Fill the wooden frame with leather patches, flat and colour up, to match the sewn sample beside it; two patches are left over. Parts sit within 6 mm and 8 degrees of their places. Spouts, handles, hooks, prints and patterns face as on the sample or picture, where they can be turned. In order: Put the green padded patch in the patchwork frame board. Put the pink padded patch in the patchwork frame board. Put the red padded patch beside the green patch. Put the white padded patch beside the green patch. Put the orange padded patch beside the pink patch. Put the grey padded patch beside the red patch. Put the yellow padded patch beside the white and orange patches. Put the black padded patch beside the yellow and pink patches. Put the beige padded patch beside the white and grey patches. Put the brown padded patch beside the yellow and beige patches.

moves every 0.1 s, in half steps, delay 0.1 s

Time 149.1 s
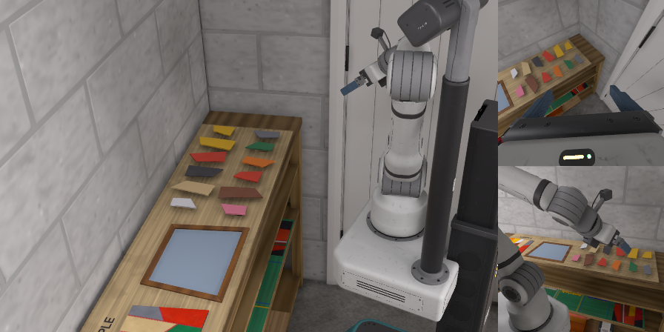C534 R561716666447567552570500571110e570652548

hold
R500504500
R500514500e500514500
R500528500e500532500
R500540500e500542500
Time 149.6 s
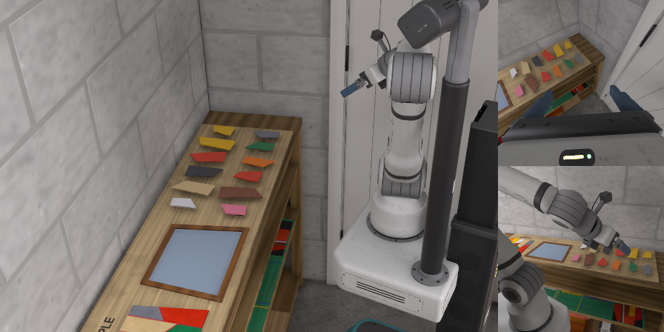C534 R561720666447567552570500571110e570655548

R500550500e500540502
R500550502e500538504
R500542500e500540502
R500540500e500540498
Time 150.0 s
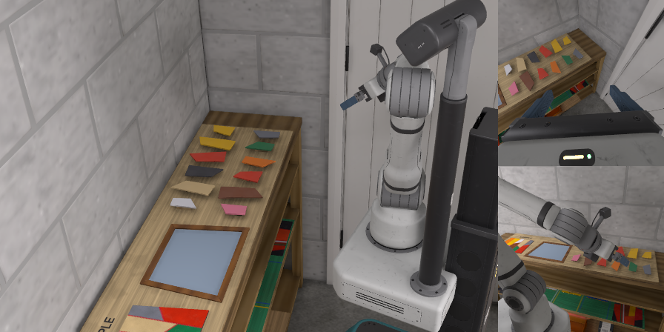C534 R561729666447567552570500571110e571662548

R500538500e500542500
R500542500e500542500
R500540500e500542498
R500542500e500542500
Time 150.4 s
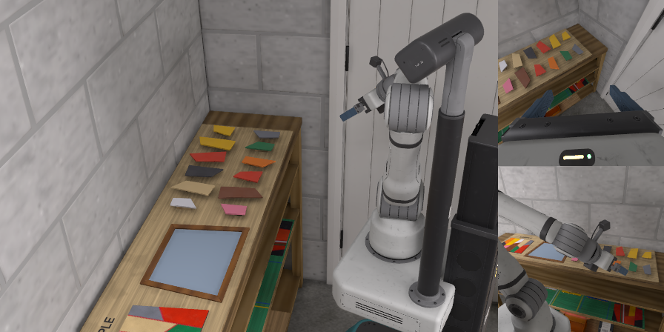C534 R561738666447567552570500571110e571671548

R500542500e500542500
R500540500e500542498
R500532500e500544496
R500520500e500536496
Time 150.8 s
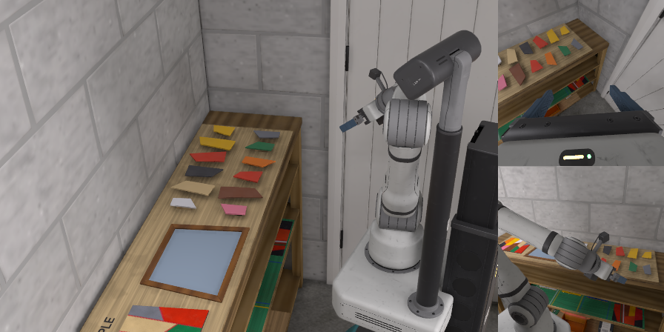C534 R561747666447567552570500571110e571683548

hold
hold
R500502500
hold
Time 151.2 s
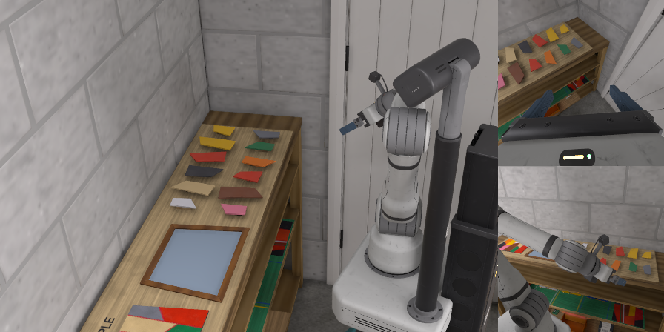C534 R561748666447567552570500571110e570685548

hold
R503498516500500500460
R507498536500498500460
R504502558500496500460
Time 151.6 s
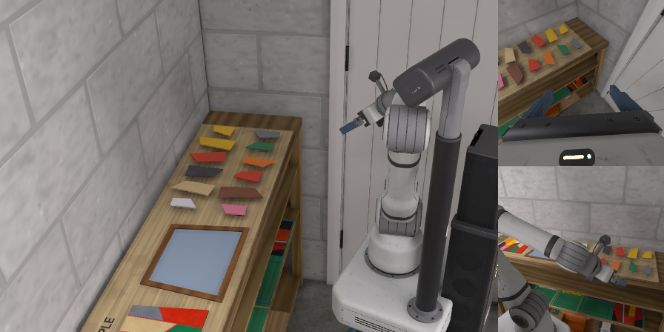C534 R561748670447567552570500572101e572683552

R495506571500496500460
R474512574500492502460
R449518574502486504467
R429524564502484504500
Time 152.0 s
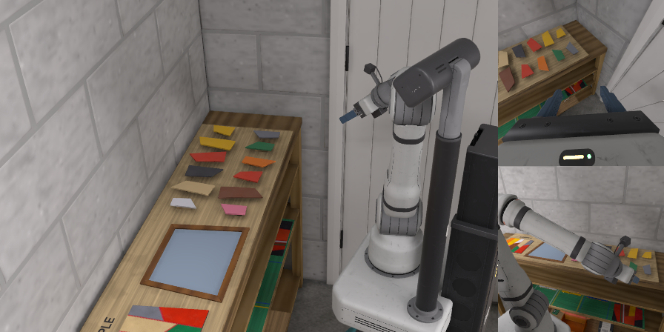C534 R558750684444567549566500575069e577677566

R418526552500484502500
R413526541502482502500
R410530535502482502500
R408532531500484502500
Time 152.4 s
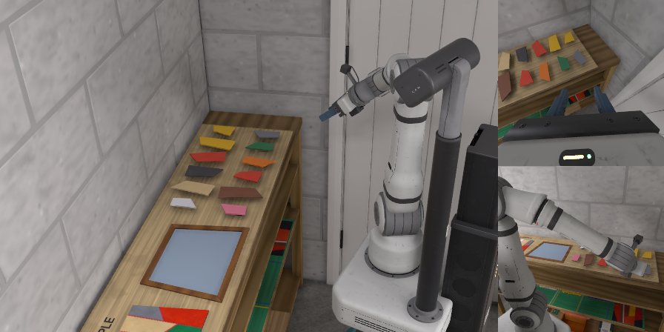C534 R537757696436565541554500584050e581674590

R408532529500484504500
R408534525502482504500
R407534521502484502500
R407536519502484502500
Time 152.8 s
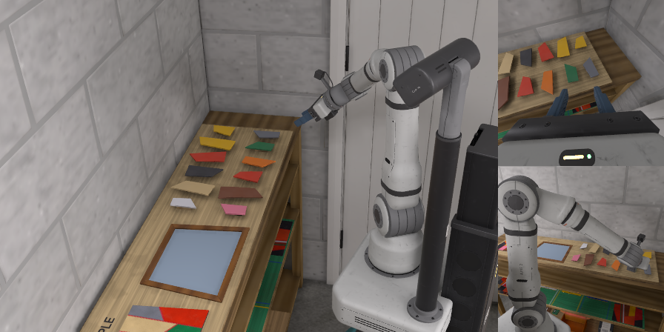C534 R520764701431564534545501589050e578675603

R409538519502484502500
R411542517502486502500
R417544512502488500500
R431542509500490500500
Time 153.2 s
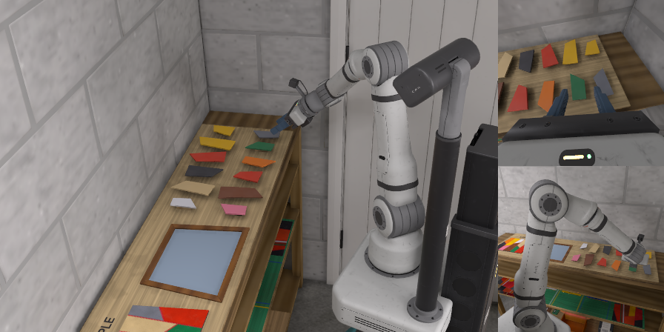C534 R500773705428564527535500594050e571679618

R446540508500492500500
R464534505
R480526504500498500500
R492514501
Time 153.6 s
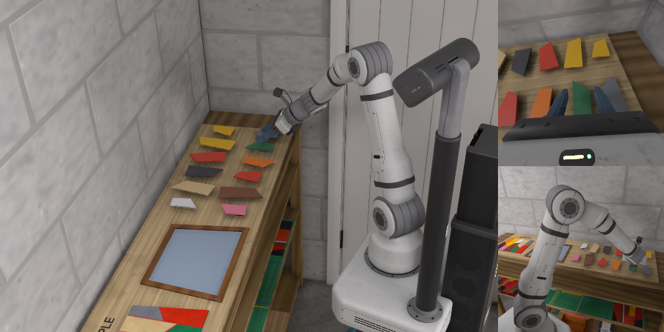C534 R490781707427564524531500595050e563683628

hold
hold
hold
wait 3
R500516500
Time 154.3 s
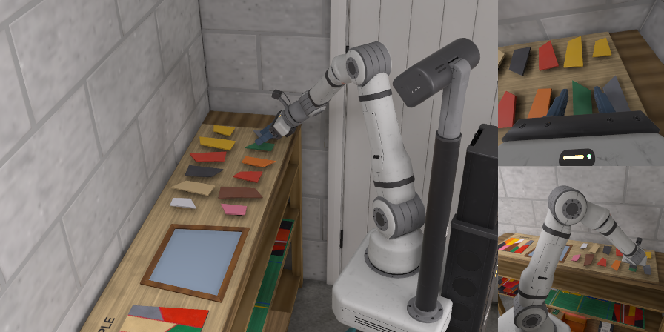C534 R489783707427564523530500595050e562684630

R500530500500502500500
R500530500
R502520500
R502512500
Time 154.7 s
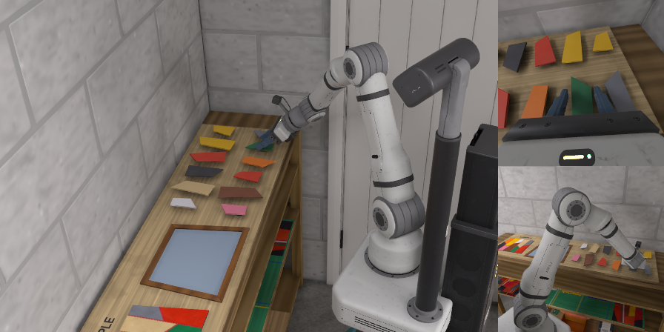C534 R489788707427564524531500595050e561685632

R500508500
hold
hold
R500500500500500500491
hold
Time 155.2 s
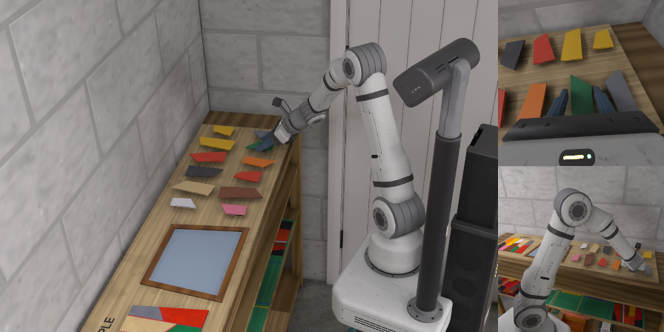C534 R489789707427564524531500595050e561686633

hold
hold
hold
hold
R500484494
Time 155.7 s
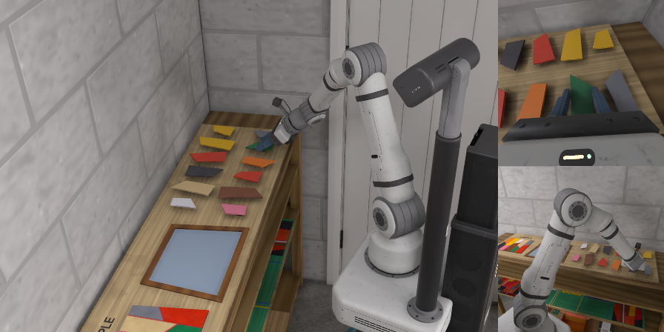C534 R489789707427564524531500595042e561686633

R499466484
R493458458500500498500
R485460433500502496500
R479466413498500494500
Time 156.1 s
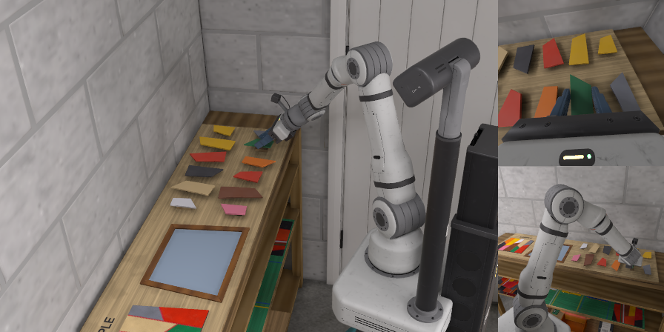C534 R488783701428565524532500595042e562683627

R479474403497500492500
R476482400497500490500
R476488396499500490500
R476492396499500492500
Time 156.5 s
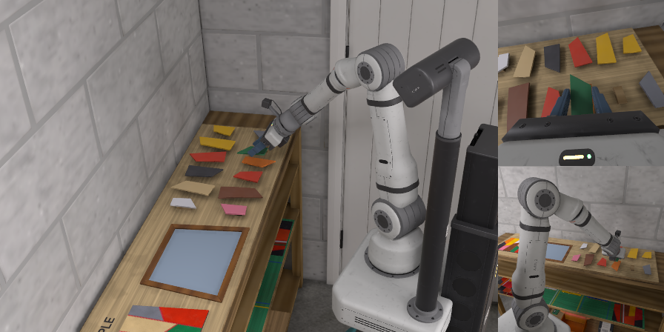C534 R483777680432570524532499595042e566677611

R476494396500498494500
R476496396
R476498398500498498500
R476500398
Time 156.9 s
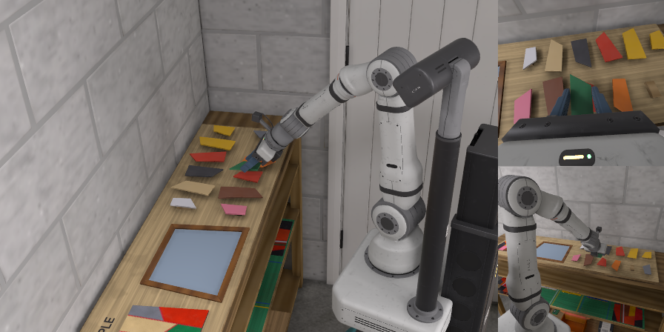C534 R477776656435572523532498595042e572675599

R474502398
R474502396500496500500
R476504400500496502500
R482504415500496502500
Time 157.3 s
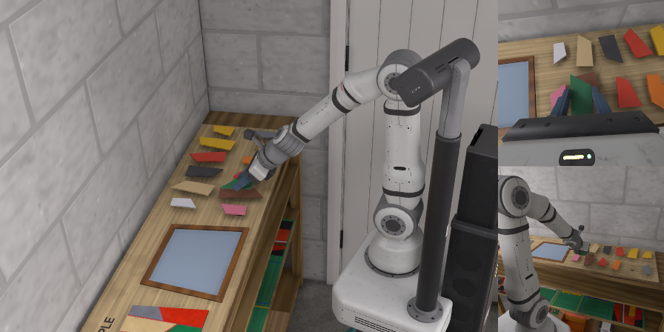C534 R471777631435572523530497595042e576674593

R485504433500496504500
R486504443
R483506435498496506500
R478508415499494508500
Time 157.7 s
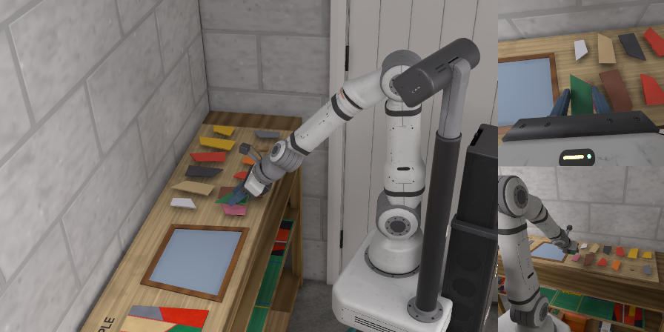C534 R468778619433571522529497596042e576674592

R474512400501494510500
R476516396501494510500
R479518403499494508500
R480520419499496508500
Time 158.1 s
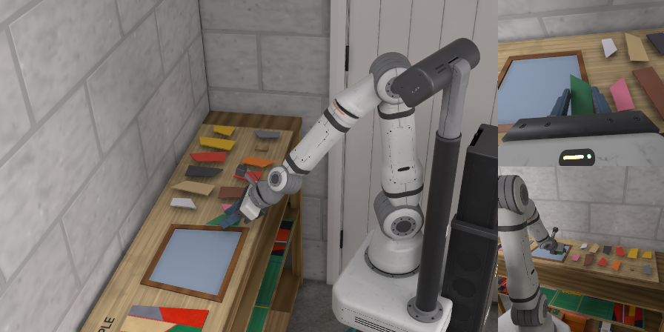C534 R463781597428566519525499597042e571675591

R483522437498496506500
R489522457
R494516476
R497508490
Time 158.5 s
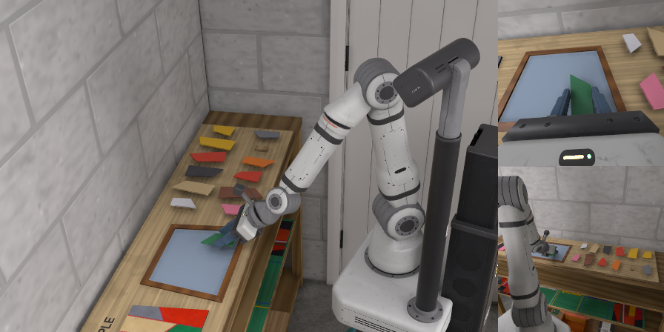C534 R459786585425564518523500597042e561676587

hold
hold
hold
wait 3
R500514500
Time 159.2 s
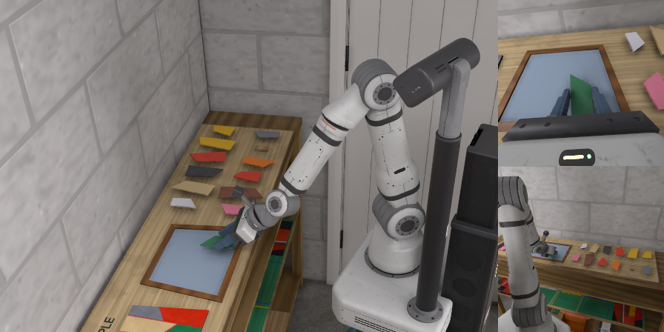C534 R459787584425564517523500597042e561676587

R500528500
R500524498
R500512498
R500502500
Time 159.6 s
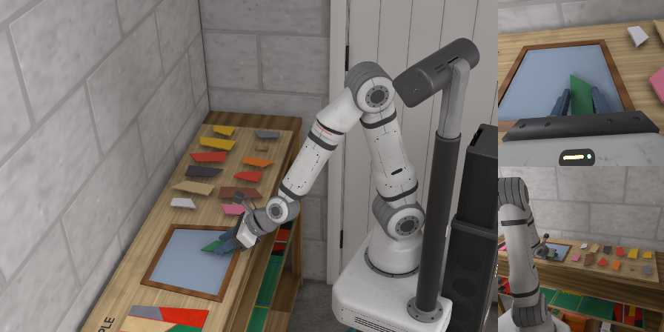C534 R459791584425564517523500597042e556677586

hold
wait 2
R500500500500500500504
hold
hold
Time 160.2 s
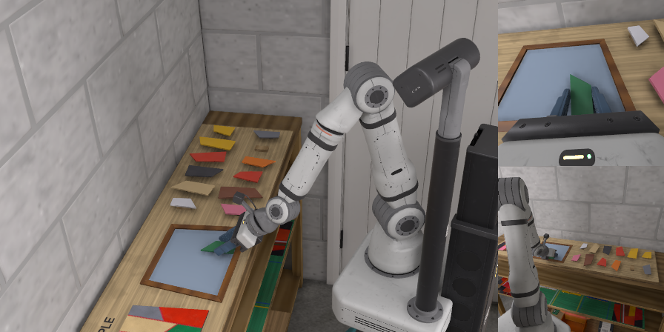C534 R459791584425564517523500597042e556678586

hold
hold
hold
hold
R502482504
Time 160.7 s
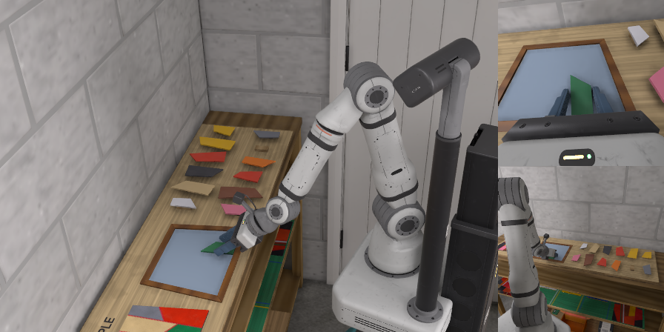C534 R459791584425564517523500597046e556678586

R503462510500500498500
R505452518500500494500
R506454528501500492505
R507460538499500492500
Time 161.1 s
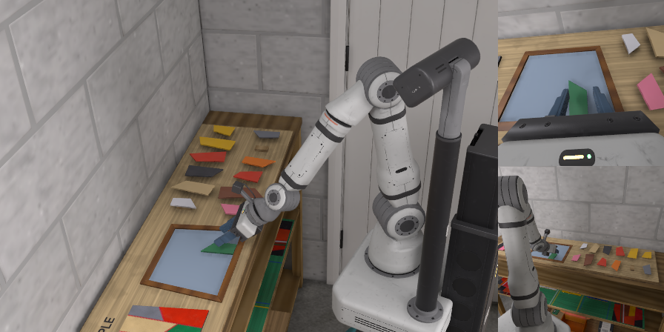C534 R460784587427566517523500597046e563676588

R509466543499498492500
R510476547499498492500
R510482549498498494500
R510488549498496496500
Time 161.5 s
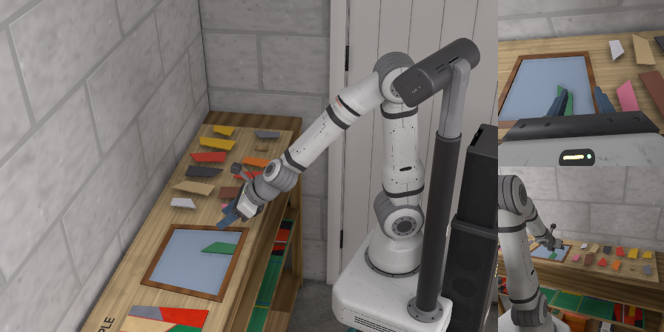C534 R462777597431570516522499598051e573675591

R510492551
R510496551500496498500
R512502549498496498500
R511504537
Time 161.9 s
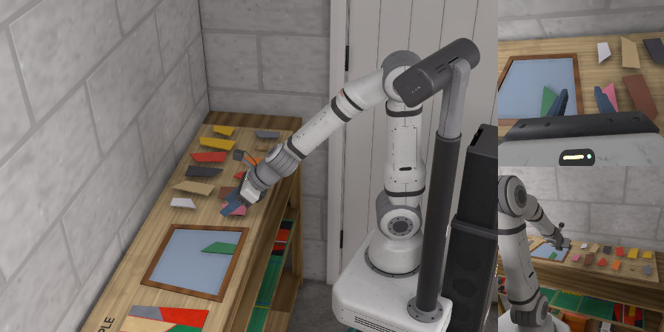C534 R464775608431571512518501598051e576674592

R506504528500498500500
R504504524500498502500
R504506526500500504500
R506514532502500506500e490502505
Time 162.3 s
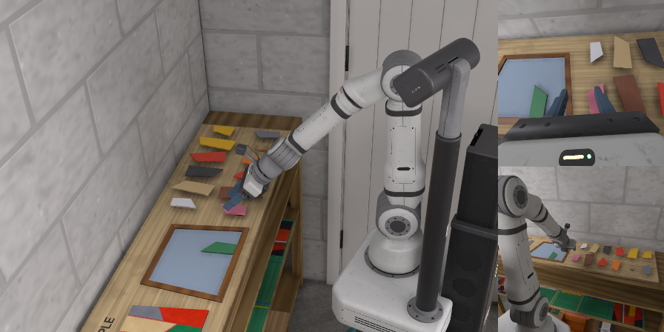C534 R466776615431571511517501599051e576674592

R509522537e473492510
R507534544502500504500
R505540536502502504500
R503520516
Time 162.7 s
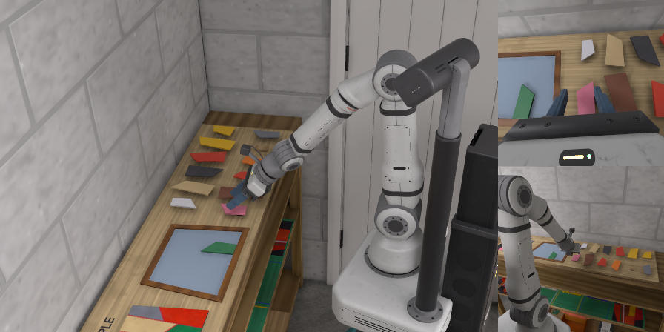C534 R467781622428569512517501599051e573675594

R502504504502500502500
R500500500
hold
hold
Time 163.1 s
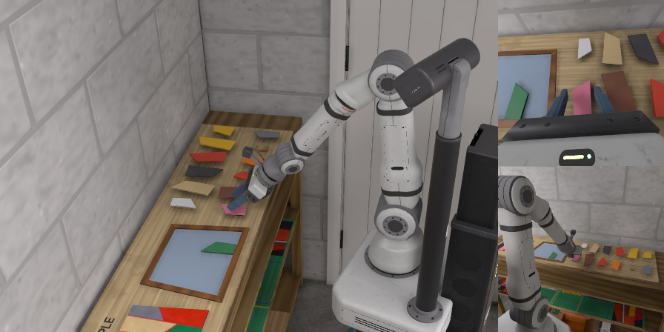C534 R467783623428568513517500598051e570675595

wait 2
R500514500
R500526500
R498528500
R500520500
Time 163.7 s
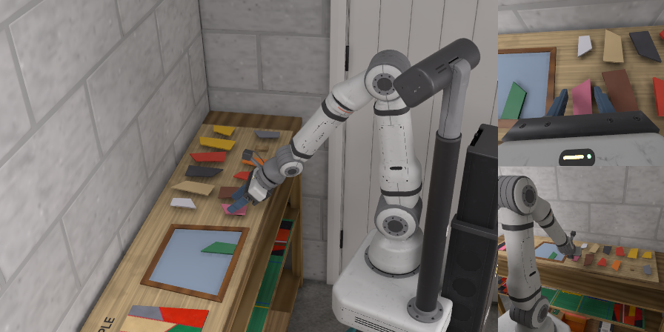C534 R467787623428568513517500598051e566676596

R500512500
R500508500
hold
hold
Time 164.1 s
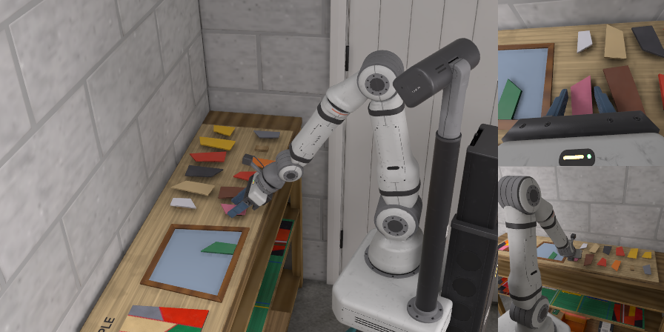C534 R467789623428568513517500598051e564676597

R500500500500500500490
hold
hold
hold
hold
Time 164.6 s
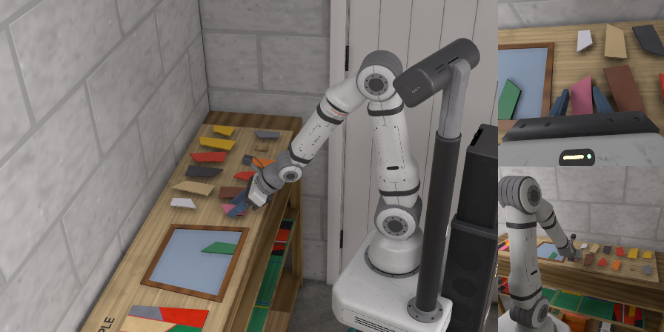C534 R467789623428568513517500598041e564676597

hold
R500498500500500500497
R500498500500500500509
R500500498500500500490
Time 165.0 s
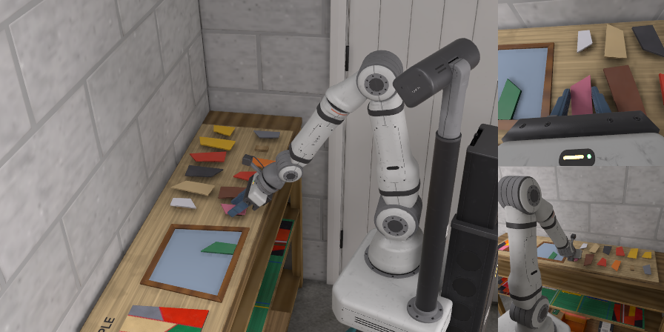C534 R467789623428568513517500598041e564676597

hold
R502500500
hold
hold
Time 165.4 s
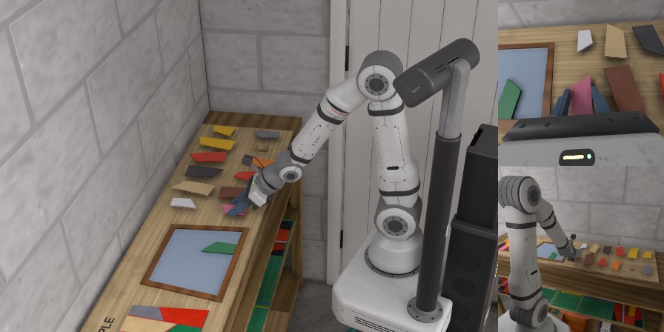C534 R467789623428568513517500598040e564676597

hold
hold
R500500500500500500506
hold
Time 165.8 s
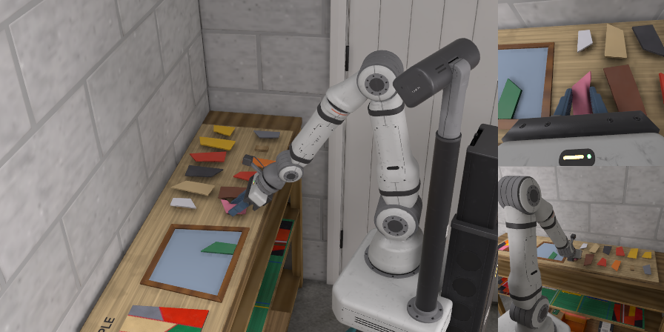C534 R467789623428568513517500598032e564676597

R500500500
hold
R500496500
R500480498
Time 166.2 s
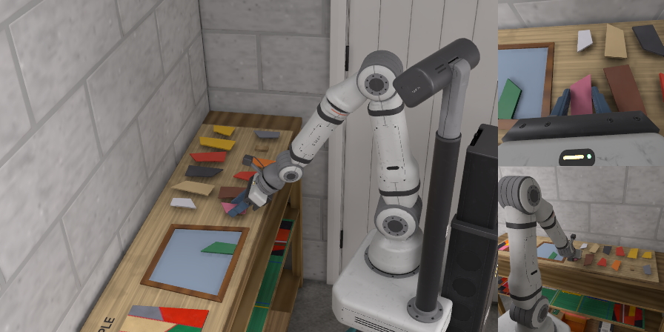C534 R467789623428568513517500598041e564676597

R499464490
R494454470498500496500
R490454449496500494500
R487462433495500492500
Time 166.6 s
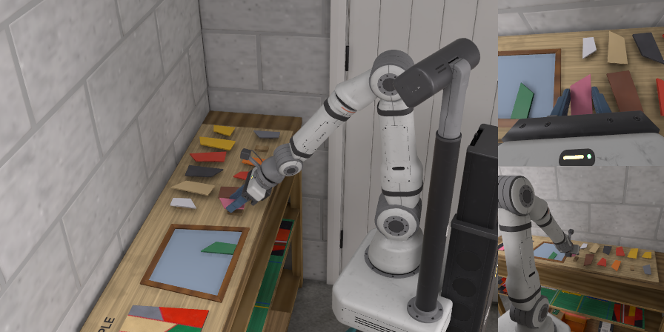C534 R466781618429569512517501598041e571675594

R484474425495500492500
R485488437498500494500
R490496453500500496500
R491498461500502498500
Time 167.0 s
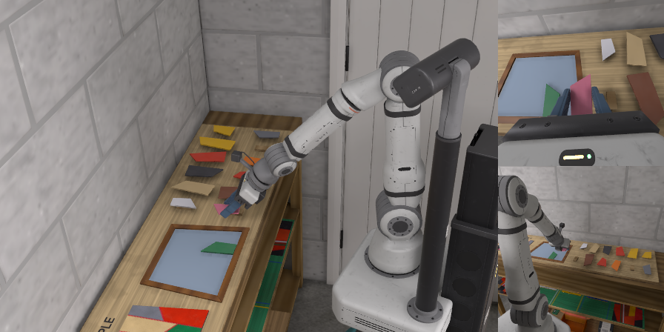C534 R463776604433573509517503598041e575674592

R493500458
R490502447500504500500
R485502429502506498500
R482506419502506500500
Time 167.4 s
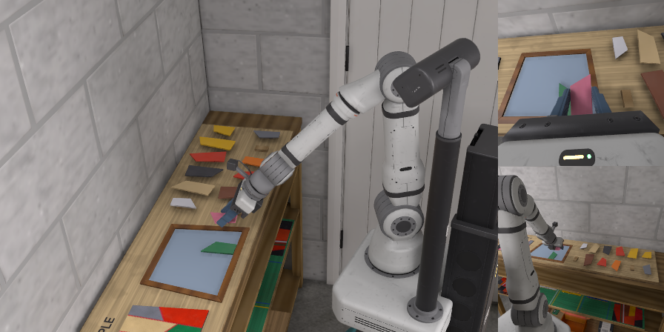C534 R461776593434574511519502598041e574675591

R484510417502506502500
R482514417502506506500
R482520415503506510500
R484526421503506510500
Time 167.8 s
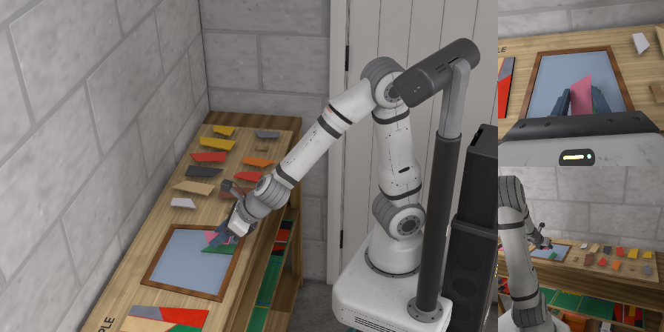C534 R457780572432572517525500597041e563676585

R487528433501506510500
R490530453
R494528470500502504500
R497518486
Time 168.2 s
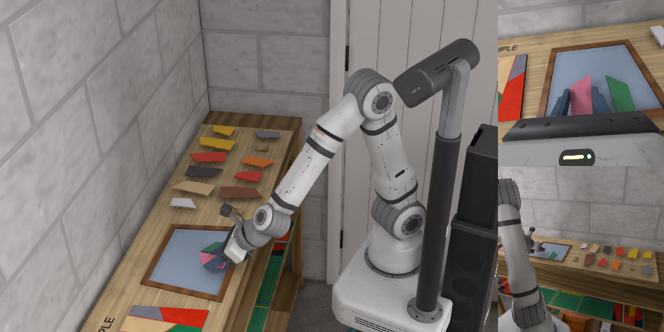C534 R455786561429568520528500596041e554679578

R500508496
hold
hold
hold
hold
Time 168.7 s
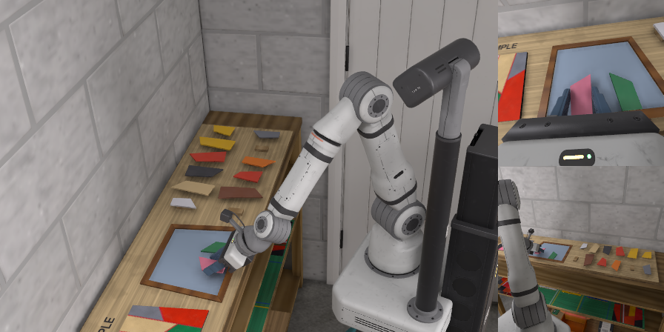C534 R455787561429568520528500596041e553679577

hold
R500512500500498500500
R500524500
R500522500
R500512500
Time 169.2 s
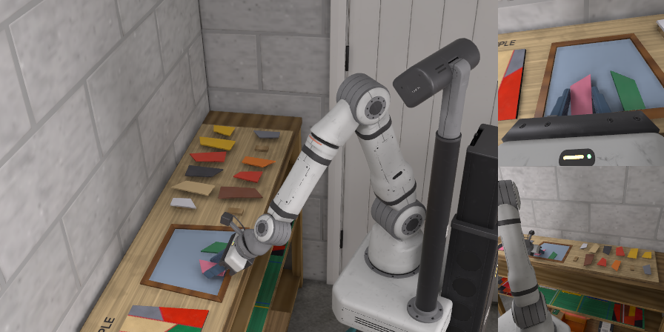C534 R454791561429568520527500596041e551680576

hold
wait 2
R500500500500500500504
hold
hold
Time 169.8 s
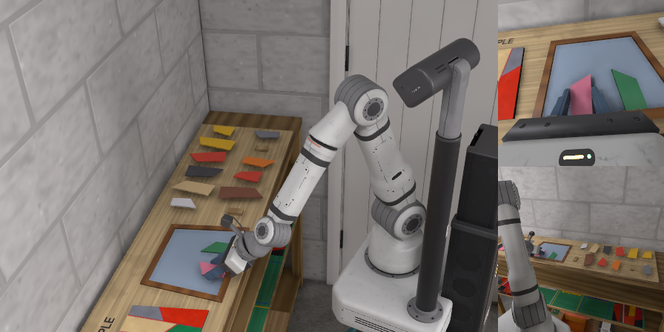C534 R454791561429568520527500596041e550680576

hold
hold
hold
R501484508
R502468520500498500500
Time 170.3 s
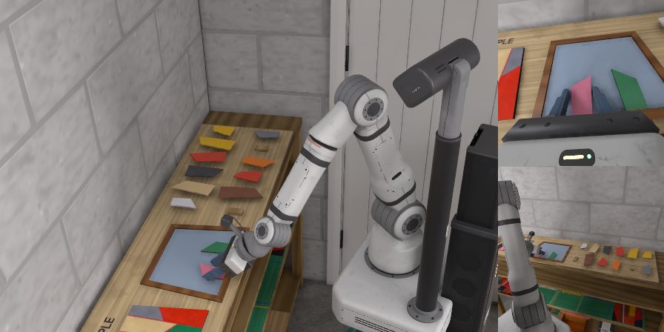C534 R454791561429568520527500596045e551680576

R499460544
R497460566498498500514
R494464585498498500500
R493470595500496498500
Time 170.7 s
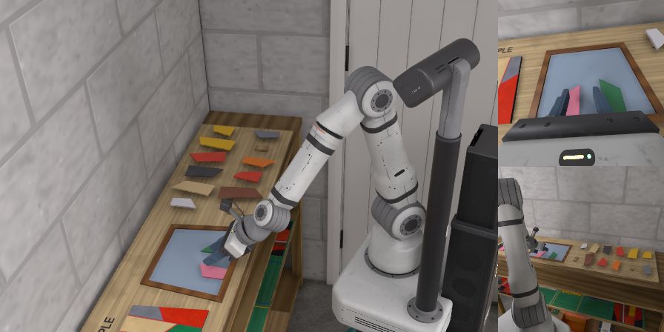C534 R454784570429568518526501597045e557677582

R494478601
R494482603500498496500
R494486603500498496500
R494488601502496498500
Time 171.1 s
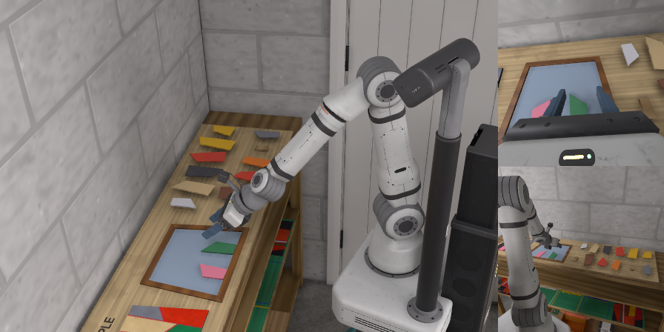C534 R453778594430569516523501597059e564676590

R494490603502496498500
R494492603500498498500
R493496599500498498500
R493496595500496500500
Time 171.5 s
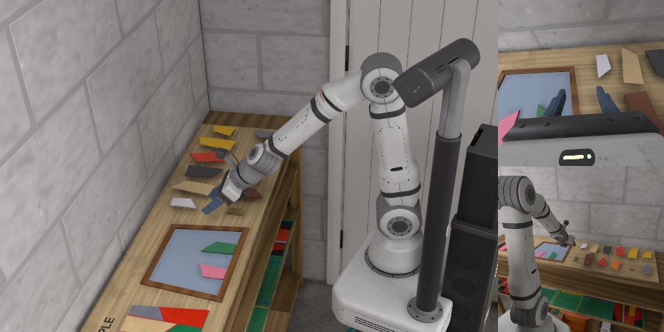C534 R451776617430570514520501598059e563676595

R493496597500496502500
R492498601502496502500
R492500603502496502500
R492500603500496504500
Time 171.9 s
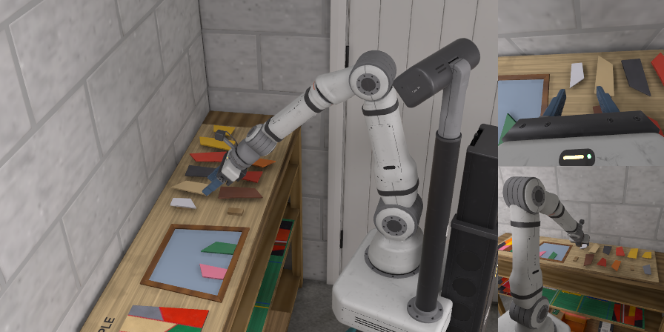C534 R450775636430570512517501599059e559677600

R494502603500494504500
R492504603500494504500
R492504603500494506500
R494506603501494508500
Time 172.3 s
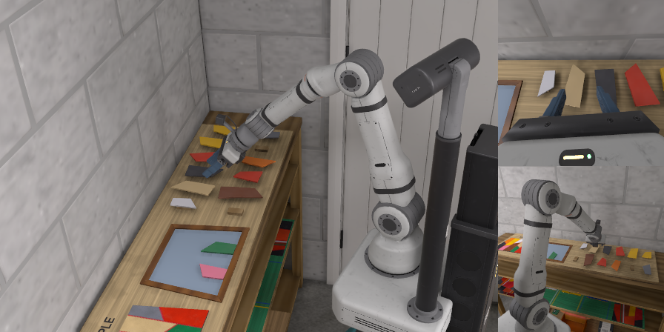C534 R448776662427568508512501599059e551682614

R494510601503496508500
R491512599503496508500
R493516587500496506500
R496518575500496506500
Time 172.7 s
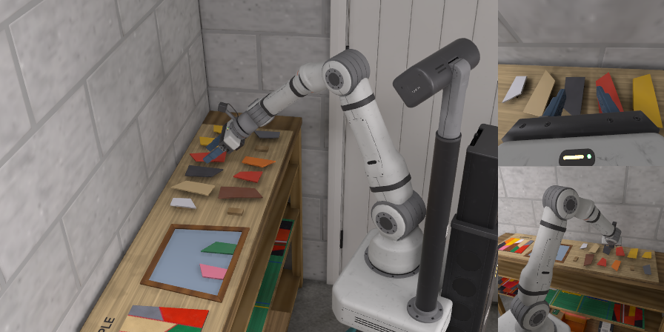C534 R447778683423563506508500600059e545688628

R496518552
R497520534
R499512516
R500504506
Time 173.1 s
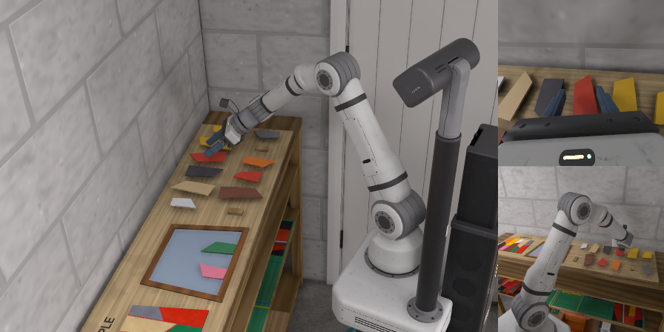C534 R446783694421562505506501600059e543692634

hold
hold
hold
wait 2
R500514498
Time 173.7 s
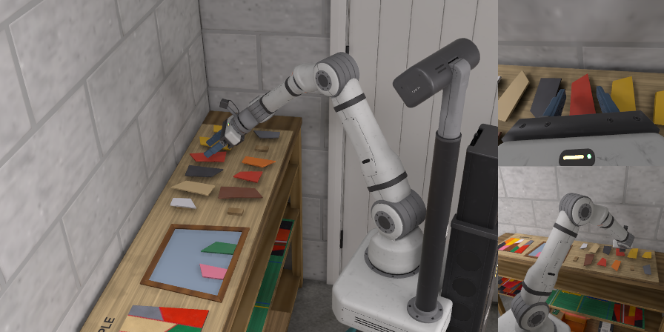C534 R446783694421562505506500600059e543692634

R500526498500498500500
R500526500
R502518500
R502512498
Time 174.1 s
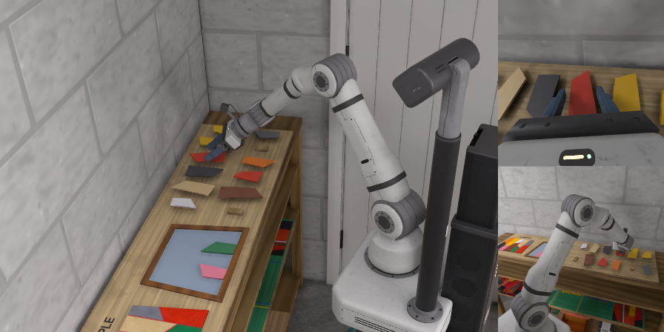C534 R446788694421562504506500600059e541694636

R500510500
hold
hold
R500498500500500500490
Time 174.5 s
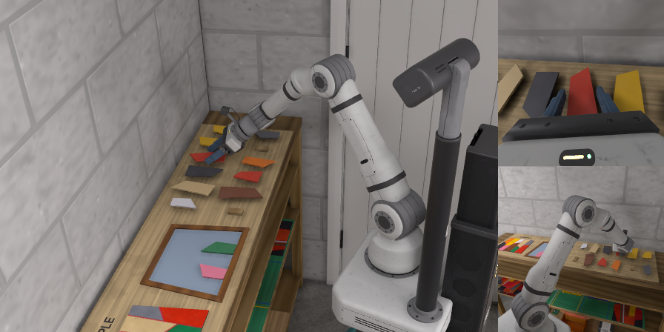C534 R446789694421562504506500600059e541695637

hold
hold
hold
hold
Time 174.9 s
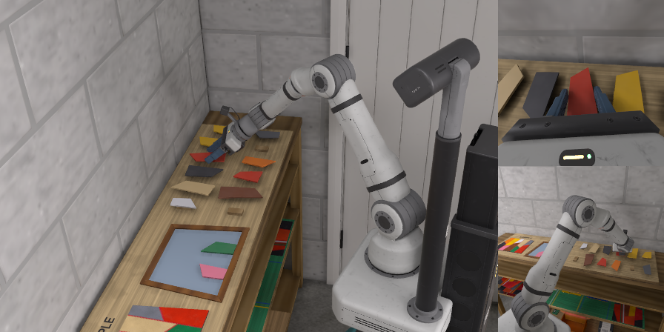C534 R446789694421562504506500600050e541695637

hold
R502484494
R505466486500502500500
R507456461502504496500
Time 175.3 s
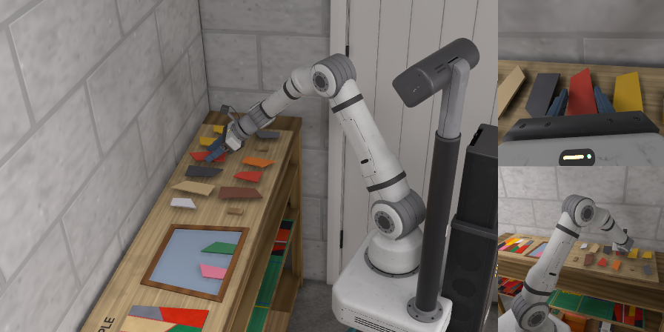C534 R446787693421562504506500600050e541694636

R509456439501504492500
R512462417501506488500
R513472407501508486500
R512482399501510488500
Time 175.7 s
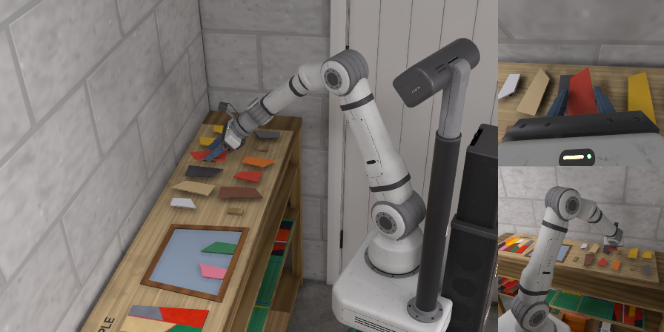C534 R449778676427568509511499599050e549684620

R514488399501510488500
R514492399501508490500
R514496399504508494500
R514500397504508496500
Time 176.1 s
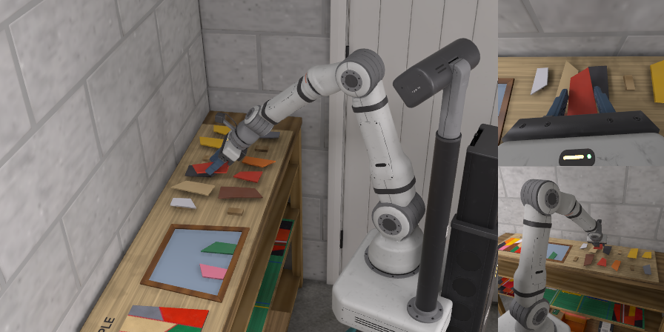C534 R451776656432572514517497598050e554680609

R514502397502506498500
R514506399502504502500
R513508405502504504500
R511506429500504504500
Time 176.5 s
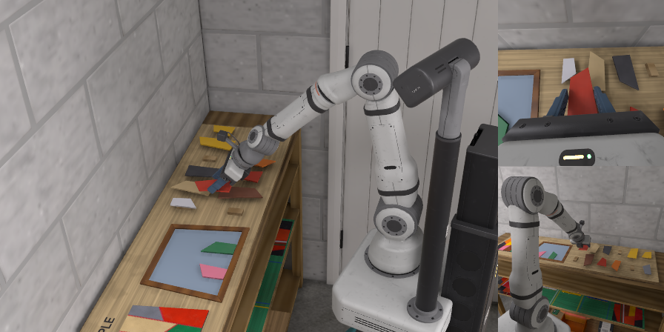C534 R455777631433572520522494597050e563676597

R505504458498500504500
R502502474
R502504476498498504500
R504504474e504500496
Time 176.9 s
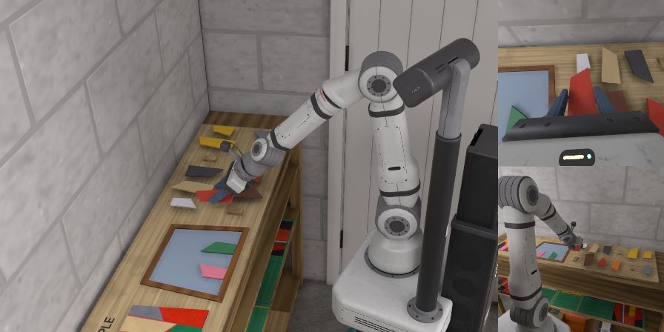C534 R455778624432571520523495597050e564676595

R504504476500500504500
R502502472500500504500
R505508465500500504500
R508508443499498508500
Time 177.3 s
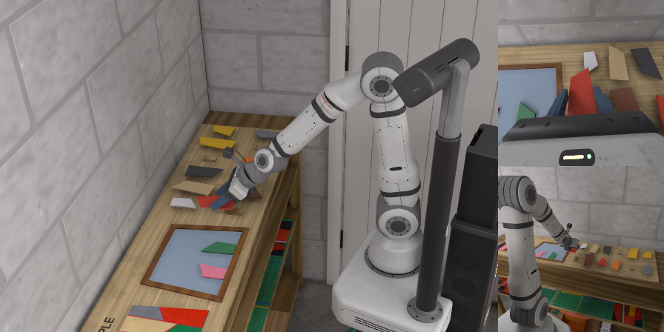C534 R456779617430568520523495597050e565676594

R510518417497496512500
R510524415497496512500
R509526429497496510500
R506526451496496506500
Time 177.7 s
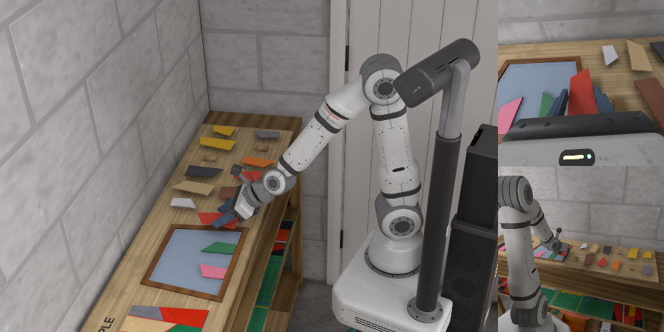C534 R458783602424563517521498598050e565676592

R504522470
R501512488
R502504496498500500500
hold
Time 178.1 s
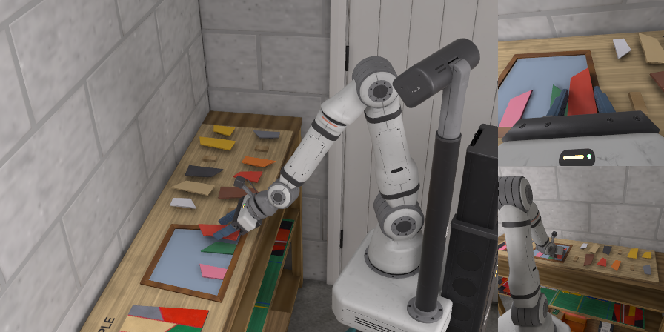C534 R459787596423562516520500598050e561676590

R500500500
hold
hold
hold
R500508502
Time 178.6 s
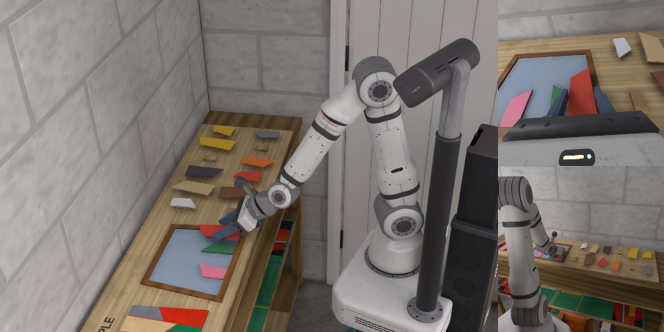C534 R459787596423562515520500598050e561676590

R500516502
R498516500
R500508500
hold
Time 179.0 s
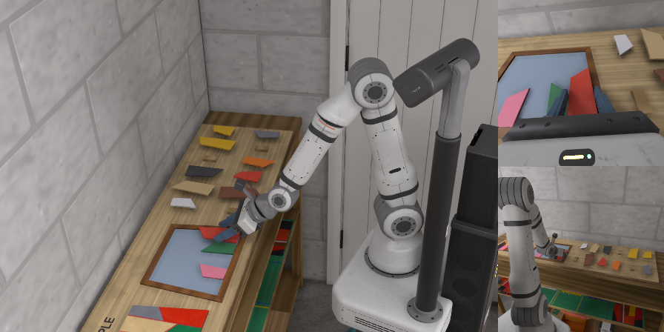C534 R459790597423562515520500598050e557677590

hold
hold
R500500500500500500504
hold
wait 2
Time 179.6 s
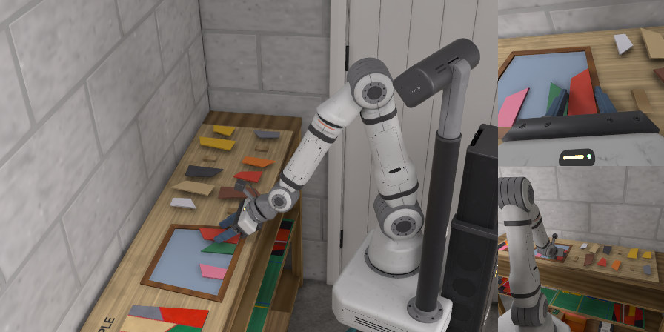C534 R459790597423562515520500598054e557677590

hold
hold
R496482502
R493462509502502498500
R484450523504504494500
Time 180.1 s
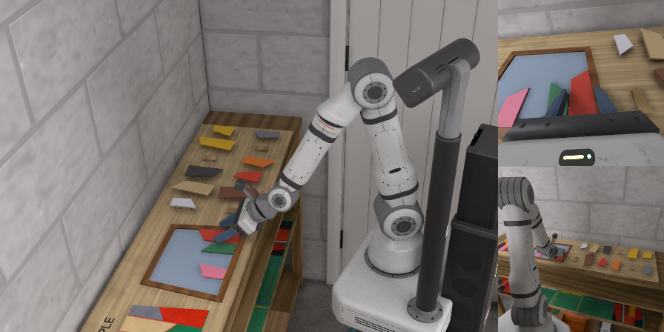C534 R458789597423562515520500598054e559677590

R473448536503504492494
R463456545501504492500
R460466551499502492500
R456478555500500494500
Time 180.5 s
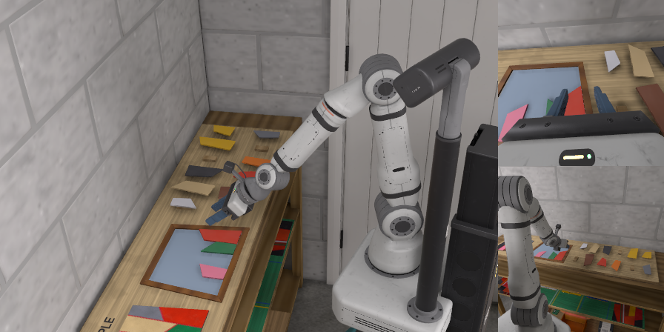C534 R453778604427565518522498597048e564676591

R454488558500500496500
R454494558498498496500
R456498555
R467500543
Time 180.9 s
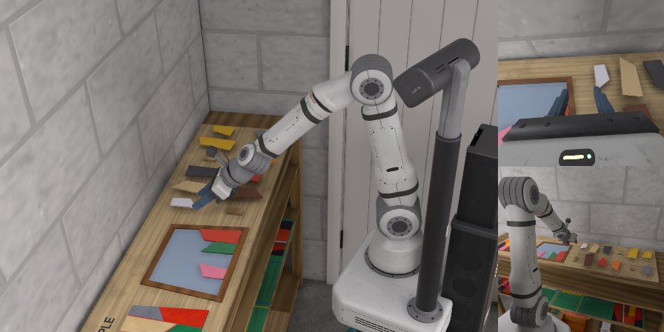C534 R442775618429568516521499598048e555678596

R476502528500498500500
R482502521
R482504523498498502500
R482506523498498504500
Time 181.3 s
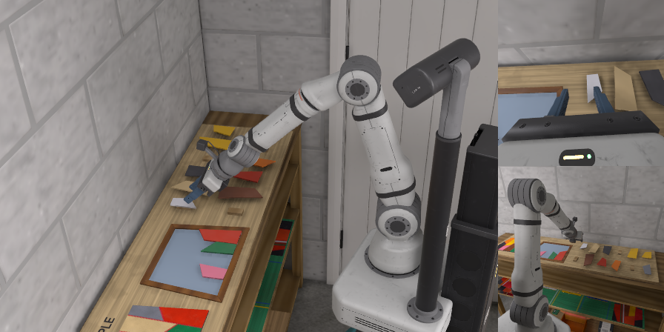C534 R437776624429569515520499598048e552679598

R474514532500500506500e469512516
R467524541500500506500
R463538545500500506500
R467554545
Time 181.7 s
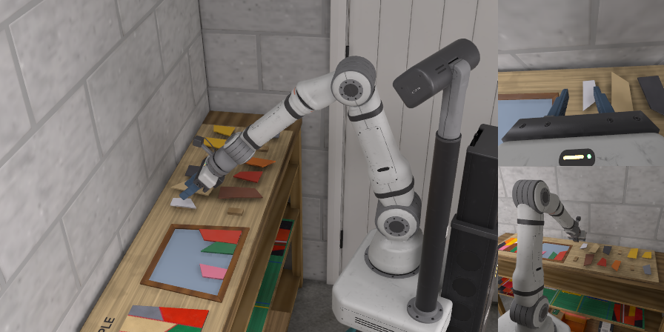C534 R433777629427567513519501598048e545682602

R480532530502500504500
hold
hold
hold
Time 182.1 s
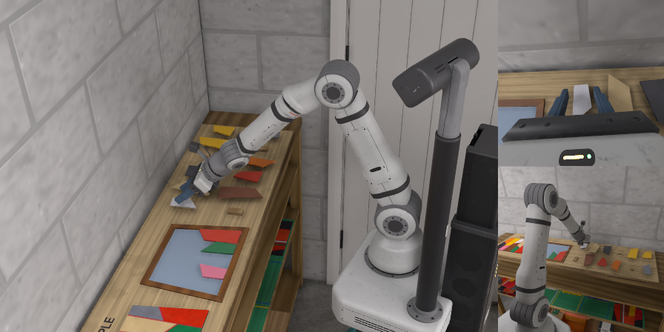C534 R429783634426565514519500598048e540684604

hold
hold
hold
R500512500500500498500
R500526500500502494500
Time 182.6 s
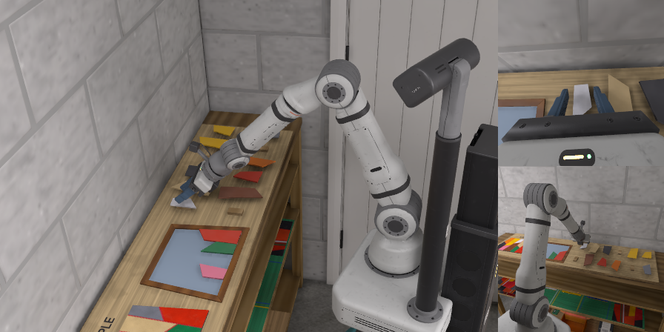C534 R429783634426565514519500598048e540684604

R500528500500502494500
R500520498500500496500
R500512500
R500508500500500498500
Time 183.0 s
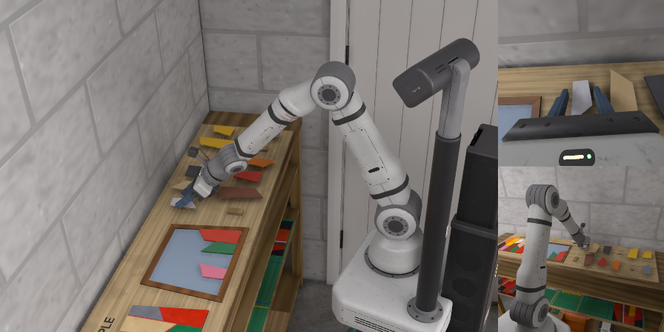C534 R429788634428568514519500598048e537686605

hold
hold
hold
R500500500500500500490
hold
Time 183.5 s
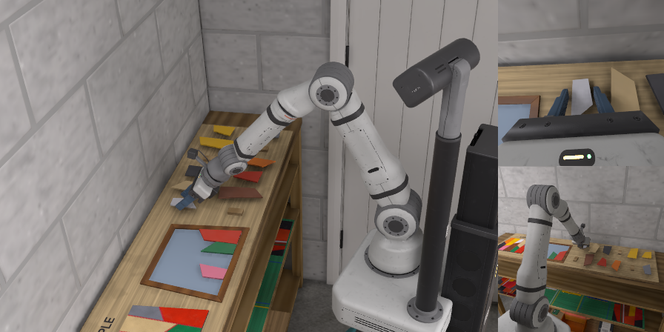C534 R429789634429569514520500598048e537686605

hold
hold
hold
hold
R500484498
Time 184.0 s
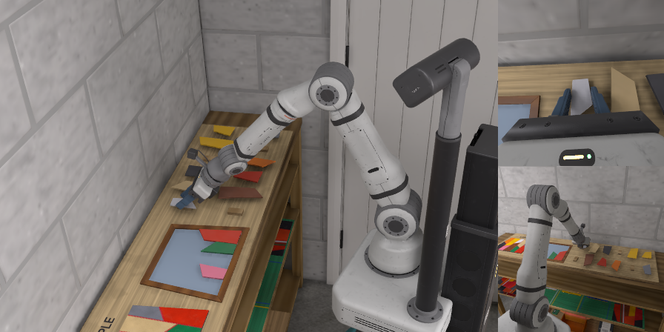C534 R429789634429569514520500598038e537686605

R500466494500502502500
R500454476
R501450456502502502500
R501458432500502498500
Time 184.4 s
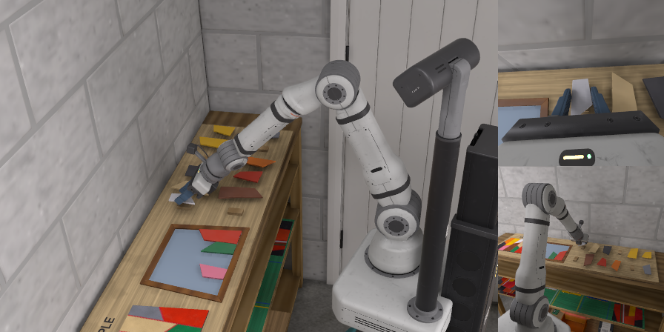C534 R429780629428568516521500598038e542683601

R500470416
R499484408500502498500
R499494404
R499504404500504502500
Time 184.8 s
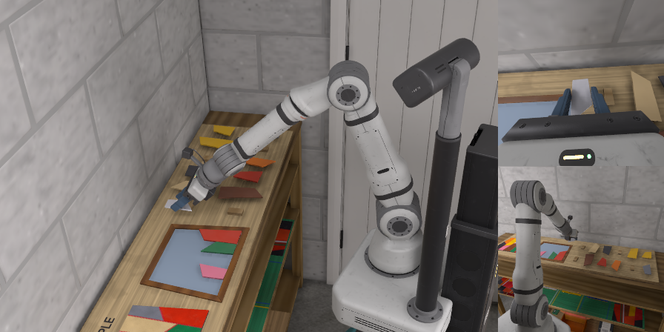C534 R429776609430569516522499598038e546681594

R499512406
R501520410498502500500
R500526416498502500500
R499530428498502502500
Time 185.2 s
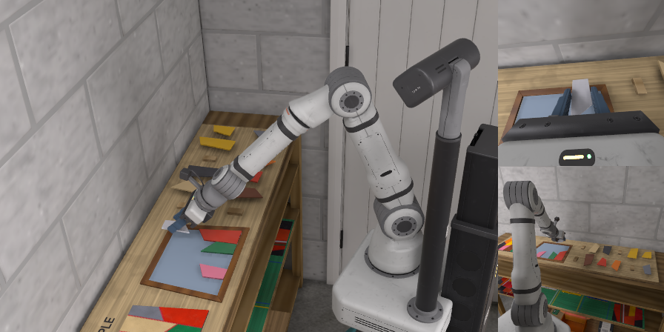C534 R429780589430569518524500597038e543682587

R500530444
R501530466500500500500
R501526482
R499516492
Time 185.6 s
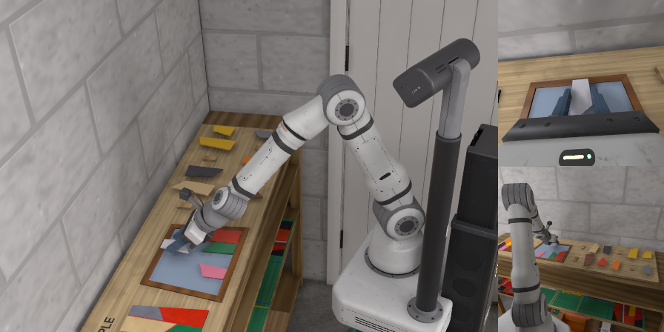C534 R429786581430569518525500597038e539684583

hold
hold
hold
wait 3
R500512500500502500500
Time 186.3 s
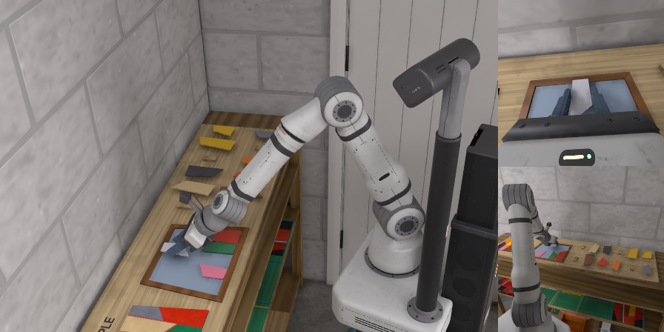C534 R429787580430569518525500597038e538684583

R500524500
R500522498
R500510500
hold
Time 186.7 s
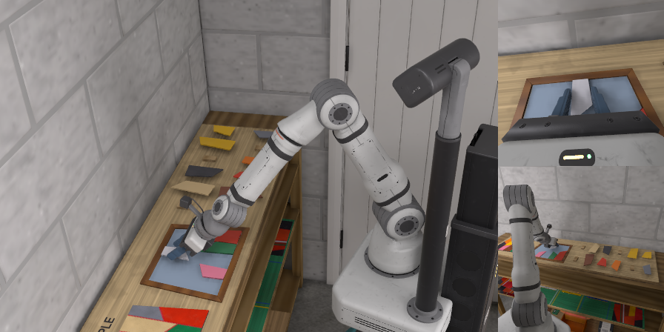C534 R429791580430569518526500597038e536686582

hold
hold
R500500500500500500504
hold
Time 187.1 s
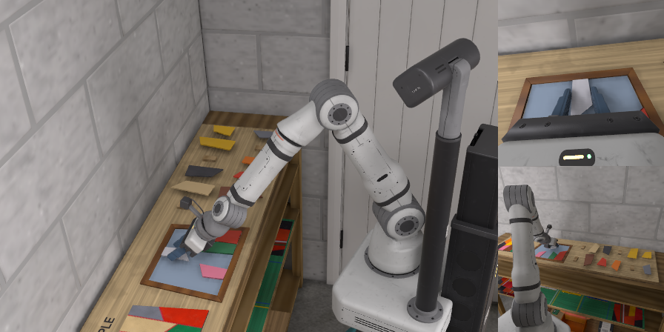C534 R429791580430569519526500597038e535686582

hold
hold
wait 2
R505482508
R511464517500500502500
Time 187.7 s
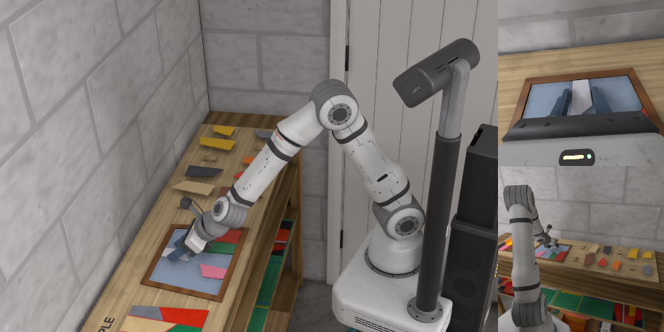C534 R429790581430569519526500597042e537685583

R525456538
R535458562498500500507
R542462581498502498500
R549470591500504498500
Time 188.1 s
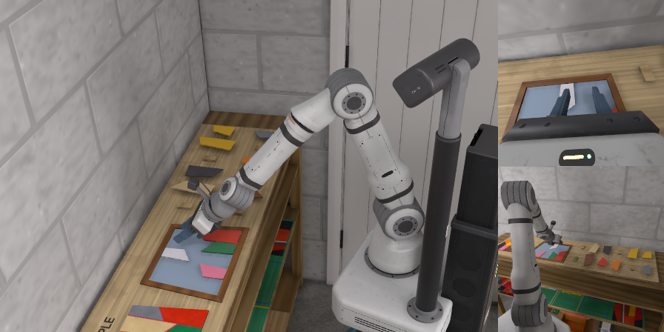C534 R436781593429568518526501597049e548680588

R551478592500504498500
R551482594500504496500
R551486596500504496500
R549490593500504498500
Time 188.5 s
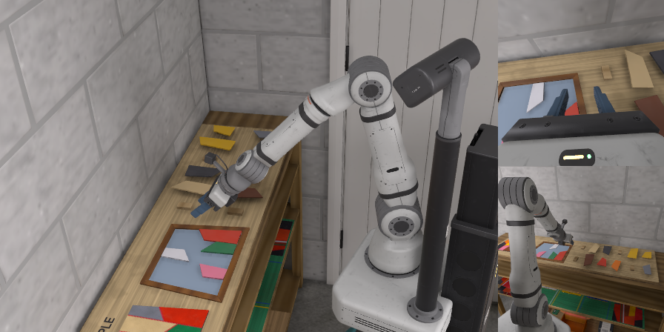C534 R447776614431570520529501596049e560677594

R540496573500504500500
R528498552
R523500542500502498500
R523500542500504498500
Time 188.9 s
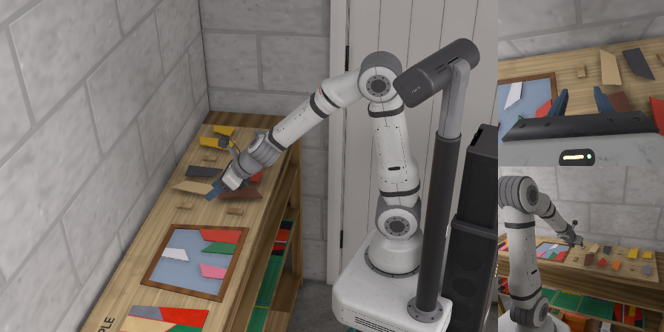C534 R454775627432570520530502595049e565676596

R528500550
R537498567502504502500
R545498585502504502500e515498511
R549502593502506502500
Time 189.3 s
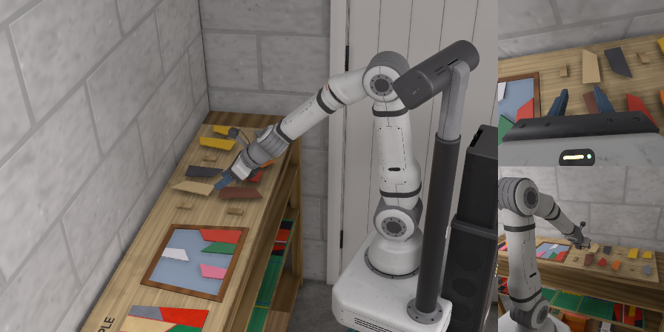C534 R461775639432570523533501595049e568676596

R550502599502506502500
R553508596502506502500
R551508596502506504500
R549512595502506504500
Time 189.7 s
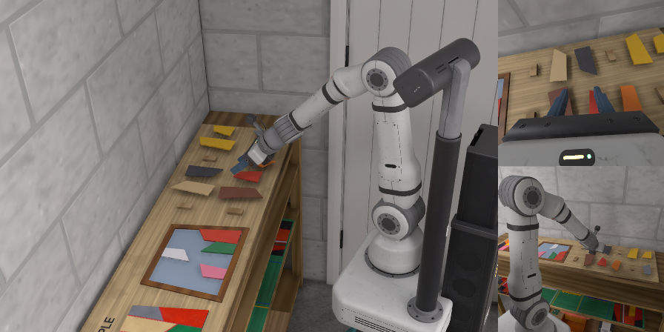C534 R472776660432568526537501593049e568675600

R549514591502506504500
R542516579
R533520564502502502500
R521522543
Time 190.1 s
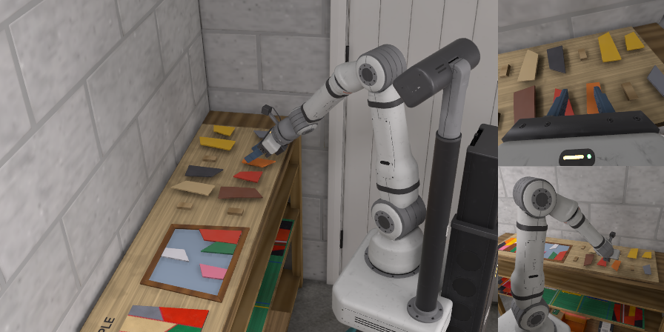C534 R482780679430566529539501592049e566677608

R514520525
R507510512
hold
hold
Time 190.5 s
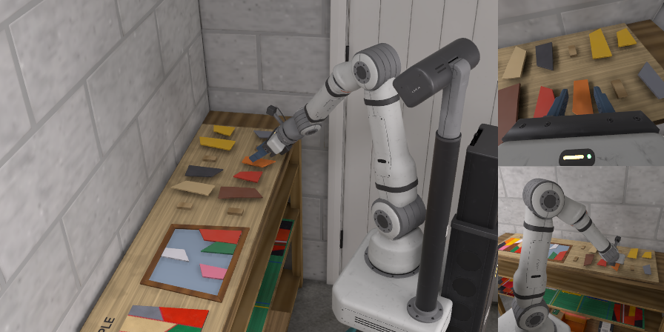C534 R485783684430565530540500592049e565678613

hold
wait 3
R498514500500502500500
R498526500
R500528500
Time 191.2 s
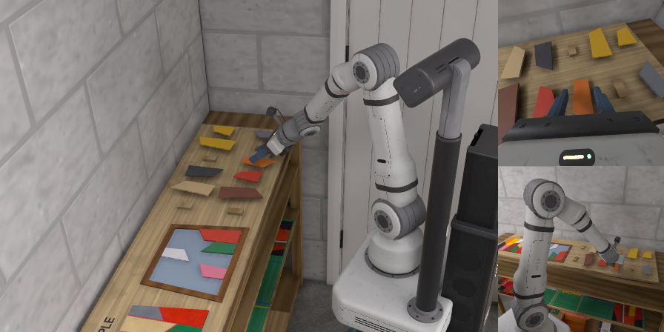C534 R485786684431565530540500591049e563679615

R502520500
R500512500
R500508500
hold
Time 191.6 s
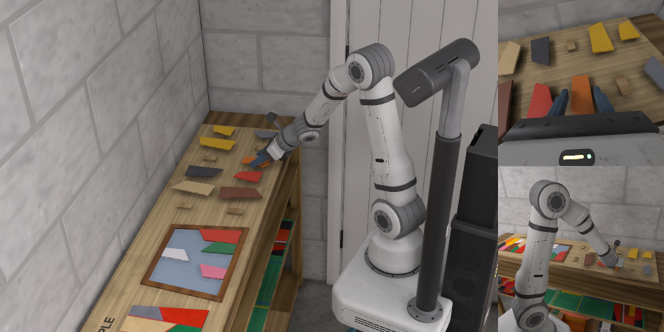C534 R485789684431565530540500591049e561680617

hold
R500500500
R500500500500500500490
hold
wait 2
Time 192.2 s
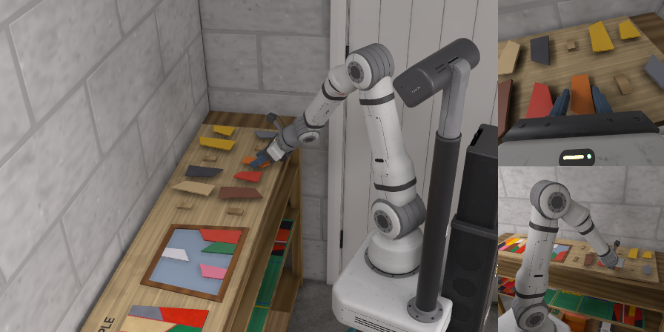C534 R485789684431565530540500591040e561680617

hold
hold
R498484494
R493466485
R483458459
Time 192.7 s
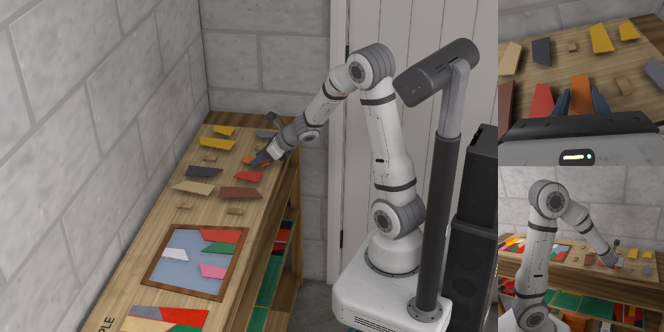C534 R484787683431565530540500591040e562679616

R471460436500500498500
R462468419500498496500
R457476407498496496500
R457482403498494496500
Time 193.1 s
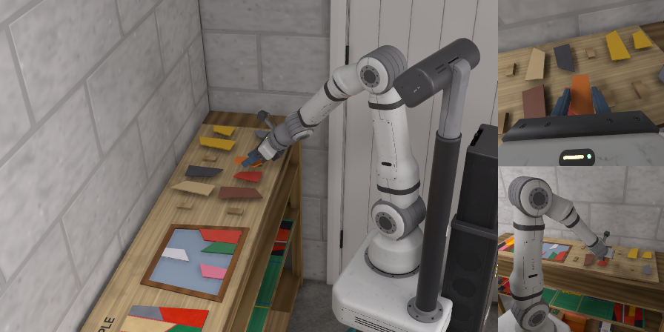C534 R477779668432567530540500592040e567676605

R457486403498494496500
R455490403496496496500
R454494401496496496500
R454496401498494496500
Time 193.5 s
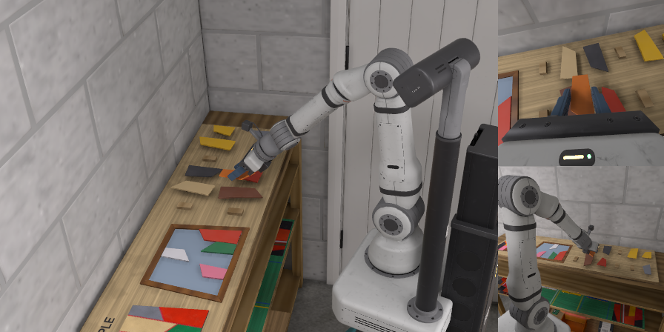C534 R466776644433570525536501593040e569675597

R455498403498494496500
R455500403
R454502401500496498500
R454504401500496500500
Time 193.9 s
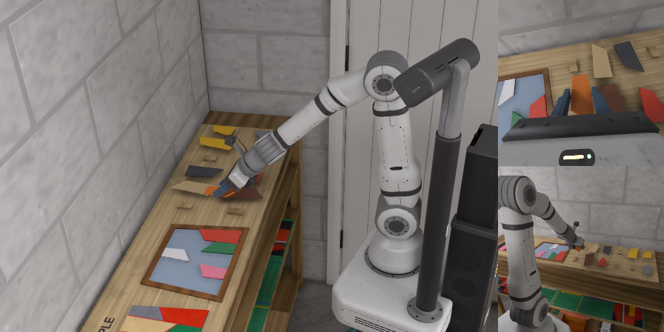C534 R457776625434572523534501594040e567675595

R454504401500496502500
R455504403500496502500
R455506403500496502500
R455506403
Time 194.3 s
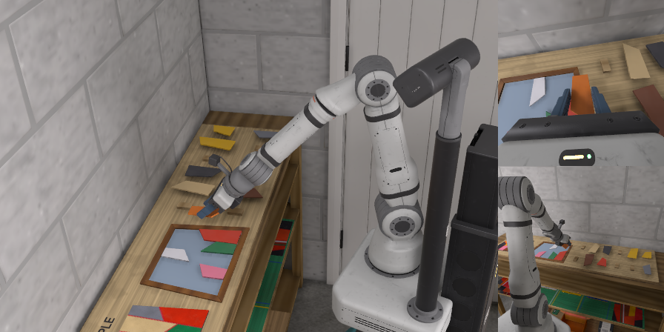C534 R447777603433571522532500595040e560676591

R454508401500498504500
R454510401500496506500
R455512403500496506500
R457514405502498506500
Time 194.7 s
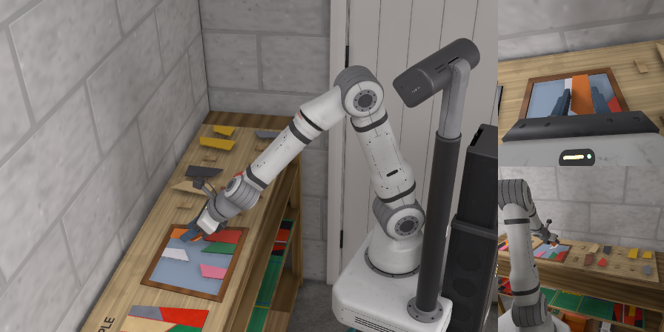C534 R436780579431569521530501595040e547680583

R457518407502498506500
R462520419500498506500
R469520434500500506500
R478520454
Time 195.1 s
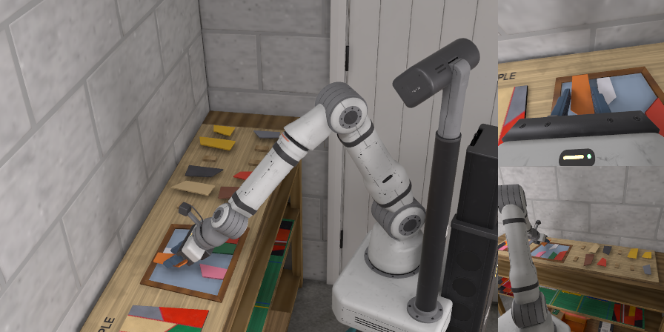C534 R428784563428566522529500596040e539685576

R486520469
R493512486
R500504496
hold
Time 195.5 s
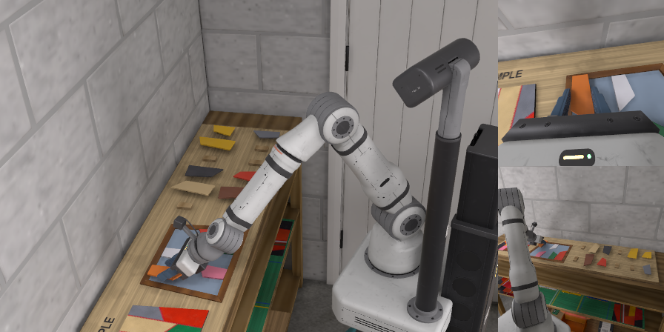C534 R426787557428565522530500596040e534688571

hold
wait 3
R500510500500498500500
R500518500
R500518500
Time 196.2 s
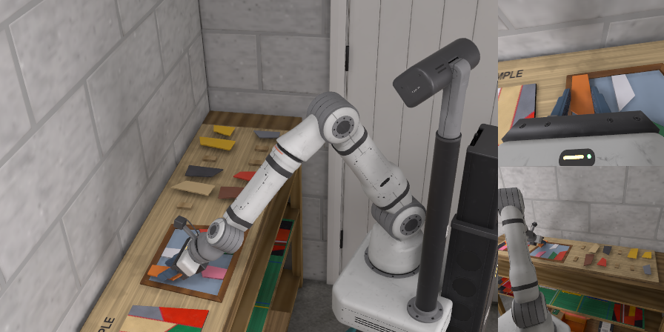C534 R426788557428565522529500596040e534688571

R502510500
hold
hold
hold
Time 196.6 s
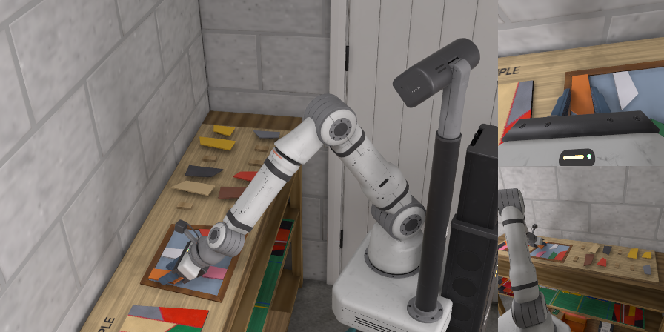C534 R426790557428565521529500596040e532689571

R500500500500500500503
hold
hold
hold
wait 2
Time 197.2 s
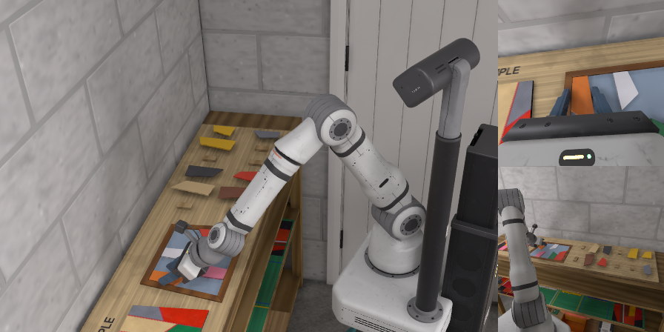C534 R426790557428565521529500596043e532689571

hold
R503484510
R508468523498498502500
R520460549498496502500
R529464570496494500506
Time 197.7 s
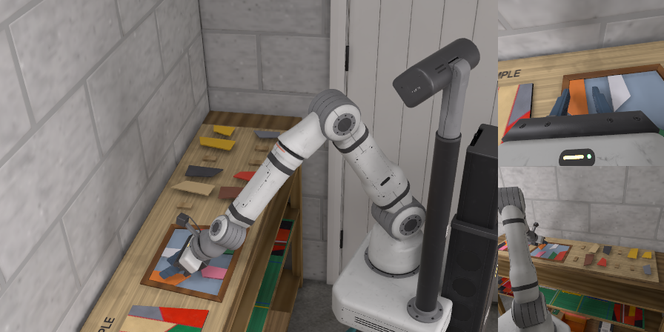C534 R427786561427565520528501596043e535687573

R535470586496494500500
R539476593496494498500
R541482597494492496500
R542484599494492494500
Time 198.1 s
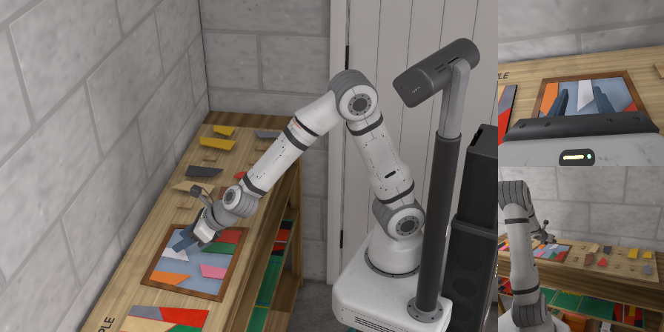C534 R435780580426566514523504597049e546681583

R542488599495494492500
R542492599497494492500
R542494601497494492500
R542496601497496490500
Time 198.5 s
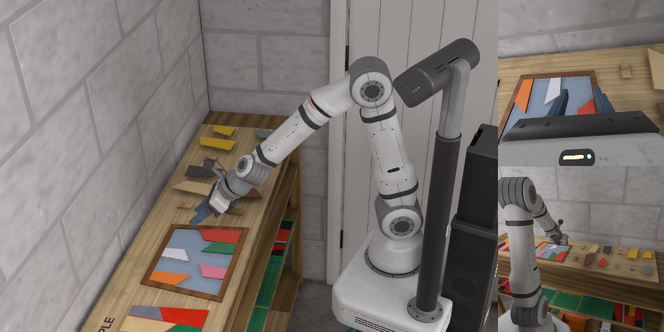C534 R444777602429570508517507598049e557677592

R542498601497496488500
R542500601497498486500
R544500603499498484500
R542500601499498484500
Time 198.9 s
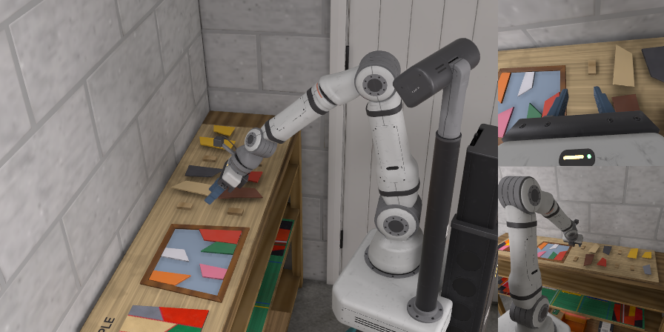C534 R455776627436577503515508599049e563676598

R542500601499498482500
R542500603498498480500
R542502603500498480500
R542502603500500480500
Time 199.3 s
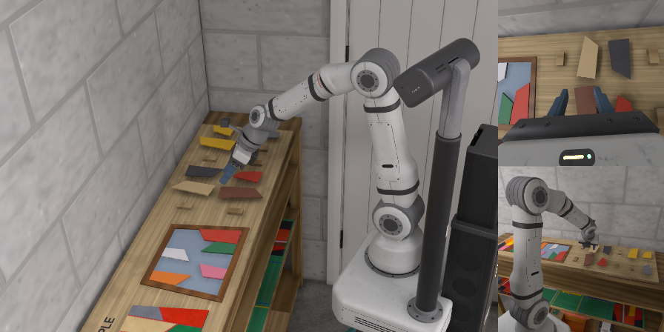C534 R463776646446584501514508599049e562677602

R540502603500500478500
R540504603500500478500
R542506603500498478500
R542504603500498478500
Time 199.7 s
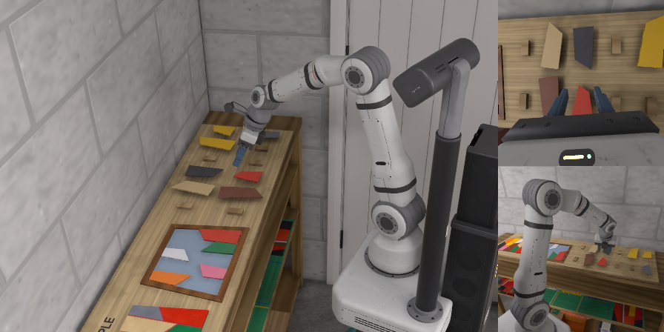C534 R474777672462592500514506599049e557680614

R542506603500500476500
R540508603500500476500
R540510603502500476500
R542510603502500476500
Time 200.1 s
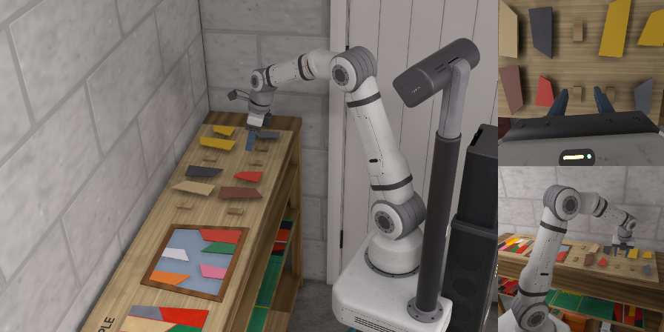C534 R482778692477597499514504599049e552684624

R542512603500500476500
R540516599500500478500
R535518588501500482500
R530518572501500486500
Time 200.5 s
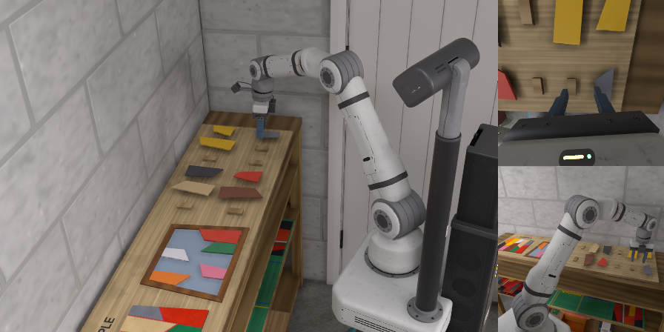C534 R492782716495600499514502599049e546696642

R522520552501500490500
R513518533
R505510516
hold
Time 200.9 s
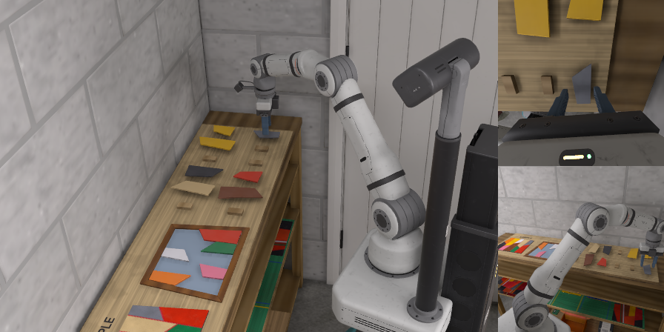C534 R496785724500600499514501599049e544701648

hold
hold
hold
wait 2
R500512500
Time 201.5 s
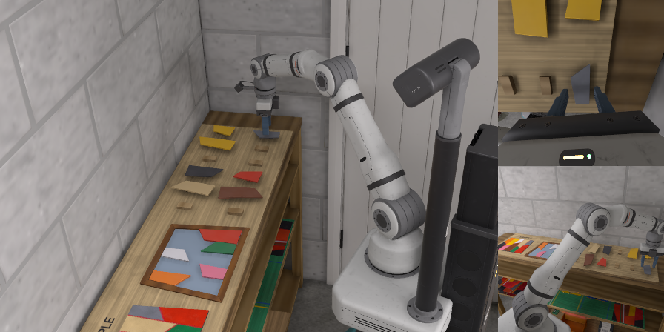C534 R496785724500600500514501599049e544701648

R500522500
R500524500
R502518500
R502512498
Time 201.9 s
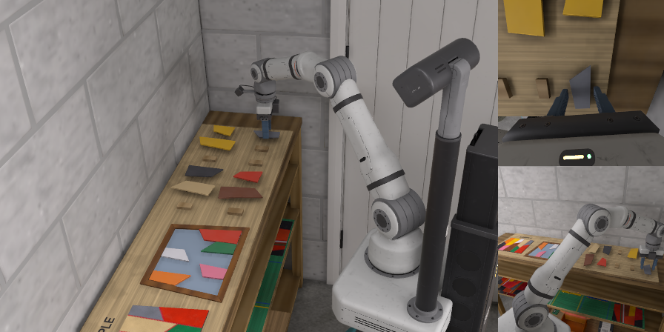C534 R496790724500600500514501599049e544702649

R500508500
hold
hold
R500500500500500500489
hold
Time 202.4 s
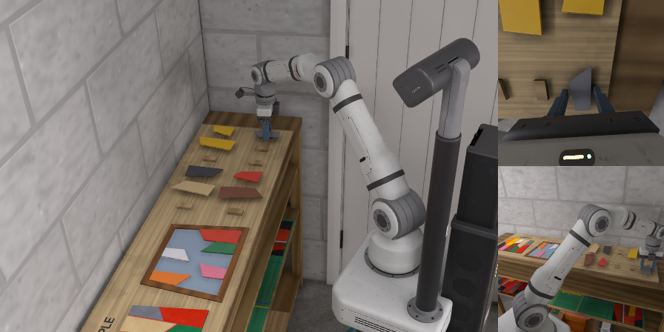C534 R496791724500600500515501599049e543702650

hold
hold
hold
hold
R498482494
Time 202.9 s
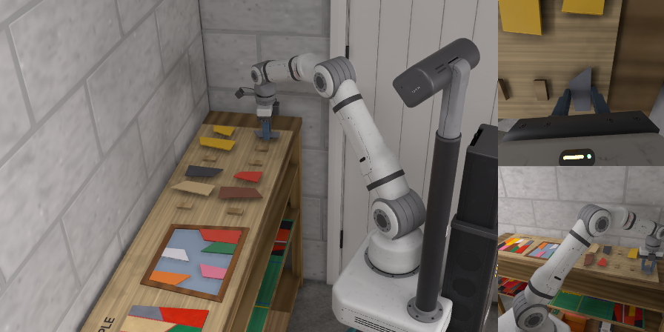C534 R496791724500600499515501599038e543702650

R495466486500496500500
R483456463500484500500
R471458438500468500500
R459464415500448500500
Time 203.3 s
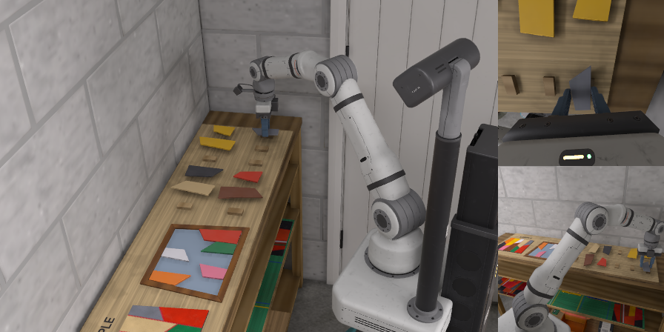C534 R493784718500600499506501600039e544697643

R454472399498432500500
R452482393498422500500
R450488392498418498500
R450490392498416498500
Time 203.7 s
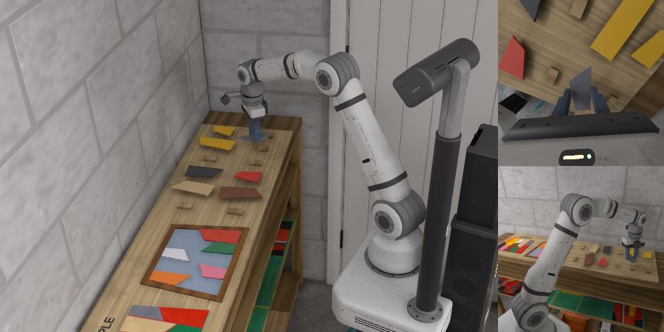C534 R483779696500600499455501589039e543690630

R450494393498416498500
R452496393498416500500
R450498393498418500500
R450500393498418500500
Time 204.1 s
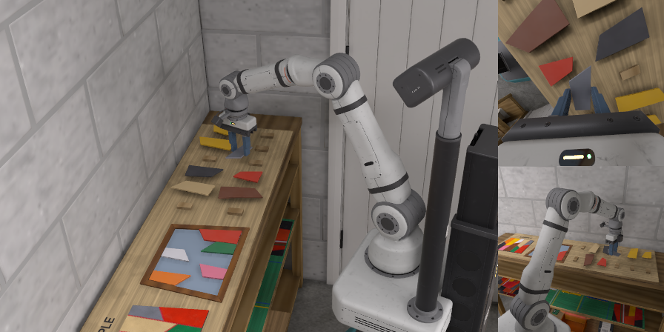C534 R472778673501600499411501545038e541687619

R450504392498416500500
R450504393498416500500
R450504393498418500500
R450508393498418500500
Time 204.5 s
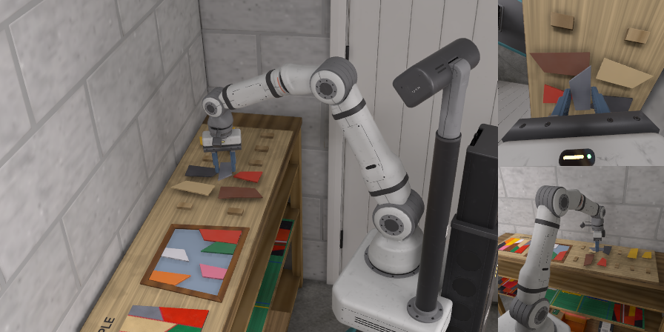C534 R460778649502600500401502483038e537686611

R450510393498416500500
R450512393500416502500
R450514393500418502500
R452518397498422500500
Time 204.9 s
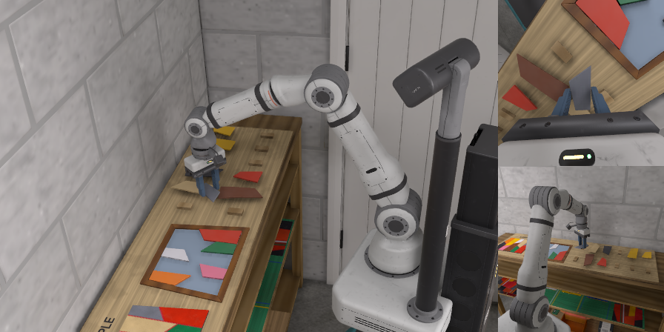C534 R450781629501600501425501433039e533687604

R455520405498428500500
R462522419498444502500
R471522434498462502500
R478522454498478500500
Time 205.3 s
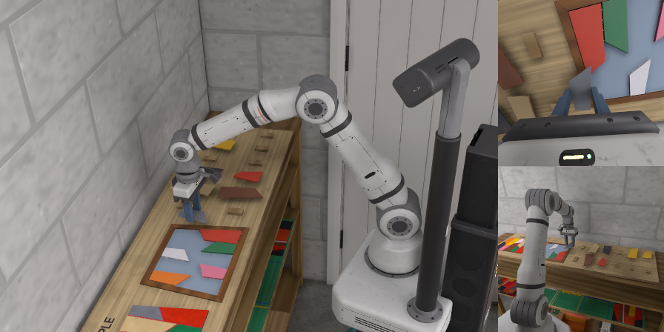C534 R440785606500600501472501404039e525691596

R486520471498488500500
R493512486
hold
hold
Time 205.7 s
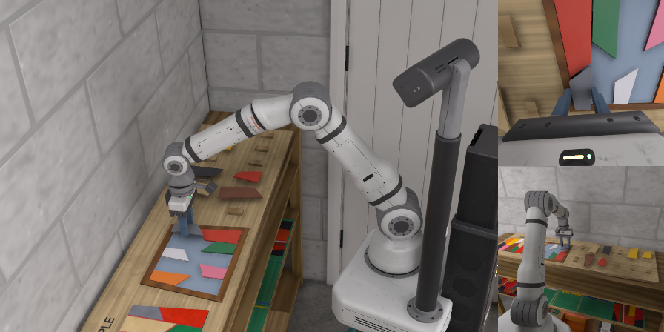C534 R437789601500600500480500402039e523693595

hold
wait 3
R500508500
R500516500
R500516500
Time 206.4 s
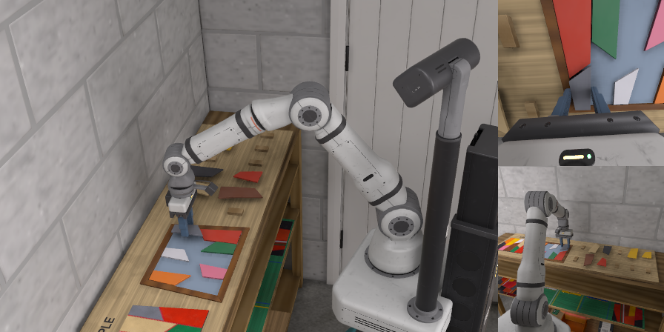C534 R437791601500600500480500402039e522693595

R502508500
R502504500
hold
hold
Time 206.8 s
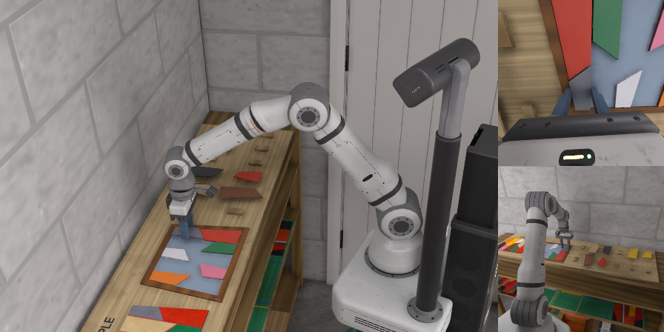C534 R437792601500600500480500402039e522694595

hold
R500498500500500500504
hold
hold
hold
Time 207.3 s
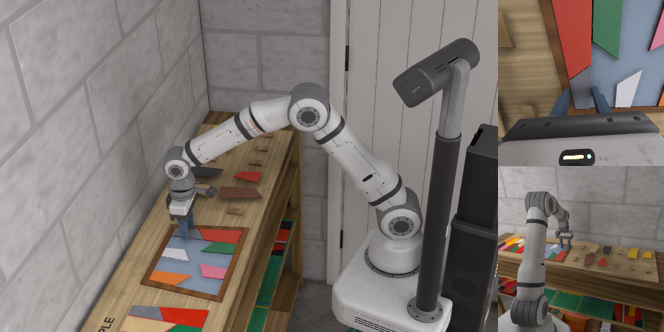C534 R437792601500600500480500402043e522694595

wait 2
R503484508
R504466520500502500500
R507456544
R509458568500502500517
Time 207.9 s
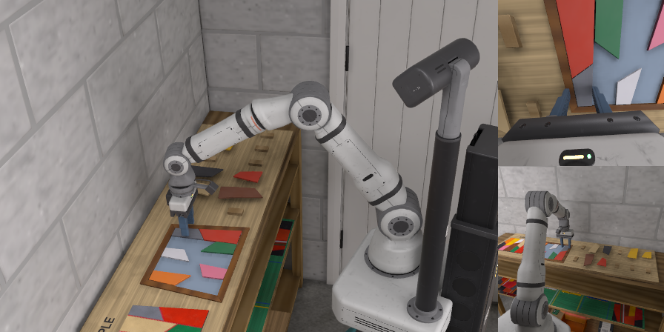C534 R438787604500600500479500402043e524692597

R513464587500504500500
R514470599500504498500
R514476603500504498500
R514484605500506498500
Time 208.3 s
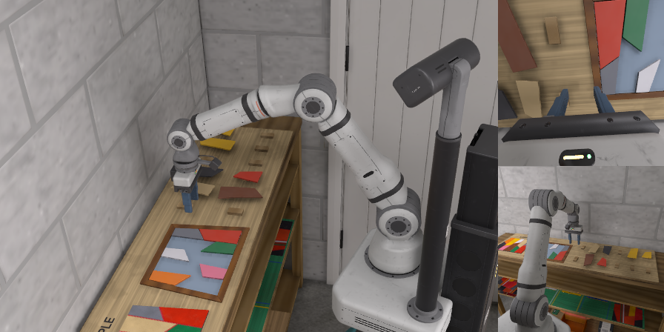C534 R440780621500600499477499403053e526691603

R516488605
R514490605502504500500
R514492605502506500500
R514496605500506498500
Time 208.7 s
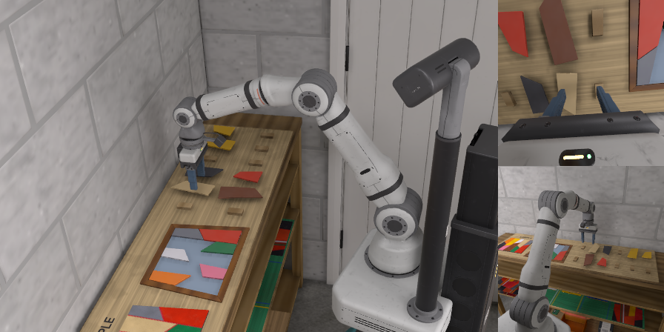C534 R444777647501600499473499404060e527693614

R514500607500506498500
R514500607
R516500605502504500500
R514504605502506500500
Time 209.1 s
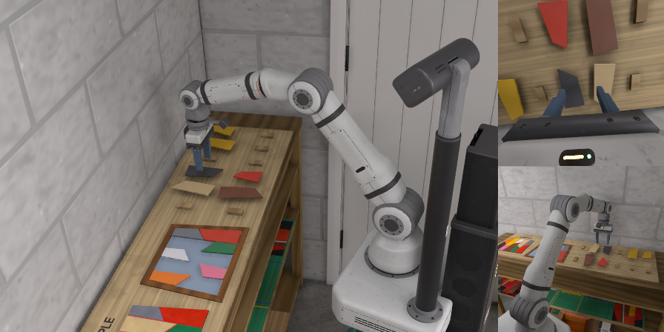C534 R447777670502600499470499405060e525699626

R514508605500506502500
R514510605500504502500
R516512603502504502500
R514516599
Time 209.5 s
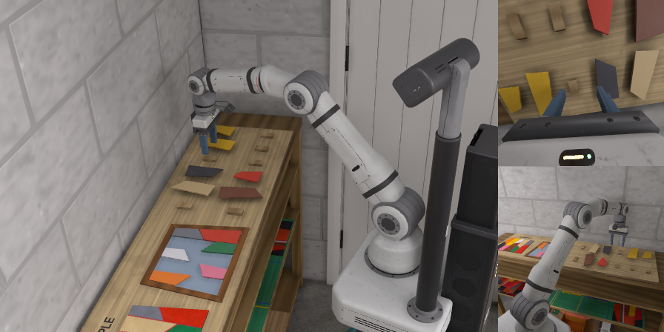C534 R451779693501600499466499406060e523708638

R511518587502502500500
R508522574
R506522552500502502500
R504520532
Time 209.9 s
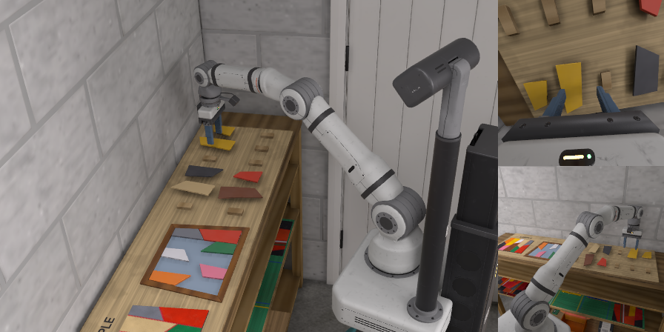C534 R453782710500600500465500406060e521717647

R503512514
hold
hold
hold
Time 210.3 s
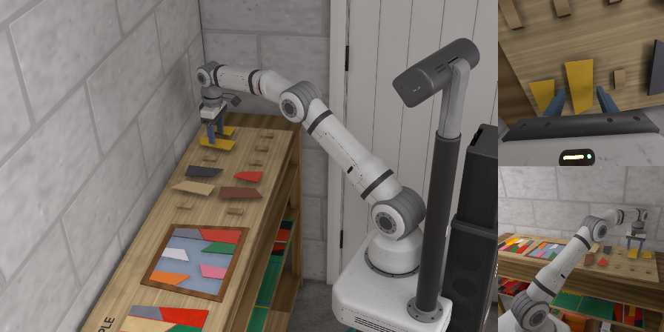C534 R454785714499600499464499407060e520720649

hold
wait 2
R500510498
R498522498
R498524498
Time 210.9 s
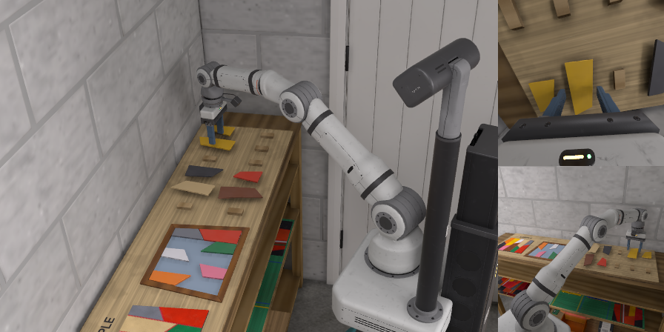C534 R453787714499600500464499407060e520720649

R500518500
R502512500
R502508500
R500502500
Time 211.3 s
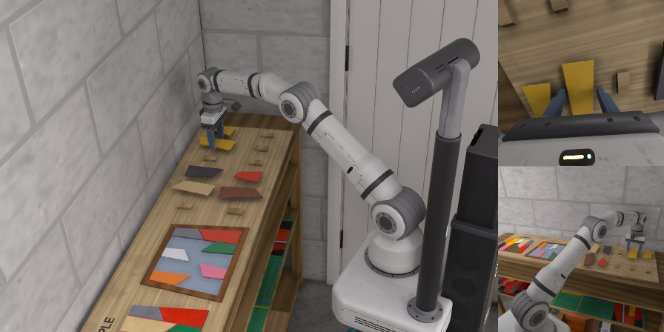C534 R453791714499600500464499407060e520720650

hold
hold
R500500500500500500490
hold
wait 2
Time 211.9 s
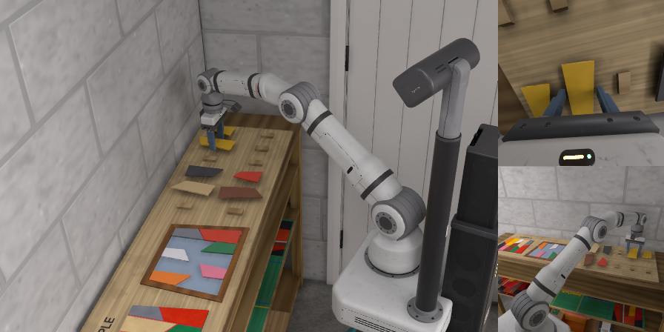C534 R453791714499600499464499407055e520720650

hold
hold
R500482494500498500500
R499466484500494500500
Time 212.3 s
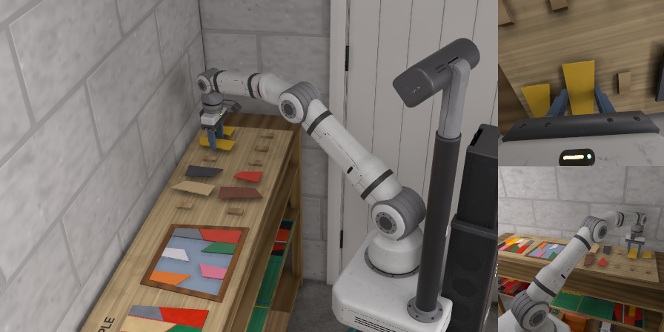C534 R453791714500600499464499407050e520720650

R497460458500484500500
R493462432500470500500
R489466407498452498500
R488472393498436498500
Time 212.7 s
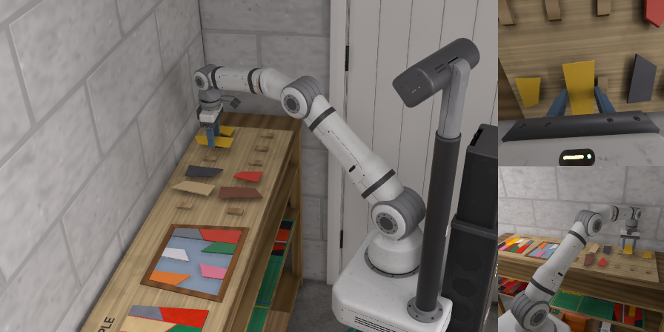C534 R452782700500600499487499401050e522710641

R485480385498426498500
R485484383498424498500
R485490383496422498500
R485494383496420498500
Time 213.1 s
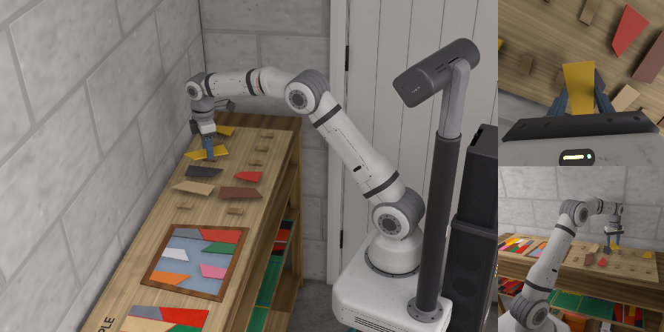C534 R448778674502600498543498410050e524700627

R485496383498420498500
R483496383498422498500
R485498383498422500500
R485500385498422500500
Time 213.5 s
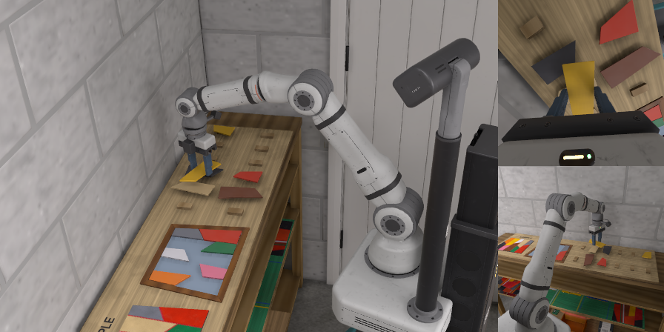C534 R444778648503600499587497450050e525694614

R485502385498420500500
R485504383498420500500
R485504383498422500500
R485506383498422500500
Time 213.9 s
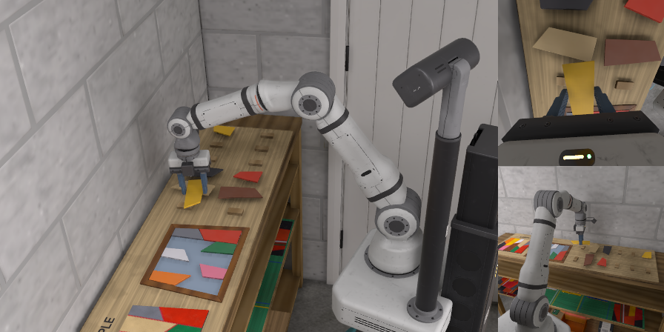C534 R441779623503600500600497508050e526692603

R483508385498420500500
R483508385498420502500
R485510383498420502500
R485514385498422502500
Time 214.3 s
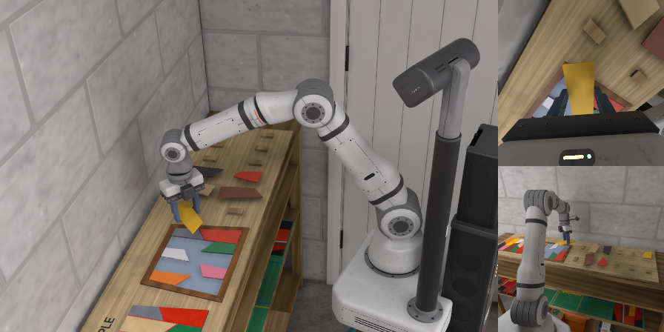C534 R437781597502600502577498564050e524692593

R486518389498426502500
R486518397496434502500
R487520413496450500500
R491522431498464500500
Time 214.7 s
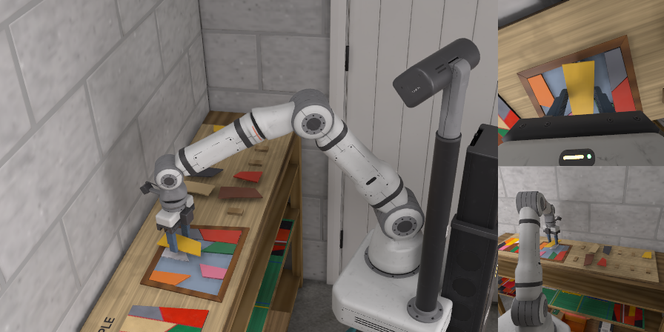C534 R434784577500600501541499591050e522693586

R494522450498480500500
R496518468498490500500
R497510486
hold
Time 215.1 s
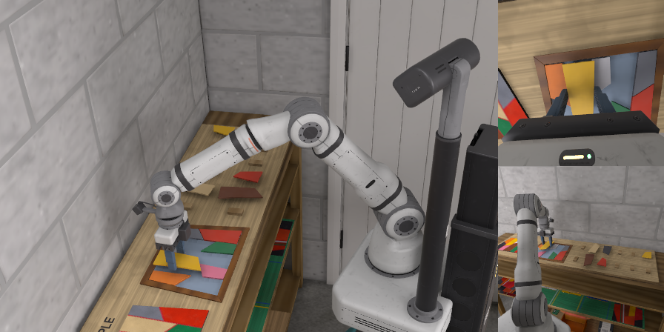C534 R433789567500600500528500596050e519696581

hold
hold
R500500500
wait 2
R500508500
R500516500500498500500
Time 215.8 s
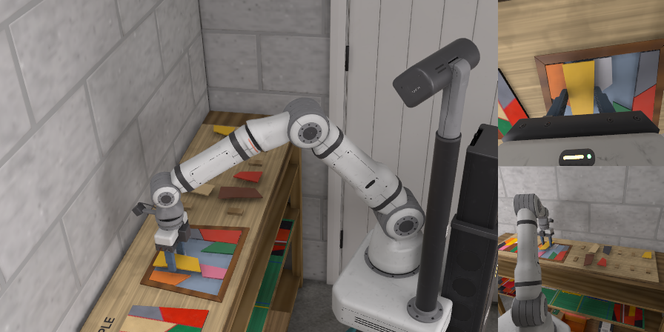C534 R433789567500600500528500596050e519696581

R500516500
R500508500
hold
R502500500
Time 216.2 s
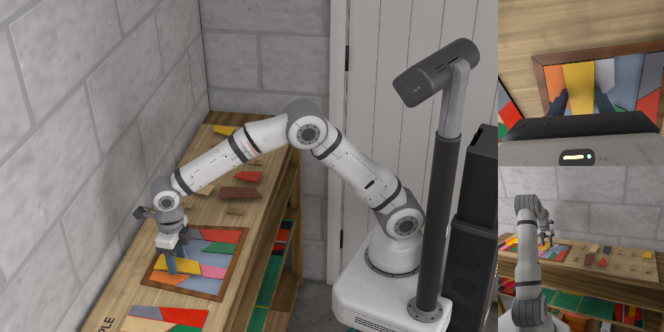C534 R433792567500600500527500596050e518697581

hold
R500500500
R500500500500500500504
hold
hold
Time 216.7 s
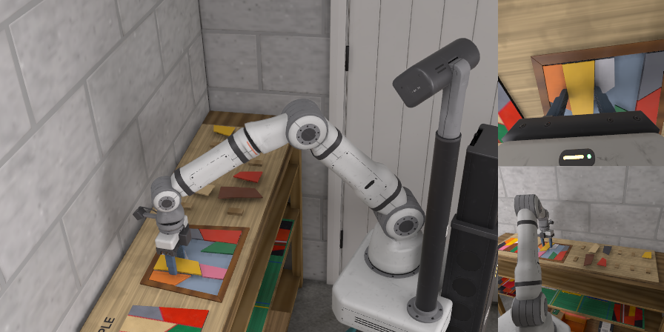C534 R433792567500600500527500596050e518697581

hold
hold
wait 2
R501482508500504502500
R502466522500510502500
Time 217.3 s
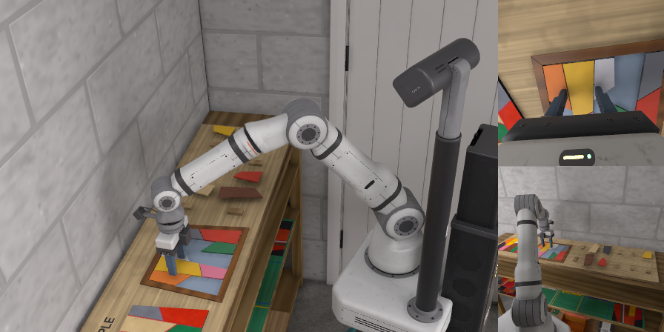C534 R433791568500600500528500596054e519696581

R506456548502528500500
R507456570502546500506
R509460588502566502500
R509470596500580500500
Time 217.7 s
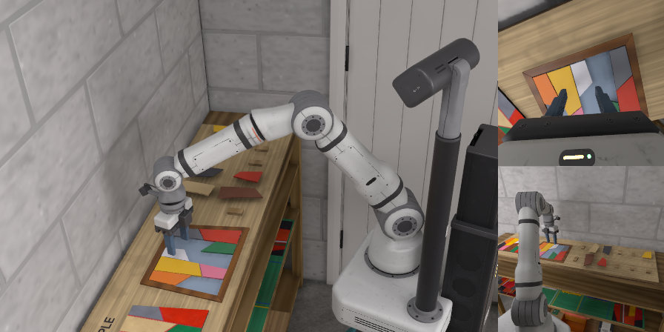C534 R435781582499600501558500581054e523692587

R507480596500586500500
R507486596500586500500
R509488594500586500500
R509490594500586500500
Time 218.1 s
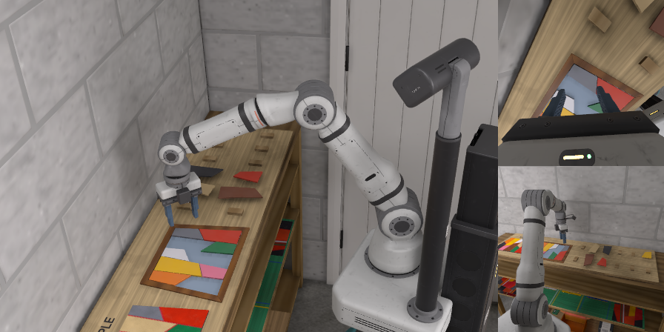C534 R436778600500600500593500537060e525691593

R507494594500586500500
R507496594500586500500
R507498594500586500500
R509500594500586500500
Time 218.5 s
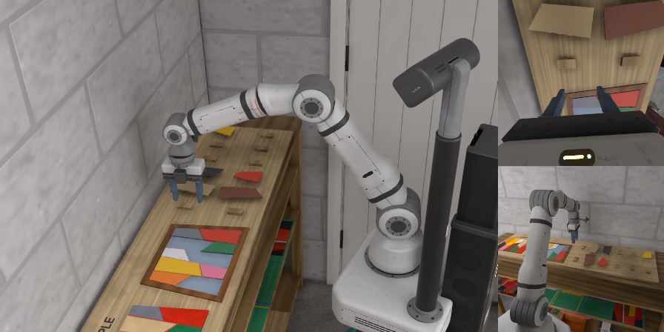C534 R438777621500600500596500473060e526691601

R509502594500586500500
R509504594500586500500
R507506594500586500500
R507506594500588500500
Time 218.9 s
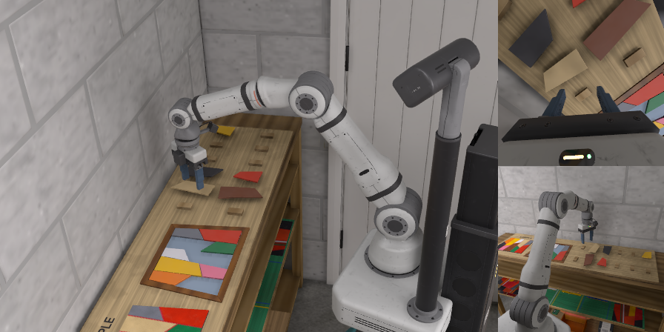C534 R440777644500600499553499415060e524694613

R507510596500586500500
R509514594502582500500
R509520586502570500500
R506522574502554500500
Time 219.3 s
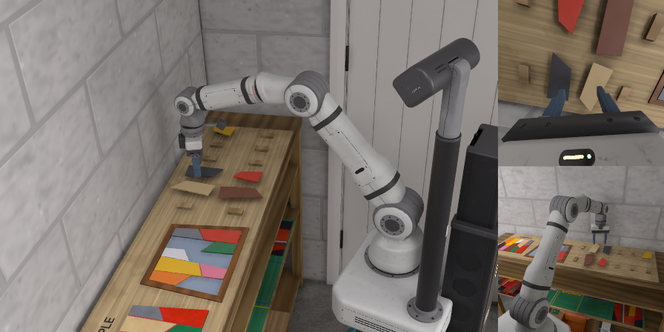C534 R442781664500600499495499400060e522699622

R504524554502532500500
R502522532502516500500
R501512514
R500504504
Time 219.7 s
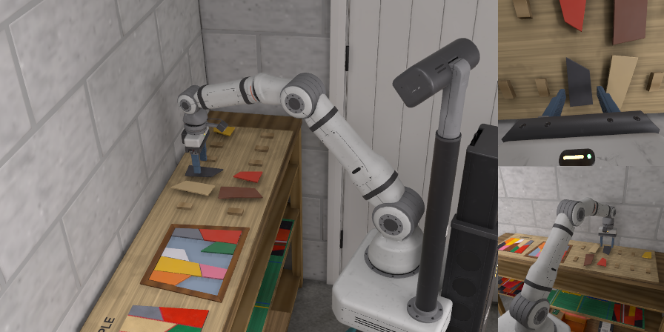C534 R443785672500600500478500402060e521702626

hold
hold
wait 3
R502510500
R502522500
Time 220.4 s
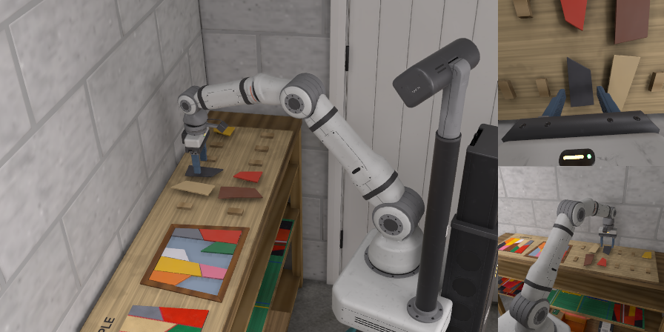C534 R443785672500600500479500402060e521703627

R500524500
R500520500
R500512500
R500506500
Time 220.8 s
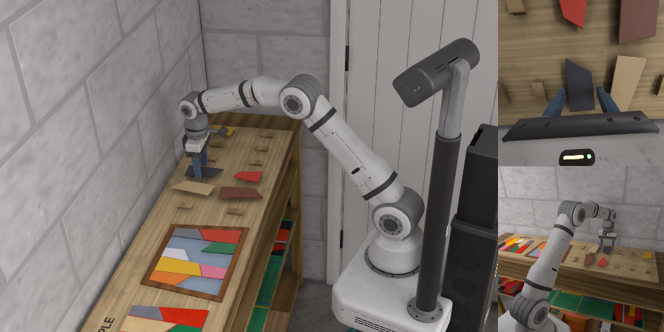C534 R443790672500600500479500402060e520704627

hold
hold
R502500500500500500490
hold
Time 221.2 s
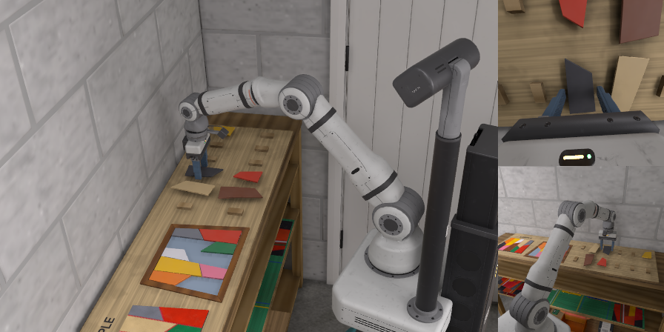C534 R443791673500600500479500402060e519704627

R500500500
hold
hold
hold
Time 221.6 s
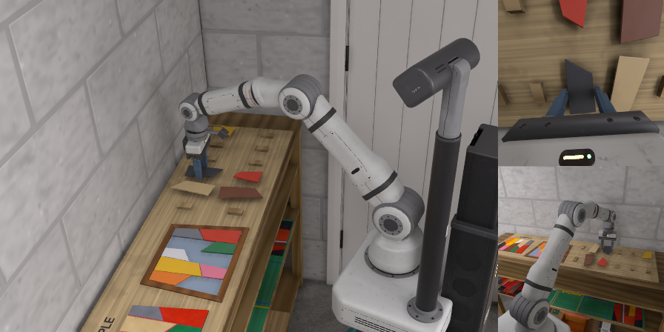C534 R443791673500600500479500402051e519704627

R502484494500498500500
R503468484500494500500
R505458460498482502500
R505460435498468500500
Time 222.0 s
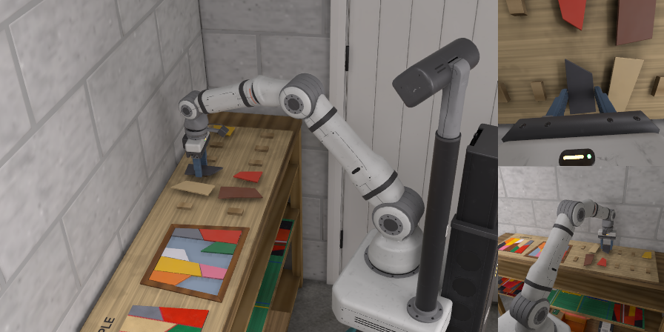C534 R443788671500600500481500402051e521702626

R505464413500448500500
R508472397500430500500
R508480391500420498500
R506486393500418498500
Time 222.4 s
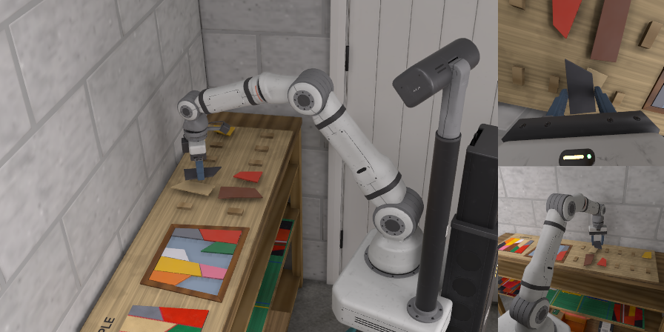C534 R445779650499600499526500403051e527693613

R506492395498418498500
R508494395498418498500
R508496395500420498500
R506498395500420500500
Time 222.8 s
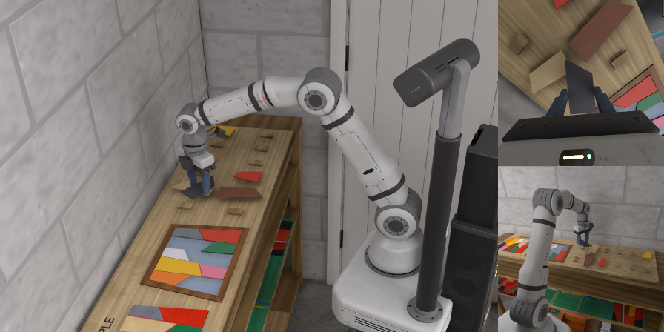C534 R446778627501600500577499437051e531688603

R506500397500418500500
R508502397500418500500
R508504395498418498500
R506504395498420500500
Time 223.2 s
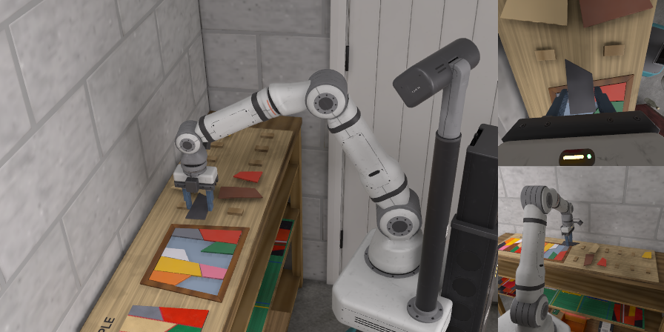C534 R447778604501600501600499493051e534686594

R506508397500420500500
R506510397500418500500
R506512397498418500500
R506514397498420500500
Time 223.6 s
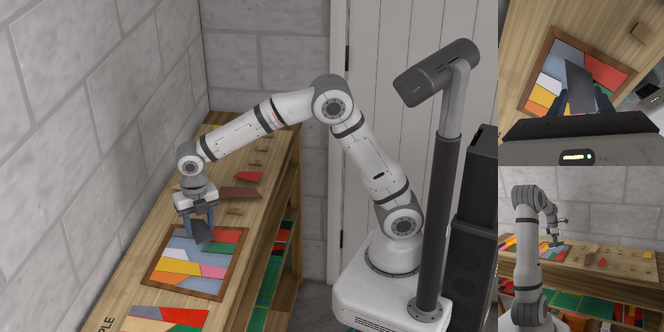C534 R448780581500600501585499553051e534686586

R506516399500422500500
R507518401500428500500
R506520415498442500500
R505522431496460500500
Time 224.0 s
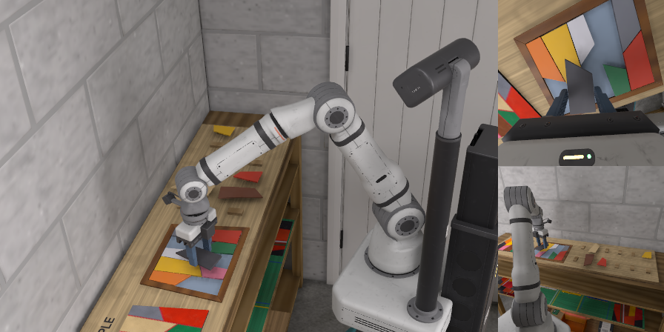C534 R450784559500600501543499590051e533688578

R502524454498476498500
R502522470498488498500
R501512486
hold
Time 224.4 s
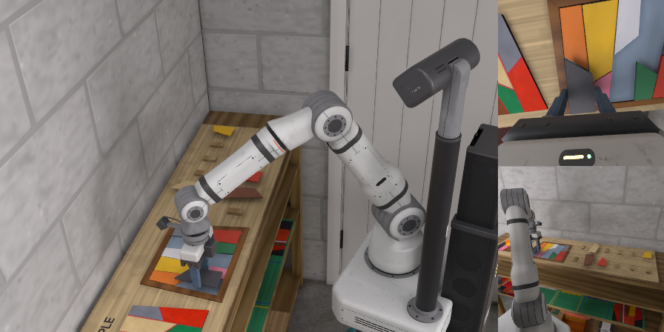C534 R450789550500600500528500596051e530689575

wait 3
R500500500
hold
hold
R500508500
R500516502
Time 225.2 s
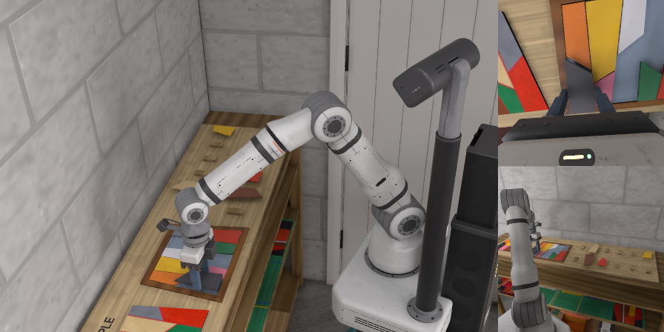C534 R450789550500600499529501596051e530689575

R500516502
R500508500
R500504500
hold
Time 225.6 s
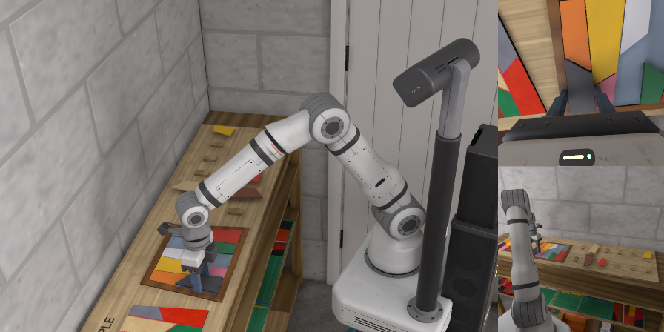C534 R450792550500600499529500596051e529690575

hold
hold
R500498500500500500503
hold
hold
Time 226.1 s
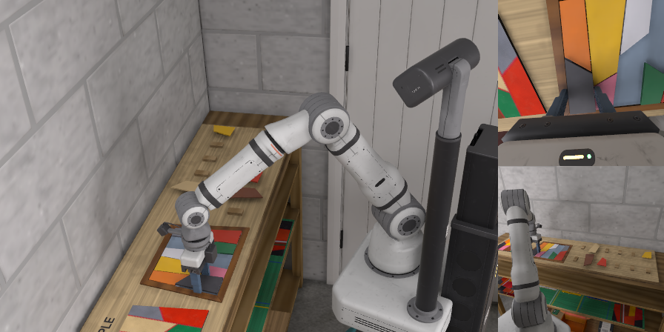C534 R450792550500600499529500596054e529690575

hold
hold
hold
R498484506500502502500
R499468518502508502500
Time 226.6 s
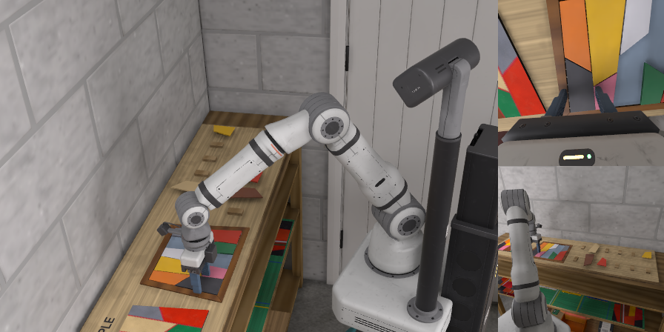C534 R450792550500600500529500596054e529690575

R497456542502526502500
R493456563502544500503
R492462579500562500500
R490472585500574502500
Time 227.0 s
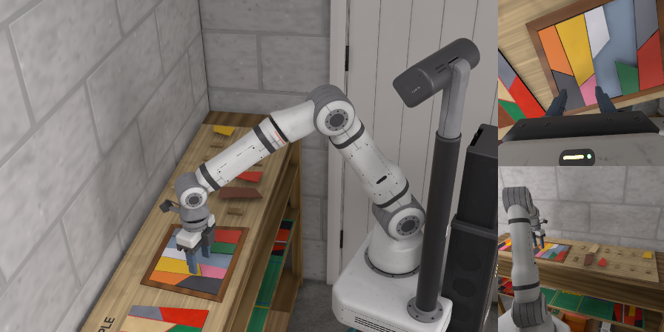C534 R449782560499600501551500586054e533687579

R490480585500580500500
R490484583500582500500
R490488581500582500500
R492490581500582500500
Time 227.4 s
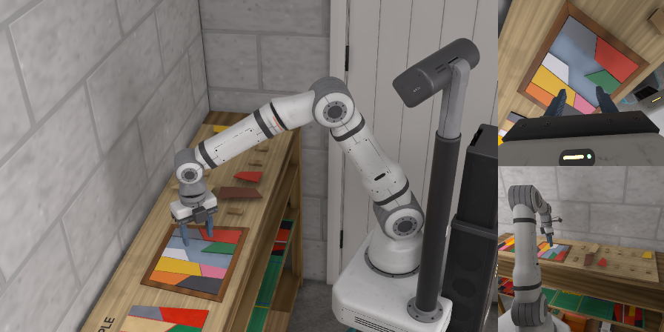C534 R447778581499600500594500534057e534686587

R490494581500582500500
R490496581500582500500
R490498583500582500500
R490498583500582500500
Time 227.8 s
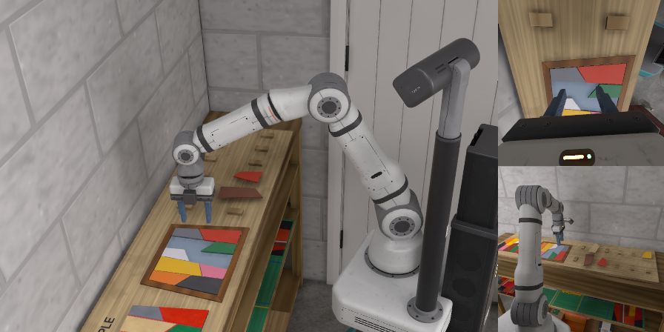C534 R445777597500600500598500480057e533686592

R490498581500582500500
R492500581500582500500
R490502581500582500500
R490504583500582500500
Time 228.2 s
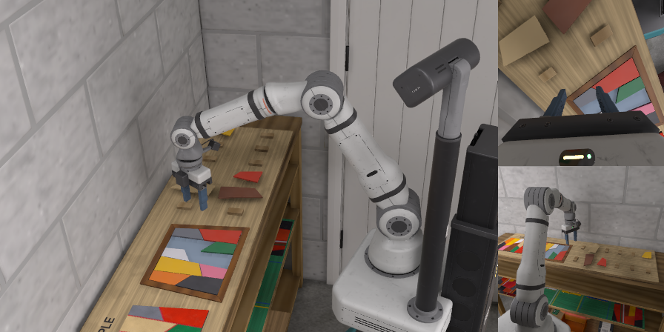C534 R443777615500600499568499426057e531688599

R490506583500582500500
R490508583500582500500
R490512583500580500500
R490514583502578502500
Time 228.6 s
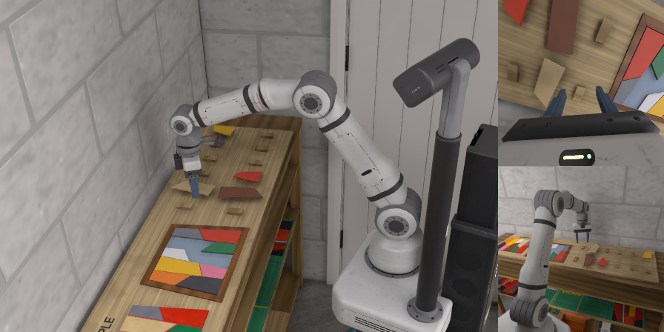C534 R441779636500600498504498400057e526693609

R492518577502566500500
R493520567502550500500
R494524547502530500500
R496522528502514500500
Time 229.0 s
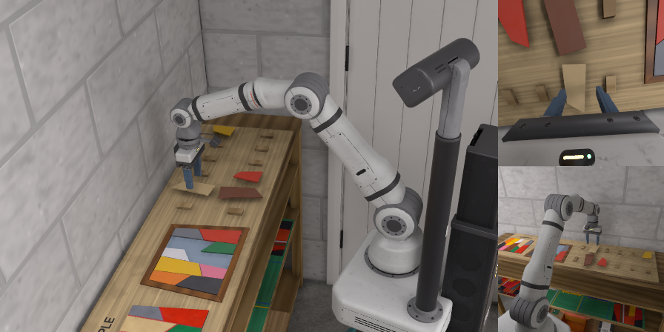C534 R439783650500600499466499406057e522697616

R499512512500506500500
R500504504
hold
hold
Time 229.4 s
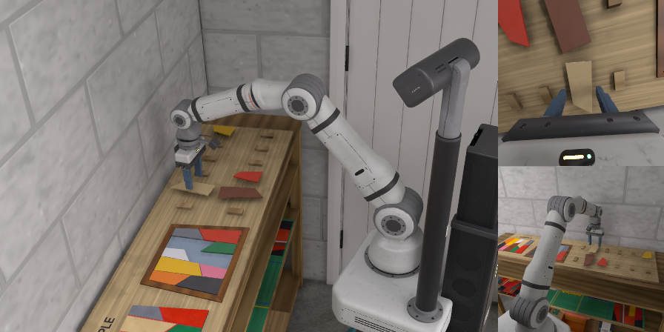C534 R439785652500600499464499407057e521698617

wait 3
R500510500
R502522500
R502524500500498500500
R500518500
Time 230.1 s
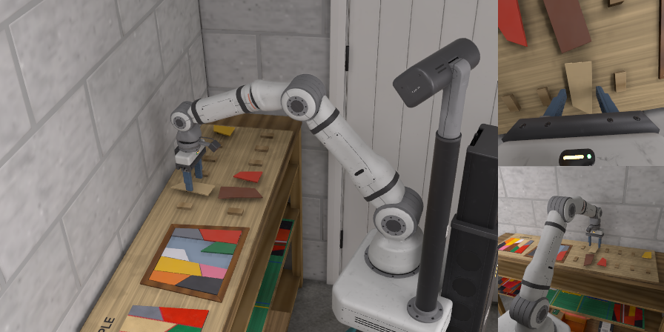C534 R439788652500600499464499407057e520699617

R500512498
R500508498
R500504500
hold
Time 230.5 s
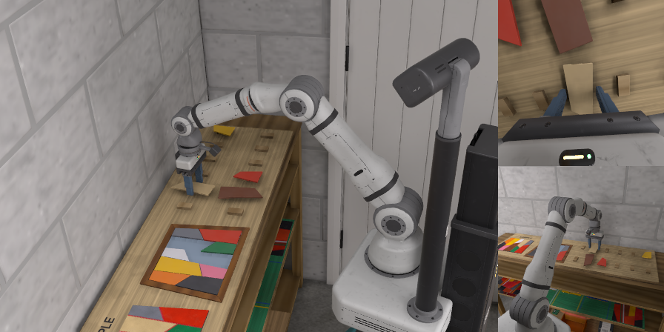C534 R439791651500600499464499407057e520700617

R500500500500500500490
hold
R500498500
hold
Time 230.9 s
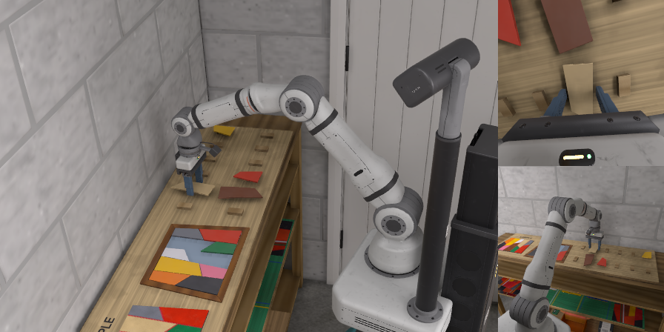C534 R439791652500600499464499407052e519700617

hold
hold
R502482498500496500500
R503464492500486502500
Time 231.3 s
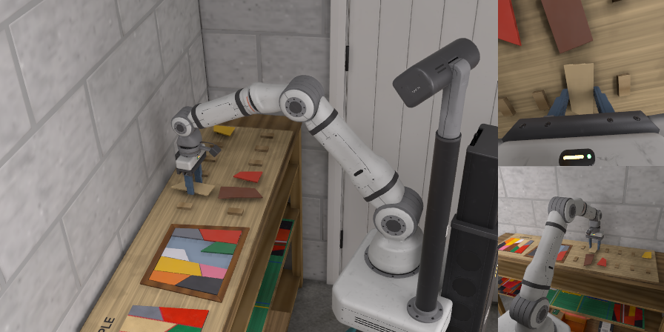C534 R439791652500600499465499406048e519700617

R502452472498462502500
R500452450498440502500
R499464440500426502500
R501478440500418500500
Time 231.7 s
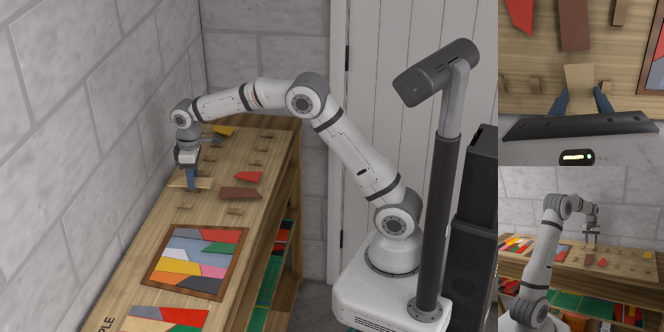C534 R439780642498600499505499400048e524695612

R500486444500414500500
R498492446500414500500
R498494448502414500500
R500496448502414500500
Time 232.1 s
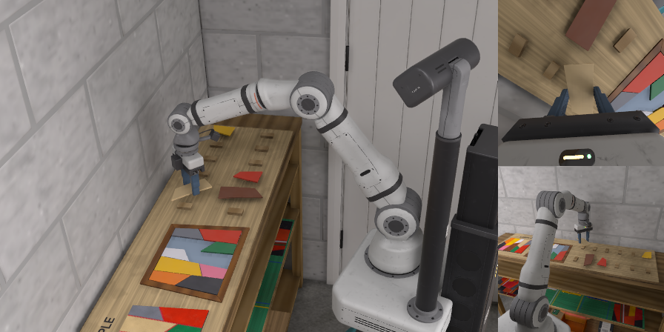C534 R439778630499600499565500424048e525692607

R500498448502414500500
R500500448500414500500
R498502448500414498500
R500504448502414498500
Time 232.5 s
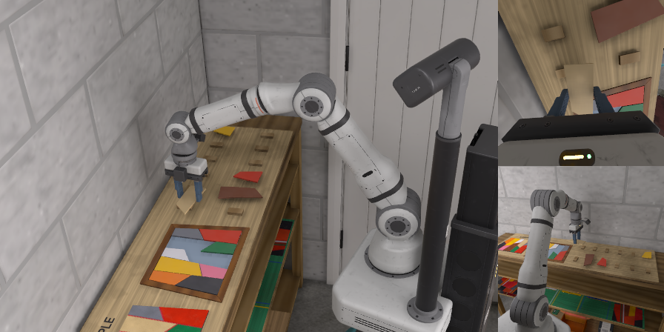C534 R439778620500600499596500471048e526691603

R500506448502414500500
R500506450500414500500
R500508450500414500500
R498510448502414500500
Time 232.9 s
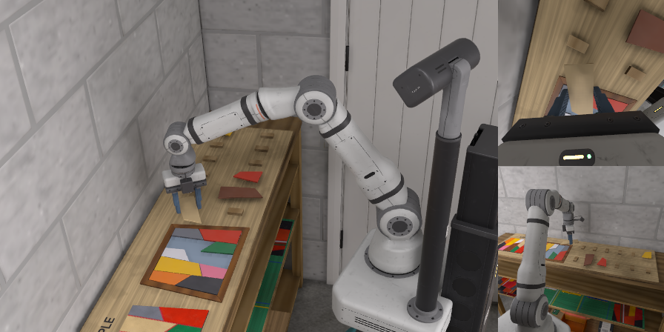C534 R438779609500600500594500535048e526691598

R498512448502416500500
R500516446500416498500
R500522444498418498500
R500528446498428500500
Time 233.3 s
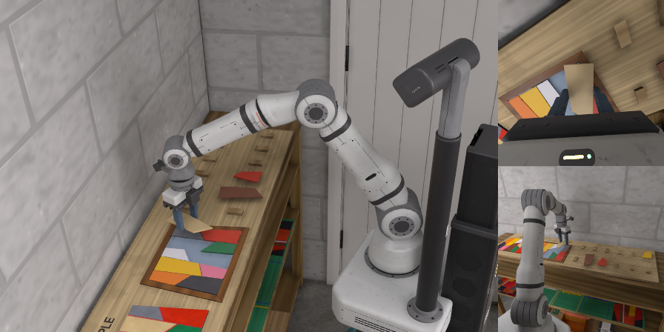C534 R438782597500600501554499584048e526691594

R501530458498450500500
R500528474498472500500
R499516490498488500500
R500504498
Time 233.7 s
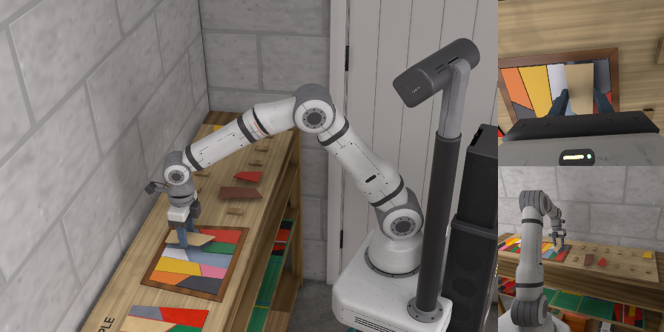C534 R438789589500600500523500597048e524692590

hold
R500500500
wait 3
R500508500
R500516500
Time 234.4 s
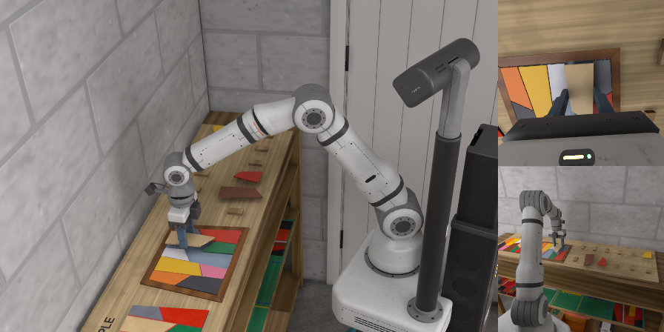C534 R438790589499600500523501597048e523692590

R500514500500498500500
R500508500
R500504500500500500500
hold
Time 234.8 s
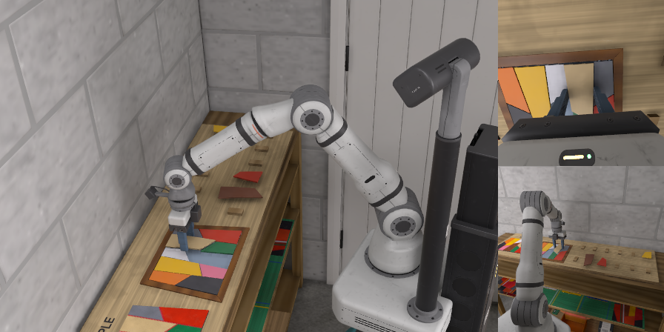C534 R438792589500600500522500597048e523693590

hold
hold
R500498500500500500504
hold
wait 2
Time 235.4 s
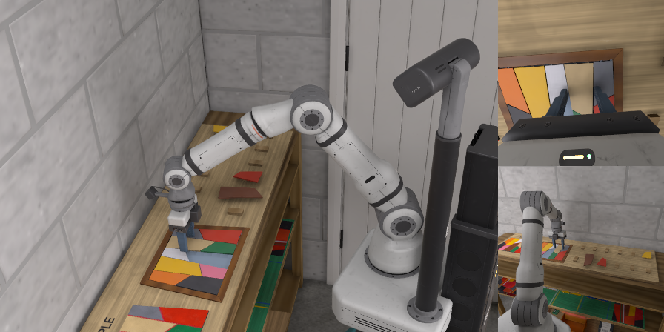C534 R438792589500600500522500597052e523693590

R500500500
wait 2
R502484506500504500500
R505466512502512500500
R516452527502532502500
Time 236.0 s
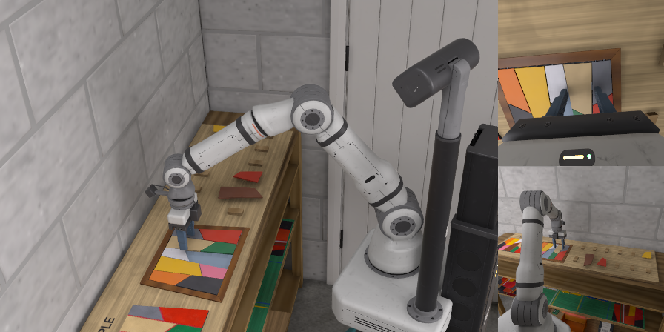C534 R438788590500600500526500596052e524692591

R525450540502552502508
R532458548502568502500
R532472548500576500500
R530482548498580500500
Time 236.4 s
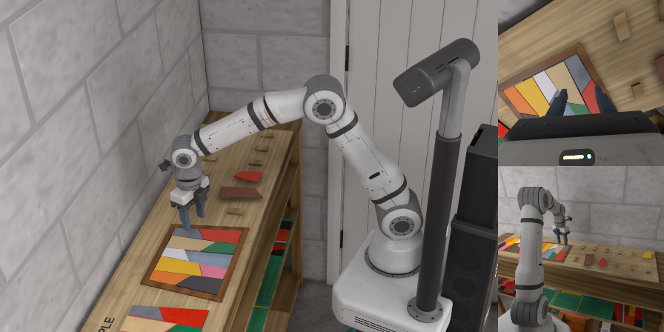C534 R445780600499600501568500573060e532687594

R530486548498582500500
R529488544500582500500
R529492544500580500500
R529494544498580500500
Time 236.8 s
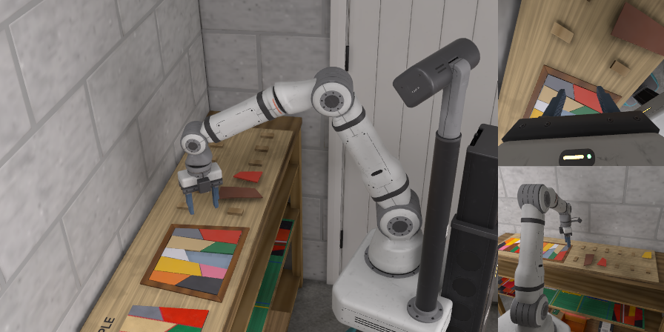C534 R450777609499600501596501528060e536685596

R527496544498582500500
R527498544498582500500
R528500546500580500500
R530502546500580500500
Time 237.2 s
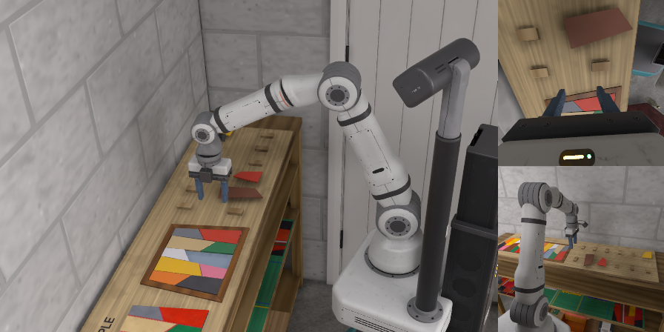C534 R456777619499600499594501467060e541683600

R529502544498580500500
R529504544498582500500
R529506544498582500500
R530508546500580498500
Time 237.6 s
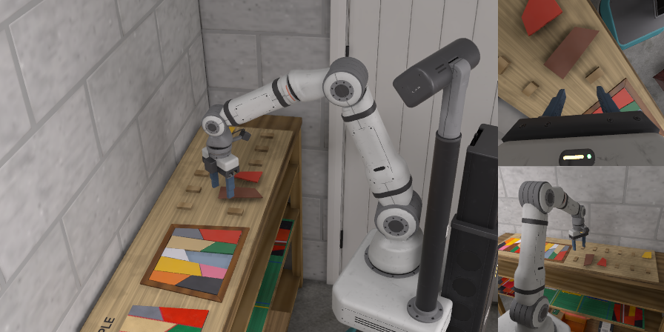C534 R464778630498600498551499414060e546681603

R530512548500578498500
R530518548500574498500
R530524546502564498500
R523526534502544498500
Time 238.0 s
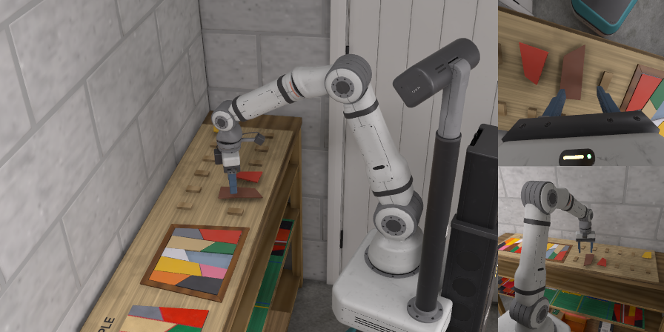C534 R469781639499600498504499400060e547681605

R513524519502522500500
R507516508502508500500
hold
hold
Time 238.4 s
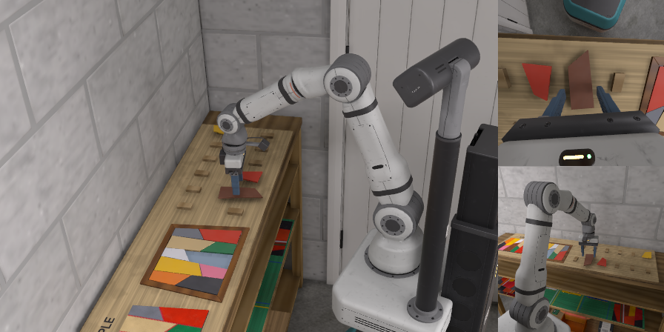C534 R472785643500600500488500401060e546682607

R500500500500500500500
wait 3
R500510500
R500520500
R500524500
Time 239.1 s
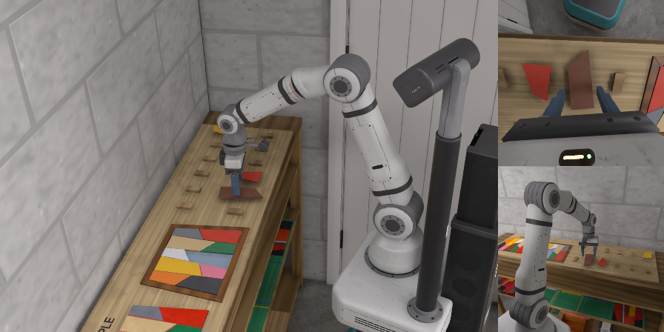C534 R472786643500600500488500401060e546682608

R502520500
R502512500
R500506500
R500504500
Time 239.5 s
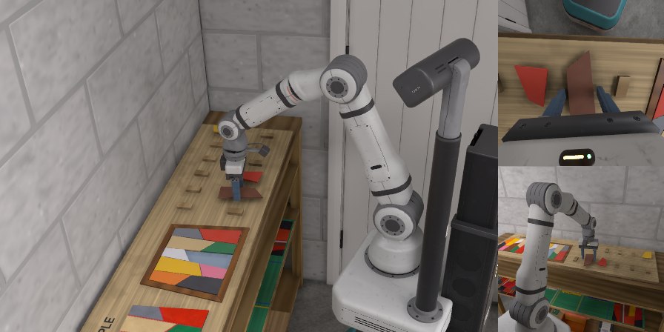C534 R472790643500600500488500401060e544683608

hold
hold
R500498500500502500490
hold
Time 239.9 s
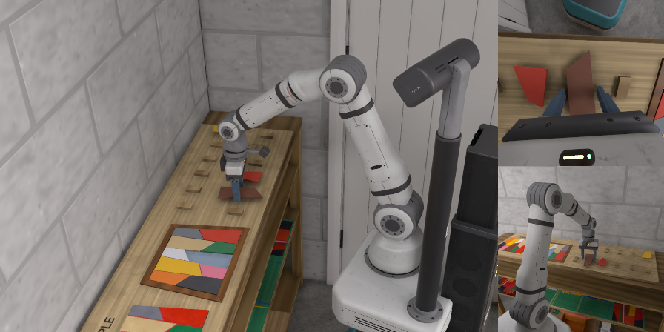C534 R472791643500600500488500401060e544683609

hold
R500500500
R500500500500500500497
hold
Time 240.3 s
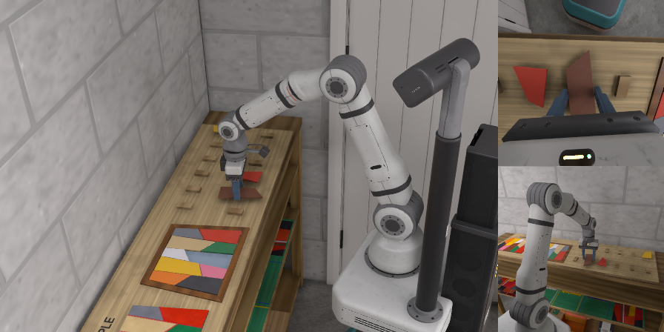C534 R472791643500600500487500401051e544683609

R500500500500500500496
hold
hold
hold
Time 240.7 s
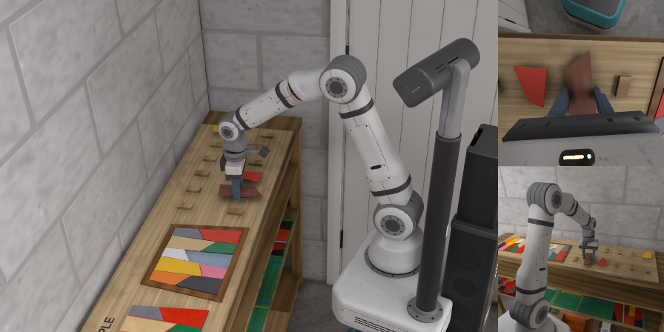C534 R472791643500600500487500401047e544683609

hold
R500482496500496500500
R497466488500488500503
R492456469498470502500
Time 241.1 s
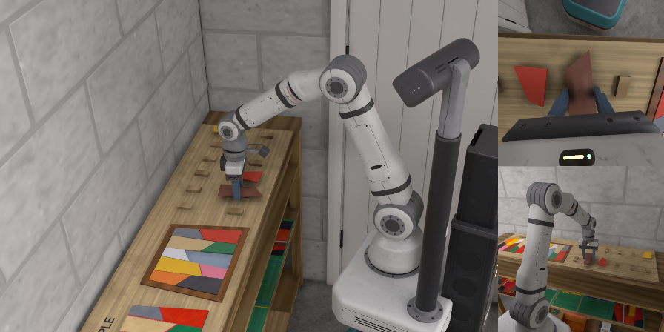C534 R472788642500600500490500401047e546682607

R488456449498450502500
R485464437498434502500
R483474435500424502497
R483486437500420500500
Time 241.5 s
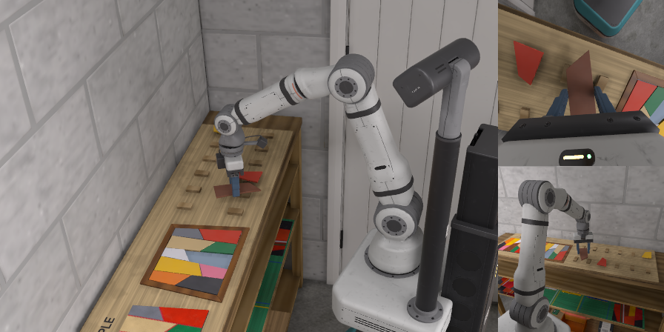C534 R470781633498600499523499403051e549680603

R483490439500418500496
R483494441500418500509
R483496441502418500500
R485498441502418500500
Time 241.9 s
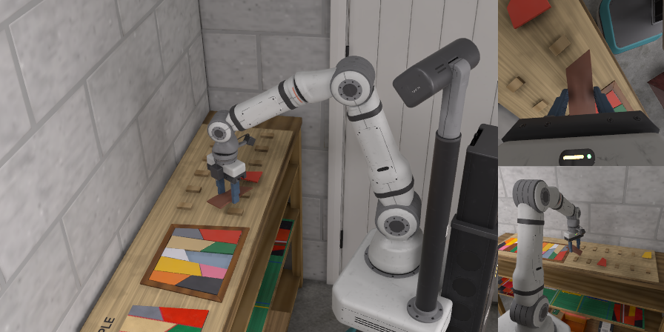C534 R466778619499600499575500434047e548680599

R485500441500420500500
R485502441500420500500
R485504441502418500500
R485506441502418500500
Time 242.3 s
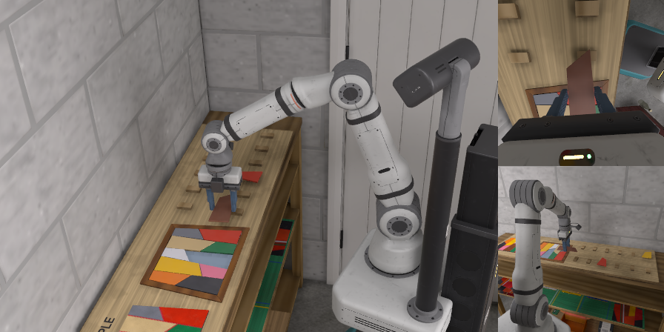C534 R462778604500600500600500498051e546680594

R483508441500418500500
R483510441500420500500
R483510441502420500500
R485512441502418500500
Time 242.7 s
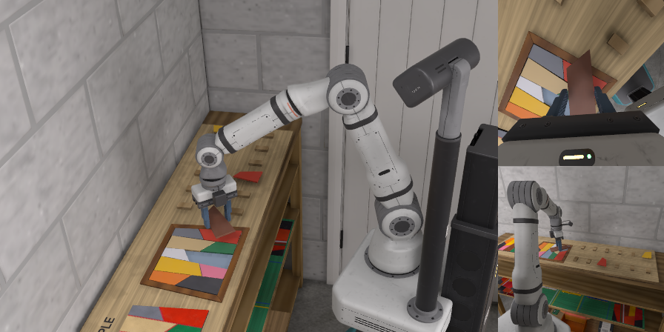C534 R458780591499600501583500556051e543682590

R485518439500420498500
R483524439498428498500
R484528443498440500500
R491528459498462500500
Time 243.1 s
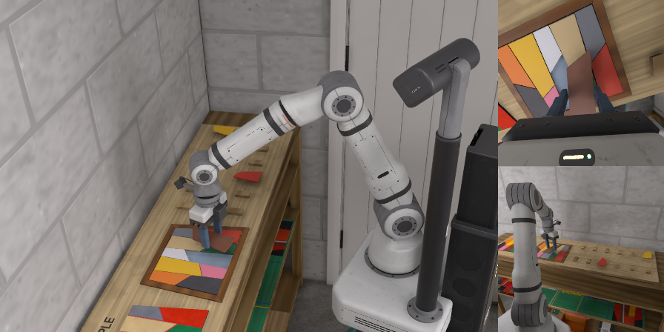C534 R455785578500600501539499592051e537684586

R494524476498480500500
R497514490
hold
hold
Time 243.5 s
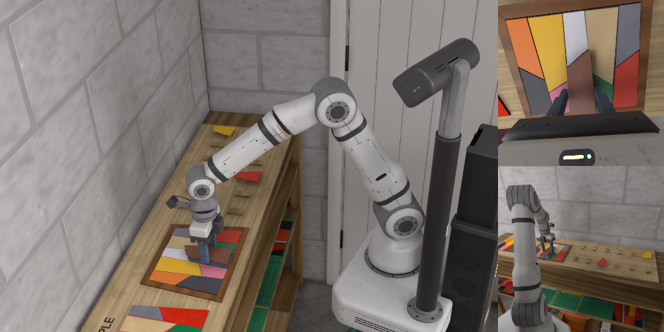C534 R454789573500600500526500597051e535686585

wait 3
R500500500
hold
hold
R500508500500498500500
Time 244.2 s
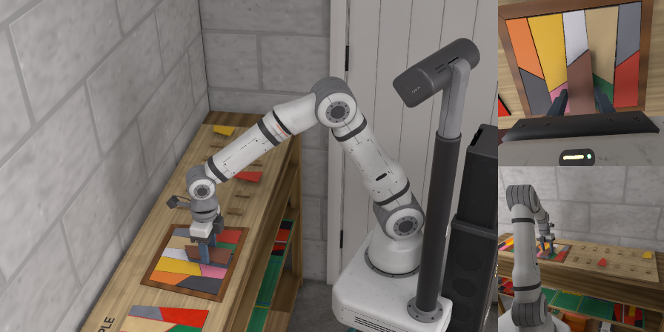C534 R454789573500600500526500596051e535685585

R500516500
R500514500500498500500
R500508500
hold
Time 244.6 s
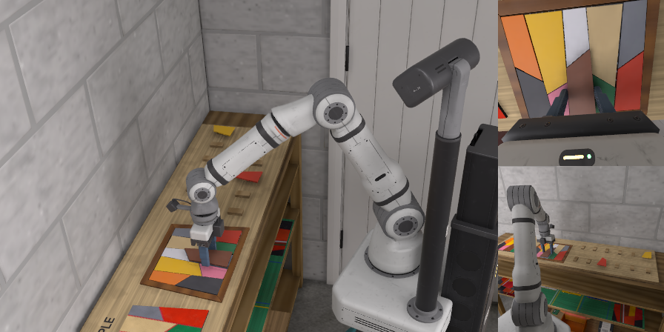C534 R454792573500600500525500597051e534686584

hold
hold
R502500500500500500504
hold
R500500500
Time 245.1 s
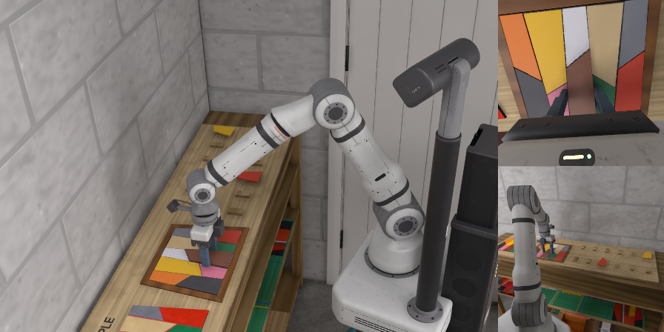C534 R454792573500600500525500597055e534686584

hold
hold
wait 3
R502482500497518488500
R504466502494538478500
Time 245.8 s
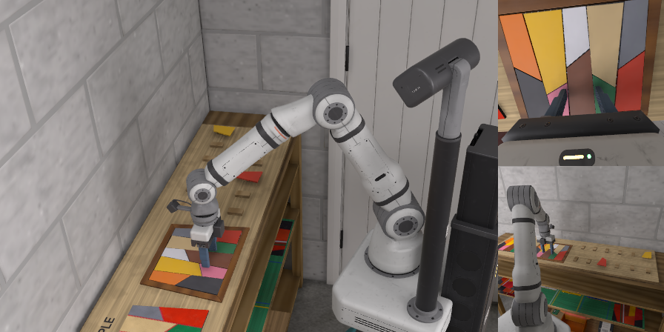C534 R454792573501600500526500596055e534686584

R504464502492556469500
R506468500489568463540
R506476498487574459540
R506478498485574459540
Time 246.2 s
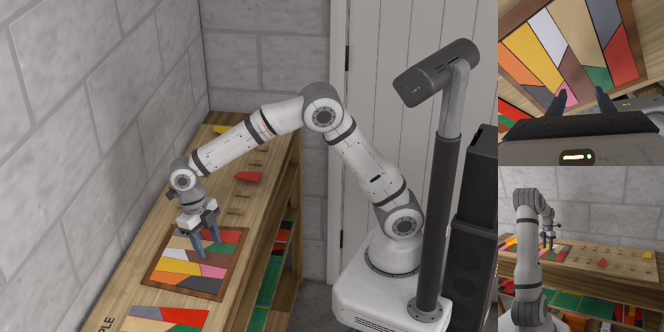C534 R455784573522597487565495576055e528689587

R506482498485572457540
R506484500487572457540
R506486500487572457540
R506484498485572457540
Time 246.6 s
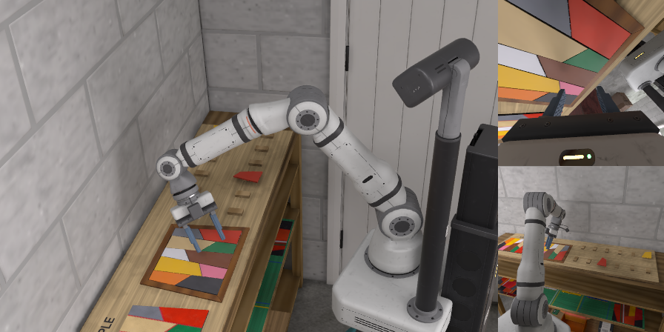C534 R456780573537581456592472526069e520695594

R506486498485572455540
R506488498484570453532
R508488497484570453500
R506488498484570453500
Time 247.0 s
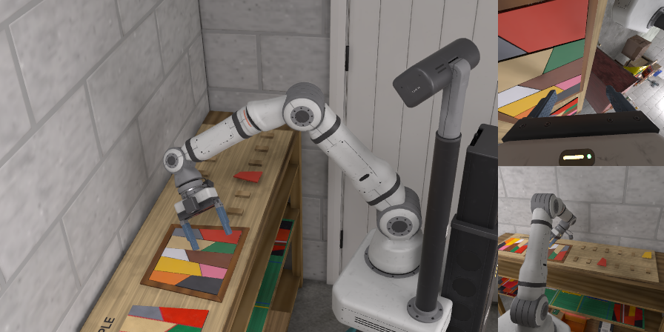C534 R457777573533564431583445488100e519696600

R506486498484568451500
R506488498484568451500
R506490498484568451500
R508488497484566451500
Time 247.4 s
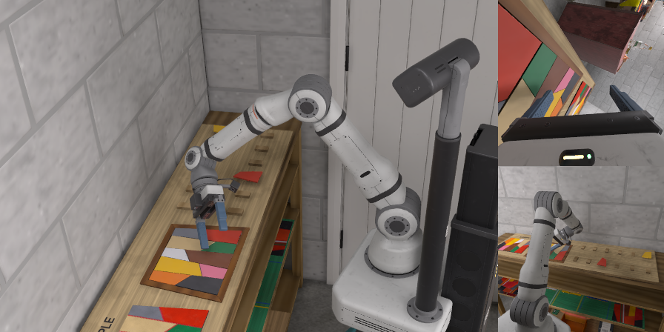C534 R458774572508544410537415462110e526692606

R506488498482566449500
R506488500482566449500
R506490500482566449500
R506490498482564449500
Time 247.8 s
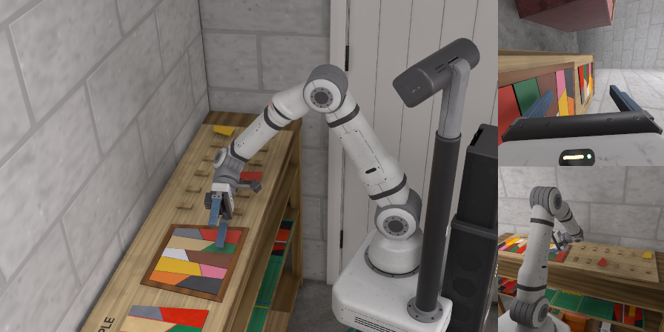C534 R459772572480534408489406467110e533687606

R506488498482564449500
R506488498482566449500
R506488498480566451500
R506490500478566452500
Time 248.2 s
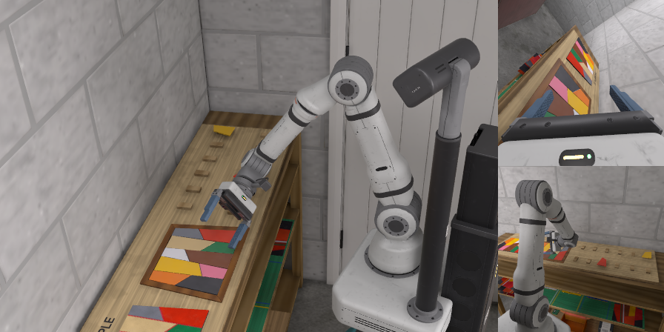C534 R460770572450535421445417498110e548680601

R506490500476566454500
R508488497476568454500
R506486498475568456500
R506486500475568458500
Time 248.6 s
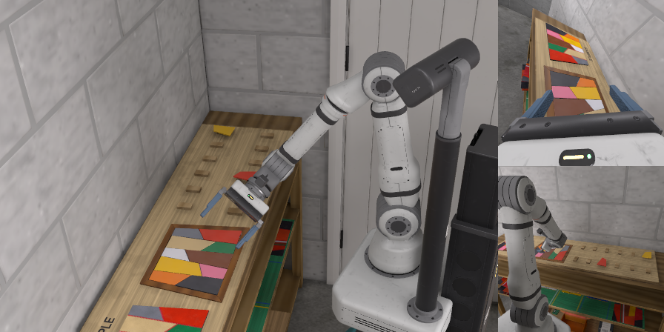C534 R462767571430544444430444545110e566675594

R506488502473570460500
R508486501473568464500
R506490500482550475500
R502492500491532487500
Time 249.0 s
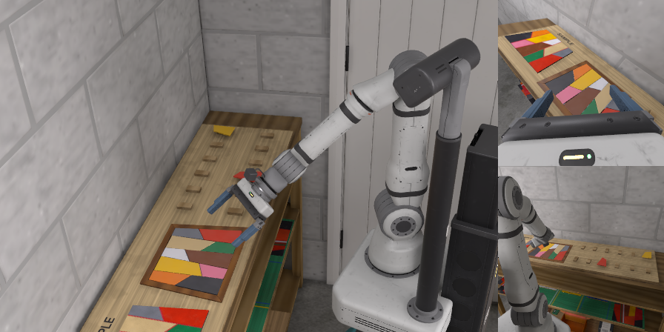C534 R463764571423557471451476584110e582674591

R500496502493522492500
R502494502494518494500
R500494500493518492500
R502496498495518492500
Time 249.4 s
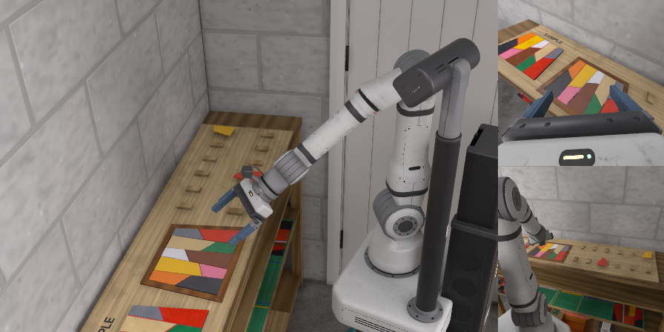C534 R464763571423561482466484593110e585674592

R504498500495518492500
R504494500491528493500
R502488500487542493500
R504484500488552495500
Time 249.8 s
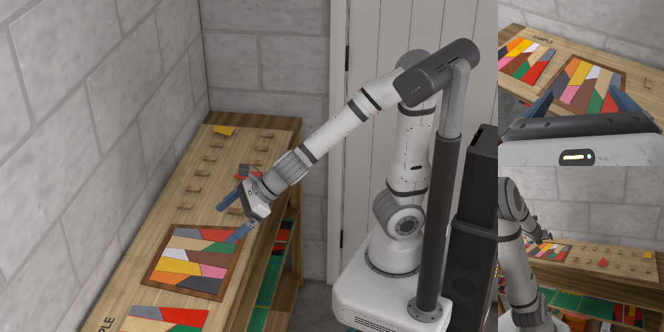C534 R465762571424565492482491598110e586674592

R508478499488556497500
R510478497488556499500
R506484498494536500500
R502496500498514500500
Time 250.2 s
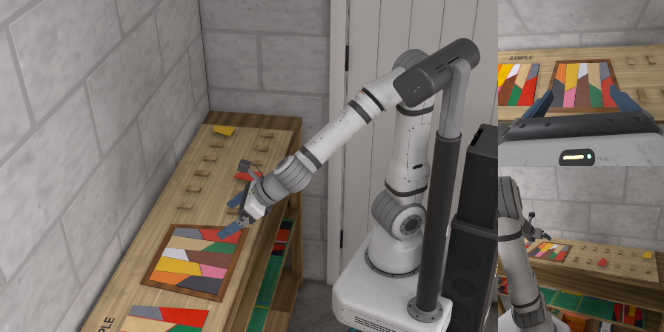C534 R466758570427567517523500597110e585674593

hold
hold
hold
hold
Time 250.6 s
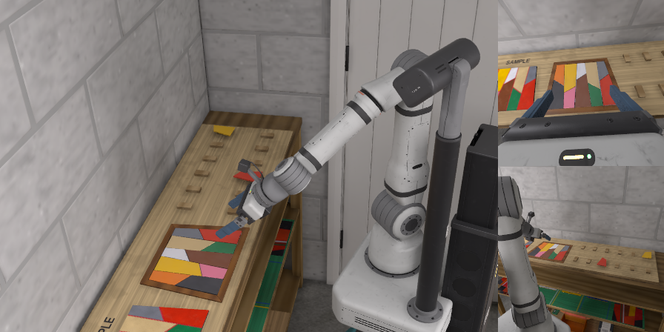C534 R466758570428567518524500597110e584674593

hold
hold
hold
hold
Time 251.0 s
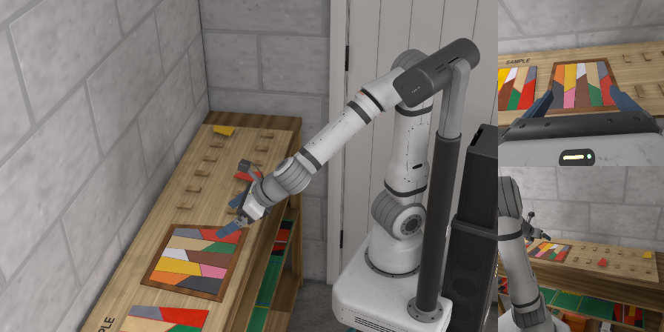C534 R466758570428567518524500597110e584674593

hold
hold
hold
hold
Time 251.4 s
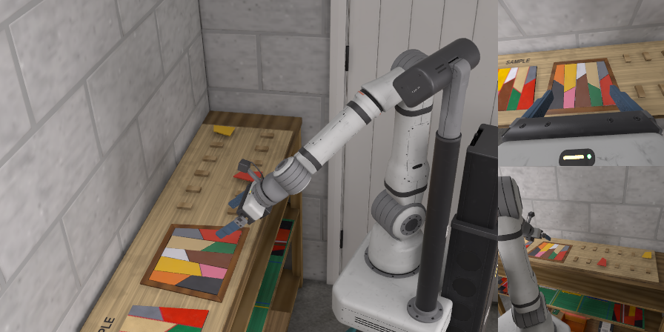C534 R466758570428567518524500597110e584674593

done
